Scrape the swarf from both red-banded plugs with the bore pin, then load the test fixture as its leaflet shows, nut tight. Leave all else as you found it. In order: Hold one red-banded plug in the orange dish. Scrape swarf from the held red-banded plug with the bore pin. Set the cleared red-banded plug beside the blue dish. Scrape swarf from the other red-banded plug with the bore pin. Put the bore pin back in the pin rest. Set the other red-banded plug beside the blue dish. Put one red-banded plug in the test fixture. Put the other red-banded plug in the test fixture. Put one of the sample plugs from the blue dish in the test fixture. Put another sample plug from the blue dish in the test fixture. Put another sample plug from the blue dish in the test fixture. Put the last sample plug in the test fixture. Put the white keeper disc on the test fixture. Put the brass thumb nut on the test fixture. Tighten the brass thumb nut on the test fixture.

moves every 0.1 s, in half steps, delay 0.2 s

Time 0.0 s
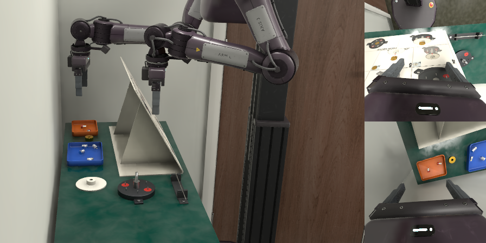C519 R416630684500600500504500400110e504580707 L486620618500600500504500400110e572576590

R502498501 L502498501
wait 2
L502500501
R502496501500500500489 L506500500500500500489
R502490501 L518500497
R502498501 L502498501
hold
L497500503
hold
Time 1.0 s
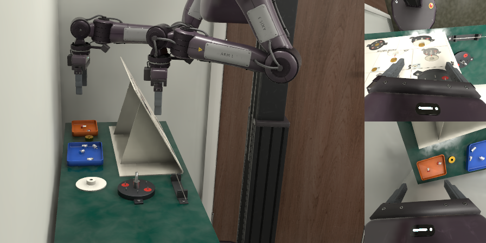C519 R416629684500600500504500400099e504580707 L487620618500600500504500400110e573576590

hold
hold
hold
hold
hold
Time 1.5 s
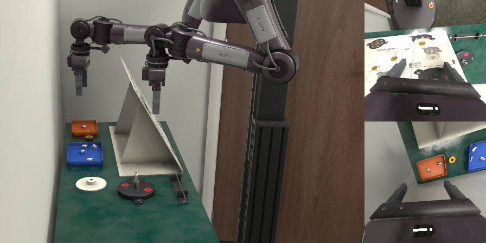C519 R416630684500600500504500400099e504580707 L487620618500600500504500400099e572576590

R501494503502500501485 L509500492497498503478
R503488505502500501475 L520502483491496508460
R502498501 L502498501500500500460
R503504497 L493498508506502496460
hold
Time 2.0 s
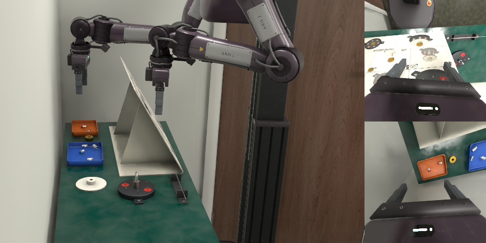C519 R416628685500600501504501400094e504580707 L489621616498600497505497400099e574574584

L501500503499500502473
hold
L503498499500500500500
R503490497499502504500 L509502492498498499500
R502480494496504511500 L516508484497494503500
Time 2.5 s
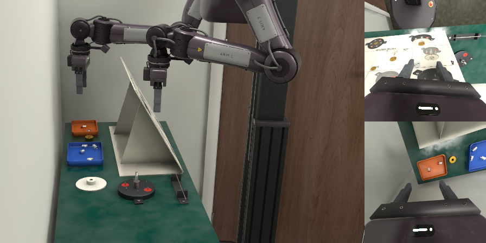C519 R416629684500600501504501400074e504580707 L487620617499600499505499400059e573575588

R502462488493506523500 L528516467494488506500
R502438480489510534487 L542524449489482509492
R502422473484512541500 L550530437488478511500
R503416472483514545464 L550534430487476513486
R498416474482514547500 L547534429485472514500
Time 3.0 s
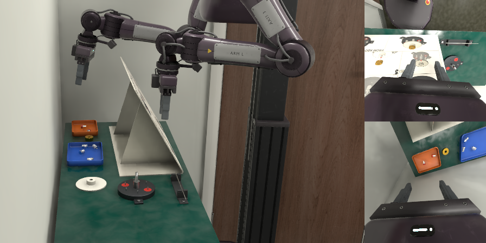C519 R416619681479598495498494400074e511583709 L494625608495600492516493401050e579568579

R495418477481514546500 L541536432484470516500
R495420477478512548494 L535538433486470518500e412422366
R496418480476512547500 L531538432484468522500e394444394
R499418483474510546500 L525532437485470520500
R500424487475508544500 L519522449489478515500
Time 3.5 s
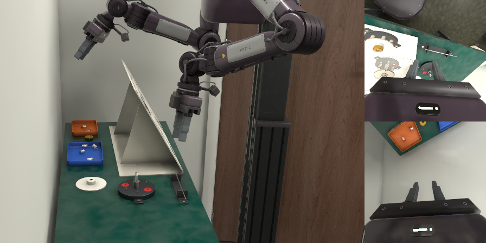C519 R416596673438577483493473404035e525586716 L505636589484596477544486411036e572546546

R501438492479508537500 L513512473492488510500
R500456494485506527500
R499474497493502515500
R500492500498500506500
L499500502500498500500
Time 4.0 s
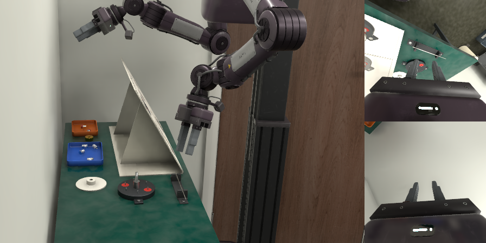C519 R415579670416549477498454411035e534586722 L509640579478592467557485420036e560544538

hold
hold
hold
L503498503
R503498503 L505496504
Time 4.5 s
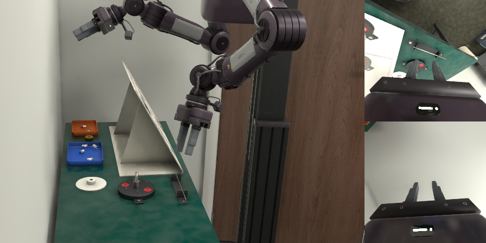C519 R415579670415548477499454411035e535585722 L508640579478592467558485420036e560544538

hold
R503498503
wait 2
B499504497
B496514489
L502500501 B492527478
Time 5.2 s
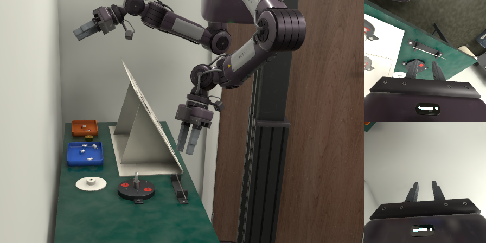C519 R415578670415548477499454411035e535585722 L509640580478592467558485420036e560544538

B489538470
B488544467
B489542468
B491534473
B494521482
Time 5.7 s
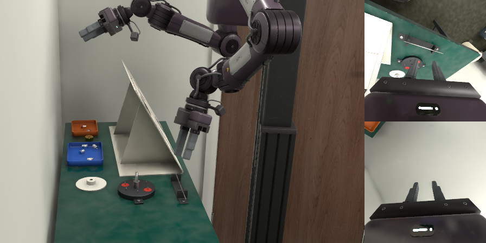C519 R422578666414547484491454412035e545585708 L507640569475592469551485415036e554544522

B498507493
hold
hold
hold
hold
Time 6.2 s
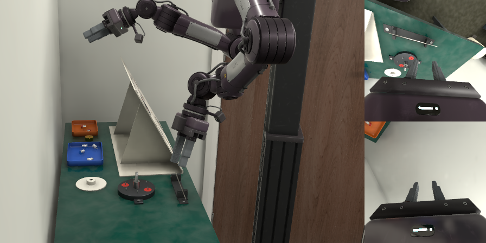C519 R425578664413548489486454412035e552585698 L505640561474592470546485413036e549545513

hold
hold
hold
hold
hold
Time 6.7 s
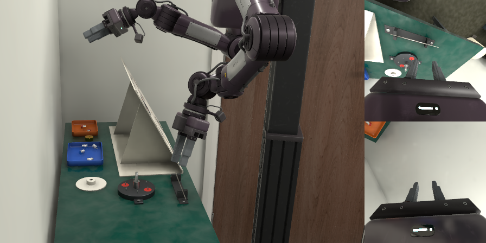C519 R425578663413548489486454412035e551585699 L505640561474592470546485413036e549544513

hold
Le473490489
Le452484485
Le450484485
Le455484488
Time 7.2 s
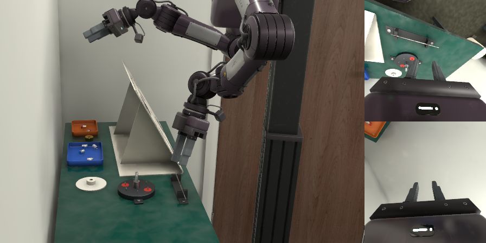C519 R425578664413548489486454412035e551585699 L505640561474592470546485413036e547543512

Le461484491
Le465484494
Le467486494
Le468486494
Le472488497
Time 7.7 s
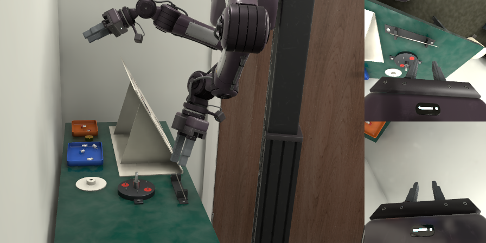C519 R425578664413548489486454412035e551585699 L505640561474592470546485413036e535539509

Le474488497
Le474486497
Le476488500
Le478490500
Le480490500
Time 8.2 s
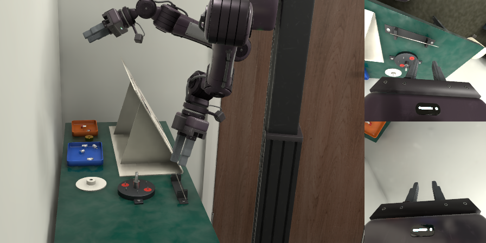C519 R425578663413548489486454412035e551586699 L505640561474592470546485413036e527536508

Le480490500
Le480490500
Le480490500
Le482492501
hold
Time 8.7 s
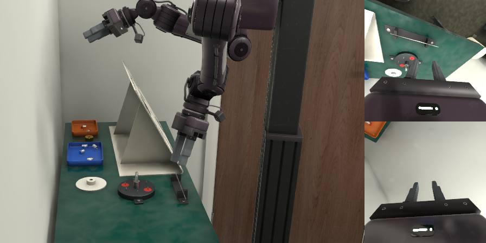C519 R425578663413548489486454412035e551585699 L505640561474592470546485413036e521533508

hold
hold
hold
hold
Re494498509
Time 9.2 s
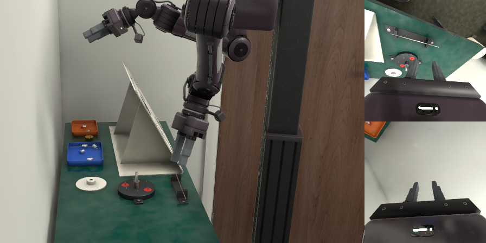C519 R425578663413548489486454412035e551586699 L505640561474592470546485413036e518532509

Re485494538
Re475488563
Re469484570
Re467480569
Re466476565
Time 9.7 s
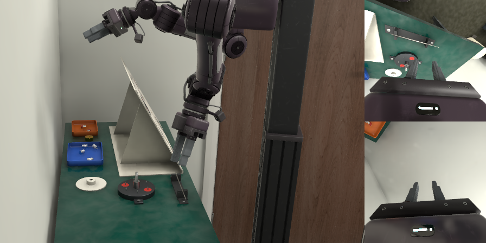C519 R425578663413548489486454412035e548584706 L505640561474592470546485413036e518532509

Re467474561
Re474478544
hold
hold
hold
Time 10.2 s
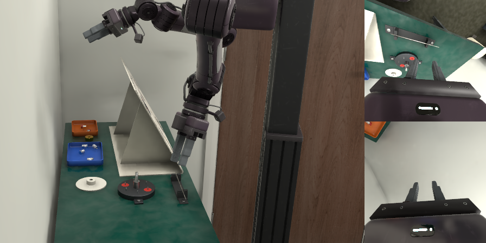C519 R425578664413547489486454412035e540578724 L505640561474592470546485413036e518532509

R502504498513492498500 L506500503497512493497
R500510498525484494496 L505502505492524486500
R498514500538478492500 L507504507489534482500
R496516499546472490500 L507506507488542478500
R496520497549466488500 L507508505486548473487
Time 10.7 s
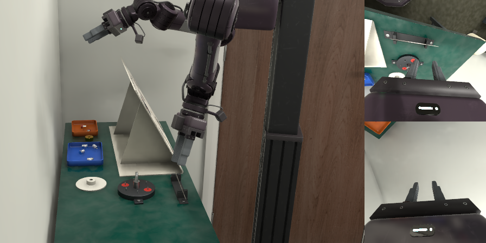C519 R425580663415551489492466406035e539577725 L505640562476592470533479408036e519532508

R496522497553460487500 L509512506485556469500e510558522
R494524499559454486495 L509514508486562465500e503568531
R492528501563448487500 L507518507485568461497e498572536
R491534503566440485497 L507522507485576457500e486566542
R493540507566432485500 L506524511490580454500
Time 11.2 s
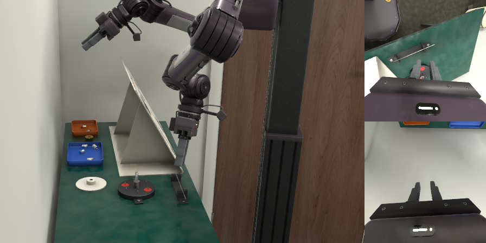C519 R423586662426567490528517406026e532578721 L506643564486594468475466409019e522544513

R492544509564428485500 L506526511492580452500
R494550511561426486500e448484487 L506526511494576456500e453526536
R496556511559424486497e443472510 L506526511497570459500e439512534
R497566518555422485500 L505522509498556467500e446504527
R497572520551418485500 L503514507500538478500e460500519
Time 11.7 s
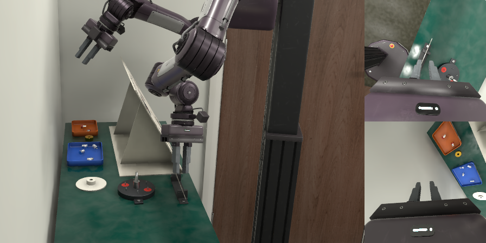C519 R420599664442581491579553468020e520578713 L507650567502594465411486457019e515557522

R500578520547416486500 L503506505500520488500e476498510
R502584523545414488500
R503590527541412487500 L504500501
R503598529539410487500
R503602531535410486500
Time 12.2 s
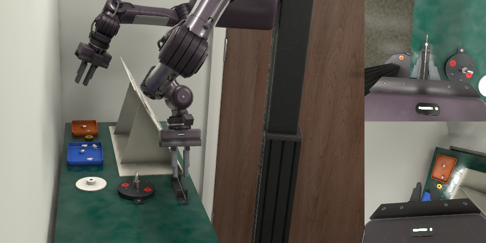C519 R418621670460592494574536558020e508567721 L507653568507593463402500481019e506557527

R504606533531410485500
R503598531525416486500
R503586529519424487500
R504562523514444492500
R503538515509466495500
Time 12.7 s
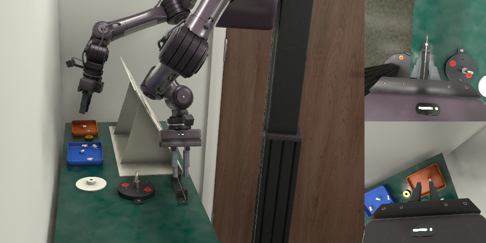C519 R419650678479598496506505600020e497559720 L507653568507593463402500480019e506557527

R505518507505482497500
R504504503
hold
hold
hold
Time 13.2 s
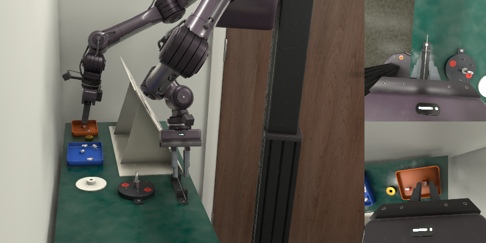C519 R419658681483599497482500598020e492557713 L507653568507593463402500480019e506557527

hold
hold
R502498498 L500500500
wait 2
R502504500 L502506500
R502510500 L502514500
R502516500 L502522498
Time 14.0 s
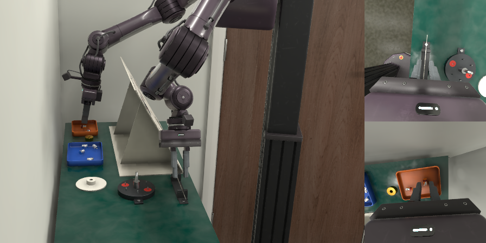C519 R419658681483599497483500599020e492557713 L507654568507593463402500480019e506557527

R502520500 L502526498
R502516500 L502522500
R502510500 L502514500
L502506500
R504500503
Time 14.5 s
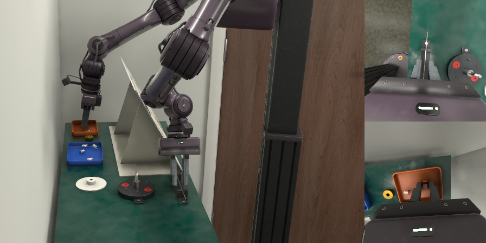C519 R418662680483599497483500599020e491558710 L507660567507593463402500480019e507558527

hold
R504498503500500502480 L504500503500500500481
hold
L502498500
hold
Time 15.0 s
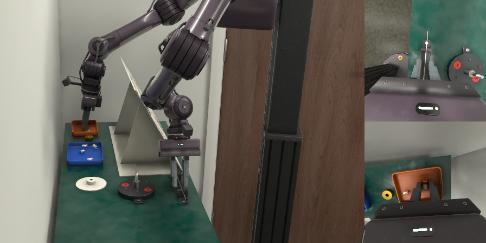C519 R418663681483598497483500598020e492558709 L507660567507593463402500480019e507558528

hold
hold
hold
hold
R509488497498504498500 L502490502
R515474495496510497500 L502480502
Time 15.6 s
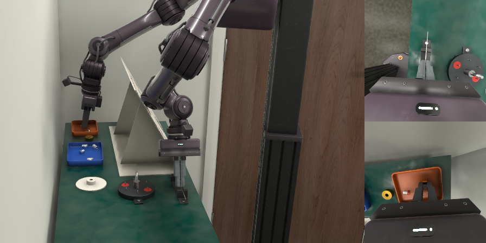C519 R418663681482598497483500598011e492558710 L507660567507593463402500480001e507558528

R524454490495524495500 L500466500502502498500
R527440486493542495500 L496456501504506499500e486476485
R517444487487560496500 L479456502513516498500
R502460490482572499500e521520506 L463464504523528496500
R484480499481566507500 L443476502532544493500
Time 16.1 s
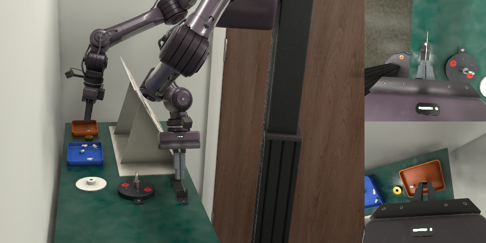C519 R422654678485599496502504600011e495558716 L507653568507593465402501482001e506555525

R470498511481552513500 L427486501536556494500
R471502517485534516500 L409492500533568496500
R479498515490518512500 L396494500529578497500
R490496508495506507500 L389494505524582500500
L388494513520586503500
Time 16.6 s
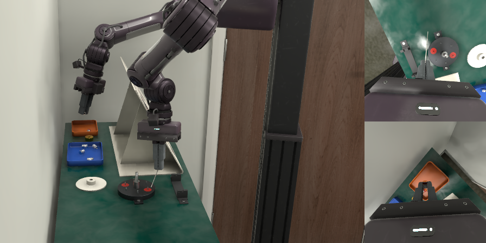C519 R418649679475596490551522583011e501563720 L489648568502599490404505529001e509539514

L392494534515586505500
R502498500 L403492554515580507500e442516539
L418490575514572511500e442514542
L431488593516566511500
L447492606518556511500
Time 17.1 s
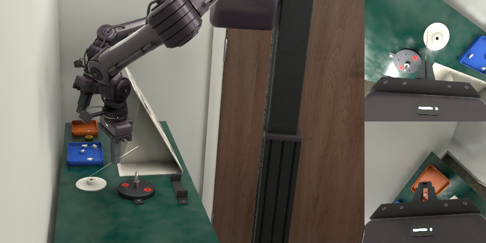C519 R416649680472595489553525581011e503563721 L459646575500600508454493588001e499539519

L458494612520546514500
L469498616522540514500
L475498619522536514500
L481502620522530514500
L485504621524526514500
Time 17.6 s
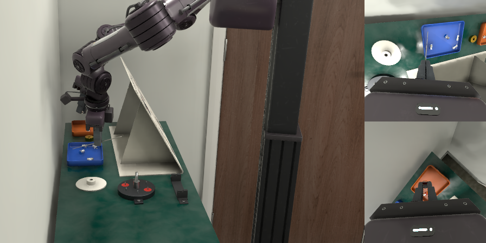C519 R416649680472595488552526581011e503563721 L444645604497596527505473596001e487544532

L489506618522524514500
R502498500500500502500 L490508616522522514500
L493508608520518514500
L497508597518514513500
L499508585516512511500
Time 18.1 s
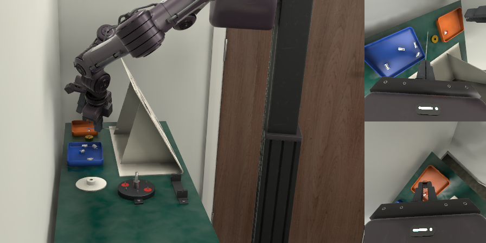C519 R416649680471595488552526581011e503563721 L439647637495588547533457584001e480552548

L499508575515510509500
L499506565513508508500
L498508557511506508500
L497506540509504506500
L498504522
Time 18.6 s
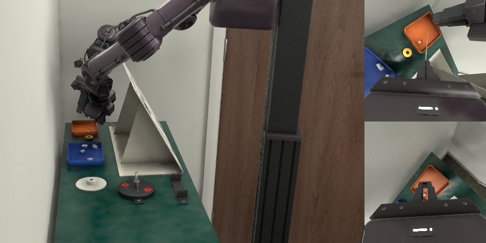C519 R416649680471595488552526581011e503563721 L438649661493579560547449572001e479558563

L499502508
hold
hold
hold
hold
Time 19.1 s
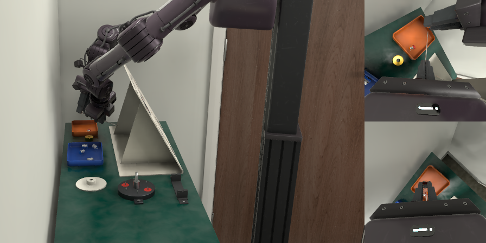C519 R416649680471595488552526581011e503563721 L437651667493577564550447569001e479559568

hold
L503498496
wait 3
L500498500
L497496504
L495496507
L495496507
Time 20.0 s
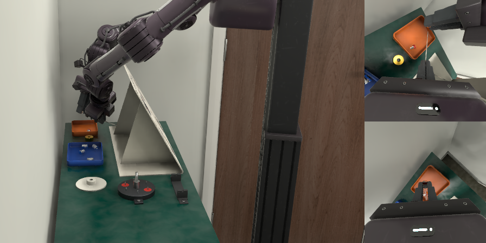C519 R416649680471595488552526581011e503563721 L437651667493577564549447569001e479559568

L493498505
L491498503
L493496505
L493496505
L493498503
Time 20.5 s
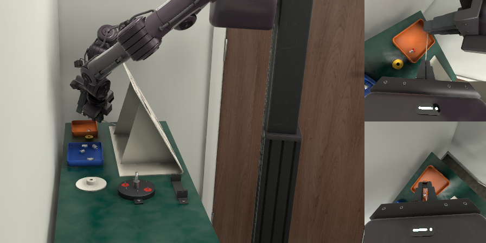C519 R416649680471595488552526581011e503563721 L434650669493577564549447569001e478559571

L494498499
L499498494
L503498492
L508498491
L510498492
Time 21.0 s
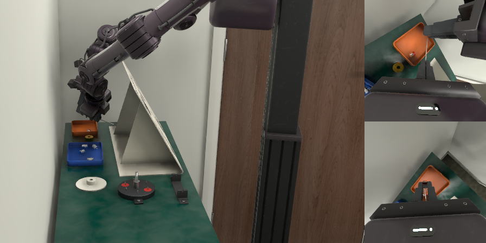C519 R416649680471595488552526581011e503563721 L433650669493577564550447569001e478558572

L510498492
L509498494
L507500495
L511500498
L512498500
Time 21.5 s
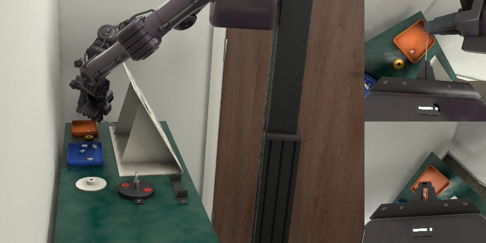C519 R416649680471595488552526581011e503563722 L434650668493577564550447569001e478559570

hold
L504498499
hold
hold
L503490484499504504500
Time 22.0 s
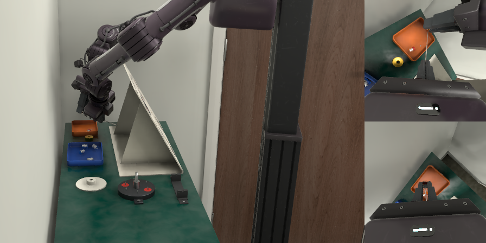C519 R416649680471595488552526581011e503563722 L436650668492577564549447569001e479559569

R505498497500498500500 L506480467497508508500
R508496491504486499500 L506468442494512511500
R513492484508470499500 L506458420491518515500
R519490471512448500500 L507456404489522516500
R525492462516426499500 L510458396487524518500
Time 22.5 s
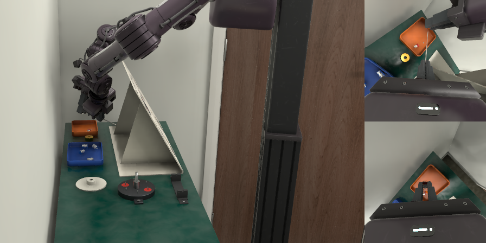C519 R417649679472595488546524586011e502563721 L437645658492578561558454567001e478556561

R530496457518414499500 L511460392487526518500
R532500455516408501500 L511464390485526518500
R534506455514406500500 L509468390485526518500e518444434
R534510455512406500500 L509470390485528518500
R532514455510404502500 L509474390485528516500
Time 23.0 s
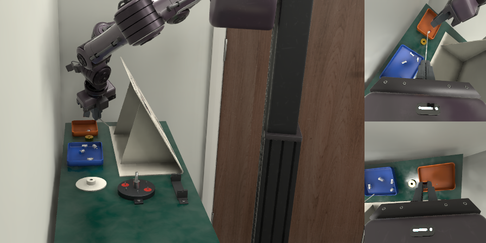C519 R424648668482597485473509596011e496558720 L439634629491585553579474556001e481543538

R532516455508404503500 L511480390485528516500
R532520455506406503500 L510486400487526514500
R532524457504406503500 L507492414488522512500
R529530462500416502500 L507496440491516506500
R524532470498430502500 L504498466495510503500
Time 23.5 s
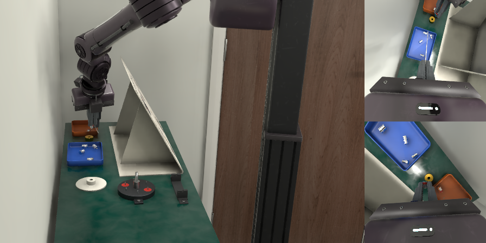C519 R432654655495598483407502537011e488553711 L441629599490589544593493536001e491530521

R518532481500452502500 L502498488
R510530490500474502500
R507522497500490502500
R506512501500498502510
R506506503500500500509
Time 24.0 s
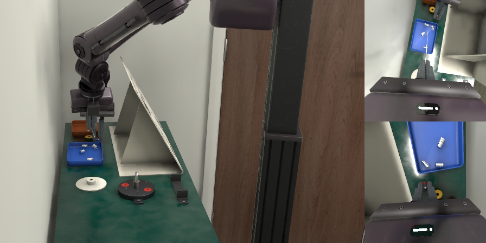C519 R436663648503598482401501489011e485553699 L441629592490590541595497530001e494527518

hold
L502500500
hold
hold
hold
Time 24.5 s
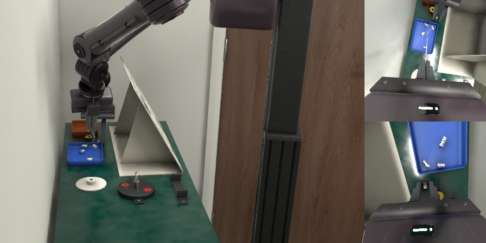C519 R437664648503598482401501489020e486554697 L441629592490590541595497530001e494527518

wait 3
L503498505
R503496505
hold
R504498503 L502498502
hold
R504496501 L502498500500500502500
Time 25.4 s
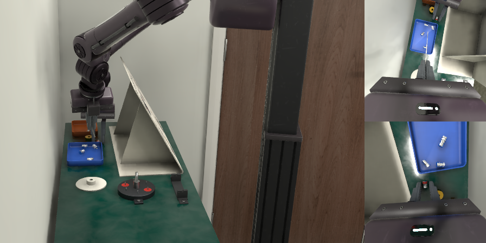C519 R437664648502598482401501489020e486554697 L441629593490590541595497530001e494527518

R502488502
R502478502500504500500
R501472504502516498500
R497470506505534495500
R494474511508560491500e505506497
R493484515510580490500 L502498502
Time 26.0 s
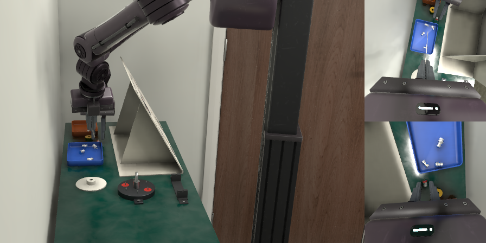C519 R437660649502598483400501494020e485552700 L441629593489590541595497530001e494527518

R499492518512592490500
R501492518512596492500
R504492523512598492500
R504492525511598494500
R504496523511600496500
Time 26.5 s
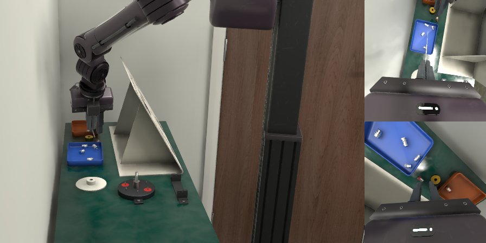C519 R435656652501600491424507565020e487555701 L441629593490590541595497530001e494527518

R500496524511600498500
R498498524510598500500
R492498525510600502500
R489500527511600504500
R485502528511600506500
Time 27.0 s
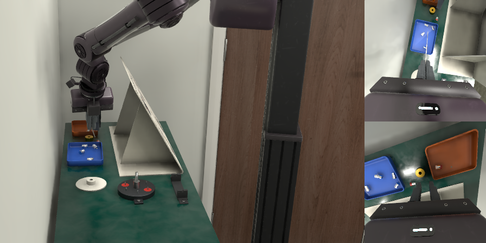C519 R434655659501600501509499600020e490559701 L441629593489590541595497530001e494527518

R483504525511598508500
R479504527510596510500
R479504529512592512500e502506478
R483504527512586512500
R490504521508564510500
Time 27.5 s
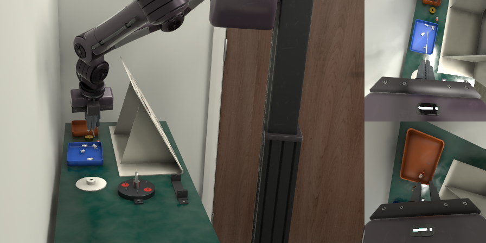C519 R429656666500599510587494549020e492561696 L441629593489590541595497530001e494527518

R494502513505540507500
R497500508503520505500
hold
hold
R504496503
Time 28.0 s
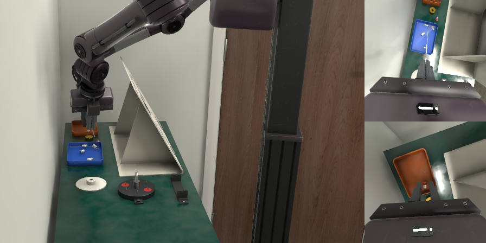C519 R425658670501598517600500498020e492562693 L441629593489590541595497530001e494527518

hold
hold
hold
Re486486489
Re478476486
Re476474486
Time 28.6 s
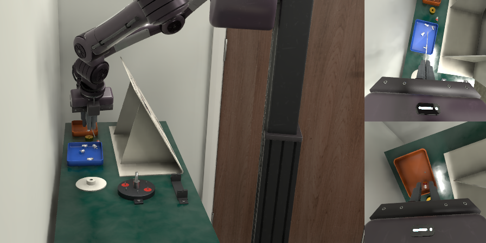C519 R425657670500598518600500498020e492562693 L441629593489590541595497530001e494527518

Re478476484
hold
hold
hold
R504504503
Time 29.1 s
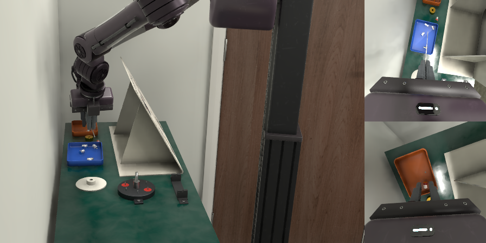C519 R425658670500598518600500498020e488558692 L441629593490590541595497530001e494527518

R504510503
R502516500
R502518502
R504514503
R506510503
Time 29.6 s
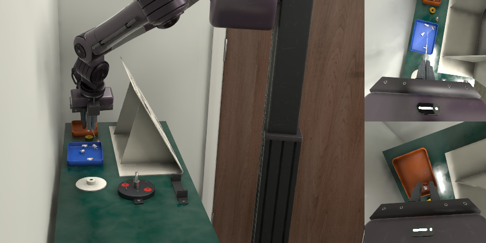C519 R425660670500598518600500498020e488557689 L441629593489590541595497530001e494527518

hold
hold
hold
R504496503500500500480
hold
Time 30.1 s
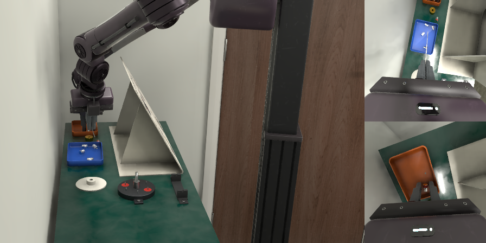C519 R425663670500598518600500498020e488557687 L441629593489590541595497530001e494527518

hold
hold
hold
hold
hold
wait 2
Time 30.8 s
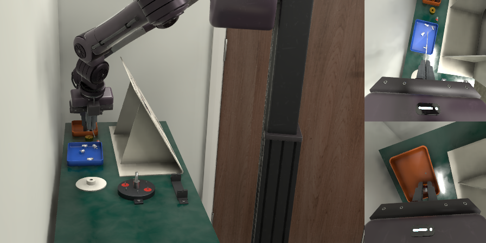C519 R425663670500598518600500498011e487557686 L441629593489590541595497530001e494527518

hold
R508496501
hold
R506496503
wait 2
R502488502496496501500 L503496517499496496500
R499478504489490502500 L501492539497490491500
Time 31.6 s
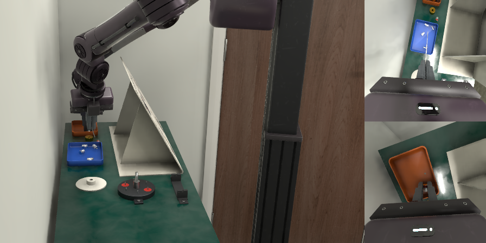C519 R425663670500598518600500498011e488557687 L441629593489590541595497530001e494527518

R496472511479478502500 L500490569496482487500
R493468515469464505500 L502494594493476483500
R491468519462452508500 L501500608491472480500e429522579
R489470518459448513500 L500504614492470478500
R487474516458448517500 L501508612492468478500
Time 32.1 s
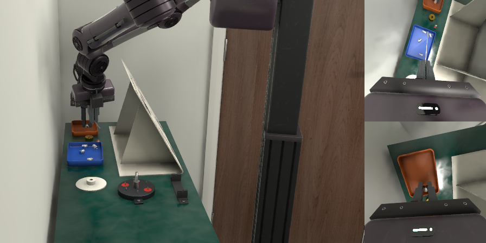C519 R423658672496600503599503515012e490559701 L441628606494592538590489542001e485531526

R487476514458448521500 L503512610491468480500
R485480514461450526500 L503518610491468482500
R485484514465456526500 L503522610491468482500
R490490510474468522500 L502526606491470482500
R497494506483480515500 L499530599491472484500
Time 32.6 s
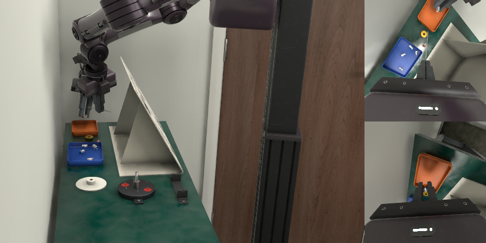C519 R419651676488592462577533554011e494557717 L441631638503596529570477568001e470539555

R502496502490490508500 L498530581492476488500
R504496499 L496526558493484493500
L494518532496492497500
L494510513500496500500
L496504501
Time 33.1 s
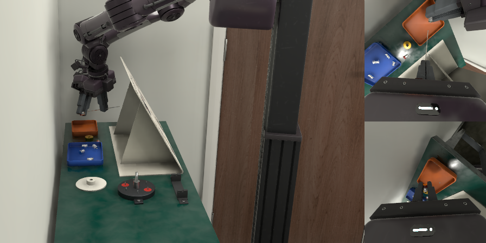C519 R416650679485583446562550560011e492555716 L440640663510597522548476584001e469544588

L500500498
hold
hold
hold
hold
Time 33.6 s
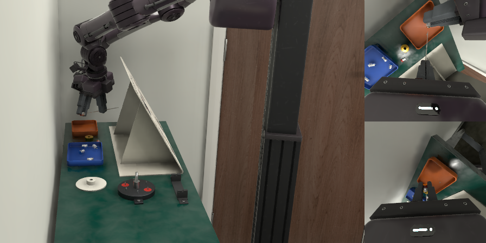C519 R416651678486583446562550560011e492555716 L438641665510597522546476585001e469544592

R507496495 L503498494
R505496493 L503498492
R505496495
hold
hold
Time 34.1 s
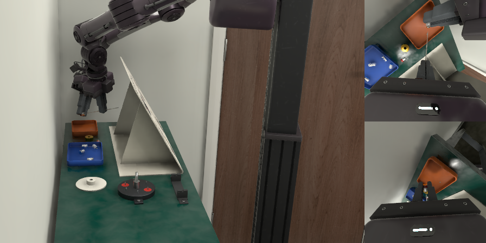C519 R417651678486583446562550560011e492556716 L439641664510597522546476585001e469544592

hold
L500500500
L496500501
L493500503
L493502503
L493502503
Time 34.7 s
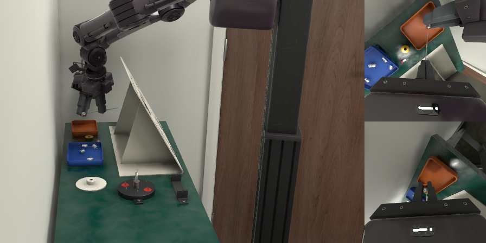C519 R417651678486583446562550560011e492555716 L437642665510597522546476585001e470544593

L493500503
L493500503
L496502501
L496500497
L497498491
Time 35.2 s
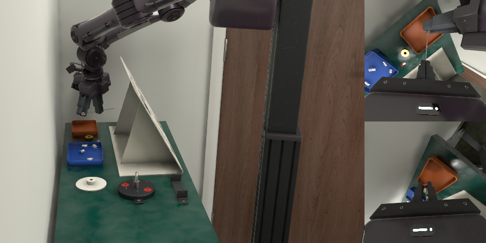C519 R417651678486583446562550560011e492555716 L435643667510597523546475585001e471544598

L503496492
R507496497 L508496491
L510494490
L510494490
L510494492
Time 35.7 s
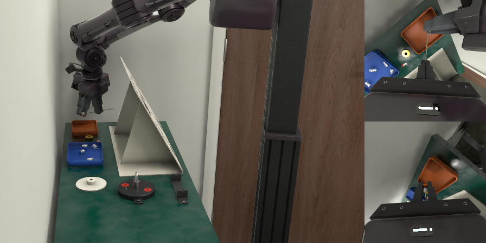C519 R417650678485583446562550560011e492556716 L435643666510597523547475585001e471544598

L509496494
L511496496
L513494498
hold
hold
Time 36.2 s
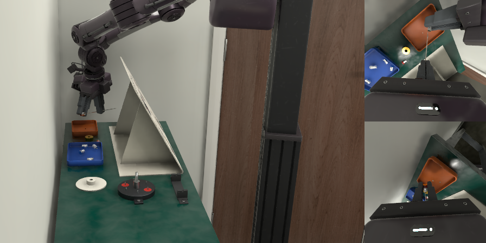C519 R417651678486583446562550560011e492556716 L437642665510597522547476585001e470544594

hold
L504498499
hold
hold
L513496486
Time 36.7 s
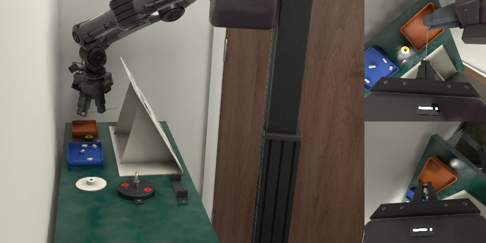C519 R417651678486583446562550560011e492556716 L437642665510597522546476585001e470544594

L519492471
L518482442498500502500
R507494493502498500500 L517474416
R514490480508490503500 L510468396498500500500
R525486464515480509500 L506464385498500500500
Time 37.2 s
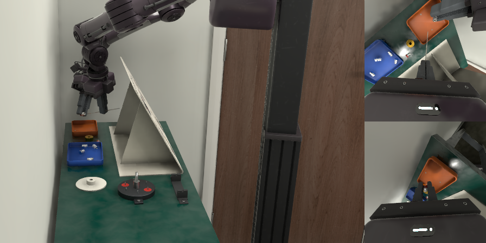C519 R417650678486583446562550560011e492556716 L440639656509597521547477585001e468544584

R539482440524462514500 L507466381496500501500
R552478422533442520500 L511472378494500501500
R554480414534428524500 L514476377492500501500
R549486419532418524500 L518482375487502502500
R539496432528412523500 L524486376485502503500
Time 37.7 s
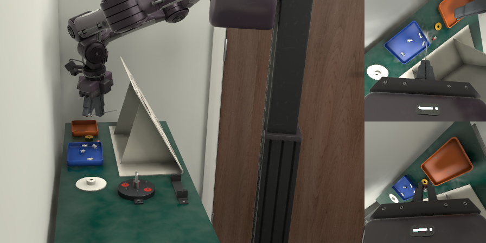C519 R426646663491592461528540587011e496557720 L442631624508598518547481586001e470539554

R527504448524408523500 L530490377486496501500
R518510467519404520500 L537496381484482501500
R509514481515402517500 L545500384482462501500e548480437
R499522492511400516500 L550504389482438501500e551480442
R490530498509400516500 L555508396481418503500
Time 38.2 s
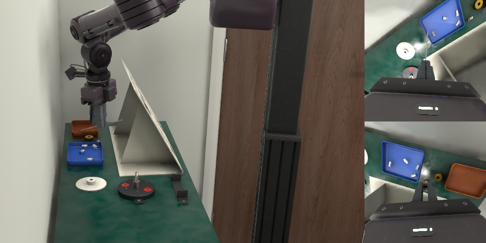C519 R433648648497598479442516580011e487552711 L450629590505600504539494592001e482533531

R484540497506406513500 L565514406481408507500
R485546493502418513500 L572518415480404511500
R491542494498442510500 L577526430481404513500
R496538497499466506500 L582532448481404515500
R500526500500486502500 L591536467480404519500
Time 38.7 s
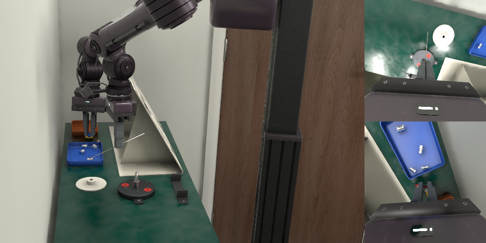C519 R430658646500599483400502508011e482548694 L467632563501599489458511590001e498529516

R502514502500496502510 L596540487480406521500
R504506503500500500509 L596546507481412525500e492544521
L593548525481420525500
L583546537484432524500
L570542541486444522500
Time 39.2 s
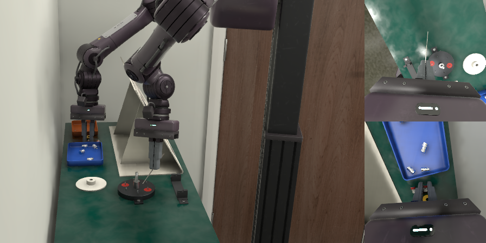C519 R429664645501599483400500498014e484551681 L492644558499596472403506523001e504535514

L552534538491460517500
L538530529494474511500
L522524516497484506500
L509516506498494502500
R506496503 L502508502
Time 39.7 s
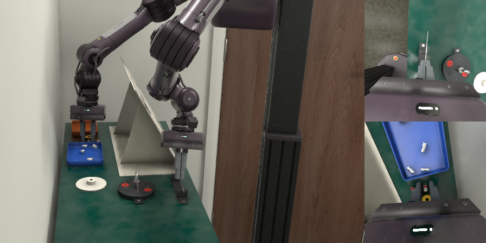C519 R429664645501599483400501498020e484551680 L507655567498592462402491483001e501554527

R506496503 L502502502500500500500
L502498502
hold
hold
hold
R505496505 L502498502
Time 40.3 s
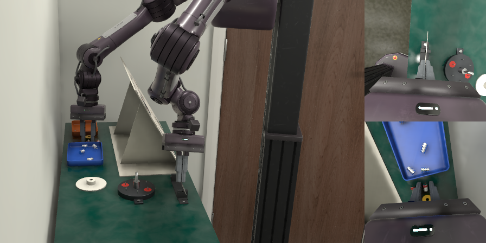C519 R429664645501599483400501498020e484551681 L507657567498592461402490481001e502555528

R505498507 L501498504
hold
hold
L502500502
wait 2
L502502502
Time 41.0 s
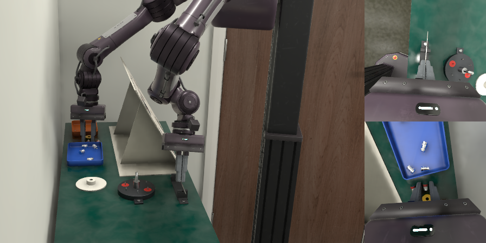C519 R429664646501599483400501498020e484551681 L507657567498592461402490481001e501556529

L502506502
L502506500
L502506500
L502508500
L504508503
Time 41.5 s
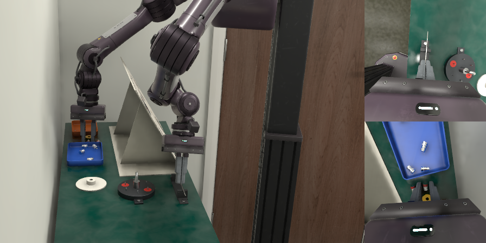C519 R429664646501599483400501498020e484551681 L507658567498592461402490481001e501556529

L504506503
L502504500
hold
hold
hold
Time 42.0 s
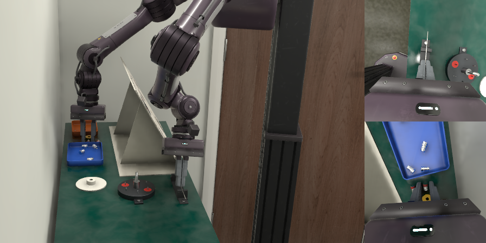C519 R429664646501599483400501498020e484551681 L507660567498592461402490481001e501556529

L502498502500498502515
hold
L502500502500500500500
hold
hold
hold
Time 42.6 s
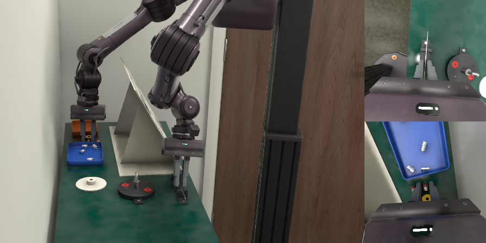C519 R429664646501599483400501498020e484551681 L507660567498592461402490481015e502557529

R505492505 L502494502
R505480507 L502486502
R498464520 L498474500500504500500
R493446541 L491460496502508498500
R487432565 L473450493505518493500
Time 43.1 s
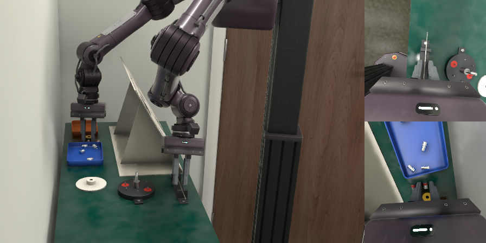C519 R429661647501599483400501498020e483550685 L507658567498592462402490481016e502556529

R481430586 L448450487510536488500
R476434599 L426454483517552485500e495414448
R476442603 L411462484521566483500e502412454
R476452603 L406468493523574484503e510430465
R476462603 L406474506523580486500e506450477
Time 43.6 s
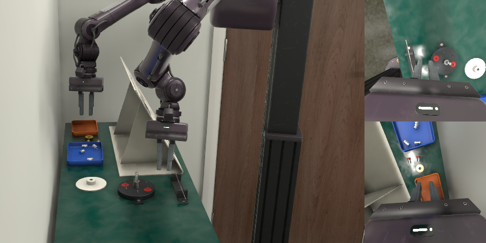C519 R423644668501599483400500498020e480539708 L493646564496596472401500513016e501542520

R478474592 L407480518524584490500
R484486566 L413488533523584494500
R493494539 L421496545523584498500
R499496516 L427502558524584504500
L433506569525584508500
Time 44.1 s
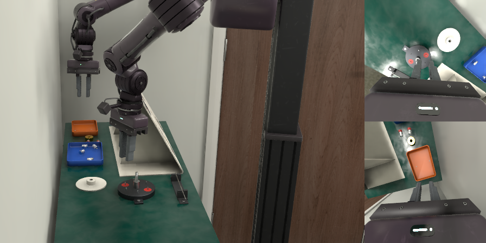C519 R416637691501599483400501498020e480533718 L467641569495600498439499579019e501530514

L443510579524584512500
L449512591523584518500e455516539
L454516599522582522500
L459520606522578526500
L466522612521576528500
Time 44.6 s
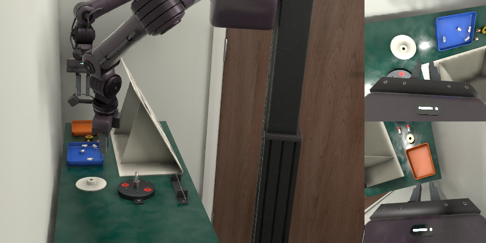C519 R416637692501599483400500498020e480532718 L450644590494597525516476596019e492533521

L472522615521574532500
L477524616520570534500
L482526615518564536500
L484526613518560538500
L487524605518554536500
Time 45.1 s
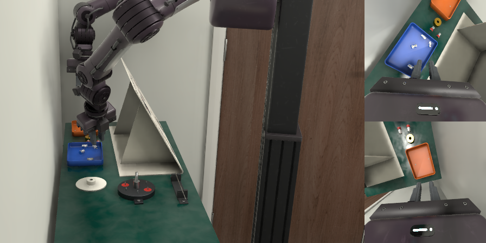C519 R416637692501599483400501498020e480532718 L441651621494587548580475555019e480541538

L490520590514544533500
L494516570512534526500
L498512544507522517500
L500506522504510511500
L503502507501504504500
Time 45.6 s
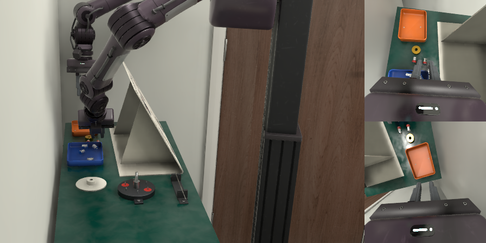C519 R416637692501599483400501498020e480532718 L437657646494578563599497513019e475549557

hold
hold
L502498500
hold
R504500499
R505500497
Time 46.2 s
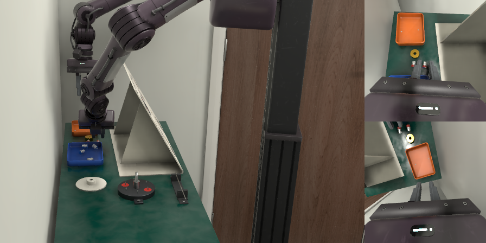C519 R416637692501599483400501498020e480532718 L437657648493577564599500510019e475550559

hold
hold
hold
L500504498
L500510498500498500500
L502518500
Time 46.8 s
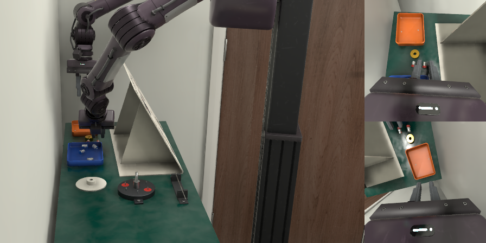C519 R416637692501599483400501498020e480533718 L437657648493577564599500510019e475550560

L502520500
L504516499
L502510498
L502506498
hold
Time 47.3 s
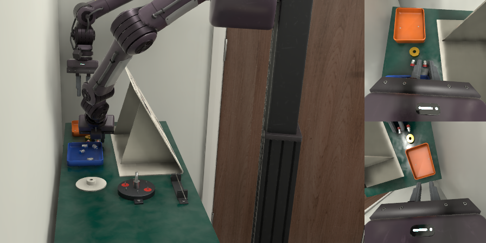C519 R416637692501599483400501498020e480533718 L437662648493577564599500511019e476553562

hold
L502498498500500500481
hold
hold
hold
L502498500
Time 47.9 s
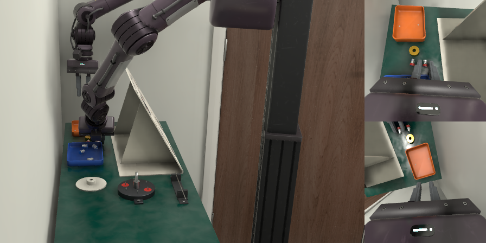C519 R416637692501599483400501498020e480533718 L437663648493577564599500511012e476554563

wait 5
L503498496
hold
hold
hold
L505486493501494496500
L509474481502486488500
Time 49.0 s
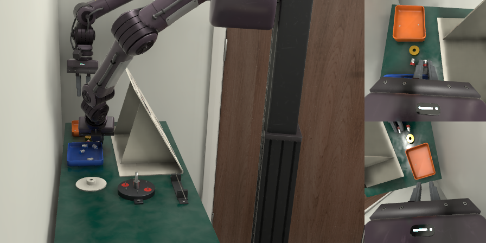C519 R416637692501599483400501498020e480533718 L437663648493577564599500511011e476554563

L518460458505472472500
L527448438506456454500
L535446419507442440500e526472413
L538454409508434432500
L539464403506432430500
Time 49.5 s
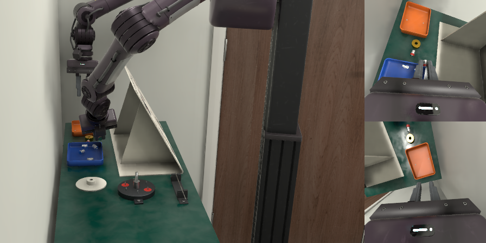C519 R416637692501599483400501498020e480533718 L440655639495577564592479532011e478550549

L541472404505432428500
L541480406503432425500
L543486406501434425500
L543492406499434427500
L541496406497434426500
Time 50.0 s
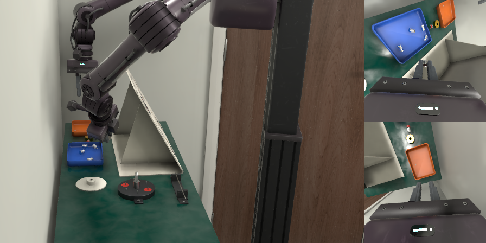C519 R416637691501599483400501498020e480533718 L451646613503574567524434571011e492544527

L541502406495434424500
L541510406493436426500
L540518410493438428500
L538526413490440429500
L533532427490450439500
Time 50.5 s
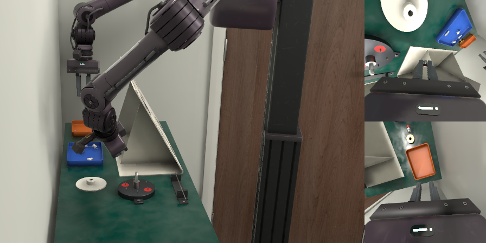C519 R416637691501599483400501498020e480533718 L462646586512571569435452559011e503540517

L526534446492462454500
L516526468495476471500
L509516485498490487500
L505508497499498496500
hold
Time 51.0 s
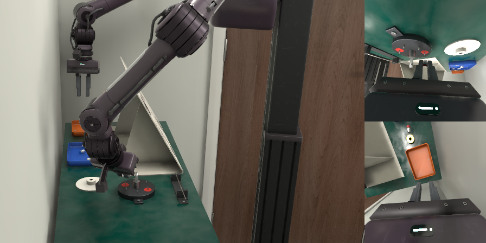C519 R416637691501599483400501498020e480533717 L469654568517568571403498525011e505544518

hold
hold
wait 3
L501498504
hold
hold
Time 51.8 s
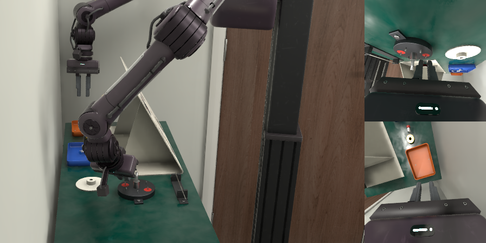C519 R416637691501599483400501498020e480533718 L469655568518568571403500524011e504544519

hold
L504500501
L502504502
L502506502
L504506501
L504506501
L504504503
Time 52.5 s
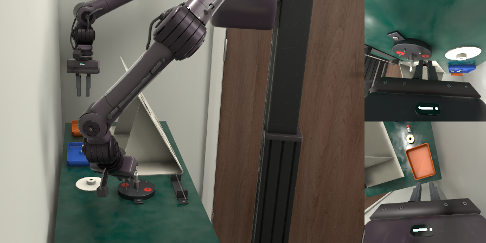C519 R416637691501599483400501498020e480533718 L469656568518568571403500524011e504545520

L501502504
L500500502
L500500500
L502502500
L504504503
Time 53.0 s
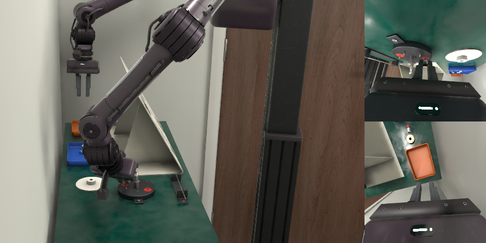C519 R416637691501599483400501498020e480533718 L469657568518568571403500524011e503546521

L504506503
L502504500
hold
hold
hold
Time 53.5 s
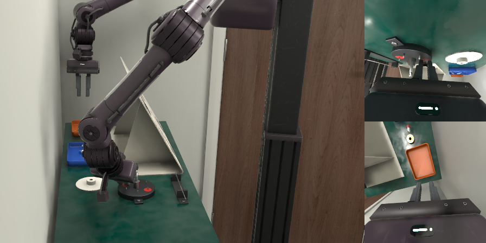C519 R416637691501599483400501498020e480533717 L469659568518568571403500524011e503547522

L504498503500500500510
L504498503500500500506
hold
hold
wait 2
L502494500
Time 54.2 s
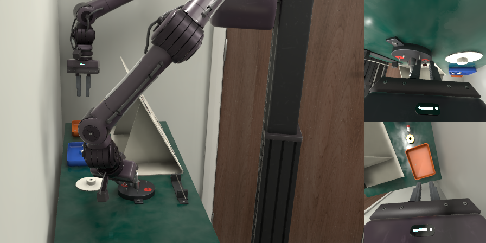C519 R416637691501599483400501498020e480533718 L469659568518568571403500524018e503547522

L502484502
L501470506501506508500
L501458514505518519500
L497456528510534534500
L492464545513550553500
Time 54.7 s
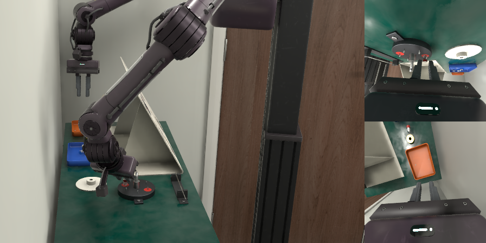C519 R416637691501599483400501498020e480533718 L469655568518569571404496528017e504545519

L486476558515560564500e479484502
L478488567516566570500
L468498576516568572503
L463504581513566575500
L459506584509564577500
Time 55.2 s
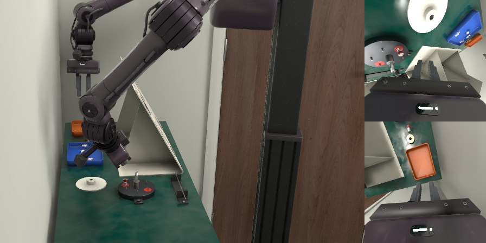C519 R416637691501599483400501498020e480533718 L464648583517569571448445566017e501540518

L454506585507562576500
L449504591505564576500
L447504594503564576500
L442504599501564573500
L442506599500562571500
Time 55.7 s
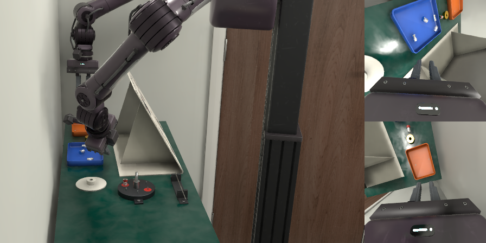C519 R416637691501599483400500498020e480533718 L451650607509573568540435565020e491543527

L441510603498560567500
R504498501 L446516600497556560500
L451516593497550552500
L461520580497542540500
L471516562499530528500
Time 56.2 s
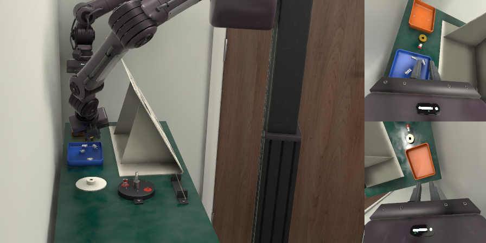C519 R416637692501599483400501498020e480533718 L435654635500576565595480523020e476547549

L485512538499518518500
L495506517500508510500
hold
L502498498500500500500
hold
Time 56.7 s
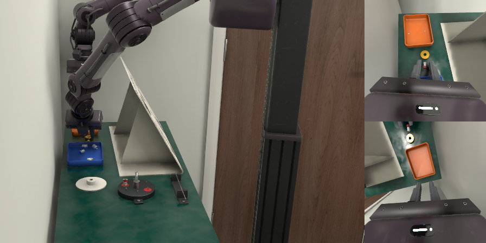C519 R416637692501599483400500498020e480533718 L428657647498577564600500503020e472549566

hold
hold
hold
L503498496
hold
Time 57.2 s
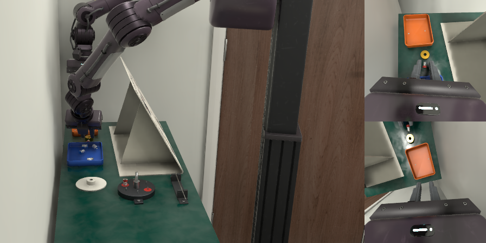C519 R416637692501599483400501498020e480533718 L428657647499577564600500503020e472549566

hold
hold
L504504499
L504510499
L502516500
L502518500
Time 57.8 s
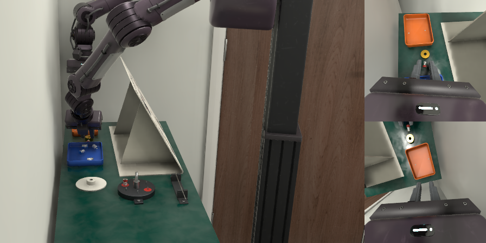C519 R416637692501599483400501498020e480533718 L428658647499577564600500503020e472550566

L504516499
L502512498
hold
hold
hold
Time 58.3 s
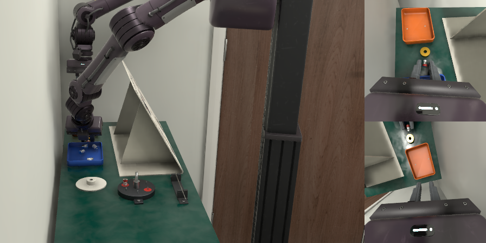C519 R416637692501599483400501498020e480533718 L428663647499577564600500503020e474553570

L502498498500500502480
hold
hold
hold
hold
hold
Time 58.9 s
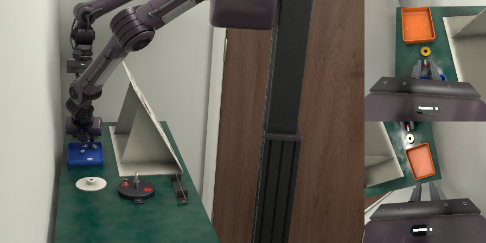C519 R416637692501599483400501498020e480533718 L428663647498577564600500503020e474553570

hold
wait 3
L505488497500498498500
L508476489501496496500
L516466466500488490500
L529460440500478480500
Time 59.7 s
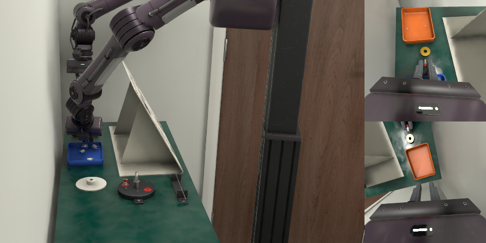C519 R416637692501599483400501498020e480533718 L429662647498577564600500503011e474553569

L539458416500468465500
L550460399500460455500
L558464392497456449500
L562466393496456444500
L566470394494454440500
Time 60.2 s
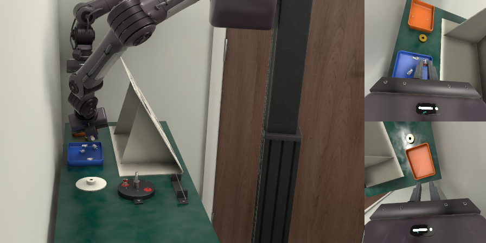C519 R416637692501599483400501498020e480533718 L437652629501577563593476528011e477545546

L568476394492452440500e537470440
L571478395489452437500e538472448
L573480395487450435500e541478454
L577486396483448434500
L577492398480448431500
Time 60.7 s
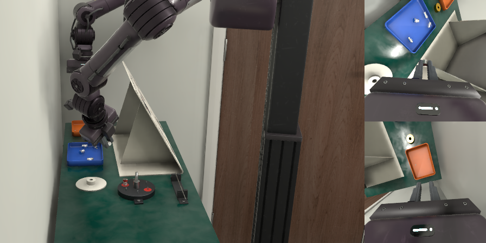C519 R416637691501599483400501498020e480533718 L454644599516577562547439564011e489536525

L576500404476446429500
L575506410472444428500
L568518425470442430500
L559530441467442431500
L547540464470446442500
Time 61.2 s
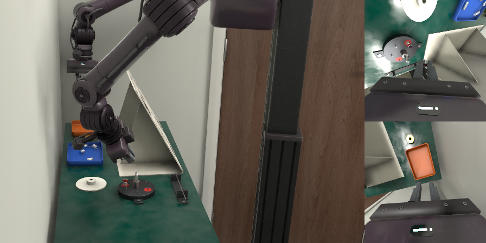C519 R416637691501599483400501498020e480533717 L474643571534573559467450580011e499533516

L531544483473454455500
L519538497483470471500
L508524503490484486500
L504510503
hold
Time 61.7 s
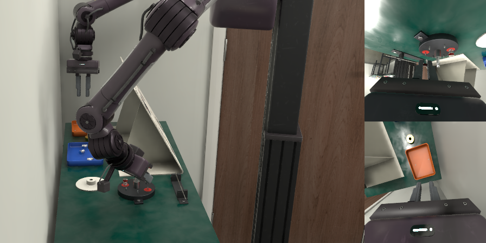C519 R416637691501599483400501498020e480533717 L485653562542568560420498559011e499541520

hold
L502498502
hold
hold
L501498504
hold
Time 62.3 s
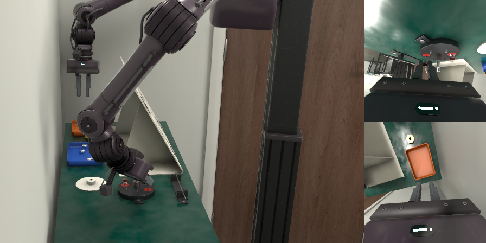C519 R416637691501599483400501498020e480533717 L485655562542569560418500557011e499542521

hold
L502498502
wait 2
L502500502
L504504503
L504506501
L504506501
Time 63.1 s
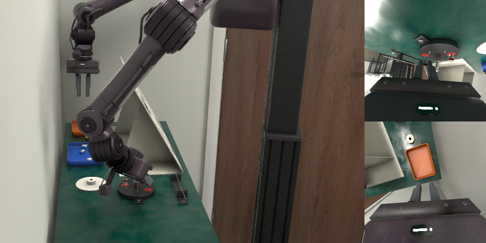C519 R416637691501599483400501498020e480533717 L485655562542569560418500557011e499542521

L502506500
L503502505
L501500504
L500500502
L500502502
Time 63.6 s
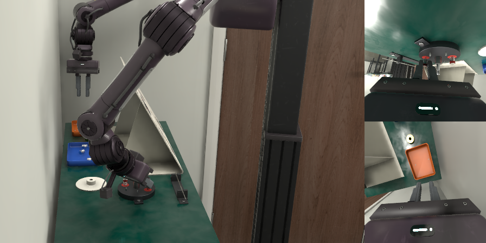C519 R416637691501599483400501498020e480533717 L485657562542569559418500557011e498543522

L500502502
L502504502
L502506502
L502504502
hold
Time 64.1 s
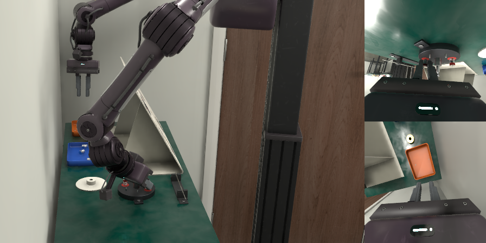C519 R416637691501599483400501498020e480533717 L485658562542569560418500557011e498544523

hold
L502498502500500500510
L502498502500500500506
hold
hold
hold
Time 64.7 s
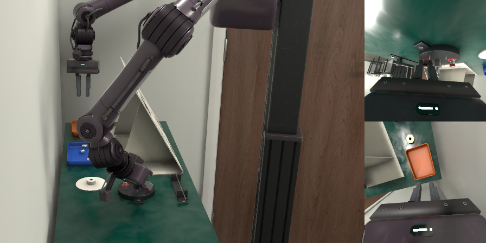C519 R416637691501599483400501498020e480533717 L485659562542569559418500558011e497545523

hold
hold
L504490501
L504476501
L502460500
L500448502500500502500
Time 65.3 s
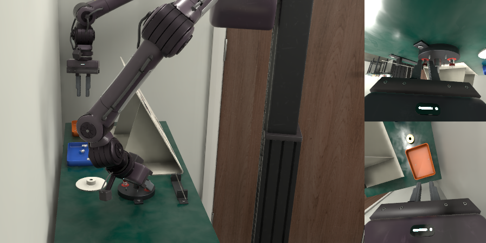C519 R416637691501599483400501498020e480533717 L485658562542568560418500557017e498544523

L494444513499504508500
L481450525495508515500
L459466546491516529500
L438482566487524540503
L425498580481532547500e466498518
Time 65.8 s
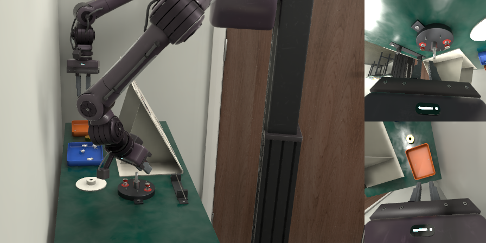C519 R416637691501599483400501498020e480533717 L483645565539572557420496560017e503535515

L418510585479536551500e449510534
L418518585475538550500
L418522585471540548500
L418528585470542543500
L423532582467540539500
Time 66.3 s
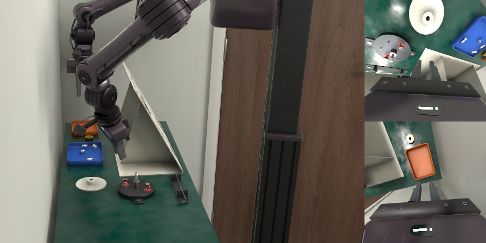C519 R416637691501599483400501498020e480533717 L462646586516593533448479583020e494536521

L430534573467536535500
L440534563471532527500
L460528544478522519500
L477518524488514512500
L493508507
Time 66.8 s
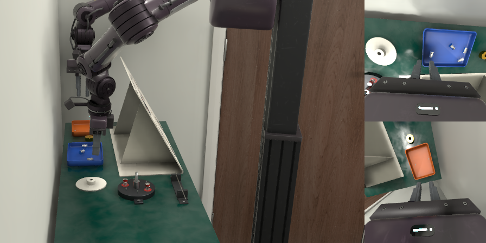C519 R416637692501599483400501498020e480533718 L441655607489599504487495599020e476544547

hold
L503500496
hold
hold
hold
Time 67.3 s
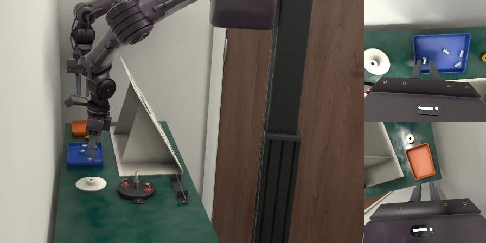C519 R416637692501599483400500498020e480533718 L437657610484599500494500600020e474546553

L502500498
hold
hold
L504498499
hold
hold
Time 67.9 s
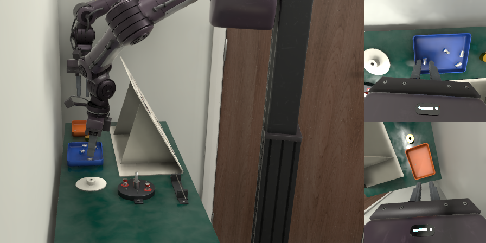C519 R416637692501599483400501498020e480533718 L437658610484599500494499600020e474546553

L502504500
L502512500
L502518498
L502520498
L500516500
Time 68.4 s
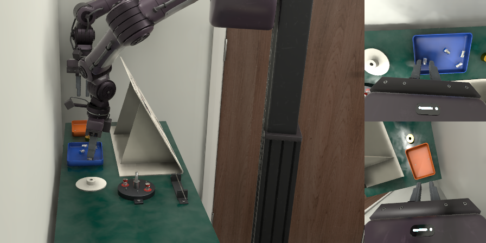C519 R416637692501599483400501498020e480533718 L438659610484599499494499600020e474547554

L502510500
hold
hold
L502500500500500500480
hold
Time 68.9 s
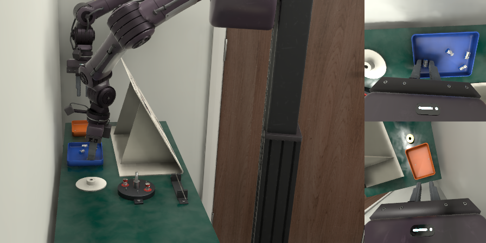C519 R416637692501599483400501498020e480533718 L438663610485599499494500600020e475548555

hold
hold
hold
hold
hold
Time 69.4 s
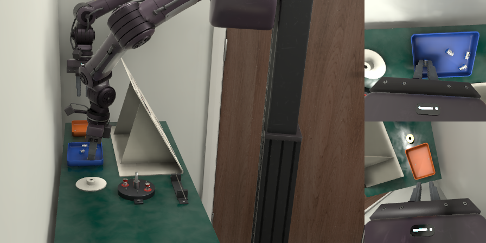C519 R416637692501599483400501498020e480533718 L438663610485599499494500600011e475549556

hold
L502494498498508500500
L502492500498518500500
L502492500500538498500
L502492500500558498500e483474505
L502494500500574498500
L502498502500584498500
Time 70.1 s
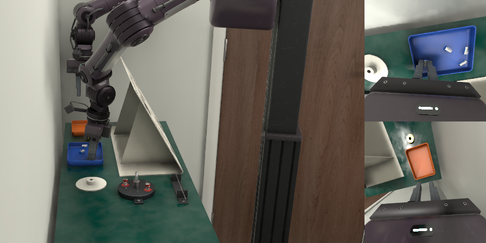C519 R416637692501599483400501498020e480533718 L438662610485599501510500600011e474547555

L502500502500588498500
L502498502502584500500
L502500500504570503500
L502504498504552503500
L502504498502532502500e499508508
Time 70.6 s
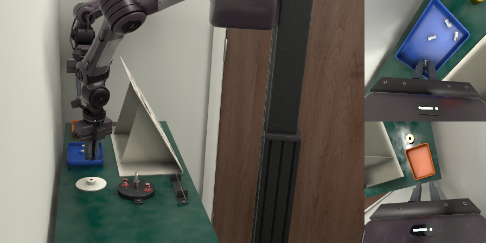C519 R416637692501599483400501498020e480533718 L438662610492599511577500564011e469539557

L502504500500514502510
L504502499500504500509
hold
hold
hold
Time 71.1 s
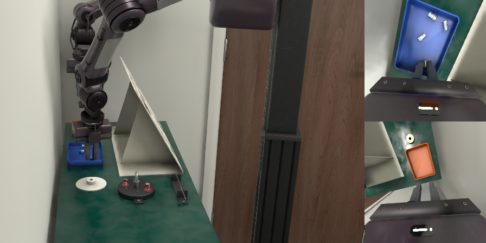C519 R416637692501599483400501498020e480533718 L438663610494599514591500541011e469539557

hold
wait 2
L502498500508500503500
L502496500519500509500
L502496498532500514500
L502494500542502518500
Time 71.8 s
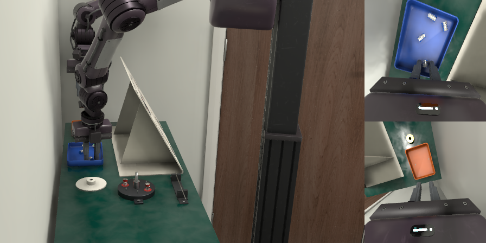C519 R416637692501599483400501498020e480533718 L438663610493598516591500541020e469539556

L502494500543502520500
L500494500543500520500
L500494500536500516500
L500496500524500512480
L500498500513500506500
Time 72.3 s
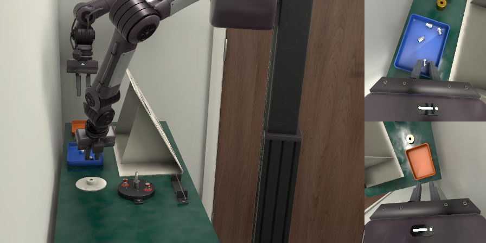C519 R416637691501599483400500498020e480533718 L438662611479584550592500540020e479542540

L502498500
hold
hold
hold
hold
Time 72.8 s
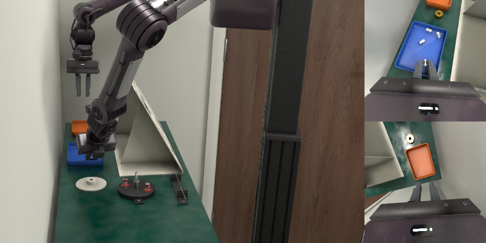C519 R416637692501599483400501498020e480533718 L437662611474577559592500540011e482545537

hold
L503490496501494496500
L504478491504484491500
L504464476509464481500
L506452465513444472500
L510446453516428464500
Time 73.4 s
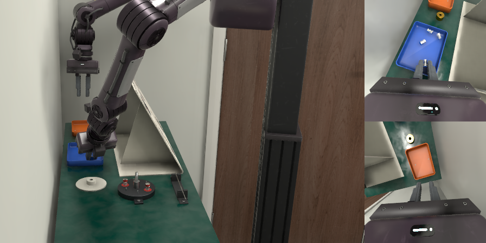C519 R416637692501599483400501498020e480533718 L438660610474577558589496545011e483543535

L513446448521420461500
L514450446525418462500
L515454448527416462500
L517460448531416465500
L519468449532416467500
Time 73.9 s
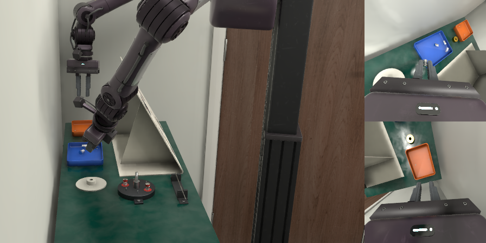C519 R416637691501599483400501498020e480533718 L440646596462578550535462586011e497536519

L522474453534416469500
L526478458535416472500
L527486460539416474500
L531494463541416477500
L534502467542416479500
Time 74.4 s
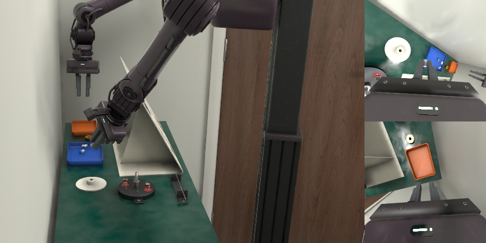C519 R416637691501599483400501498020e480533717 L446638582450578539453438563011e510530510

L537508474544416479500e509502497
L540514479546418482500
L543520485547418486500
L550528491551418489500
L552532493552420491500
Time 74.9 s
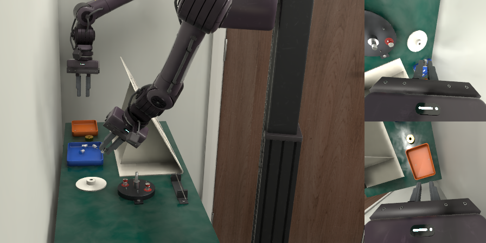C519 R416637691501599483400501498020e480533717 L455639574440575526420443481011e516529508

L555536500552422493500
L556540506554424495500
L553538509549434499500
L545534508538446501500
L532526506524464500500e506540523
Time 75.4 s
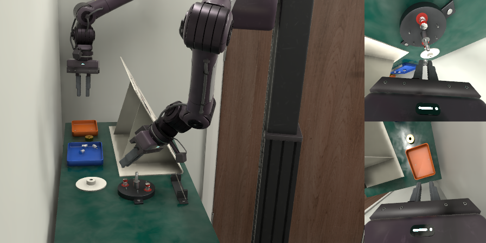C519 R416637691501599483400501498020e480533717 L469649572431571514461479410011e519542512

L517516505514482500500
L508506503506492501500
hold
L502498502
hold
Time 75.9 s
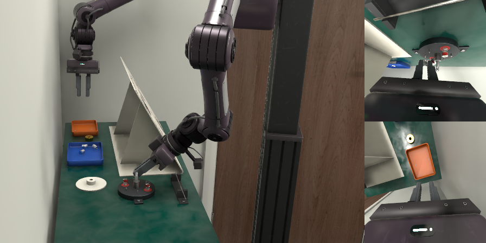C519 R416637691501599483400501498020e480533717 L476655573428569508490500401011e521552518

hold
hold
hold
L500498502
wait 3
L504502501
L504504501
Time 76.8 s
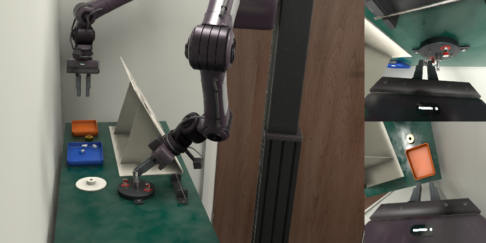C519 R416637691501599483400501498020e480533717 L476655574428569507490500401011e521552518

L504506503
L504506503
L502506502
L498504500
hold
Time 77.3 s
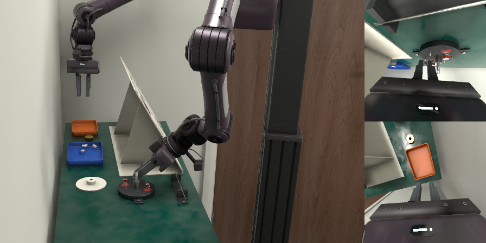C519 R416637691501599483400501498020e480533717 L476656574428569507490500401011e521553518

L502500498
L504500499
L504502501
L502506502
L502506502
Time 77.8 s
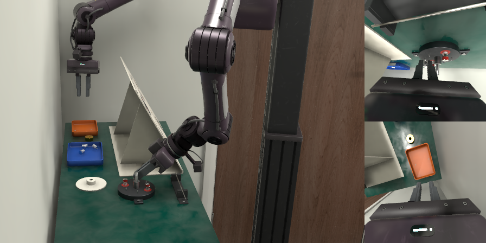C519 R416637691501599483400501498020e480533717 L476657573428569508490500401011e521554518

L502504502
hold
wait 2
L502498500500500500510
L502498500500500500506
hold
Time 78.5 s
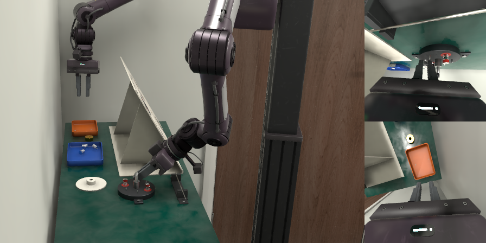C519 R416637691501599483400501498020e480533717 L476659574428569507490500401011e521555519

hold
L502494500
L502484500
L498474500492508499500
L489466494480520498500
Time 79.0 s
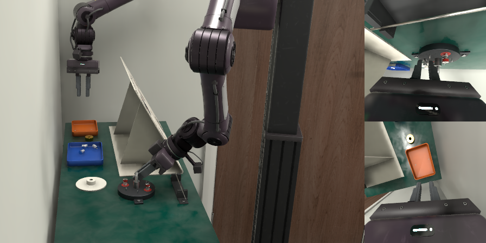C519 R416637691501599483400501498020e480533717 L476658573428569507490500401017e521554519

L478466486464534498500
L469474478446552495500
L461482477436564493500
L457486476432570492500
L457486478433574490503
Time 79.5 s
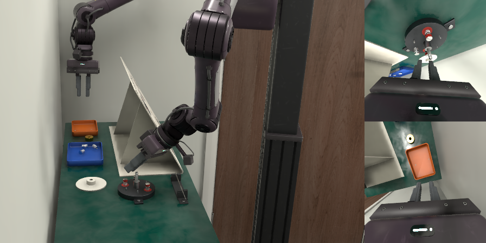C519 R416637691501599483400501498020e480533717 L470650570432573506458469415017e519545514

L459486481437576489500e477458490
L460488485439578489500
L459490491439580489500
L462492497441582488500
L463490502446582486500
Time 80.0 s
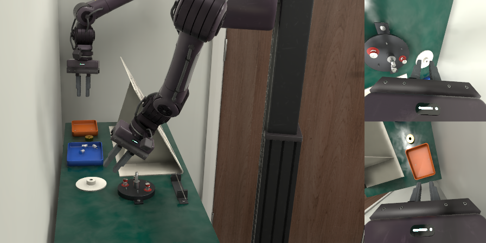C519 R416637691501599483400501498020e480533717 L457647564443582503418444493020e514533510

L464490508448584487500
L465492516450586485500
L467494525452586485500e444504527
L470496531454588484500
L471496539458590484500
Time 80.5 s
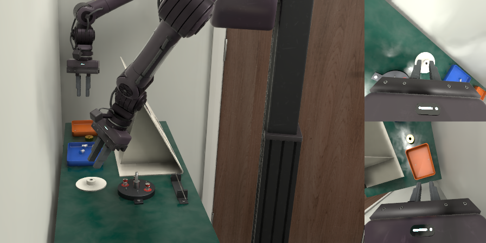C519 R416637691501599483400501498020e480533717 L446645566456590500444472578020e507532512

L474498546460590483500
L476500553462590483500
L477502561465592482500
L478504567469592480500e421502581
L479506575471594481500e423498592
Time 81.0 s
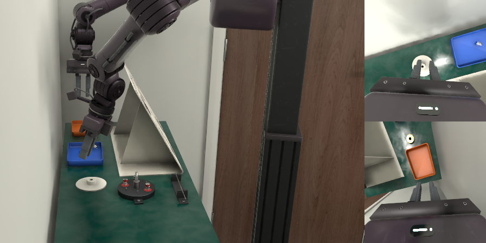C519 R416637691501599483400501498020e480533718 L438645578469595497526511596020e490533523

L480512580475594481500e429502603
L481518586477594480500
L480520588479594480500
L482524590483594479500
L485530587487588479500
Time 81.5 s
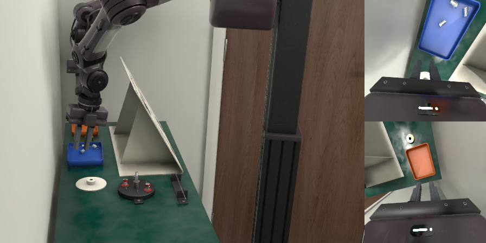C519 R416637692501599483400501498020e480533718 L432649600484598493593517533020e470533549

L486530579491576482500
L492524559494558487500
L495514538497538491500
L497506518499520496500
L501502504500508500500
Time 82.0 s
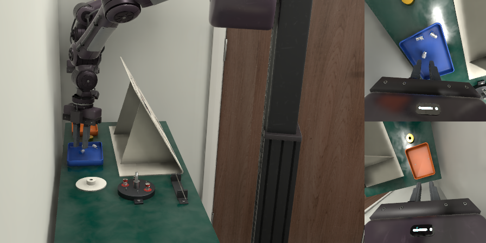C519 R416637692501599483400501498020e480533718 L427657621495599491593501464020e465537581

hold
L503498496
hold
hold
hold
L503498496
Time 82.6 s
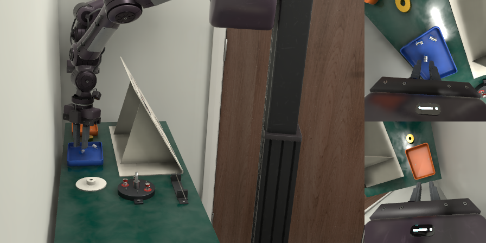C519 R416637692501599483400501498020e480533718 L427658622495599491591500458020e466538585

L503498494
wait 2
L504498499
L504500499
L502504498
L502510498
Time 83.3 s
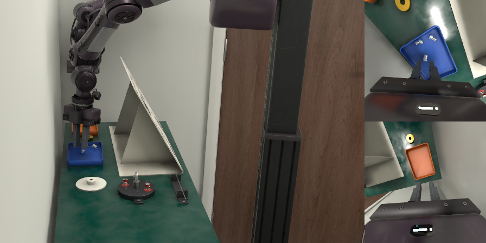C519 R416637692501599483400501498020e480533718 L427658622495599491591500458020e466538585

L502516498
L502520498
L502516498
L504510499
L502504498
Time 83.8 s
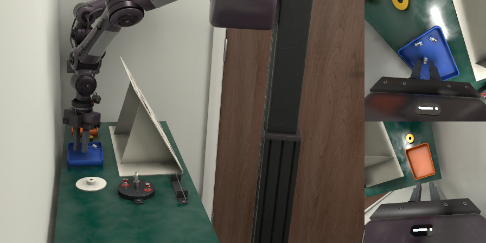C519 R416637692501599483400501498020e480533718 L427662622495599491591500458020e467541587

hold
hold
L505498497500500500480
hold
hold
hold
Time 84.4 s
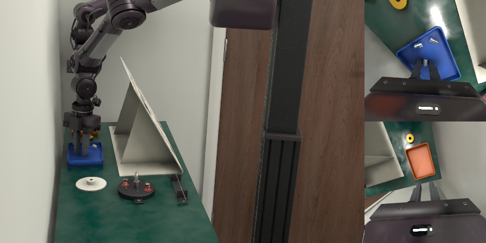C519 R416637692501599483400501498020e480533718 L427663622496599491591500458020e468542588

hold
hold
L506494499500492500500
L512490500500480500500
L520490500500464500500
L528492501500450500500
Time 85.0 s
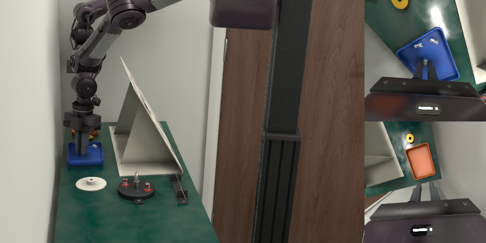C519 R416637692501599483400501498020e480533718 L428663622496599491593500462011e468542588

L532498504500448500500
L526504501500454500500
L516506501500472500500
L510506500500488500510
L506502499500496500509
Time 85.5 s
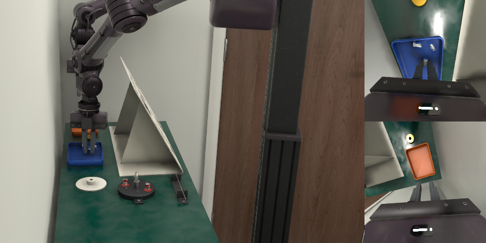C519 R416637692501599483400501498020e480533718 L434663623500599490600500504011e468544585

L502498498
hold
hold
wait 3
L502498498510500500500
L502496498522500502500
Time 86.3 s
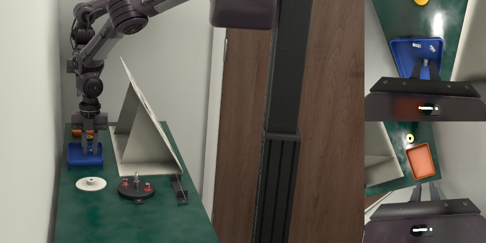C519 R416637692501599483400501498020e480533718 L434663623501599490600500507020e469545585

L502496498534500504500
L504496501544500504500
L504494501548500502500
L504494503550500503500
L503496505550500503500
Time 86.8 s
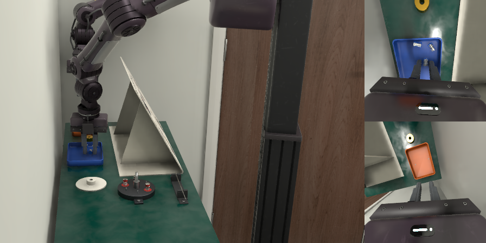C519 R416637692501599483400501498020e480533718 L434663624499599513600500507020e469544568

L503496505550500503500
L502496502550500505500
L502496500548500504500
L504498501538500503500
L502498500528500503480
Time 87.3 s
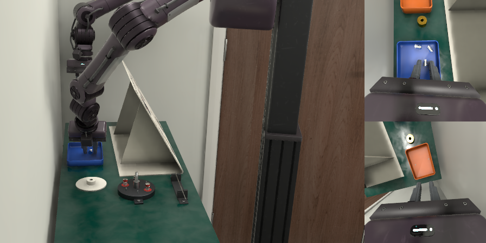C519 R416637692501599483400500498020e480533718 L434662625496582557600500507020e477549550

L502498500516500503500
hold
hold
hold
hold
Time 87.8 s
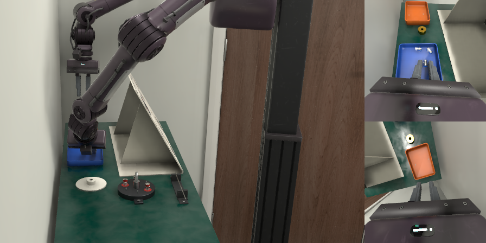C519 R416637692501599483400501498020e480533718 L434662625495568573600500507012e482554548

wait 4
L504498503
hold
L502498502
hold
hold
L505492493499494494500
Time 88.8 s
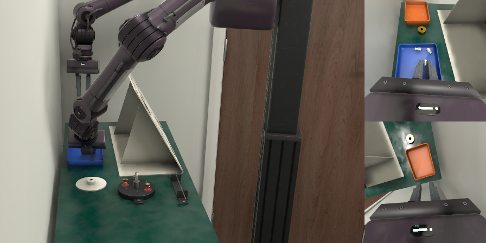C519 R416637692501599483400501498020e480533718 L435662625495568573600500507011e482554548

L511484484499486486500
L521474461497470471500
L533468439498454455500
L544468423498442441500
L551468416497434435500
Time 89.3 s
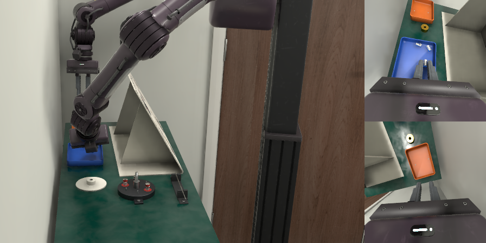C519 R416637692501599483400501498020e480533718 L437658619494570571596484524011e484551542

L558470415498430433500
L561472417499428435500
L561476421499426439500
L560478427498424445500
L558480435496420453500
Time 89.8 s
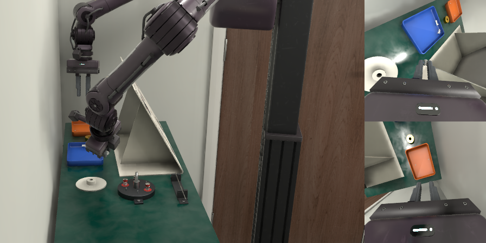C519 R416637691501599483400501498020e480533718 L452650595494575566537441572011e499543521

L556484439496418457500
L552486446499418459500
L551488450503416462500
L548492458506414467500
L545496461508414469500
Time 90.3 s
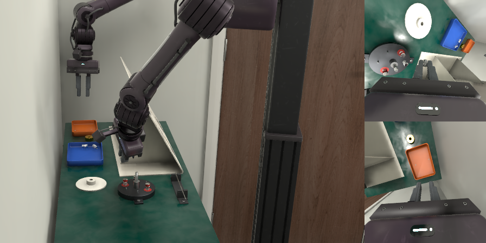C519 R416637691501599483400501498020e480533717 L467645578481582554451444567011e516531509

L542498469511414472500
L539502474515412474500
L534506482518412477500
L528508489522414481500
L523512496523414486500
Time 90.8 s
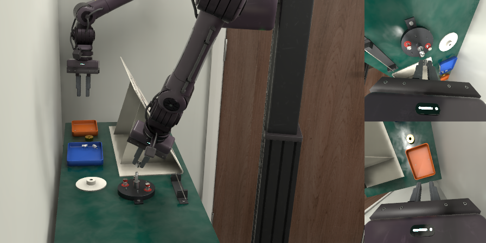C519 R416637691501599483400501498020e480533717 L479645568465584540407462498011e524522505

L520514502526414488500
L517518507530414491500e498548512
L512522512531416495500
L505524517529426499500
L505526515526438501500
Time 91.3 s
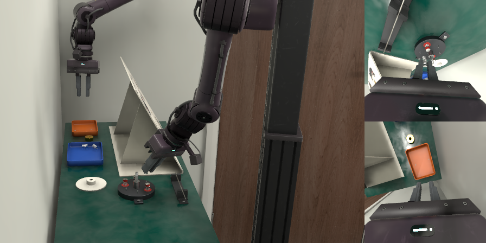C519 R416637691501599483400501498020e480533717 L484649568447581525439484423011e525529506

L502520513518460503500
L503514509510478502500
L501506504
hold
hold
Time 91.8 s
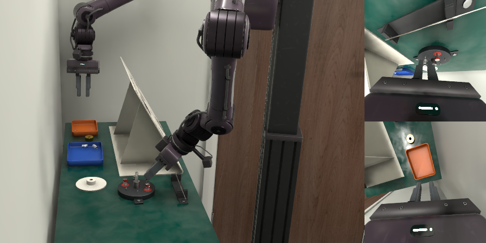C519 R416637691501599483400501498020e480533717 L484655571438577515476500403011e527543511

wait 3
L502502502502500502500
L502504502
L504506503
hold
L500502500
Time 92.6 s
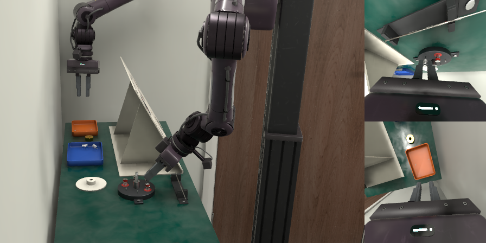C519 R416637691501599483400501498020e480533717 L484656571438577516476501403011e528544512

L500502500
L502502498
L504502499
L504504501
L504506503
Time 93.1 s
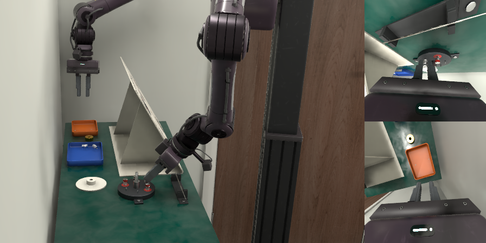C519 R416637691501599483400501498020e480533717 L484657571438577516476501403011e528545512

L502506500
L502504500
hold
hold
L502500500500500500510
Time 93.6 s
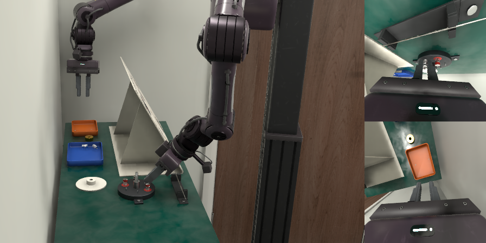C519 R416637691501599483400501498020e480533717 L484658571438577516476501403011e528546513

L502500500500500500506
hold
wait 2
L502498502
L502492502
L502482502
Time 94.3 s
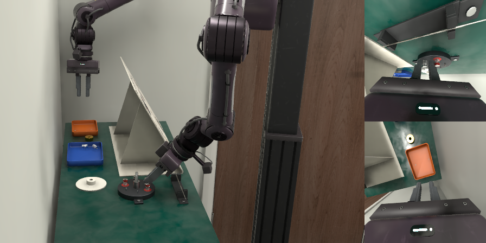C519 R416637691501599483400501498020e480533717 L484659570438577516476501403017e528546513

L494470499497502495500
L482454497492508490497
L463450493486516485500
L442460494480524478500
L430472494474532473490
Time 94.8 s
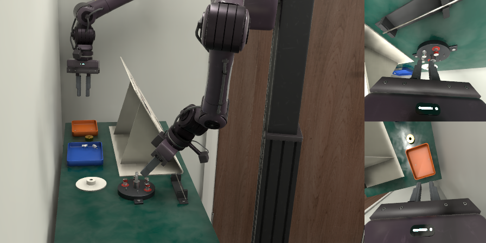C519 R416637691501599483400501498020e480533717 L481651570443580515472498404017e527540510

L423484501474536475500
L417494508474538475495
L414498527476542473500e428552538
L414500550478546474500e408566559
L426500576480544476500e399572580
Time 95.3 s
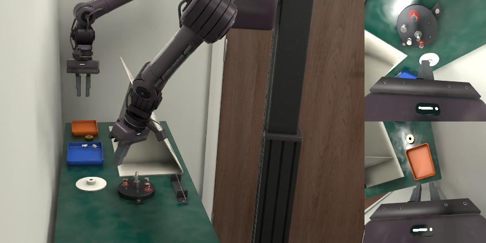C519 R416637691501599483400501498020e480533717 L460646570466594509441487420000e518533509

L442500599483540479500e398566596
L458502612487534483500
L471508619490528486500
L481512620494524487500
L485516619496522489500
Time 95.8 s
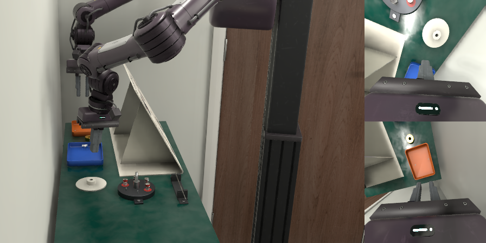C519 R416637691501599483400501498020e480533717 L443647594487599503414491450000e493550530

L488520612495518491500
L490520602497514493500
L495518588497510493500
L495516572499508496500
L497512552500506498500
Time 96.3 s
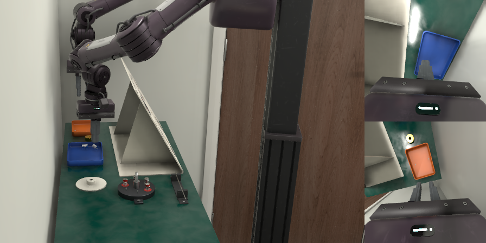C519 R416637692501599483400500498020e480533718 L438653625497600501406498466000e479557562

L498508534500504498500
L501502518
hold
L502498498
hold
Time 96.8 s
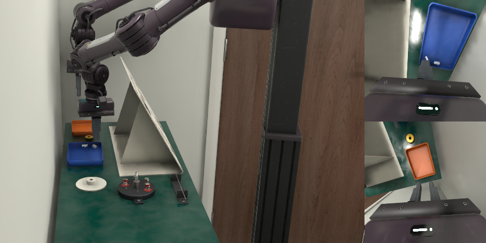C519 R416637692501599483400500498020e480533718 L437655636500600500405500470000e477558578

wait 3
L503498496
hold
hold
L502500498
L500506498
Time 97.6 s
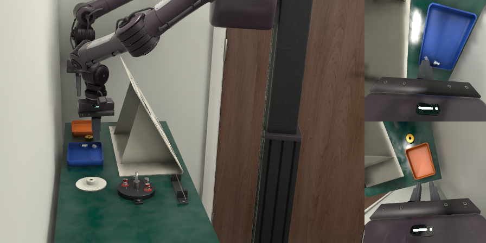C519 R416637692501599483400501498020e480533718 L437655636500600500405500470000e477558578

L498514498
L498518498
L500520498
L500514498
L502508498
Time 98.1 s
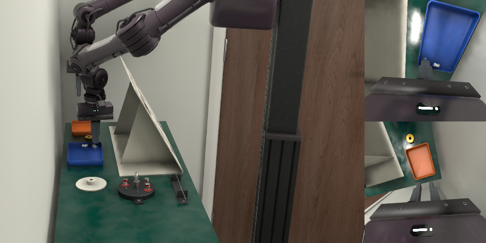C519 R416637692501599483400501498020e480533718 L437659636500600500405500470000e477558580

L499502496
L497500491
L492500486
L491500484
L489500482
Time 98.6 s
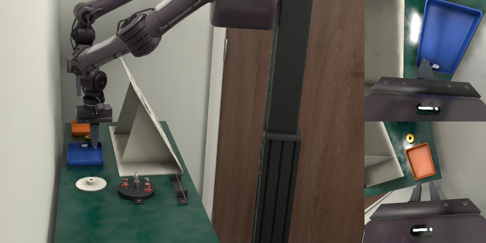C519 R416637692501599483400500498020e480533718 L436661635500600500405500470000e477558581

L491500484
L492500486
L496500489
L499492492
L503482496
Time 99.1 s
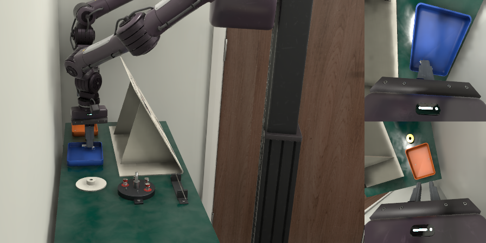C519 R416637692501599483400501498020e480533718 L432661632500600500405500470000e477558580

L502472498
L502470498
L502480498
hold
hold
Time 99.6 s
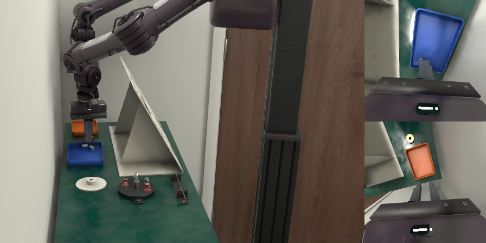C519 R416637692501599483400501498020e480533718 L432655631500600500405500470000e476557577

hold
L506498499502488502510e496496499
L508500501503474505519
L510506502507456505500
L514510502511442506500
L514510502511450506500
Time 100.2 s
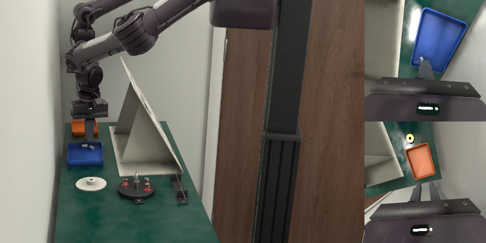C519 R416637692501599483400501498020e480533718 L433656632498600502410499457005e476557575

L510506502508466503500
L504502501504482503500
L502500500
hold
hold
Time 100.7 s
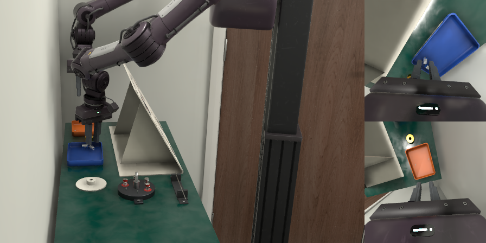C519 R416637692501599483400500498020e480533718 L435658632492599507430500429019e481562569

L502504498
L502510498
L504516499
L502520498
L502518500
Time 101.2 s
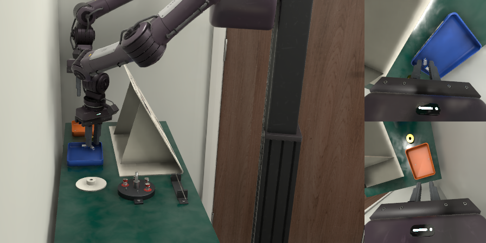C519 R416637692501599483400501498020e480533718 L435660632492599507429500429019e481562569

L502510498
L502504498
hold
hold
L502498498500500500481
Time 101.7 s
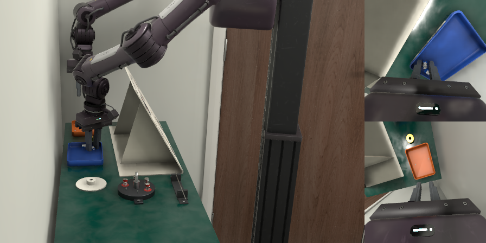C519 R416637692501599483400501498020e480533718 L435663632492599507429500429019e482563571

L502498498
hold
hold
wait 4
L502490498
L502480498500504500500
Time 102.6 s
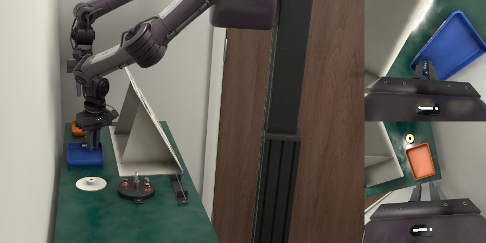C519 R416637692501599483400501498020e480533718 L435663632492599507429500429011e482563571

L503474496498520502500
L505472493498538502500
L508478491494562501500
L510488488491582503500
L510492488491592503500
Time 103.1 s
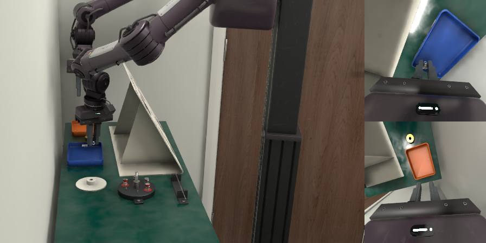C519 R416637692501599483400501498020e480533718 L435658632493600507416498446011e480561569

L513494484489596502500
L513494484490596500500
L513496482492596499500e477468506
L513496482492598499500e477466506
L513494482492598499500e481470507
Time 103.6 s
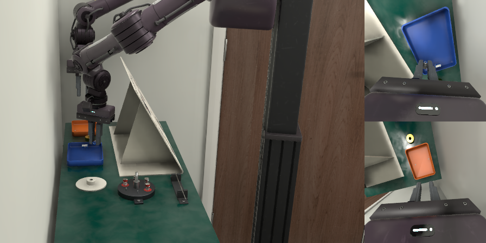C519 R416637692501599483400501498020e480533718 L438656628496600503406496533011e475554568

L511494484494598497500e482472509
L509496483494598497500e484472511
L507498481494596497500e483472513
L505498483495596495500
L503500482495598493500
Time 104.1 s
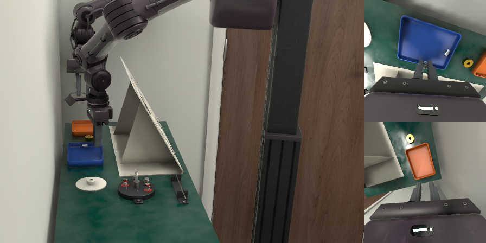C519 R416637692501599483400500498020e480533718 L440656623499600498472501596011e469546568

L499502482497598493500
L496504479497598491500
L492504478497596491500
L487508481497586491500
L487514483497574491500
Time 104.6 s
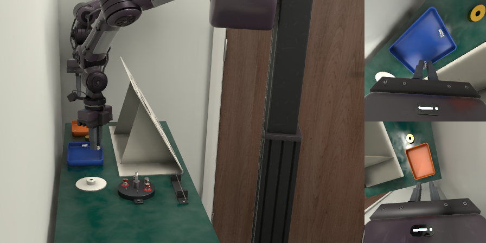C519 R416637692501599483400501498020e480533718 L440657618503600494561503579011e466538573

L490520488499550496500e505514527
L497522491500528498500e509524518
L503518494
L503512496500504500510
L502506498500500500509
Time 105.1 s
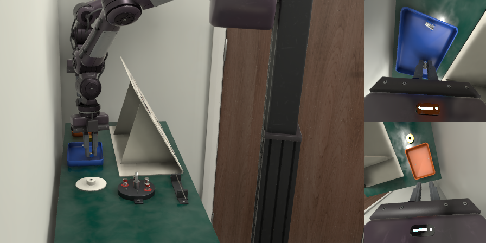C519 R416637692501599483400501498020e480533718 L437662615504599491592500540011e466539579

hold
hold
hold
hold
hold
hold
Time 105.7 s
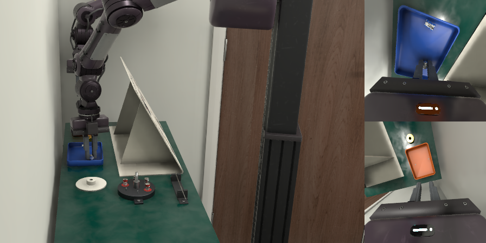C519 R416637692501599483400501498020e480533718 L437663615504599491592500540011e466540580

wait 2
L502498498508500503500
L502498498519500509500
L503496496532500514500e505500412
L503494496542502518500
L503494496546500518500e531508394
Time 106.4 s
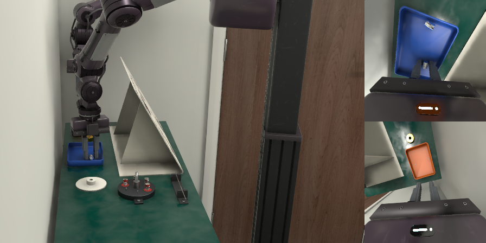C519 R416637692501599483400501498020e480533718 L437663615501600497592500540020e466539574

L502496498546500518500
L502496500545500520500
L504496503547500521500
L504496501547500521500
L502496498545500520500
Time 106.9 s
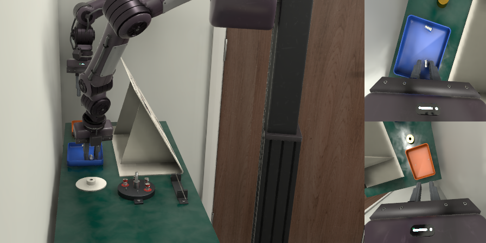C519 R416637691501599483400500498020e480533718 L437662614484592537592500539020e474541547

L502496498536500516500
L504498499525500510480
L502498500513500506500
hold
hold
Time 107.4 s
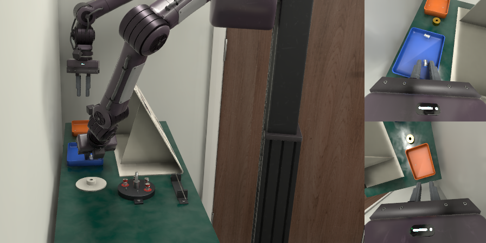C519 R416637691501599483400500498020e480533717 L437662614472570566592500539020e484548538

L504500501
hold
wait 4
L504500503
hold
hold
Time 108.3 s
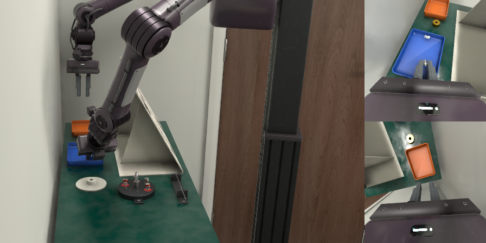C519 R416637692501599483400501498020e480533717 L437662614471568567592500540010e485549538

L507488497501498492500
L515474486503492484500
L524456466506480467500
L540444448510468445500
L548444433510456431500
L556454425507450424500
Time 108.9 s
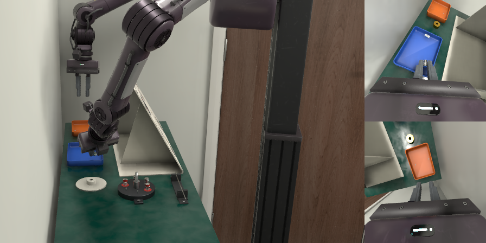C519 R416637692501599483400501498020e480533717 L441655609477571566585481549010e486544532

L558466423504448419500
L556476423500448419500
L556484425496446420500
L558490423490444421500e515480484
L559498421483444422500e505486493
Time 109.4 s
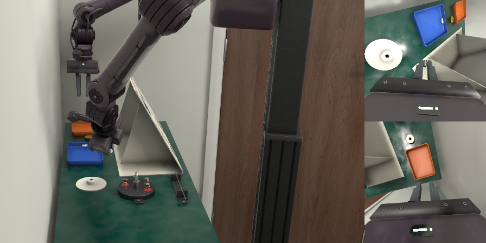C519 R416637691501599483400501498020e480533717 L456645588500577564520437575010e496532518

L556506423481446424500
L558516423476446427500
L556526427472446430500
L548534437474454441500
L539536452478464453500
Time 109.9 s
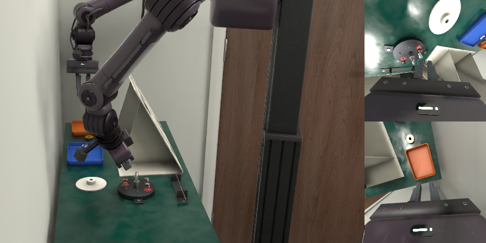C519 R416637691501599483400501498020e480533717 L471647566525579557440467573010e500529515

L526530470483478471500
L513520486490490486500
L507510495497496495500
hold
hold
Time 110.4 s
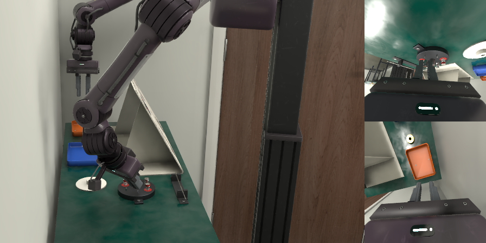C519 R416637691501599483400501498020e480533717 L478655556537577552418500557010e496536519

hold
hold
hold
L502496502
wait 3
L502500502
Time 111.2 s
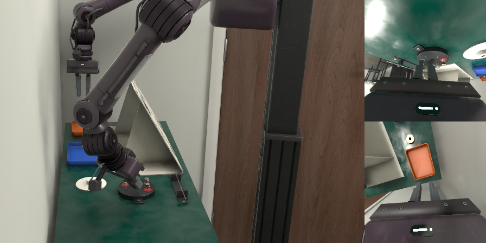C519 R416637691501599483400501498020e480533717 L478655556536577552418500557010e496536519

L502502502
L504504501
L504506499
L504506501
L503502505
L501500504
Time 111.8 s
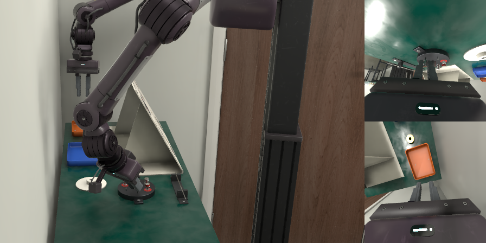C519 R416637691501599483400501498020e480533717 L478657556536577552418500557010e496537520

L500500502
L500502500
L502502500
L504504503
L504506503
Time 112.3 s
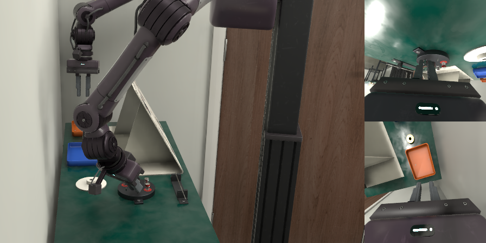C519 R416637691501599483400501498020e480533717 L478657556536577553418500557010e496538521

L502504502
hold
hold
L502498500500500500510
L502498500500500500507
hold
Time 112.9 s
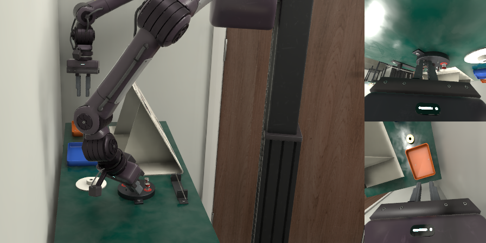C519 R416637691501599483400501498020e480533717 L478659556536577552418500557010e495539521

hold
hold
L504490503
L501478504498500500500
L491464517496498501500
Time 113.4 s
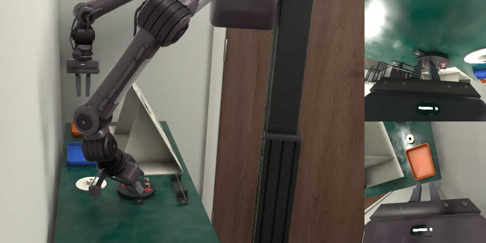C519 R416637691501599483400501498020e480533717 L478659556536577553418500557017e495539522

L480454535492494501503
L467458559484490501500
L453466579477486504505
L443476593475482504500e466496522
L440484599473482503503
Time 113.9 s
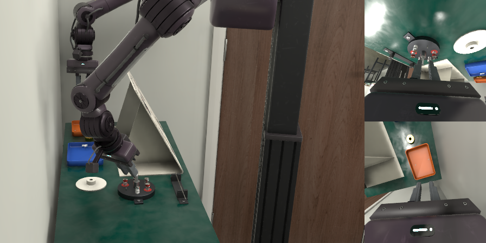C519 R416637691501599483400501498020e480533717 L472649566533582547415504552017e497533518

L438490601473482505500
L440496599474480508500
L438502599474478510500
L438506599474478510500
L439510601476480510500
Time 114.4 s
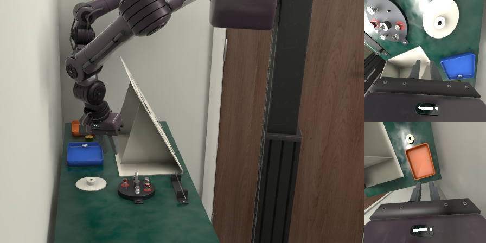C519 R416637691501599483400501498020e480533718 L455646593521593529406510534025e485535529

L440516599478480510500
L440522597478478512500
L443526593478480512500
L451528583482482511500
L460530568484484509500
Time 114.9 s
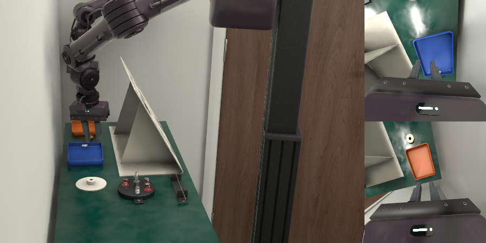C519 R416637692501599483400501498020e480533718 L437651620507599510401506512025e471543557

L472524544488490508500
L486512524495494505500
L495506505
L503502496500500502500
L503498494
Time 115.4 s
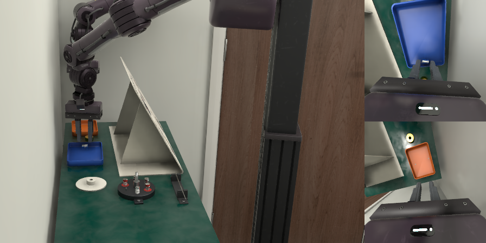C519 R416637692501599483400500498020e480533718 L428657635501600500400501500025e470548587

hold
L504498499
L504504499
L505510497
L505516497
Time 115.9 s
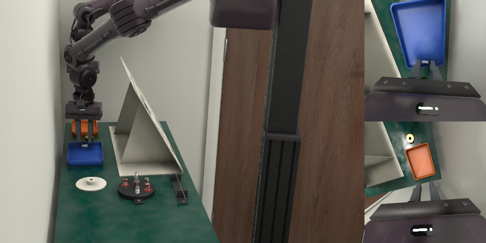C519 R416637692501599483400501498020e480533718 L428658634500600500400500501025e471548588

L502518498
L502516498
L505510497
hold
L503498496
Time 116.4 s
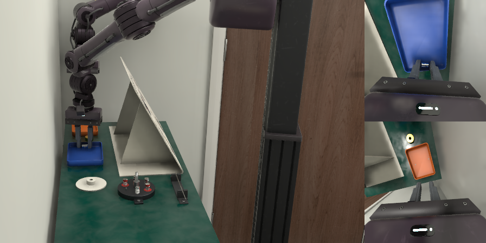C519 R416637692501599483400501498020e480533718 L428663634500600500400500501025e473550592

L503498496500500500475
hold
L505496497
hold
hold
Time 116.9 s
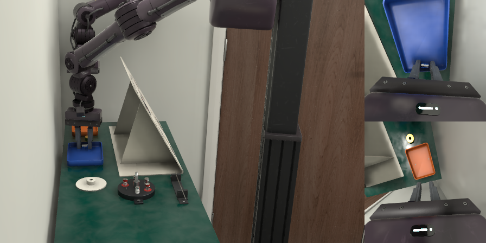C519 R416637692501599483400501498020e480533718 L428663634500600500400500501018e473551594

hold
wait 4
L507496493
hold
L505496495
hold
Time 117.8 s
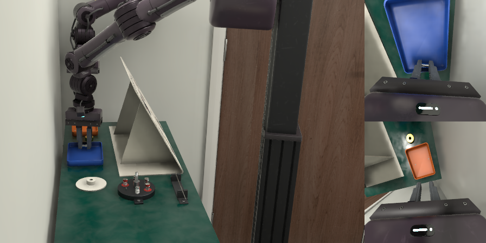C519 R416637692501599483400501498020e480533718 L428663634500600500400500501017e473551593

hold
L507488497
L507478495500504502500
L507470483499520504500e482478466
L513466472497538504500e478470453
L518470458495558505500e479468446
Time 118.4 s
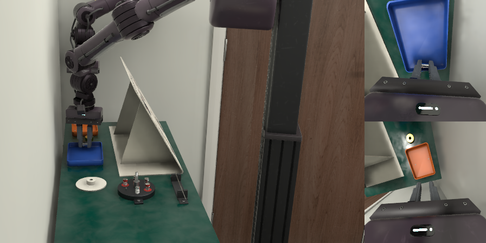C519 R416637692501599483400501498020e480533718 L428661634500600499400500502017e472549589

L522480447492578509500e481466444
L523492441490588510500
L525502441486588508500
L521512449487578506500
L516518458489564506500
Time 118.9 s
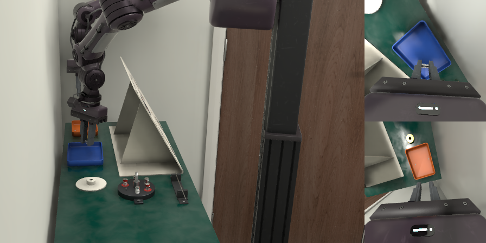C519 R416637692501599483400501498020e480533718 L433655622491600496419495559017e466540572

L513524472491542505500
L507524485496522501500
L505520495498510500500e507520505
L502512498500502500510e508520501
L502506498500500500509
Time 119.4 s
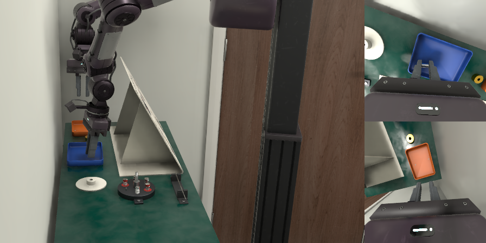C519 R416637692501599483400501498020e480533718 L436661612484599493459500591017e466537568

hold
hold
hold
hold
hold
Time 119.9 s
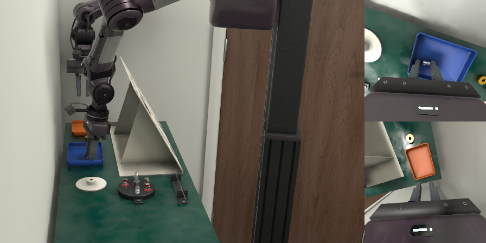C519 R416637692501599483400501498020e480533718 L436663612485599493461500592026e467540568

hold
hold
hold
L500500502
hold
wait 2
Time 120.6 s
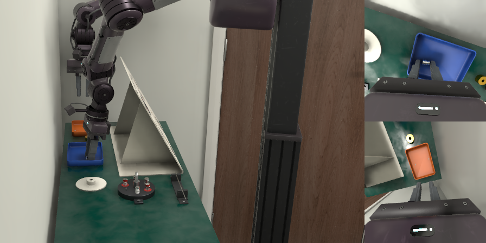C519 R416637692501599483400501498020e480533718 L436663612484599493461500592026e467540569

L502490498502502500500
L502482498504506503497
L502478498508522503500
L500478498511538504500e499476461
L500482498517554507500e511488439
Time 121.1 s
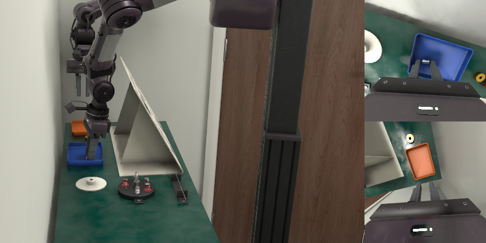C519 R416637692501599483400501498020e480533718 L436661613483599496465498594026e467539567

L500488500522568512500e521496429
L500492498524572516500e529504428
L500492500522572522497e534512433
L500494500522572526500e534516443
L502496500521570530500e535518453
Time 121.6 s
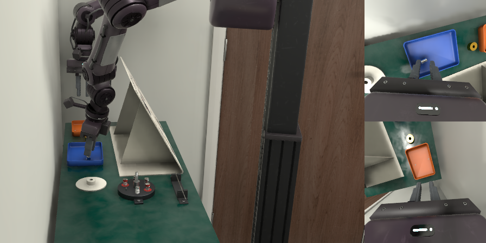C519 R416637692501599483400501498020e480533718 L435657612479595524523481595020e470535550

L500496500522566536500
L500494500521564540500e527520476
L502496500519560542500
L502498498517552542500
L502500500512538533500
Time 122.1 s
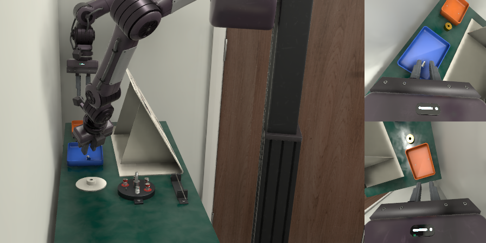C519 R416637692501599483400501498020e480533718 L435656612476579556581484557020e479539538

L502500502508524522500
L504500503504512511500
hold
hold
L502498500500500500500
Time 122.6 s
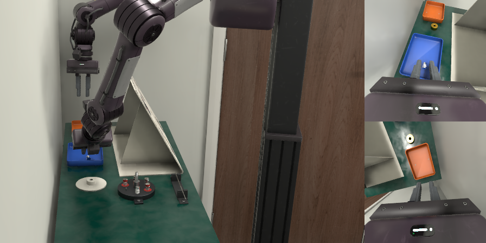C519 R416637691501599483400501498020e480533717 L435656612476568569594500533020e481542537

hold
L502504500
L502510500
L502516500
L502520500
L502518502
L502512500
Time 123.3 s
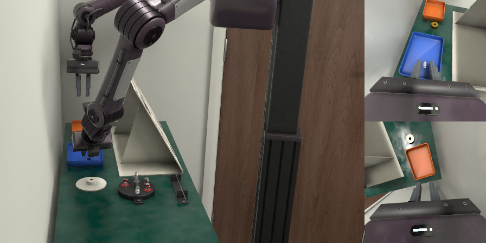C519 R416637692501599483400501498020e480533717 L435659612476568569594500533020e481544539

hold
hold
L502498500500500500479
hold
hold
hold
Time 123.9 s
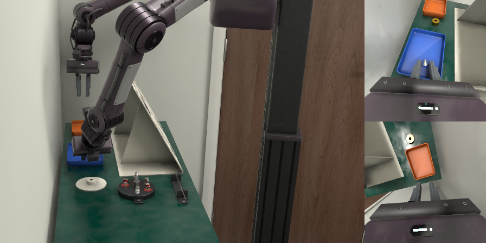C519 R416637691501599483400501498020e480533717 L435662612476568569594500533020e482547541

hold
hold
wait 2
L507488495501496494500
L513476486503488484500
L522464467506476465500
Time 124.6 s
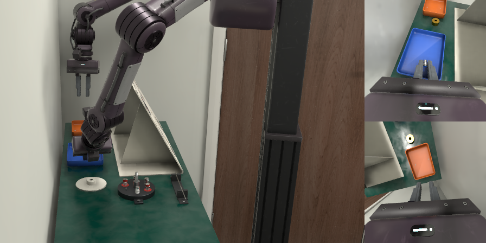C519 R416637692501599483400501498020e480533717 L435661612476569569594499533011e482547541

L535456451510464443500
L543458439510452431500
L548466433506446422500
L549474431504444419500
L549480431500444421500
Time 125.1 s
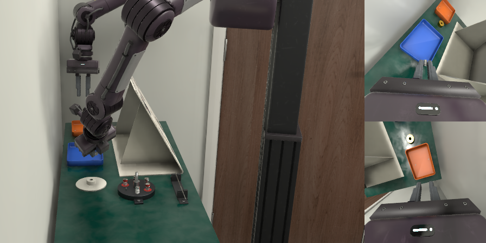C519 R416637691501599483400501498020e480533718 L443652600487573567567456560011e486538528

L549486431496444422500
L546490433492442421500
L549496431487440423500
L549500431485440424500
L549508431481440425500
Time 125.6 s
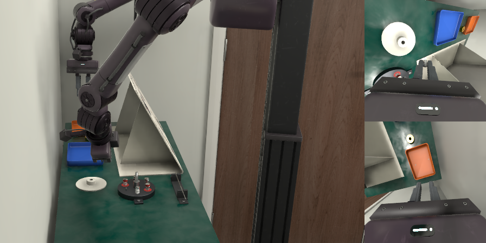C519 R416637691501599483400501498020e480533717 L456648580508577564482438577011e495532519

L548514433478442427500
L543522443477448437500
L535526453479458448500
L524522470486474467500
L513516486491486484500
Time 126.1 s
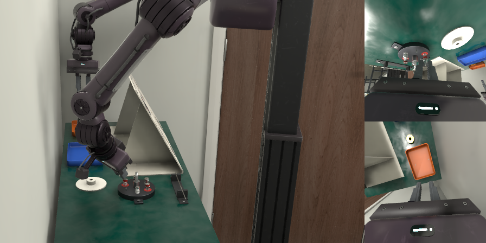C519 R416637691501599483400501498020e480533717 L468652562526577558417487555011e497533518

L509508495495494493500
hold
hold
hold
hold
hold
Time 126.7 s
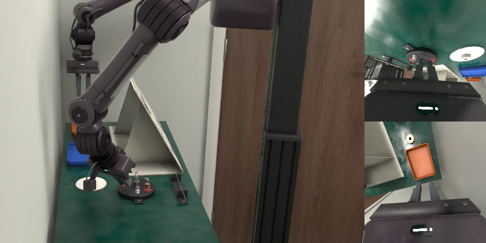C519 R416637691501599483400501498020e480533717 L471655559530577556412500547011e495536521

L502498502
L501498504
hold
L502498502
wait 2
L502500500
L502504502
L504506503
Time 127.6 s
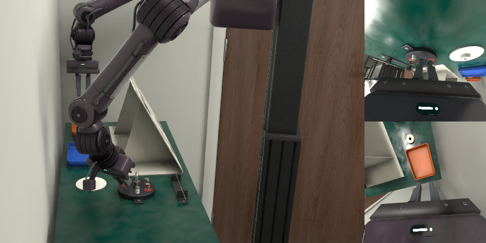C519 R416637691501599483400501498020e480533717 L470655559530577556412500547011e495537521

L504506501
L504504501
L504502503
L501502504
L500500502
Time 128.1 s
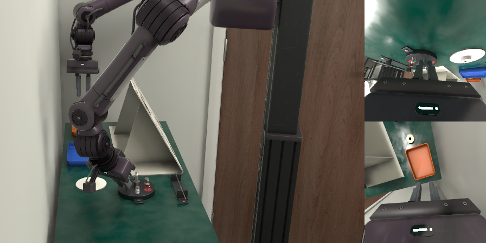C519 R416637691501599483400501498020e480533717 L471657559530577557412500547011e495538522

L500500500
L502502500
L504504501
L504506501
L502504502
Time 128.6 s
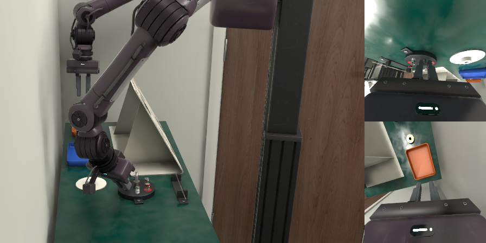C519 R416637691501599483400501498020e480533717 L470658559530577557412500547011e494539522

hold
hold
hold
L502498500500500500510
L502498500500500500506
hold
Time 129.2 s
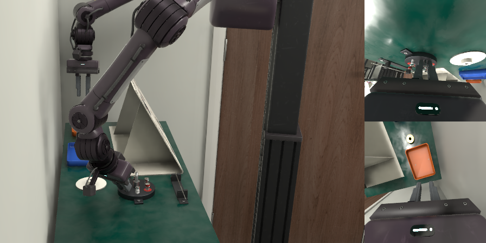C519 R416637691501599483400501498020e480533717 L470659559530577557412500547011e494539523

hold
hold
hold
L504494503
L504486503
L493474507498496502509
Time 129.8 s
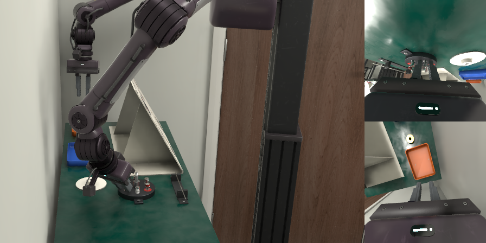C519 R416637691501599483400501498020e480533717 L470659559530577557412500547017e494539523

L479464513494488501500
L459468525486474501522e507476485
L432482541479460504500
L416500548477452506524
L416516548479450506500
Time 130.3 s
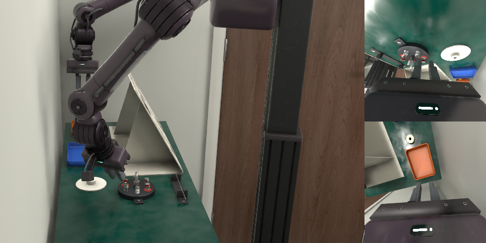C519 R416637691501599483400501498020e480533717 L463652563521582554406502533025e496534519

L434522539483458505500
L457520525489472504500
L478512512495486503500
L495504505498494502500
hold
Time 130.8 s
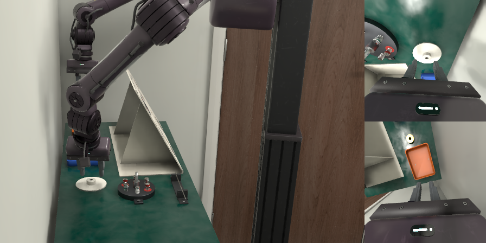C519 R416637691501599483400501498020e480533717 L445657573499590544400501497042e495538522

hold
hold
L502504500
L502510500
L502518502
L502520502
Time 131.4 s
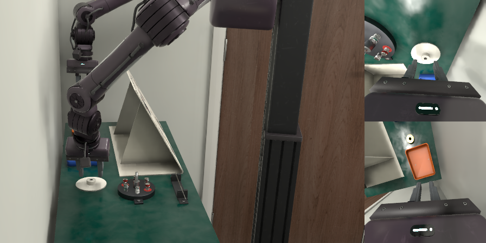C519 R416637691501599483400501498020e480533717 L444657573498590544400500496042e494539522

L504516503
L504510501
L502504500
hold
L502498502
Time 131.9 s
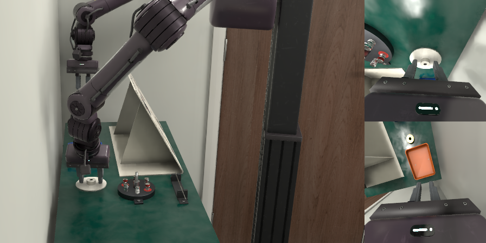C519 R416637691501599483400501498020e480533717 L444662573498590544400500496042e493542525

L502498502500500500460
L502498502500500500460
L502498500500500500460
hold
L504498503500500502468
hold
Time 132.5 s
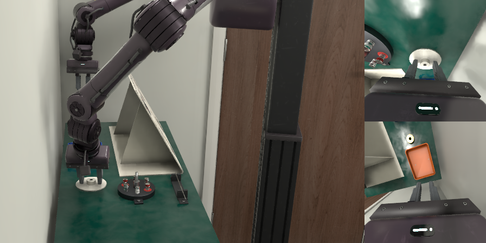C519 R416637691501599483400501498020e480533717 L444662573499590544400500496032e493542525

hold
hold
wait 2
L508486499500506500500
L521472498498512500500
L544452492496528499500
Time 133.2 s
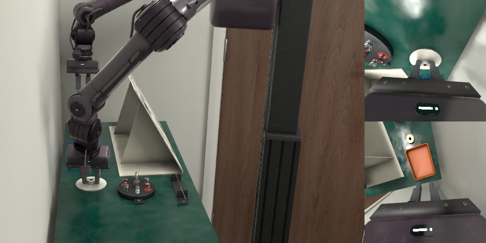C519 R416637691501599483400501498020e480533717 L444662573498590544400500496024e494542525

L570436486496546501500
L591436480498562500500
L607446478500570498500e510454477
L601464479502568498500
L584484482503558496500
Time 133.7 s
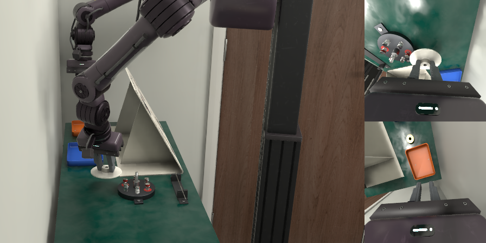C519 R416637691501599483400501498020e480533718 L459650570512591539405500530024e498532517

L555500489503536496500
L527506497502518498500
L512504500
hold
hold
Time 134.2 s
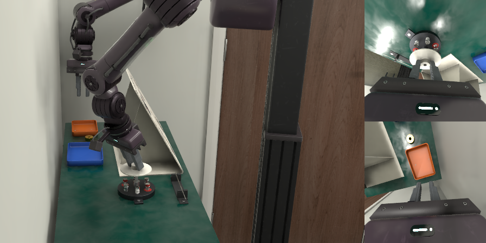C519 R416637691501599483400501498020e480533717 L477646566529590533426500568024e499528515

hold
L502502500
L500506500
L500508500
L502508500
L502508502
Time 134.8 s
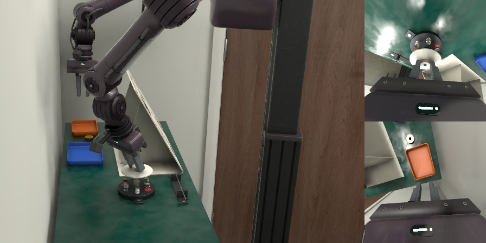C519 R416637691501599483400501498020e480533717 L477647565530590532427500568024e499528515

L502508502
L502508500
L502506500
L502504502
L504502503
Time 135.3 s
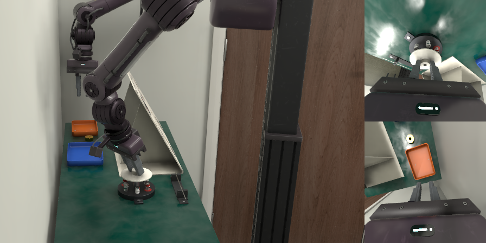C519 R416637691501599483400501498020e480533717 L477650565530590533427500568024e498530516

hold
L504502501
hold
L504502503
hold
L504504503
L504506503
L502508500
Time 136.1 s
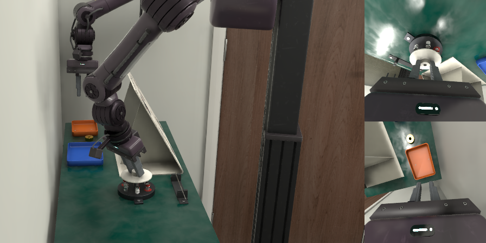C519 R416637691501599483400501498020e480533717 L477650565530590533427500568024e498530516

L502508500
L502508500
L502506502
L502508502
L502506500
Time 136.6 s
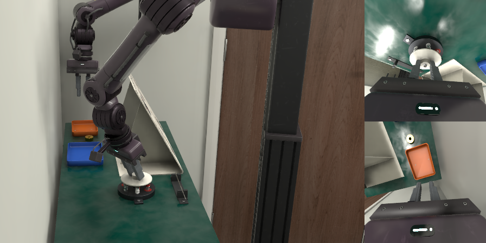C519 R416637691501599483400501498020e480533717 L477653565530590533427500568024e497531517

hold
hold
L502500500500500500510
hold
hold
hold
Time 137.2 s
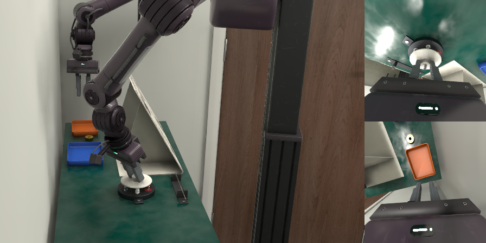C519 R416637691501599483400501498020e480533717 L477654565530590533427500568024e496532518

hold
hold
L504494503
L504486503
L494476509498498500500
L484466520496494501500
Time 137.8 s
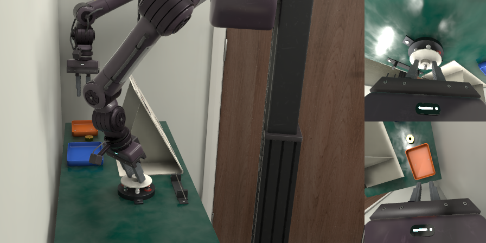C519 R416637691501599483400501498020e480533717 L477654565530590533427500568034e497532518

L467466539494488501500
L448476562492480501500
L437486580492474501504
L434492588490470500500
L435496594490466500506e446522555
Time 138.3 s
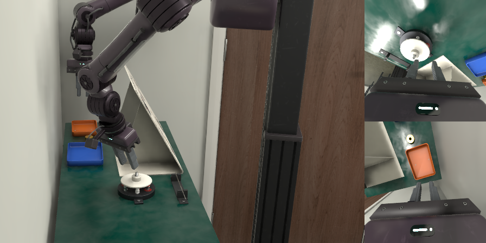C519 R416637691501599483400500498020e480533717 L470647574526591531420502560034e494531519

L440502599489464502500
L444504600489464504500
L450508601489462502500
L451510603491458503503
L455514606491454505500
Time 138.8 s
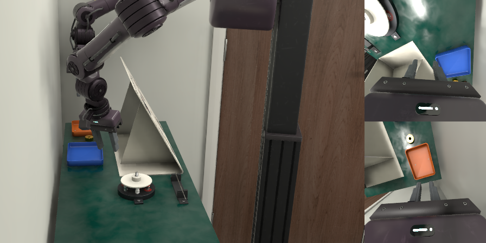C519 R416637692501599483400501498020e480533718 L452647600516594529405506532040e481538533

L459516604491452505500
L461514605493450505500e477532593
L461516605495448505500e484530601
L461520603497448508500e493532608
L465522593497454506500
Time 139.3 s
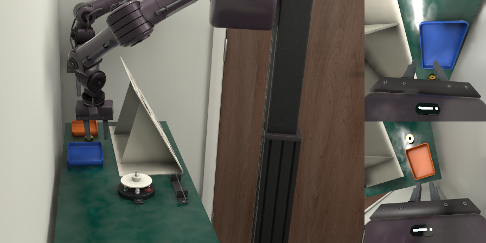C519 R416637692501599483400501498020e480533718 L439651629501597525401504487043e474548556

L467522582499462504500
L475516561499472504500
L486510536500484502500
L491504515502492502500
hold
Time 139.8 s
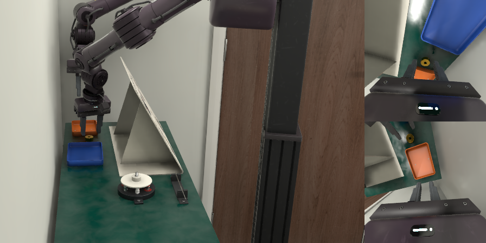C519 R416637692501599483400501498020e480533718 L429657653489597520414500450043e474554583

L503498496
L503498496500500500500
hold
hold
hold
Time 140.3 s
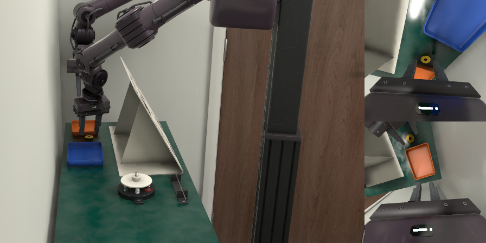C519 R416637692501599483400501498020e480533718 L428658655487597520416500447043e475555587

hold
L505498495
hold
hold
L503496496
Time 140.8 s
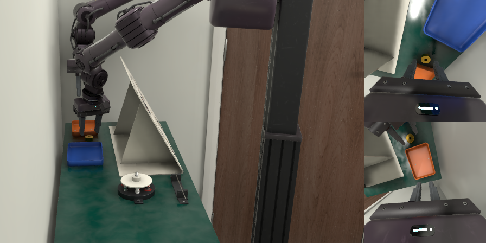C519 R416637692501599483400501498020e480533718 L428658655487597520415500447043e475555586

hold
L502498498
L502504498
L502510498
L502516498
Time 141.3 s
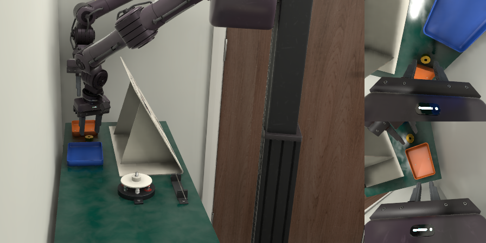C519 R416637692501599483400501498020e480533718 L428658655487597520415500447043e475555586

L502518498
L502516498
L503510496
L502504498
hold
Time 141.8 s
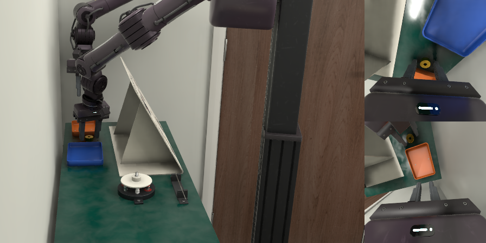C519 R416637692501599483400501498020e480533718 L428663655487597520415500447043e476556590

hold
L505496497500500500460
L505496497500500500460
L503498496500500500460
hold
L502496498500500500468
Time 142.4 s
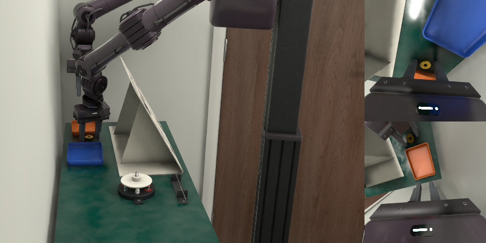C519 R416637692501599483400501498020e480533718 L428663655487597520415500447043e477556590

hold
hold
hold
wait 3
L505490495
L504480487
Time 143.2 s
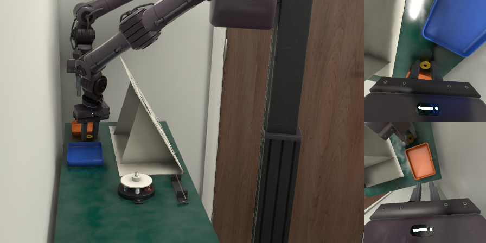C519 R416637692501599483400501498020e480533718 L428663655487597520415500447026e477556591

L507470463496500497500
L512466433493500495500
L515468405491500494500e483480422
L520470386489500492500
L526472379487498492500
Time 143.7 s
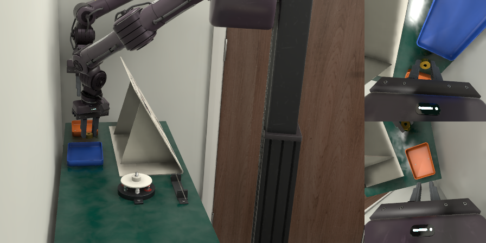C519 R416637692501599483400501498020e480533718 L429657645489598516416500447026e474555580

L528472379489494492500
L533474380490486490500
L539474381492474490500
L545474384493458493500e531480416
L548474387493446493500
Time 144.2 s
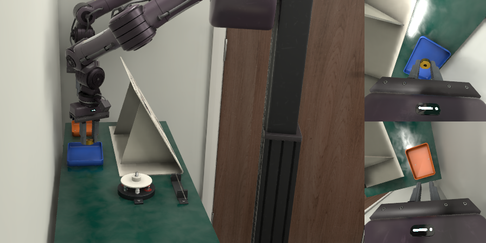C519 R416637692501599483400501498020e480533718 L436650612496600506420500440026e476549554

L556478390495438493500
L565484396497430495500
L572488405500422500500
L578494414501416504500
L586502430502420511500
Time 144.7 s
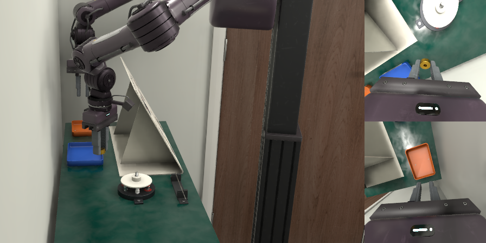C519 R416637691501599483400501498020e480533718 L451644582499600501467500406026e490544529

L589506447501432518500
L580510463498454524500
L565512479493474525500
L540510493493490519500
L518506499494498511500
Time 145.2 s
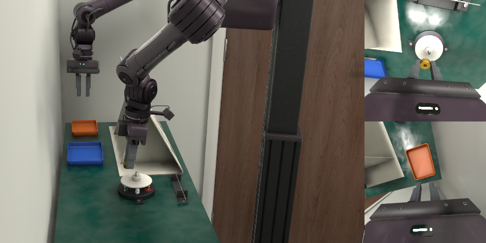C519 R416637691501599483400500498020e480533717 L473646565484599497527501404026e512534511

L508504501
hold
hold
hold
hold
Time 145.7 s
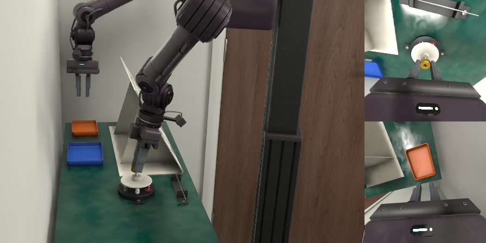C519 R416637691501599483400501498020e480533717 L477647565477597493529500404026e516533510

hold
L502498502
L501498504e489502504
hold
hold
hold
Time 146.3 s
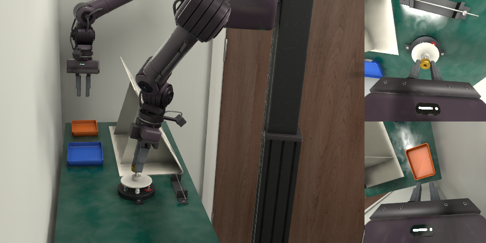C519 R416637691501599483400501498020e480533717 L477647565477597493529500404026e515533510

L504500503500500498500
L504504501501500494500
L504506501501500494500
L502506500
L502504500
L504502501
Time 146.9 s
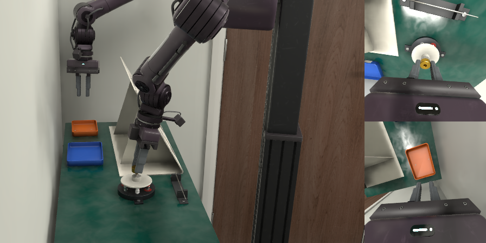C519 R416637691501599483400501498020e480533717 L477648565480598494529500404026e514534510

hold
L504500503
L504502503
L502506502
L502508500
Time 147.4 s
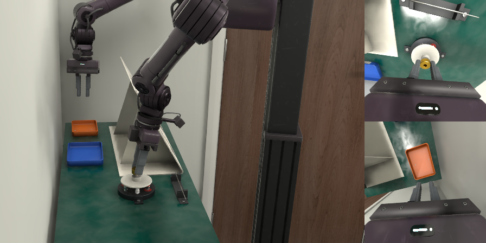C519 R416637691501599483400501498020e480533717 L477649565480598494529500404026e514534510

hold
hold
L502498500
hold
hold
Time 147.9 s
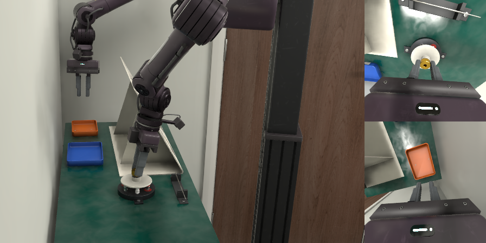C519 R416637691501599483400501498020e480533717 L477650565480598494529500404026e514535511

hold
L502498500500500500510
L502498500500500500509
hold
hold
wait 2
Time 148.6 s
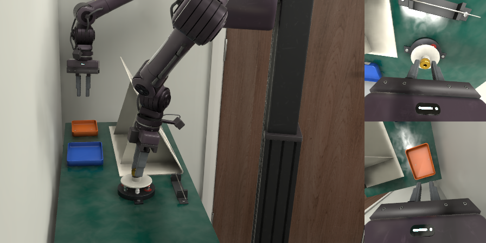C519 R416637691501599483400501498020e480533717 L477650565480598494529500404036e514535511

L502500502500500498500
L502502502504500487500
L504502503508500477500
L502500500508500475500
L502500500506500479500
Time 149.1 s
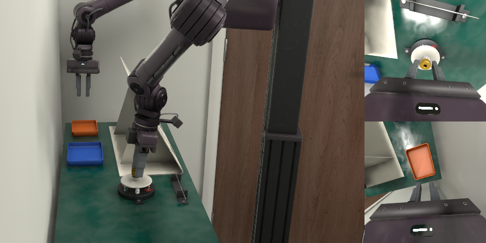C519 R416637691501599483400500498020e480533717 L477651565487599496529500404035e513535511

L502500500502500486500
L502498500501500496500
hold
hold
hold
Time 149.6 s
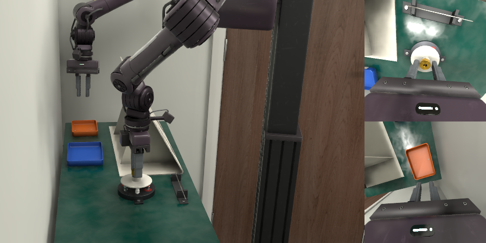C519 R416637691501599483400501498020e480533717 L477651565500600500529500404035e510537513

L502498502500496500500
L502498502500476500500
L502500502500460500465
L502500500500472500500
L502498500500490500500
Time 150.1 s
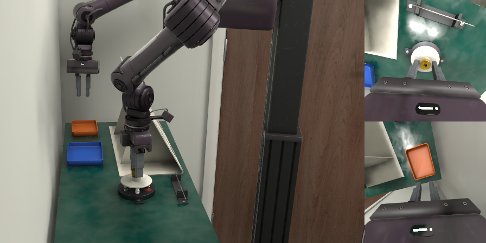C519 R416637691501599483400501498020e480533717 L477651565500600500541500409035e510537513

hold
hold
hold
L502498500500508500500
L502498500500546500500
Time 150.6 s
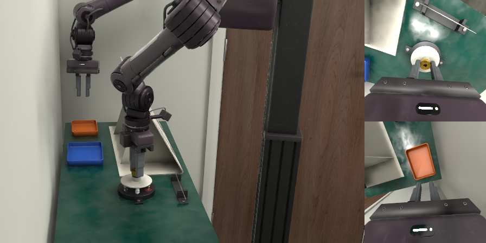C519 R416637691501599483400501498020e480533717 L477651565500600500549500413027e510537513

L502498500500588500500
L502498500500606500500
L502498500500608500500e485494503
L502498500500608500500
L502498500500610500500
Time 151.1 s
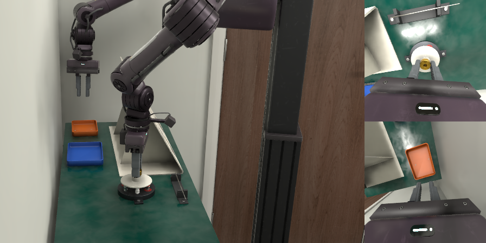C519 R416637691501599483400501498020e480533717 L477651565500600500484500401027e510537513

L504498501500610500500
L504498501500610500500
L504498503500608500500
L504498503500608500500e485492503
L504498503500610500500
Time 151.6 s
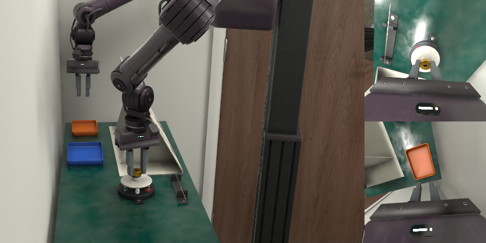C519 R416637691501599483400501498020e480533718 L477651565500600500407500464027e507535513

L504498503500610500500
L504498501500610500500
L504498501500610500500
L504498501500608500500
L504498501500608500500e485494505
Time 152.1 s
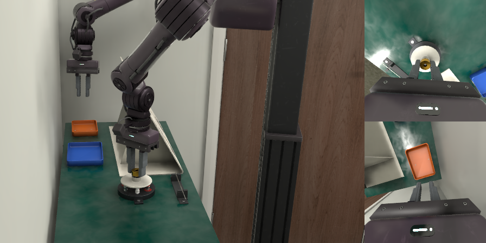C519 R416637691501599483400501498020e480533717 L477651565500600500422500563027e505533513

L504498501500610500500
L504498501500610498500
L504498501500610500500
L504498501500608500500
L504498501500608500500e484494507
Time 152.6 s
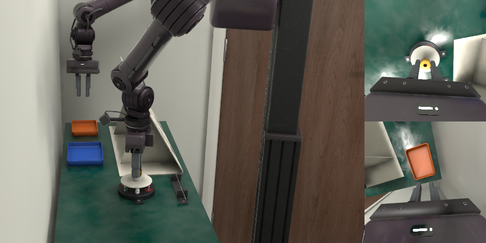C519 R416637691501599483400501498020e480533718 L477651565500600500516500599027e503532514

L504498501500602500500
L504498501500564500500
hold
hold
L504498501500500500500
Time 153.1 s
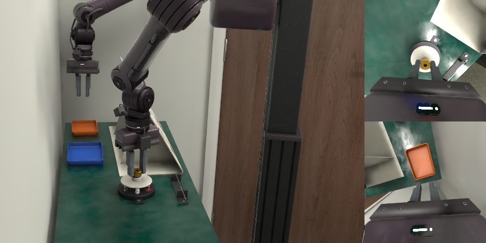C519 R416637692501599483400501498020e480533718 L477651565500600500582500557027e501530514

hold
L504498501500500500510
L504498501500498500508
hold
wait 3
L500498502500492500500
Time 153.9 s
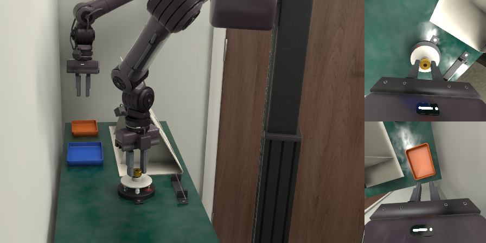C519 R416637691501599483400501498020e480533718 L477651565500600500582500557035e501530514

L500498502500454500500
L502498502500412500500
L502498500498394500500
L502498500498392500500
L502500502500390500500e500506502
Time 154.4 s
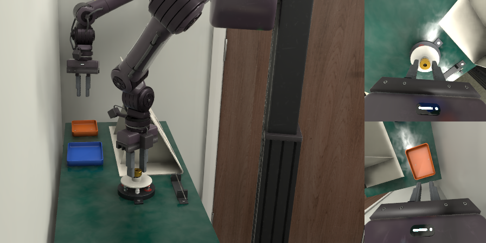C519 R416637691501599483400501498020e480533717 L477651565500600500557500582035e502531514

L502500500500390500500
L500498500500392500500
L502498500500392500500
L502498500498392500500
L502498502498390500500
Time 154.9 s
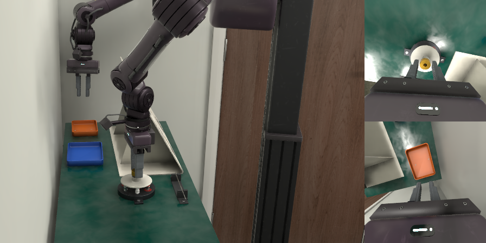C519 R416637691501599483400501498020e480533718 L477651565500600500458500591035e504532514

L502500502500390502500
L504500501500392500500e500504502
L502498500500392500500
L500498502500390500500
L504498503500390500500
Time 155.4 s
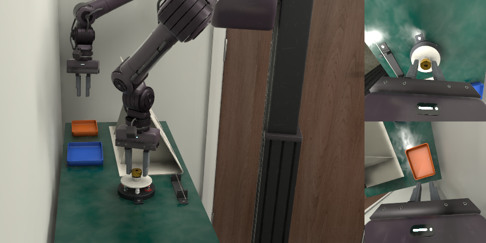C519 R416637691501599483400501498020e480533717 L477651565500600500400500509035e506534513

L502498500500392500500
L502498500500392500500
L502498500500390500500
L502500502500390500500e499508504
L502500502500392500500
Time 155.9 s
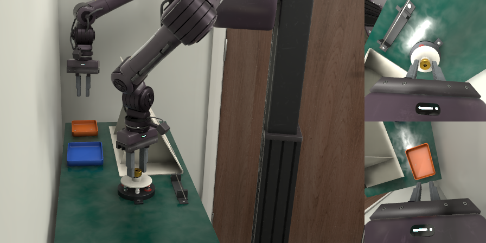C519 R416637691501599483400501498020e480533717 L477651565500600500443500418035e509536513

L502498502500392500500
L504498501500398500465
L504498501500438500500
L502498502500480500500
hold
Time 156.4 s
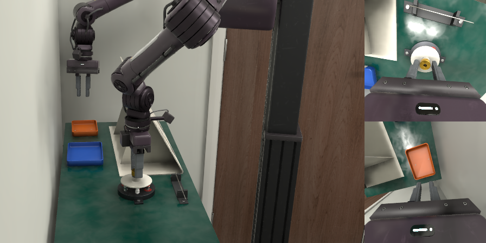C519 R416637691501599483400501498020e480533717 L477651565500600500540500409035e511537513

hold
hold
L502498500500508500500
L502498500500546500500
L502500500500588500500e487494502
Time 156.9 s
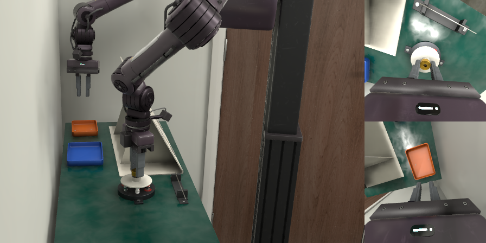C519 R416637691501599483400501498020e480533717 L477651565500600500548500412026e511538513

L502500500500606500500
L502498500500608500500
L502498502500608500500
L502498502500610500500
L502498502500610500500
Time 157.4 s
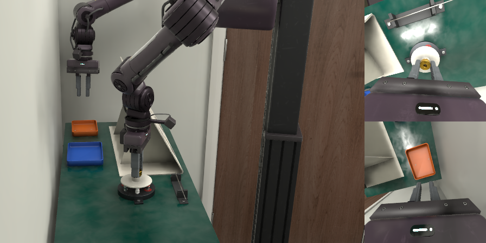C519 R416637691501599483400501498020e480533717 L477651565500600500474500403026e509536513

L502498502500608500500e485494503
L502500502500608500500
L502500502500610500500
L504500503502610500500
L504500503500608500500
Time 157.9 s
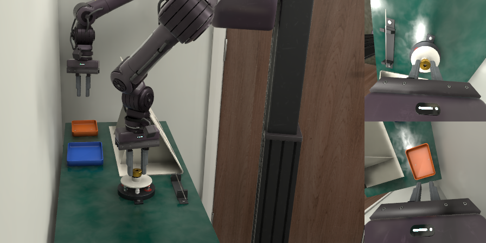C519 R416637691501599483400501498020e480533717 L477651565500600500403500474026e507535513

L504500503500608500500e485494505
L504500503500610500500
L504498503500610500500
L504498503500610500500
L504498503500608500500
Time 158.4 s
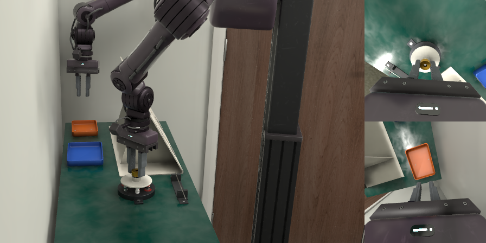C519 R416637691501599483400501498020e480533717 L477651565500600500429500571026e504533514

L506498503500608500500
L506498501500610500500e485492505
L506498501500610498500
L504498501500610498500
L504498501500602500500
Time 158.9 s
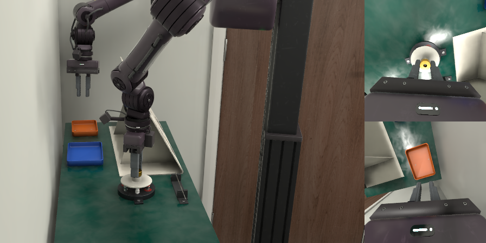C519 R416637691501599483400501498020e480533718 L477651565500600500526500597026e502531514

L504498501500562500500
hold
hold
L504498501500500500500
hold
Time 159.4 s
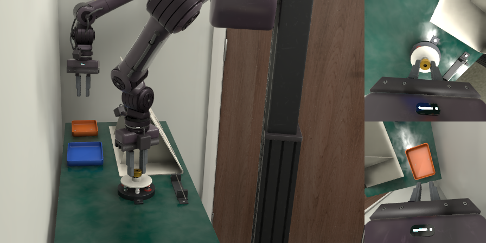C519 R416637691501599483400501498020e480533718 L477651565500600500582500557026e501530515

L504498501500500500510
L504498501500500500508
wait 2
L502498500500492500500
L500500500500454500500
L500500500500412500500
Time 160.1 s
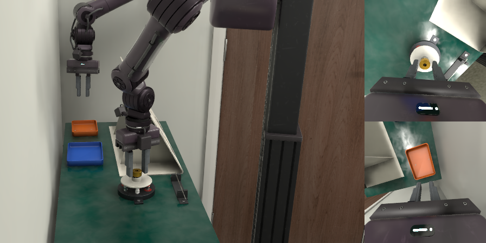C519 R416637691501599483400501498020e480533718 L477651565500600500582500557035e501530515

L502498500500394500500
L502498500500392500500e500504502
L502498502500390500500
L502498502500390500500
L504500501498392500500
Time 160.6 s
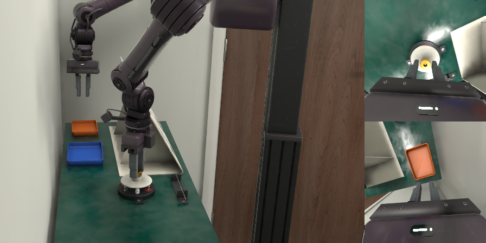C519 R416637691501599483400501498020e480533717 L477651565500600500519500598034e503531514

L502498500498392500500
L502498500500392500500
L502498500500390500500
L502498502500390500500
L502500502500392500500e500506502
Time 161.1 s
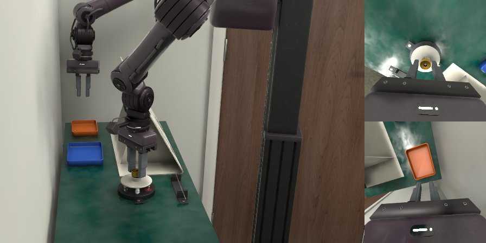C519 R416637691501599483400501498020e480533717 L477651565500600500425500566034e505533513

L502500502500392500500
L502498502498390500500
L502498500498392500500
L502498500500392500500
L502498500500390500500
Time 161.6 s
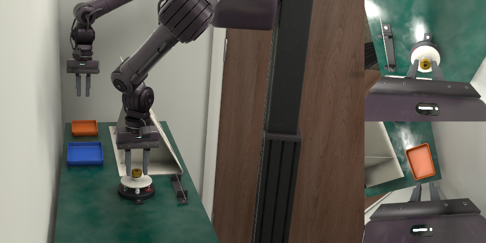C519 R416637691501599483400501498020e480533717 L477651565500600500406500467034e507535513

L504498501500390500500e500504502
L504500503500392500500
L500498502500392500500
L502498502500392500500
L502498500500398500465
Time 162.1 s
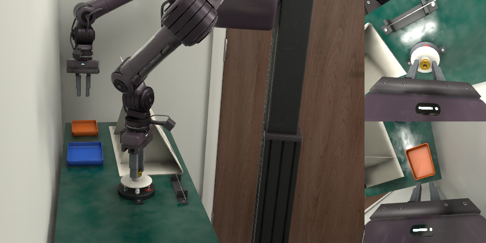C519 R416637691501599483400501498020e480533717 L477651565500600500481500402034e509536513

L504500501500438500500
L502500500500478500500
L502498502
hold
hold
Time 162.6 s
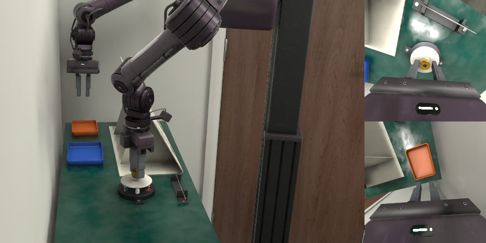C519 R416637691501599483400501498020e480533717 L477651565500600500549500413032e511538513

L502498500500510502500
L502498500498548502500
L502498500498588500500
L502498500500606500500e485494503
L502498500500608500500
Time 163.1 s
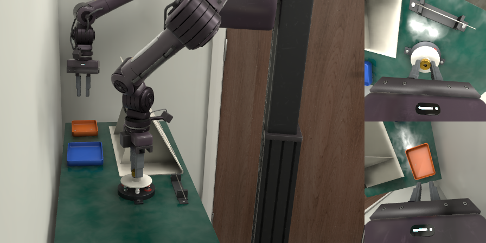C519 R416637691501599483400501498020e480533718 L477651565500600500534500406026e510538513

L502498500500608500500
L502498500500610500500
L502498500500610500500
L504498501500608500500e485492503
L504498503500608500500
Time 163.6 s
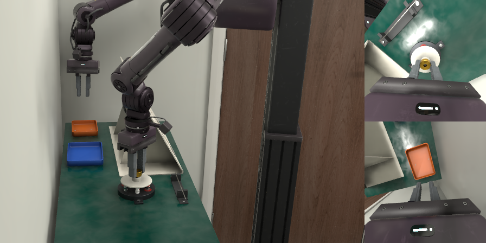C519 R416637691501599483400501498020e480533717 L477651565500600500437500422026e508536513

L504498503500610500500
L504498503500610500500
L504498503500610500500
L504498501500608500500
L504498501500608500500
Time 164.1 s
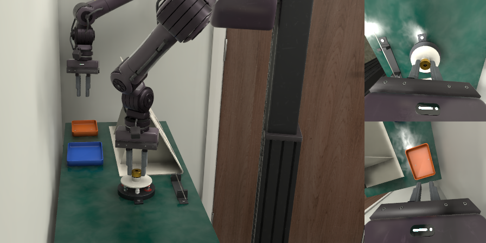C519 R416637691501599483400501498020e480533717 L477651565500600500401500516026e506534514

L504498501500610500500e485492503
L504498501500610500500
L504498501500610500500
L504498501500608500500
L504498501500608500500
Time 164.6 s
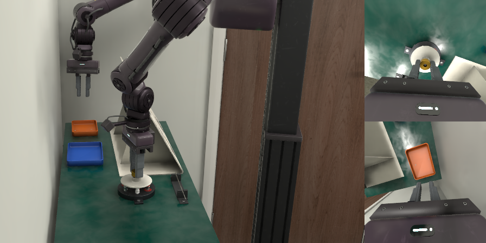C519 R416637691501599483400501498020e480533718 L477651565500600500464500593026e503532514

L504498501500610500500
L504498501500610500500e483490507
L504498501500602498500
L504498501500562498500
L504498501500522500500
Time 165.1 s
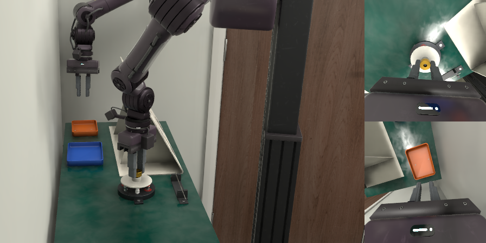C519 R416637691501599483400501498020e480533718 L477651565500600500563500578026e501531515

hold
hold
L504498501500498500510
L504498501500498500509
hold
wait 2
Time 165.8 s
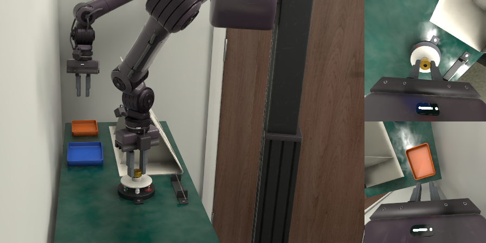C519 R416637691501599483400501498020e480533718 L477652565500600500582500557026e500530515

hold
L500498502500492500500
L500498502500454500500
L502498502500412500500
L502498500500394500500
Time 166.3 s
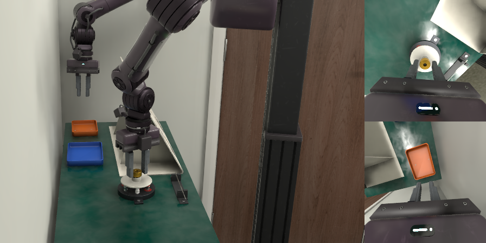C519 R416637691501599483400500498020e480533717 L477651565500600500578500563035e500530515

L502498500500392500500
L502498500500390500500
L502500500500390500500
L502500500500392500500e500506502
L502498500498392500500
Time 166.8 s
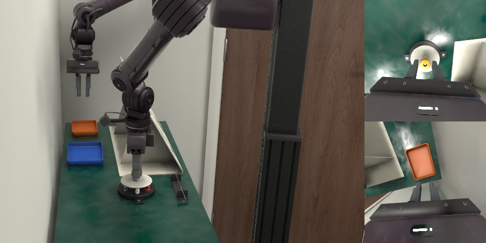C519 R416637691501599483400501498020e480533717 L477651565500600501488500599035e503532514

L502498502498392500500
L504498503500390500500
L502498500500390500500
L502498500500392500500
L502500500500392500500
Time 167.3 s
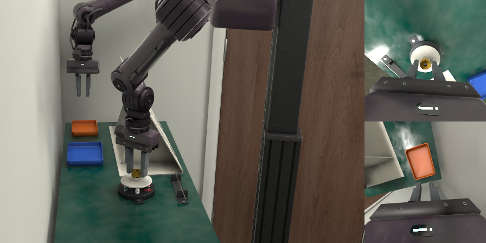C519 R416637691501599483400501498020e480533718 L477651565500600500408500539035e505534513

L502500502500392500500e500504502
L502498502500392500500
L502498502500390500500
L504498501498390500500
L502498500498392500500
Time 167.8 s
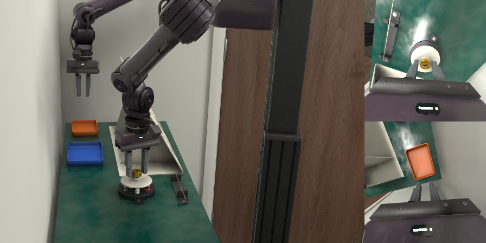C519 R416637691501599483400501498020e480533717 L477651565500600501420500440035e507535513

L502498502500392500500
L502500500500390500500e500506502
L502500500500390500500
L502498502500400500465
L504498503500438500500
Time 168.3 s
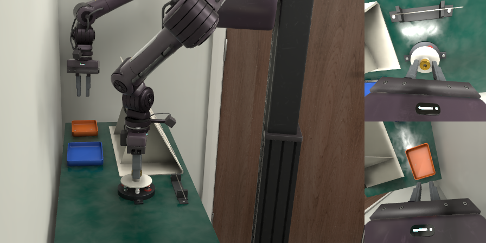C519 R416637691501599483400501498020e480533717 L477652565500600500512500401035e509537513

hold
hold
L502498500500500502500
hold
L502498500500508500500
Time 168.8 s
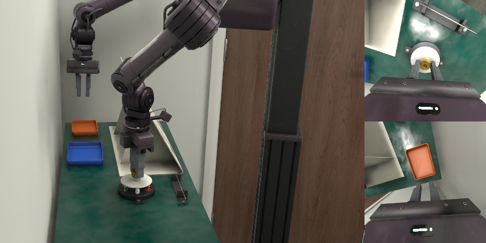C519 R416637691501599483400501498020e480533717 L477651565500600500548500412027e510538513

L502498500500548500500
L502498500500592500500
L502498500500612500500
L502498500500614500500e485492503
L502498502500614500500
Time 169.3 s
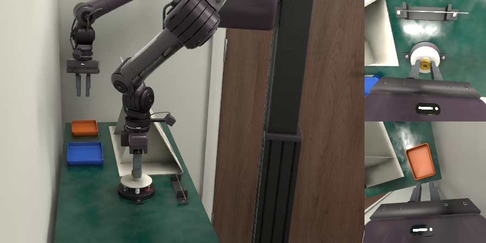C519 R416637691501599483400501498020e480533717 L477651565500600500503500400026e510537513

L502498502500614500500
L502498502500614500500
L502498502500616500500
L502498502500616500500
L504498503500614500500e485494503
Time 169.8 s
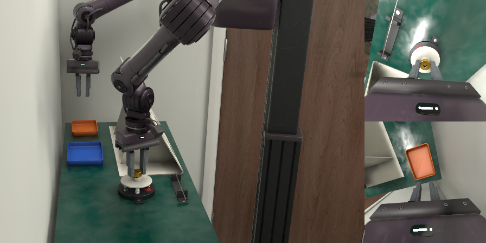C519 R416637691501599483400501498020e480533717 L477652565500600500412500452026e508535513

L504498503500614500500
L504498503500614500500
L504498503500614500500
L504498503500614500500
L506498503500616500500e485492505
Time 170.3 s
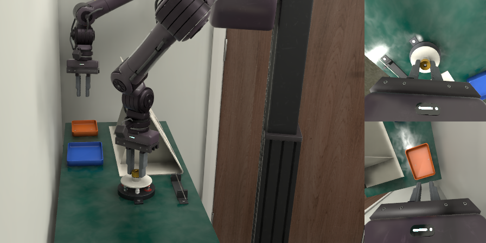C519 R416637691501599483400501498020e480533718 L477652565500600500417500556026e505534513

L506498503500616500500
L506498503500614500500
L506498501500614500500
L506498501500616500500
L506498501500608500500
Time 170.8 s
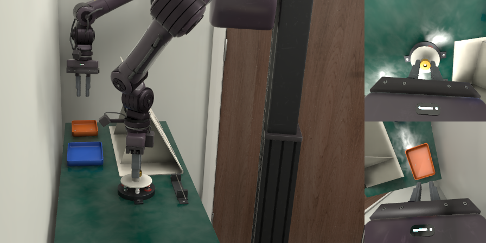C519 R416637691501599483400501498020e480533717 L477652565500600500512500599026e503532514

L506498501500566500500
hold
hold
hold
L504498499498500500510
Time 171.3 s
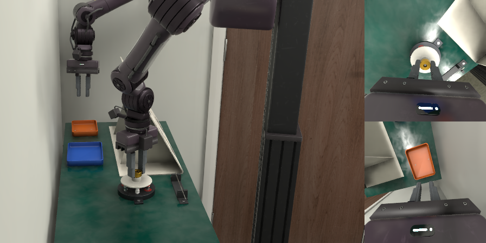C519 R416637691501599483400501498020e480533718 L477652565500600500568500573026e502531515

L504498499498500500509
hold
L504498499500498500500
hold
hold
L502498502500474500500e491500505
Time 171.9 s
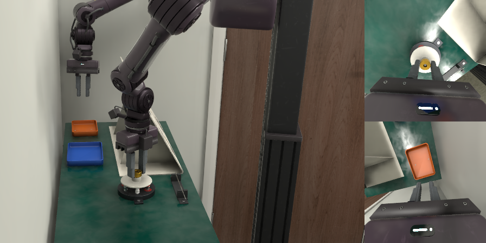C519 R416637692501599483400501498020e480533718 L477652565500600500569500573035e502531515

L502498502500428500500
L502498502500396500500
L504500501498386500500
L502500498498384500500
L502498500500384500500
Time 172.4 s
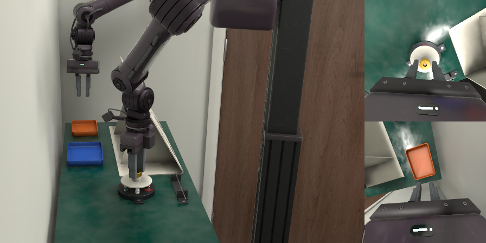C519 R416637691501599483400501498020e480533717 L477652565500600501528499596035e502531514

L502498500500386500500
L502498502500386500500e500504502
L502498502500386500500
L500498502500386500500
L502500500498386500500
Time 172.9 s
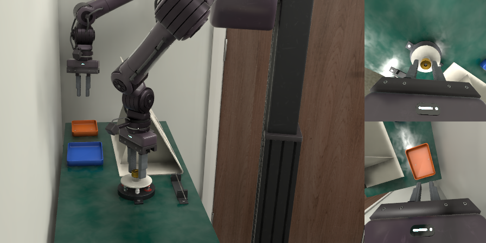C519 R416637691501599483400501498020e480533717 L478652565500600500426500568035e505533514

L502498500498386500500
L502498502500384500500
L502498500500384500500
L504500501500386500500e500506502
L504500503500386500500
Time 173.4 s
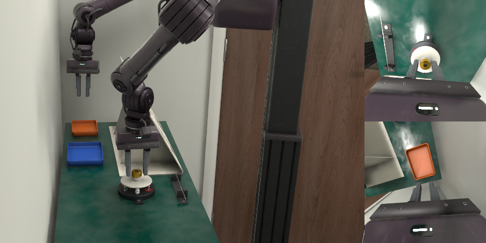C519 R416637691501599483400501498020e480533717 L477652565500600500406500465035e507535513

L500498502500386500500
L502498500500386500500
L504498501500386500500
L504498503500386500500
L502498500498412500465
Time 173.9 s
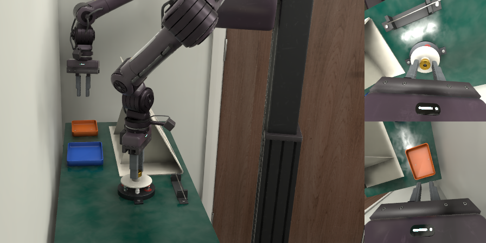C519 R416637691501599483400501498020e480533718 L477652565500600500488500401035e509537513

L502500500500458500500
hold
L502498502
hold
hold
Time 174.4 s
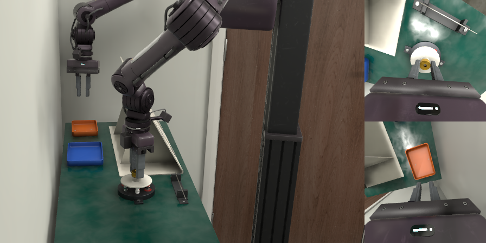C519 R416637691501599483400501498020e480533718 L477652565500600500549500413027e511538513

L502498500498526500500e489498504
L502498500498570500500
L502498500498600500500
L502498500500608500500
L502498500500608502500
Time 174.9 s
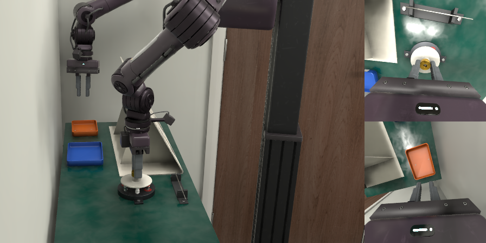C519 R416637691501599483400501498020e480533717 L477652565500600500515500401027e510537513

L502498500500608502500
L502498500500610500500e483492503
L502498502500610500500
L502498502500608500500
L504498503500608500500
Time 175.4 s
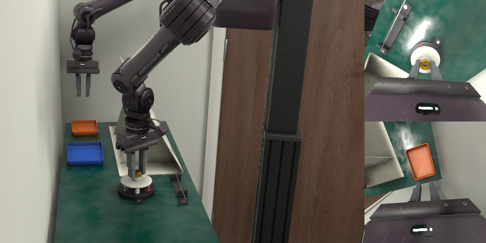C519 R416637691501599483400501498020e480533717 L477652565500600500422500437027e508536513

L504498503500610500500
L504498503500610500500
L504498503500608500500
L504498503500608500500e485492503
L504498503500610500500
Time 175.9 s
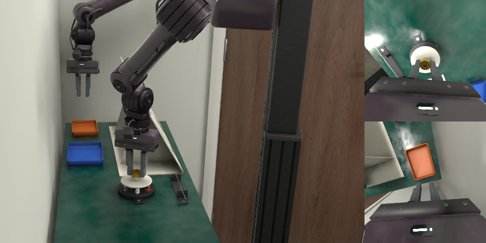C519 R416637691501599483400501498020e480533717 L477652565500600500407500536027e506534514

L504498503500610500500
L504498501500608500500
L504498501500610500500
L504498501500610500500
L504498501500608500500e483490505
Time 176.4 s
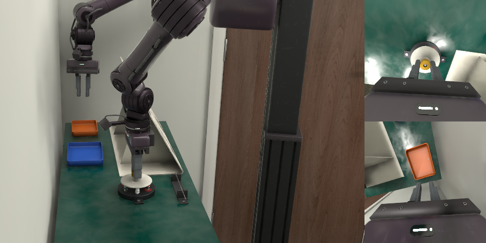C519 R416637691501599483400501498020e480533717 L477652565500600500484500599027e503533514

L504498501500608500500
L504498501500610500500
L504498501500586500500
L504498501500540500500
hold
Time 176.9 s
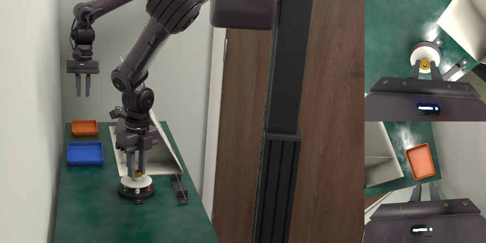C519 R416637691501599483400501498020e480533718 L477652565500600500576500565027e500531515

hold
L504498501500498498510
L504498501500498498508
hold
hold
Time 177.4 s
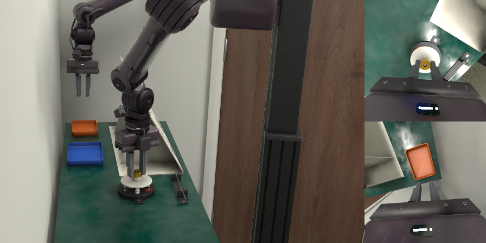C519 R416637691501599483400501498020e480533718 L477652565500600500582500557027e500530515

L500498500500492500500
L500498500500456500500
L502498500500414500500
L502498500500396502500
L502498500500394502500
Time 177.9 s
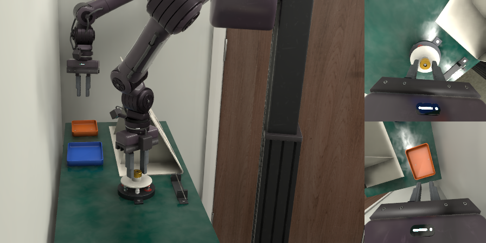C519 R416637691501599483400501498020e480533717 L477652565501600500566500575034e501531515

L502498502500394500500e500506502
L502498500500394500500
L502498502500394500500
L504500501500394500500
L502500500500394500500
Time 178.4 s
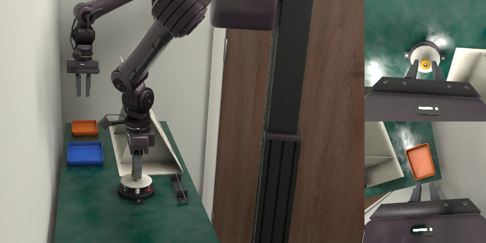C519 R416637691501599483400501498020e480533718 L477652565500600500470500595034e503532514

L502498500500394500500
L502498502498394500500
L502498502500394500500e497504504
L502500502500394500500
L502498500500394500500
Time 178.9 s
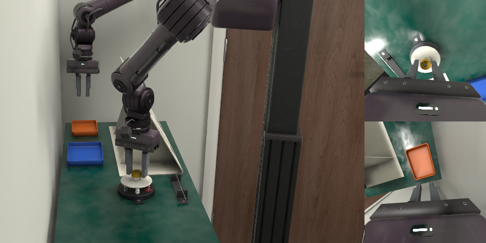C519 R416637691501599483400501498020e480533718 L477652565500600500403500525034e506534513

L504498501500394500500
L502498500500394500500
L502500502500394500500
L502500502500394500500
L502498502500394500500
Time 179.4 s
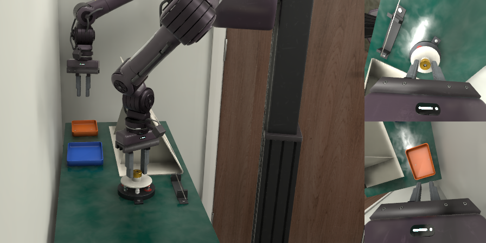C519 R416637691501599483400501498020e480533717 L477652565500600500428500430034e508536513

L502498500500402500465e500504502
L504498501500440500500
L502498502500480500500
L502498502
L502498500500500500500
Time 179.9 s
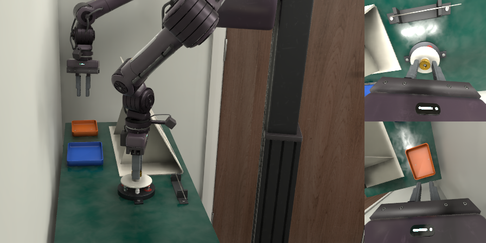C519 R416637691501599483400501498020e480533717 L477652565500600500498500400034e509537513

L502498500
L502498500500508500500
L502498500500548500500
L502498500500590500500
L502498500500606500500
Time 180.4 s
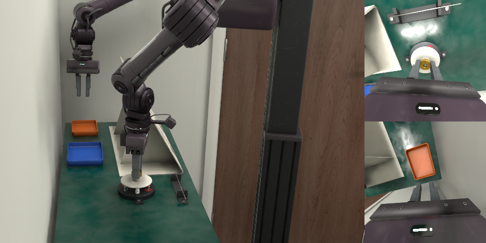C519 R416637691501599483400501498020e480533717 L477652565500600500491500400026e509537513

L502498502500610500500
L502498502500612500500
L502498502500612500500e485494503
L502498502500610500500
L504498503500610500500
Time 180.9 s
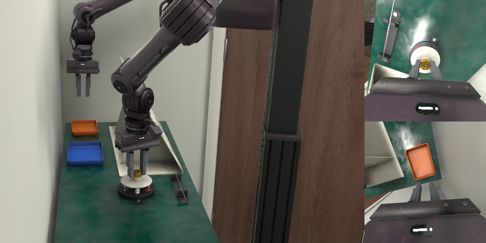C519 R416637691501599483400501498020e480533717 L477652565500600500410500456026e508536513

L504498503500610500500
L504498503500608500500
L504498503500592500500e487494504
L504498503500574500500
L504498503500568500500
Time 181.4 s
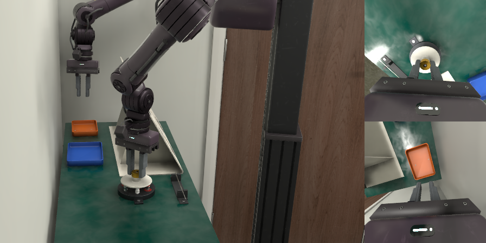C519 R416637691501599483400501498020e480533717 L477652565500600500416500555026e506534514

L506498503500566500500
L504498501500566500500
L504498501500568500500
L504498501500568500500
L502498500500568500500
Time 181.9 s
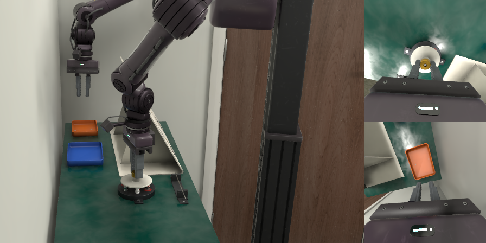C519 R416637691501599483400501498020e480533717 L477652565500600500464500593027e504533514

L502498500500568500500e485494505
L502498500500566500500
L500498500500566500500
L502498500500570500500
L502498502500568500500
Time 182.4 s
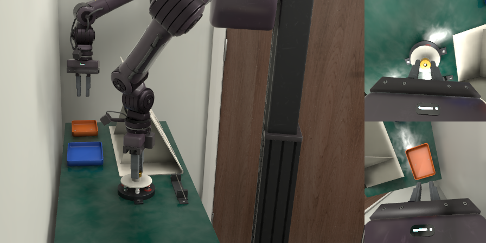C519 R416637691501599483400501498020e480533717 L477652565500600500525500597027e502532514

L502498500500562500500
L502498502500540500500
hold
hold
L504498501500504500517
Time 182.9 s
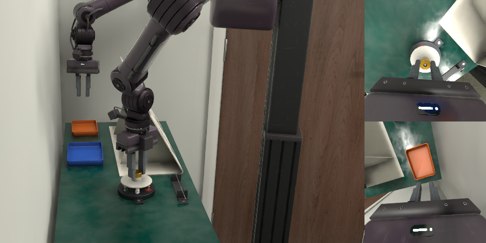C519 R416637691501599483400501498020e480533718 L477652565500600500567500574027e501531515

hold
hold
hold
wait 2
L500498502
L502488502500500502500
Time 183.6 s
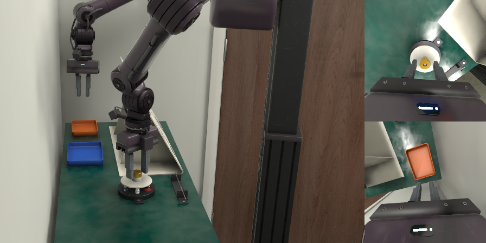C519 R416637691501599483400501498020e480533718 L478652565501600500568500573044e501531515

L506474499
L518454489501500506500
L532436477502500513500
L553432467502500521500
L564440461504500525500
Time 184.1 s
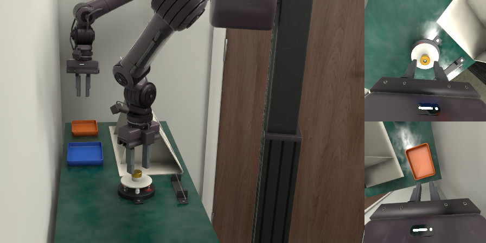C519 R416637691501599483400501498020e480533717 L479646564498600500568501573044e505527512

L555460467502500521500
L536480478501500514500
L516492491
L504498499500500502500
hold
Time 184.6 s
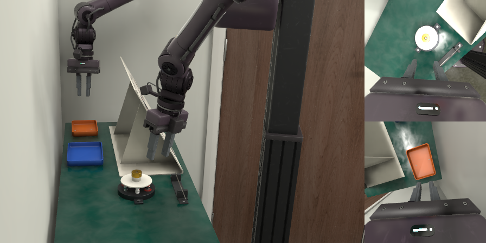C519 R417637691501599483400500498020e480533717 L492633555480598502567512573044e531511504

hold
R506496501500500502500
hold
R504498503 L504498501
L504498501
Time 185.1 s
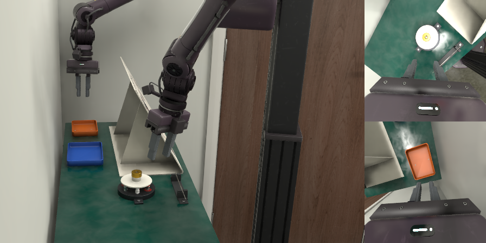C519 R416637691501599483400500498020e480533718 L492633555480598502567512573044e532511504

hold
hold
hold
hold
hold
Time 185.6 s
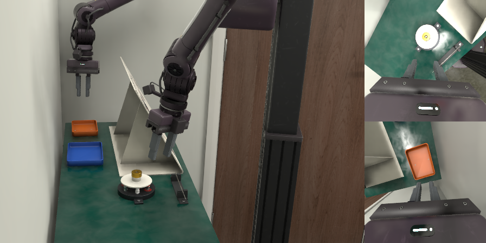C519 R416637691500599483400500498020e480533718 L492633555480598502567512573044e532510504

hold
hold
hold
hold
hold
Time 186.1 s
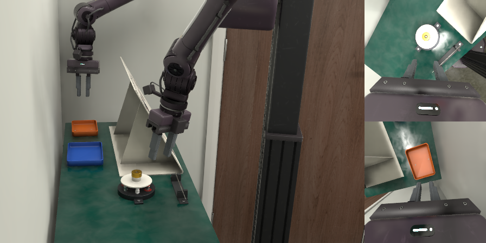C519 R416637691500599483400500498020e480533718 L493633555480598502567512573044e532510503

hold
hold
hold
hold
hold
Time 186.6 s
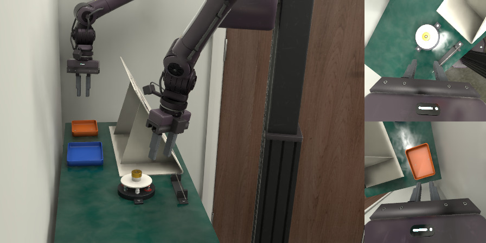C519 R416637691500599483400500498020e480533718 L493633555480598502567512573044e532510503

done
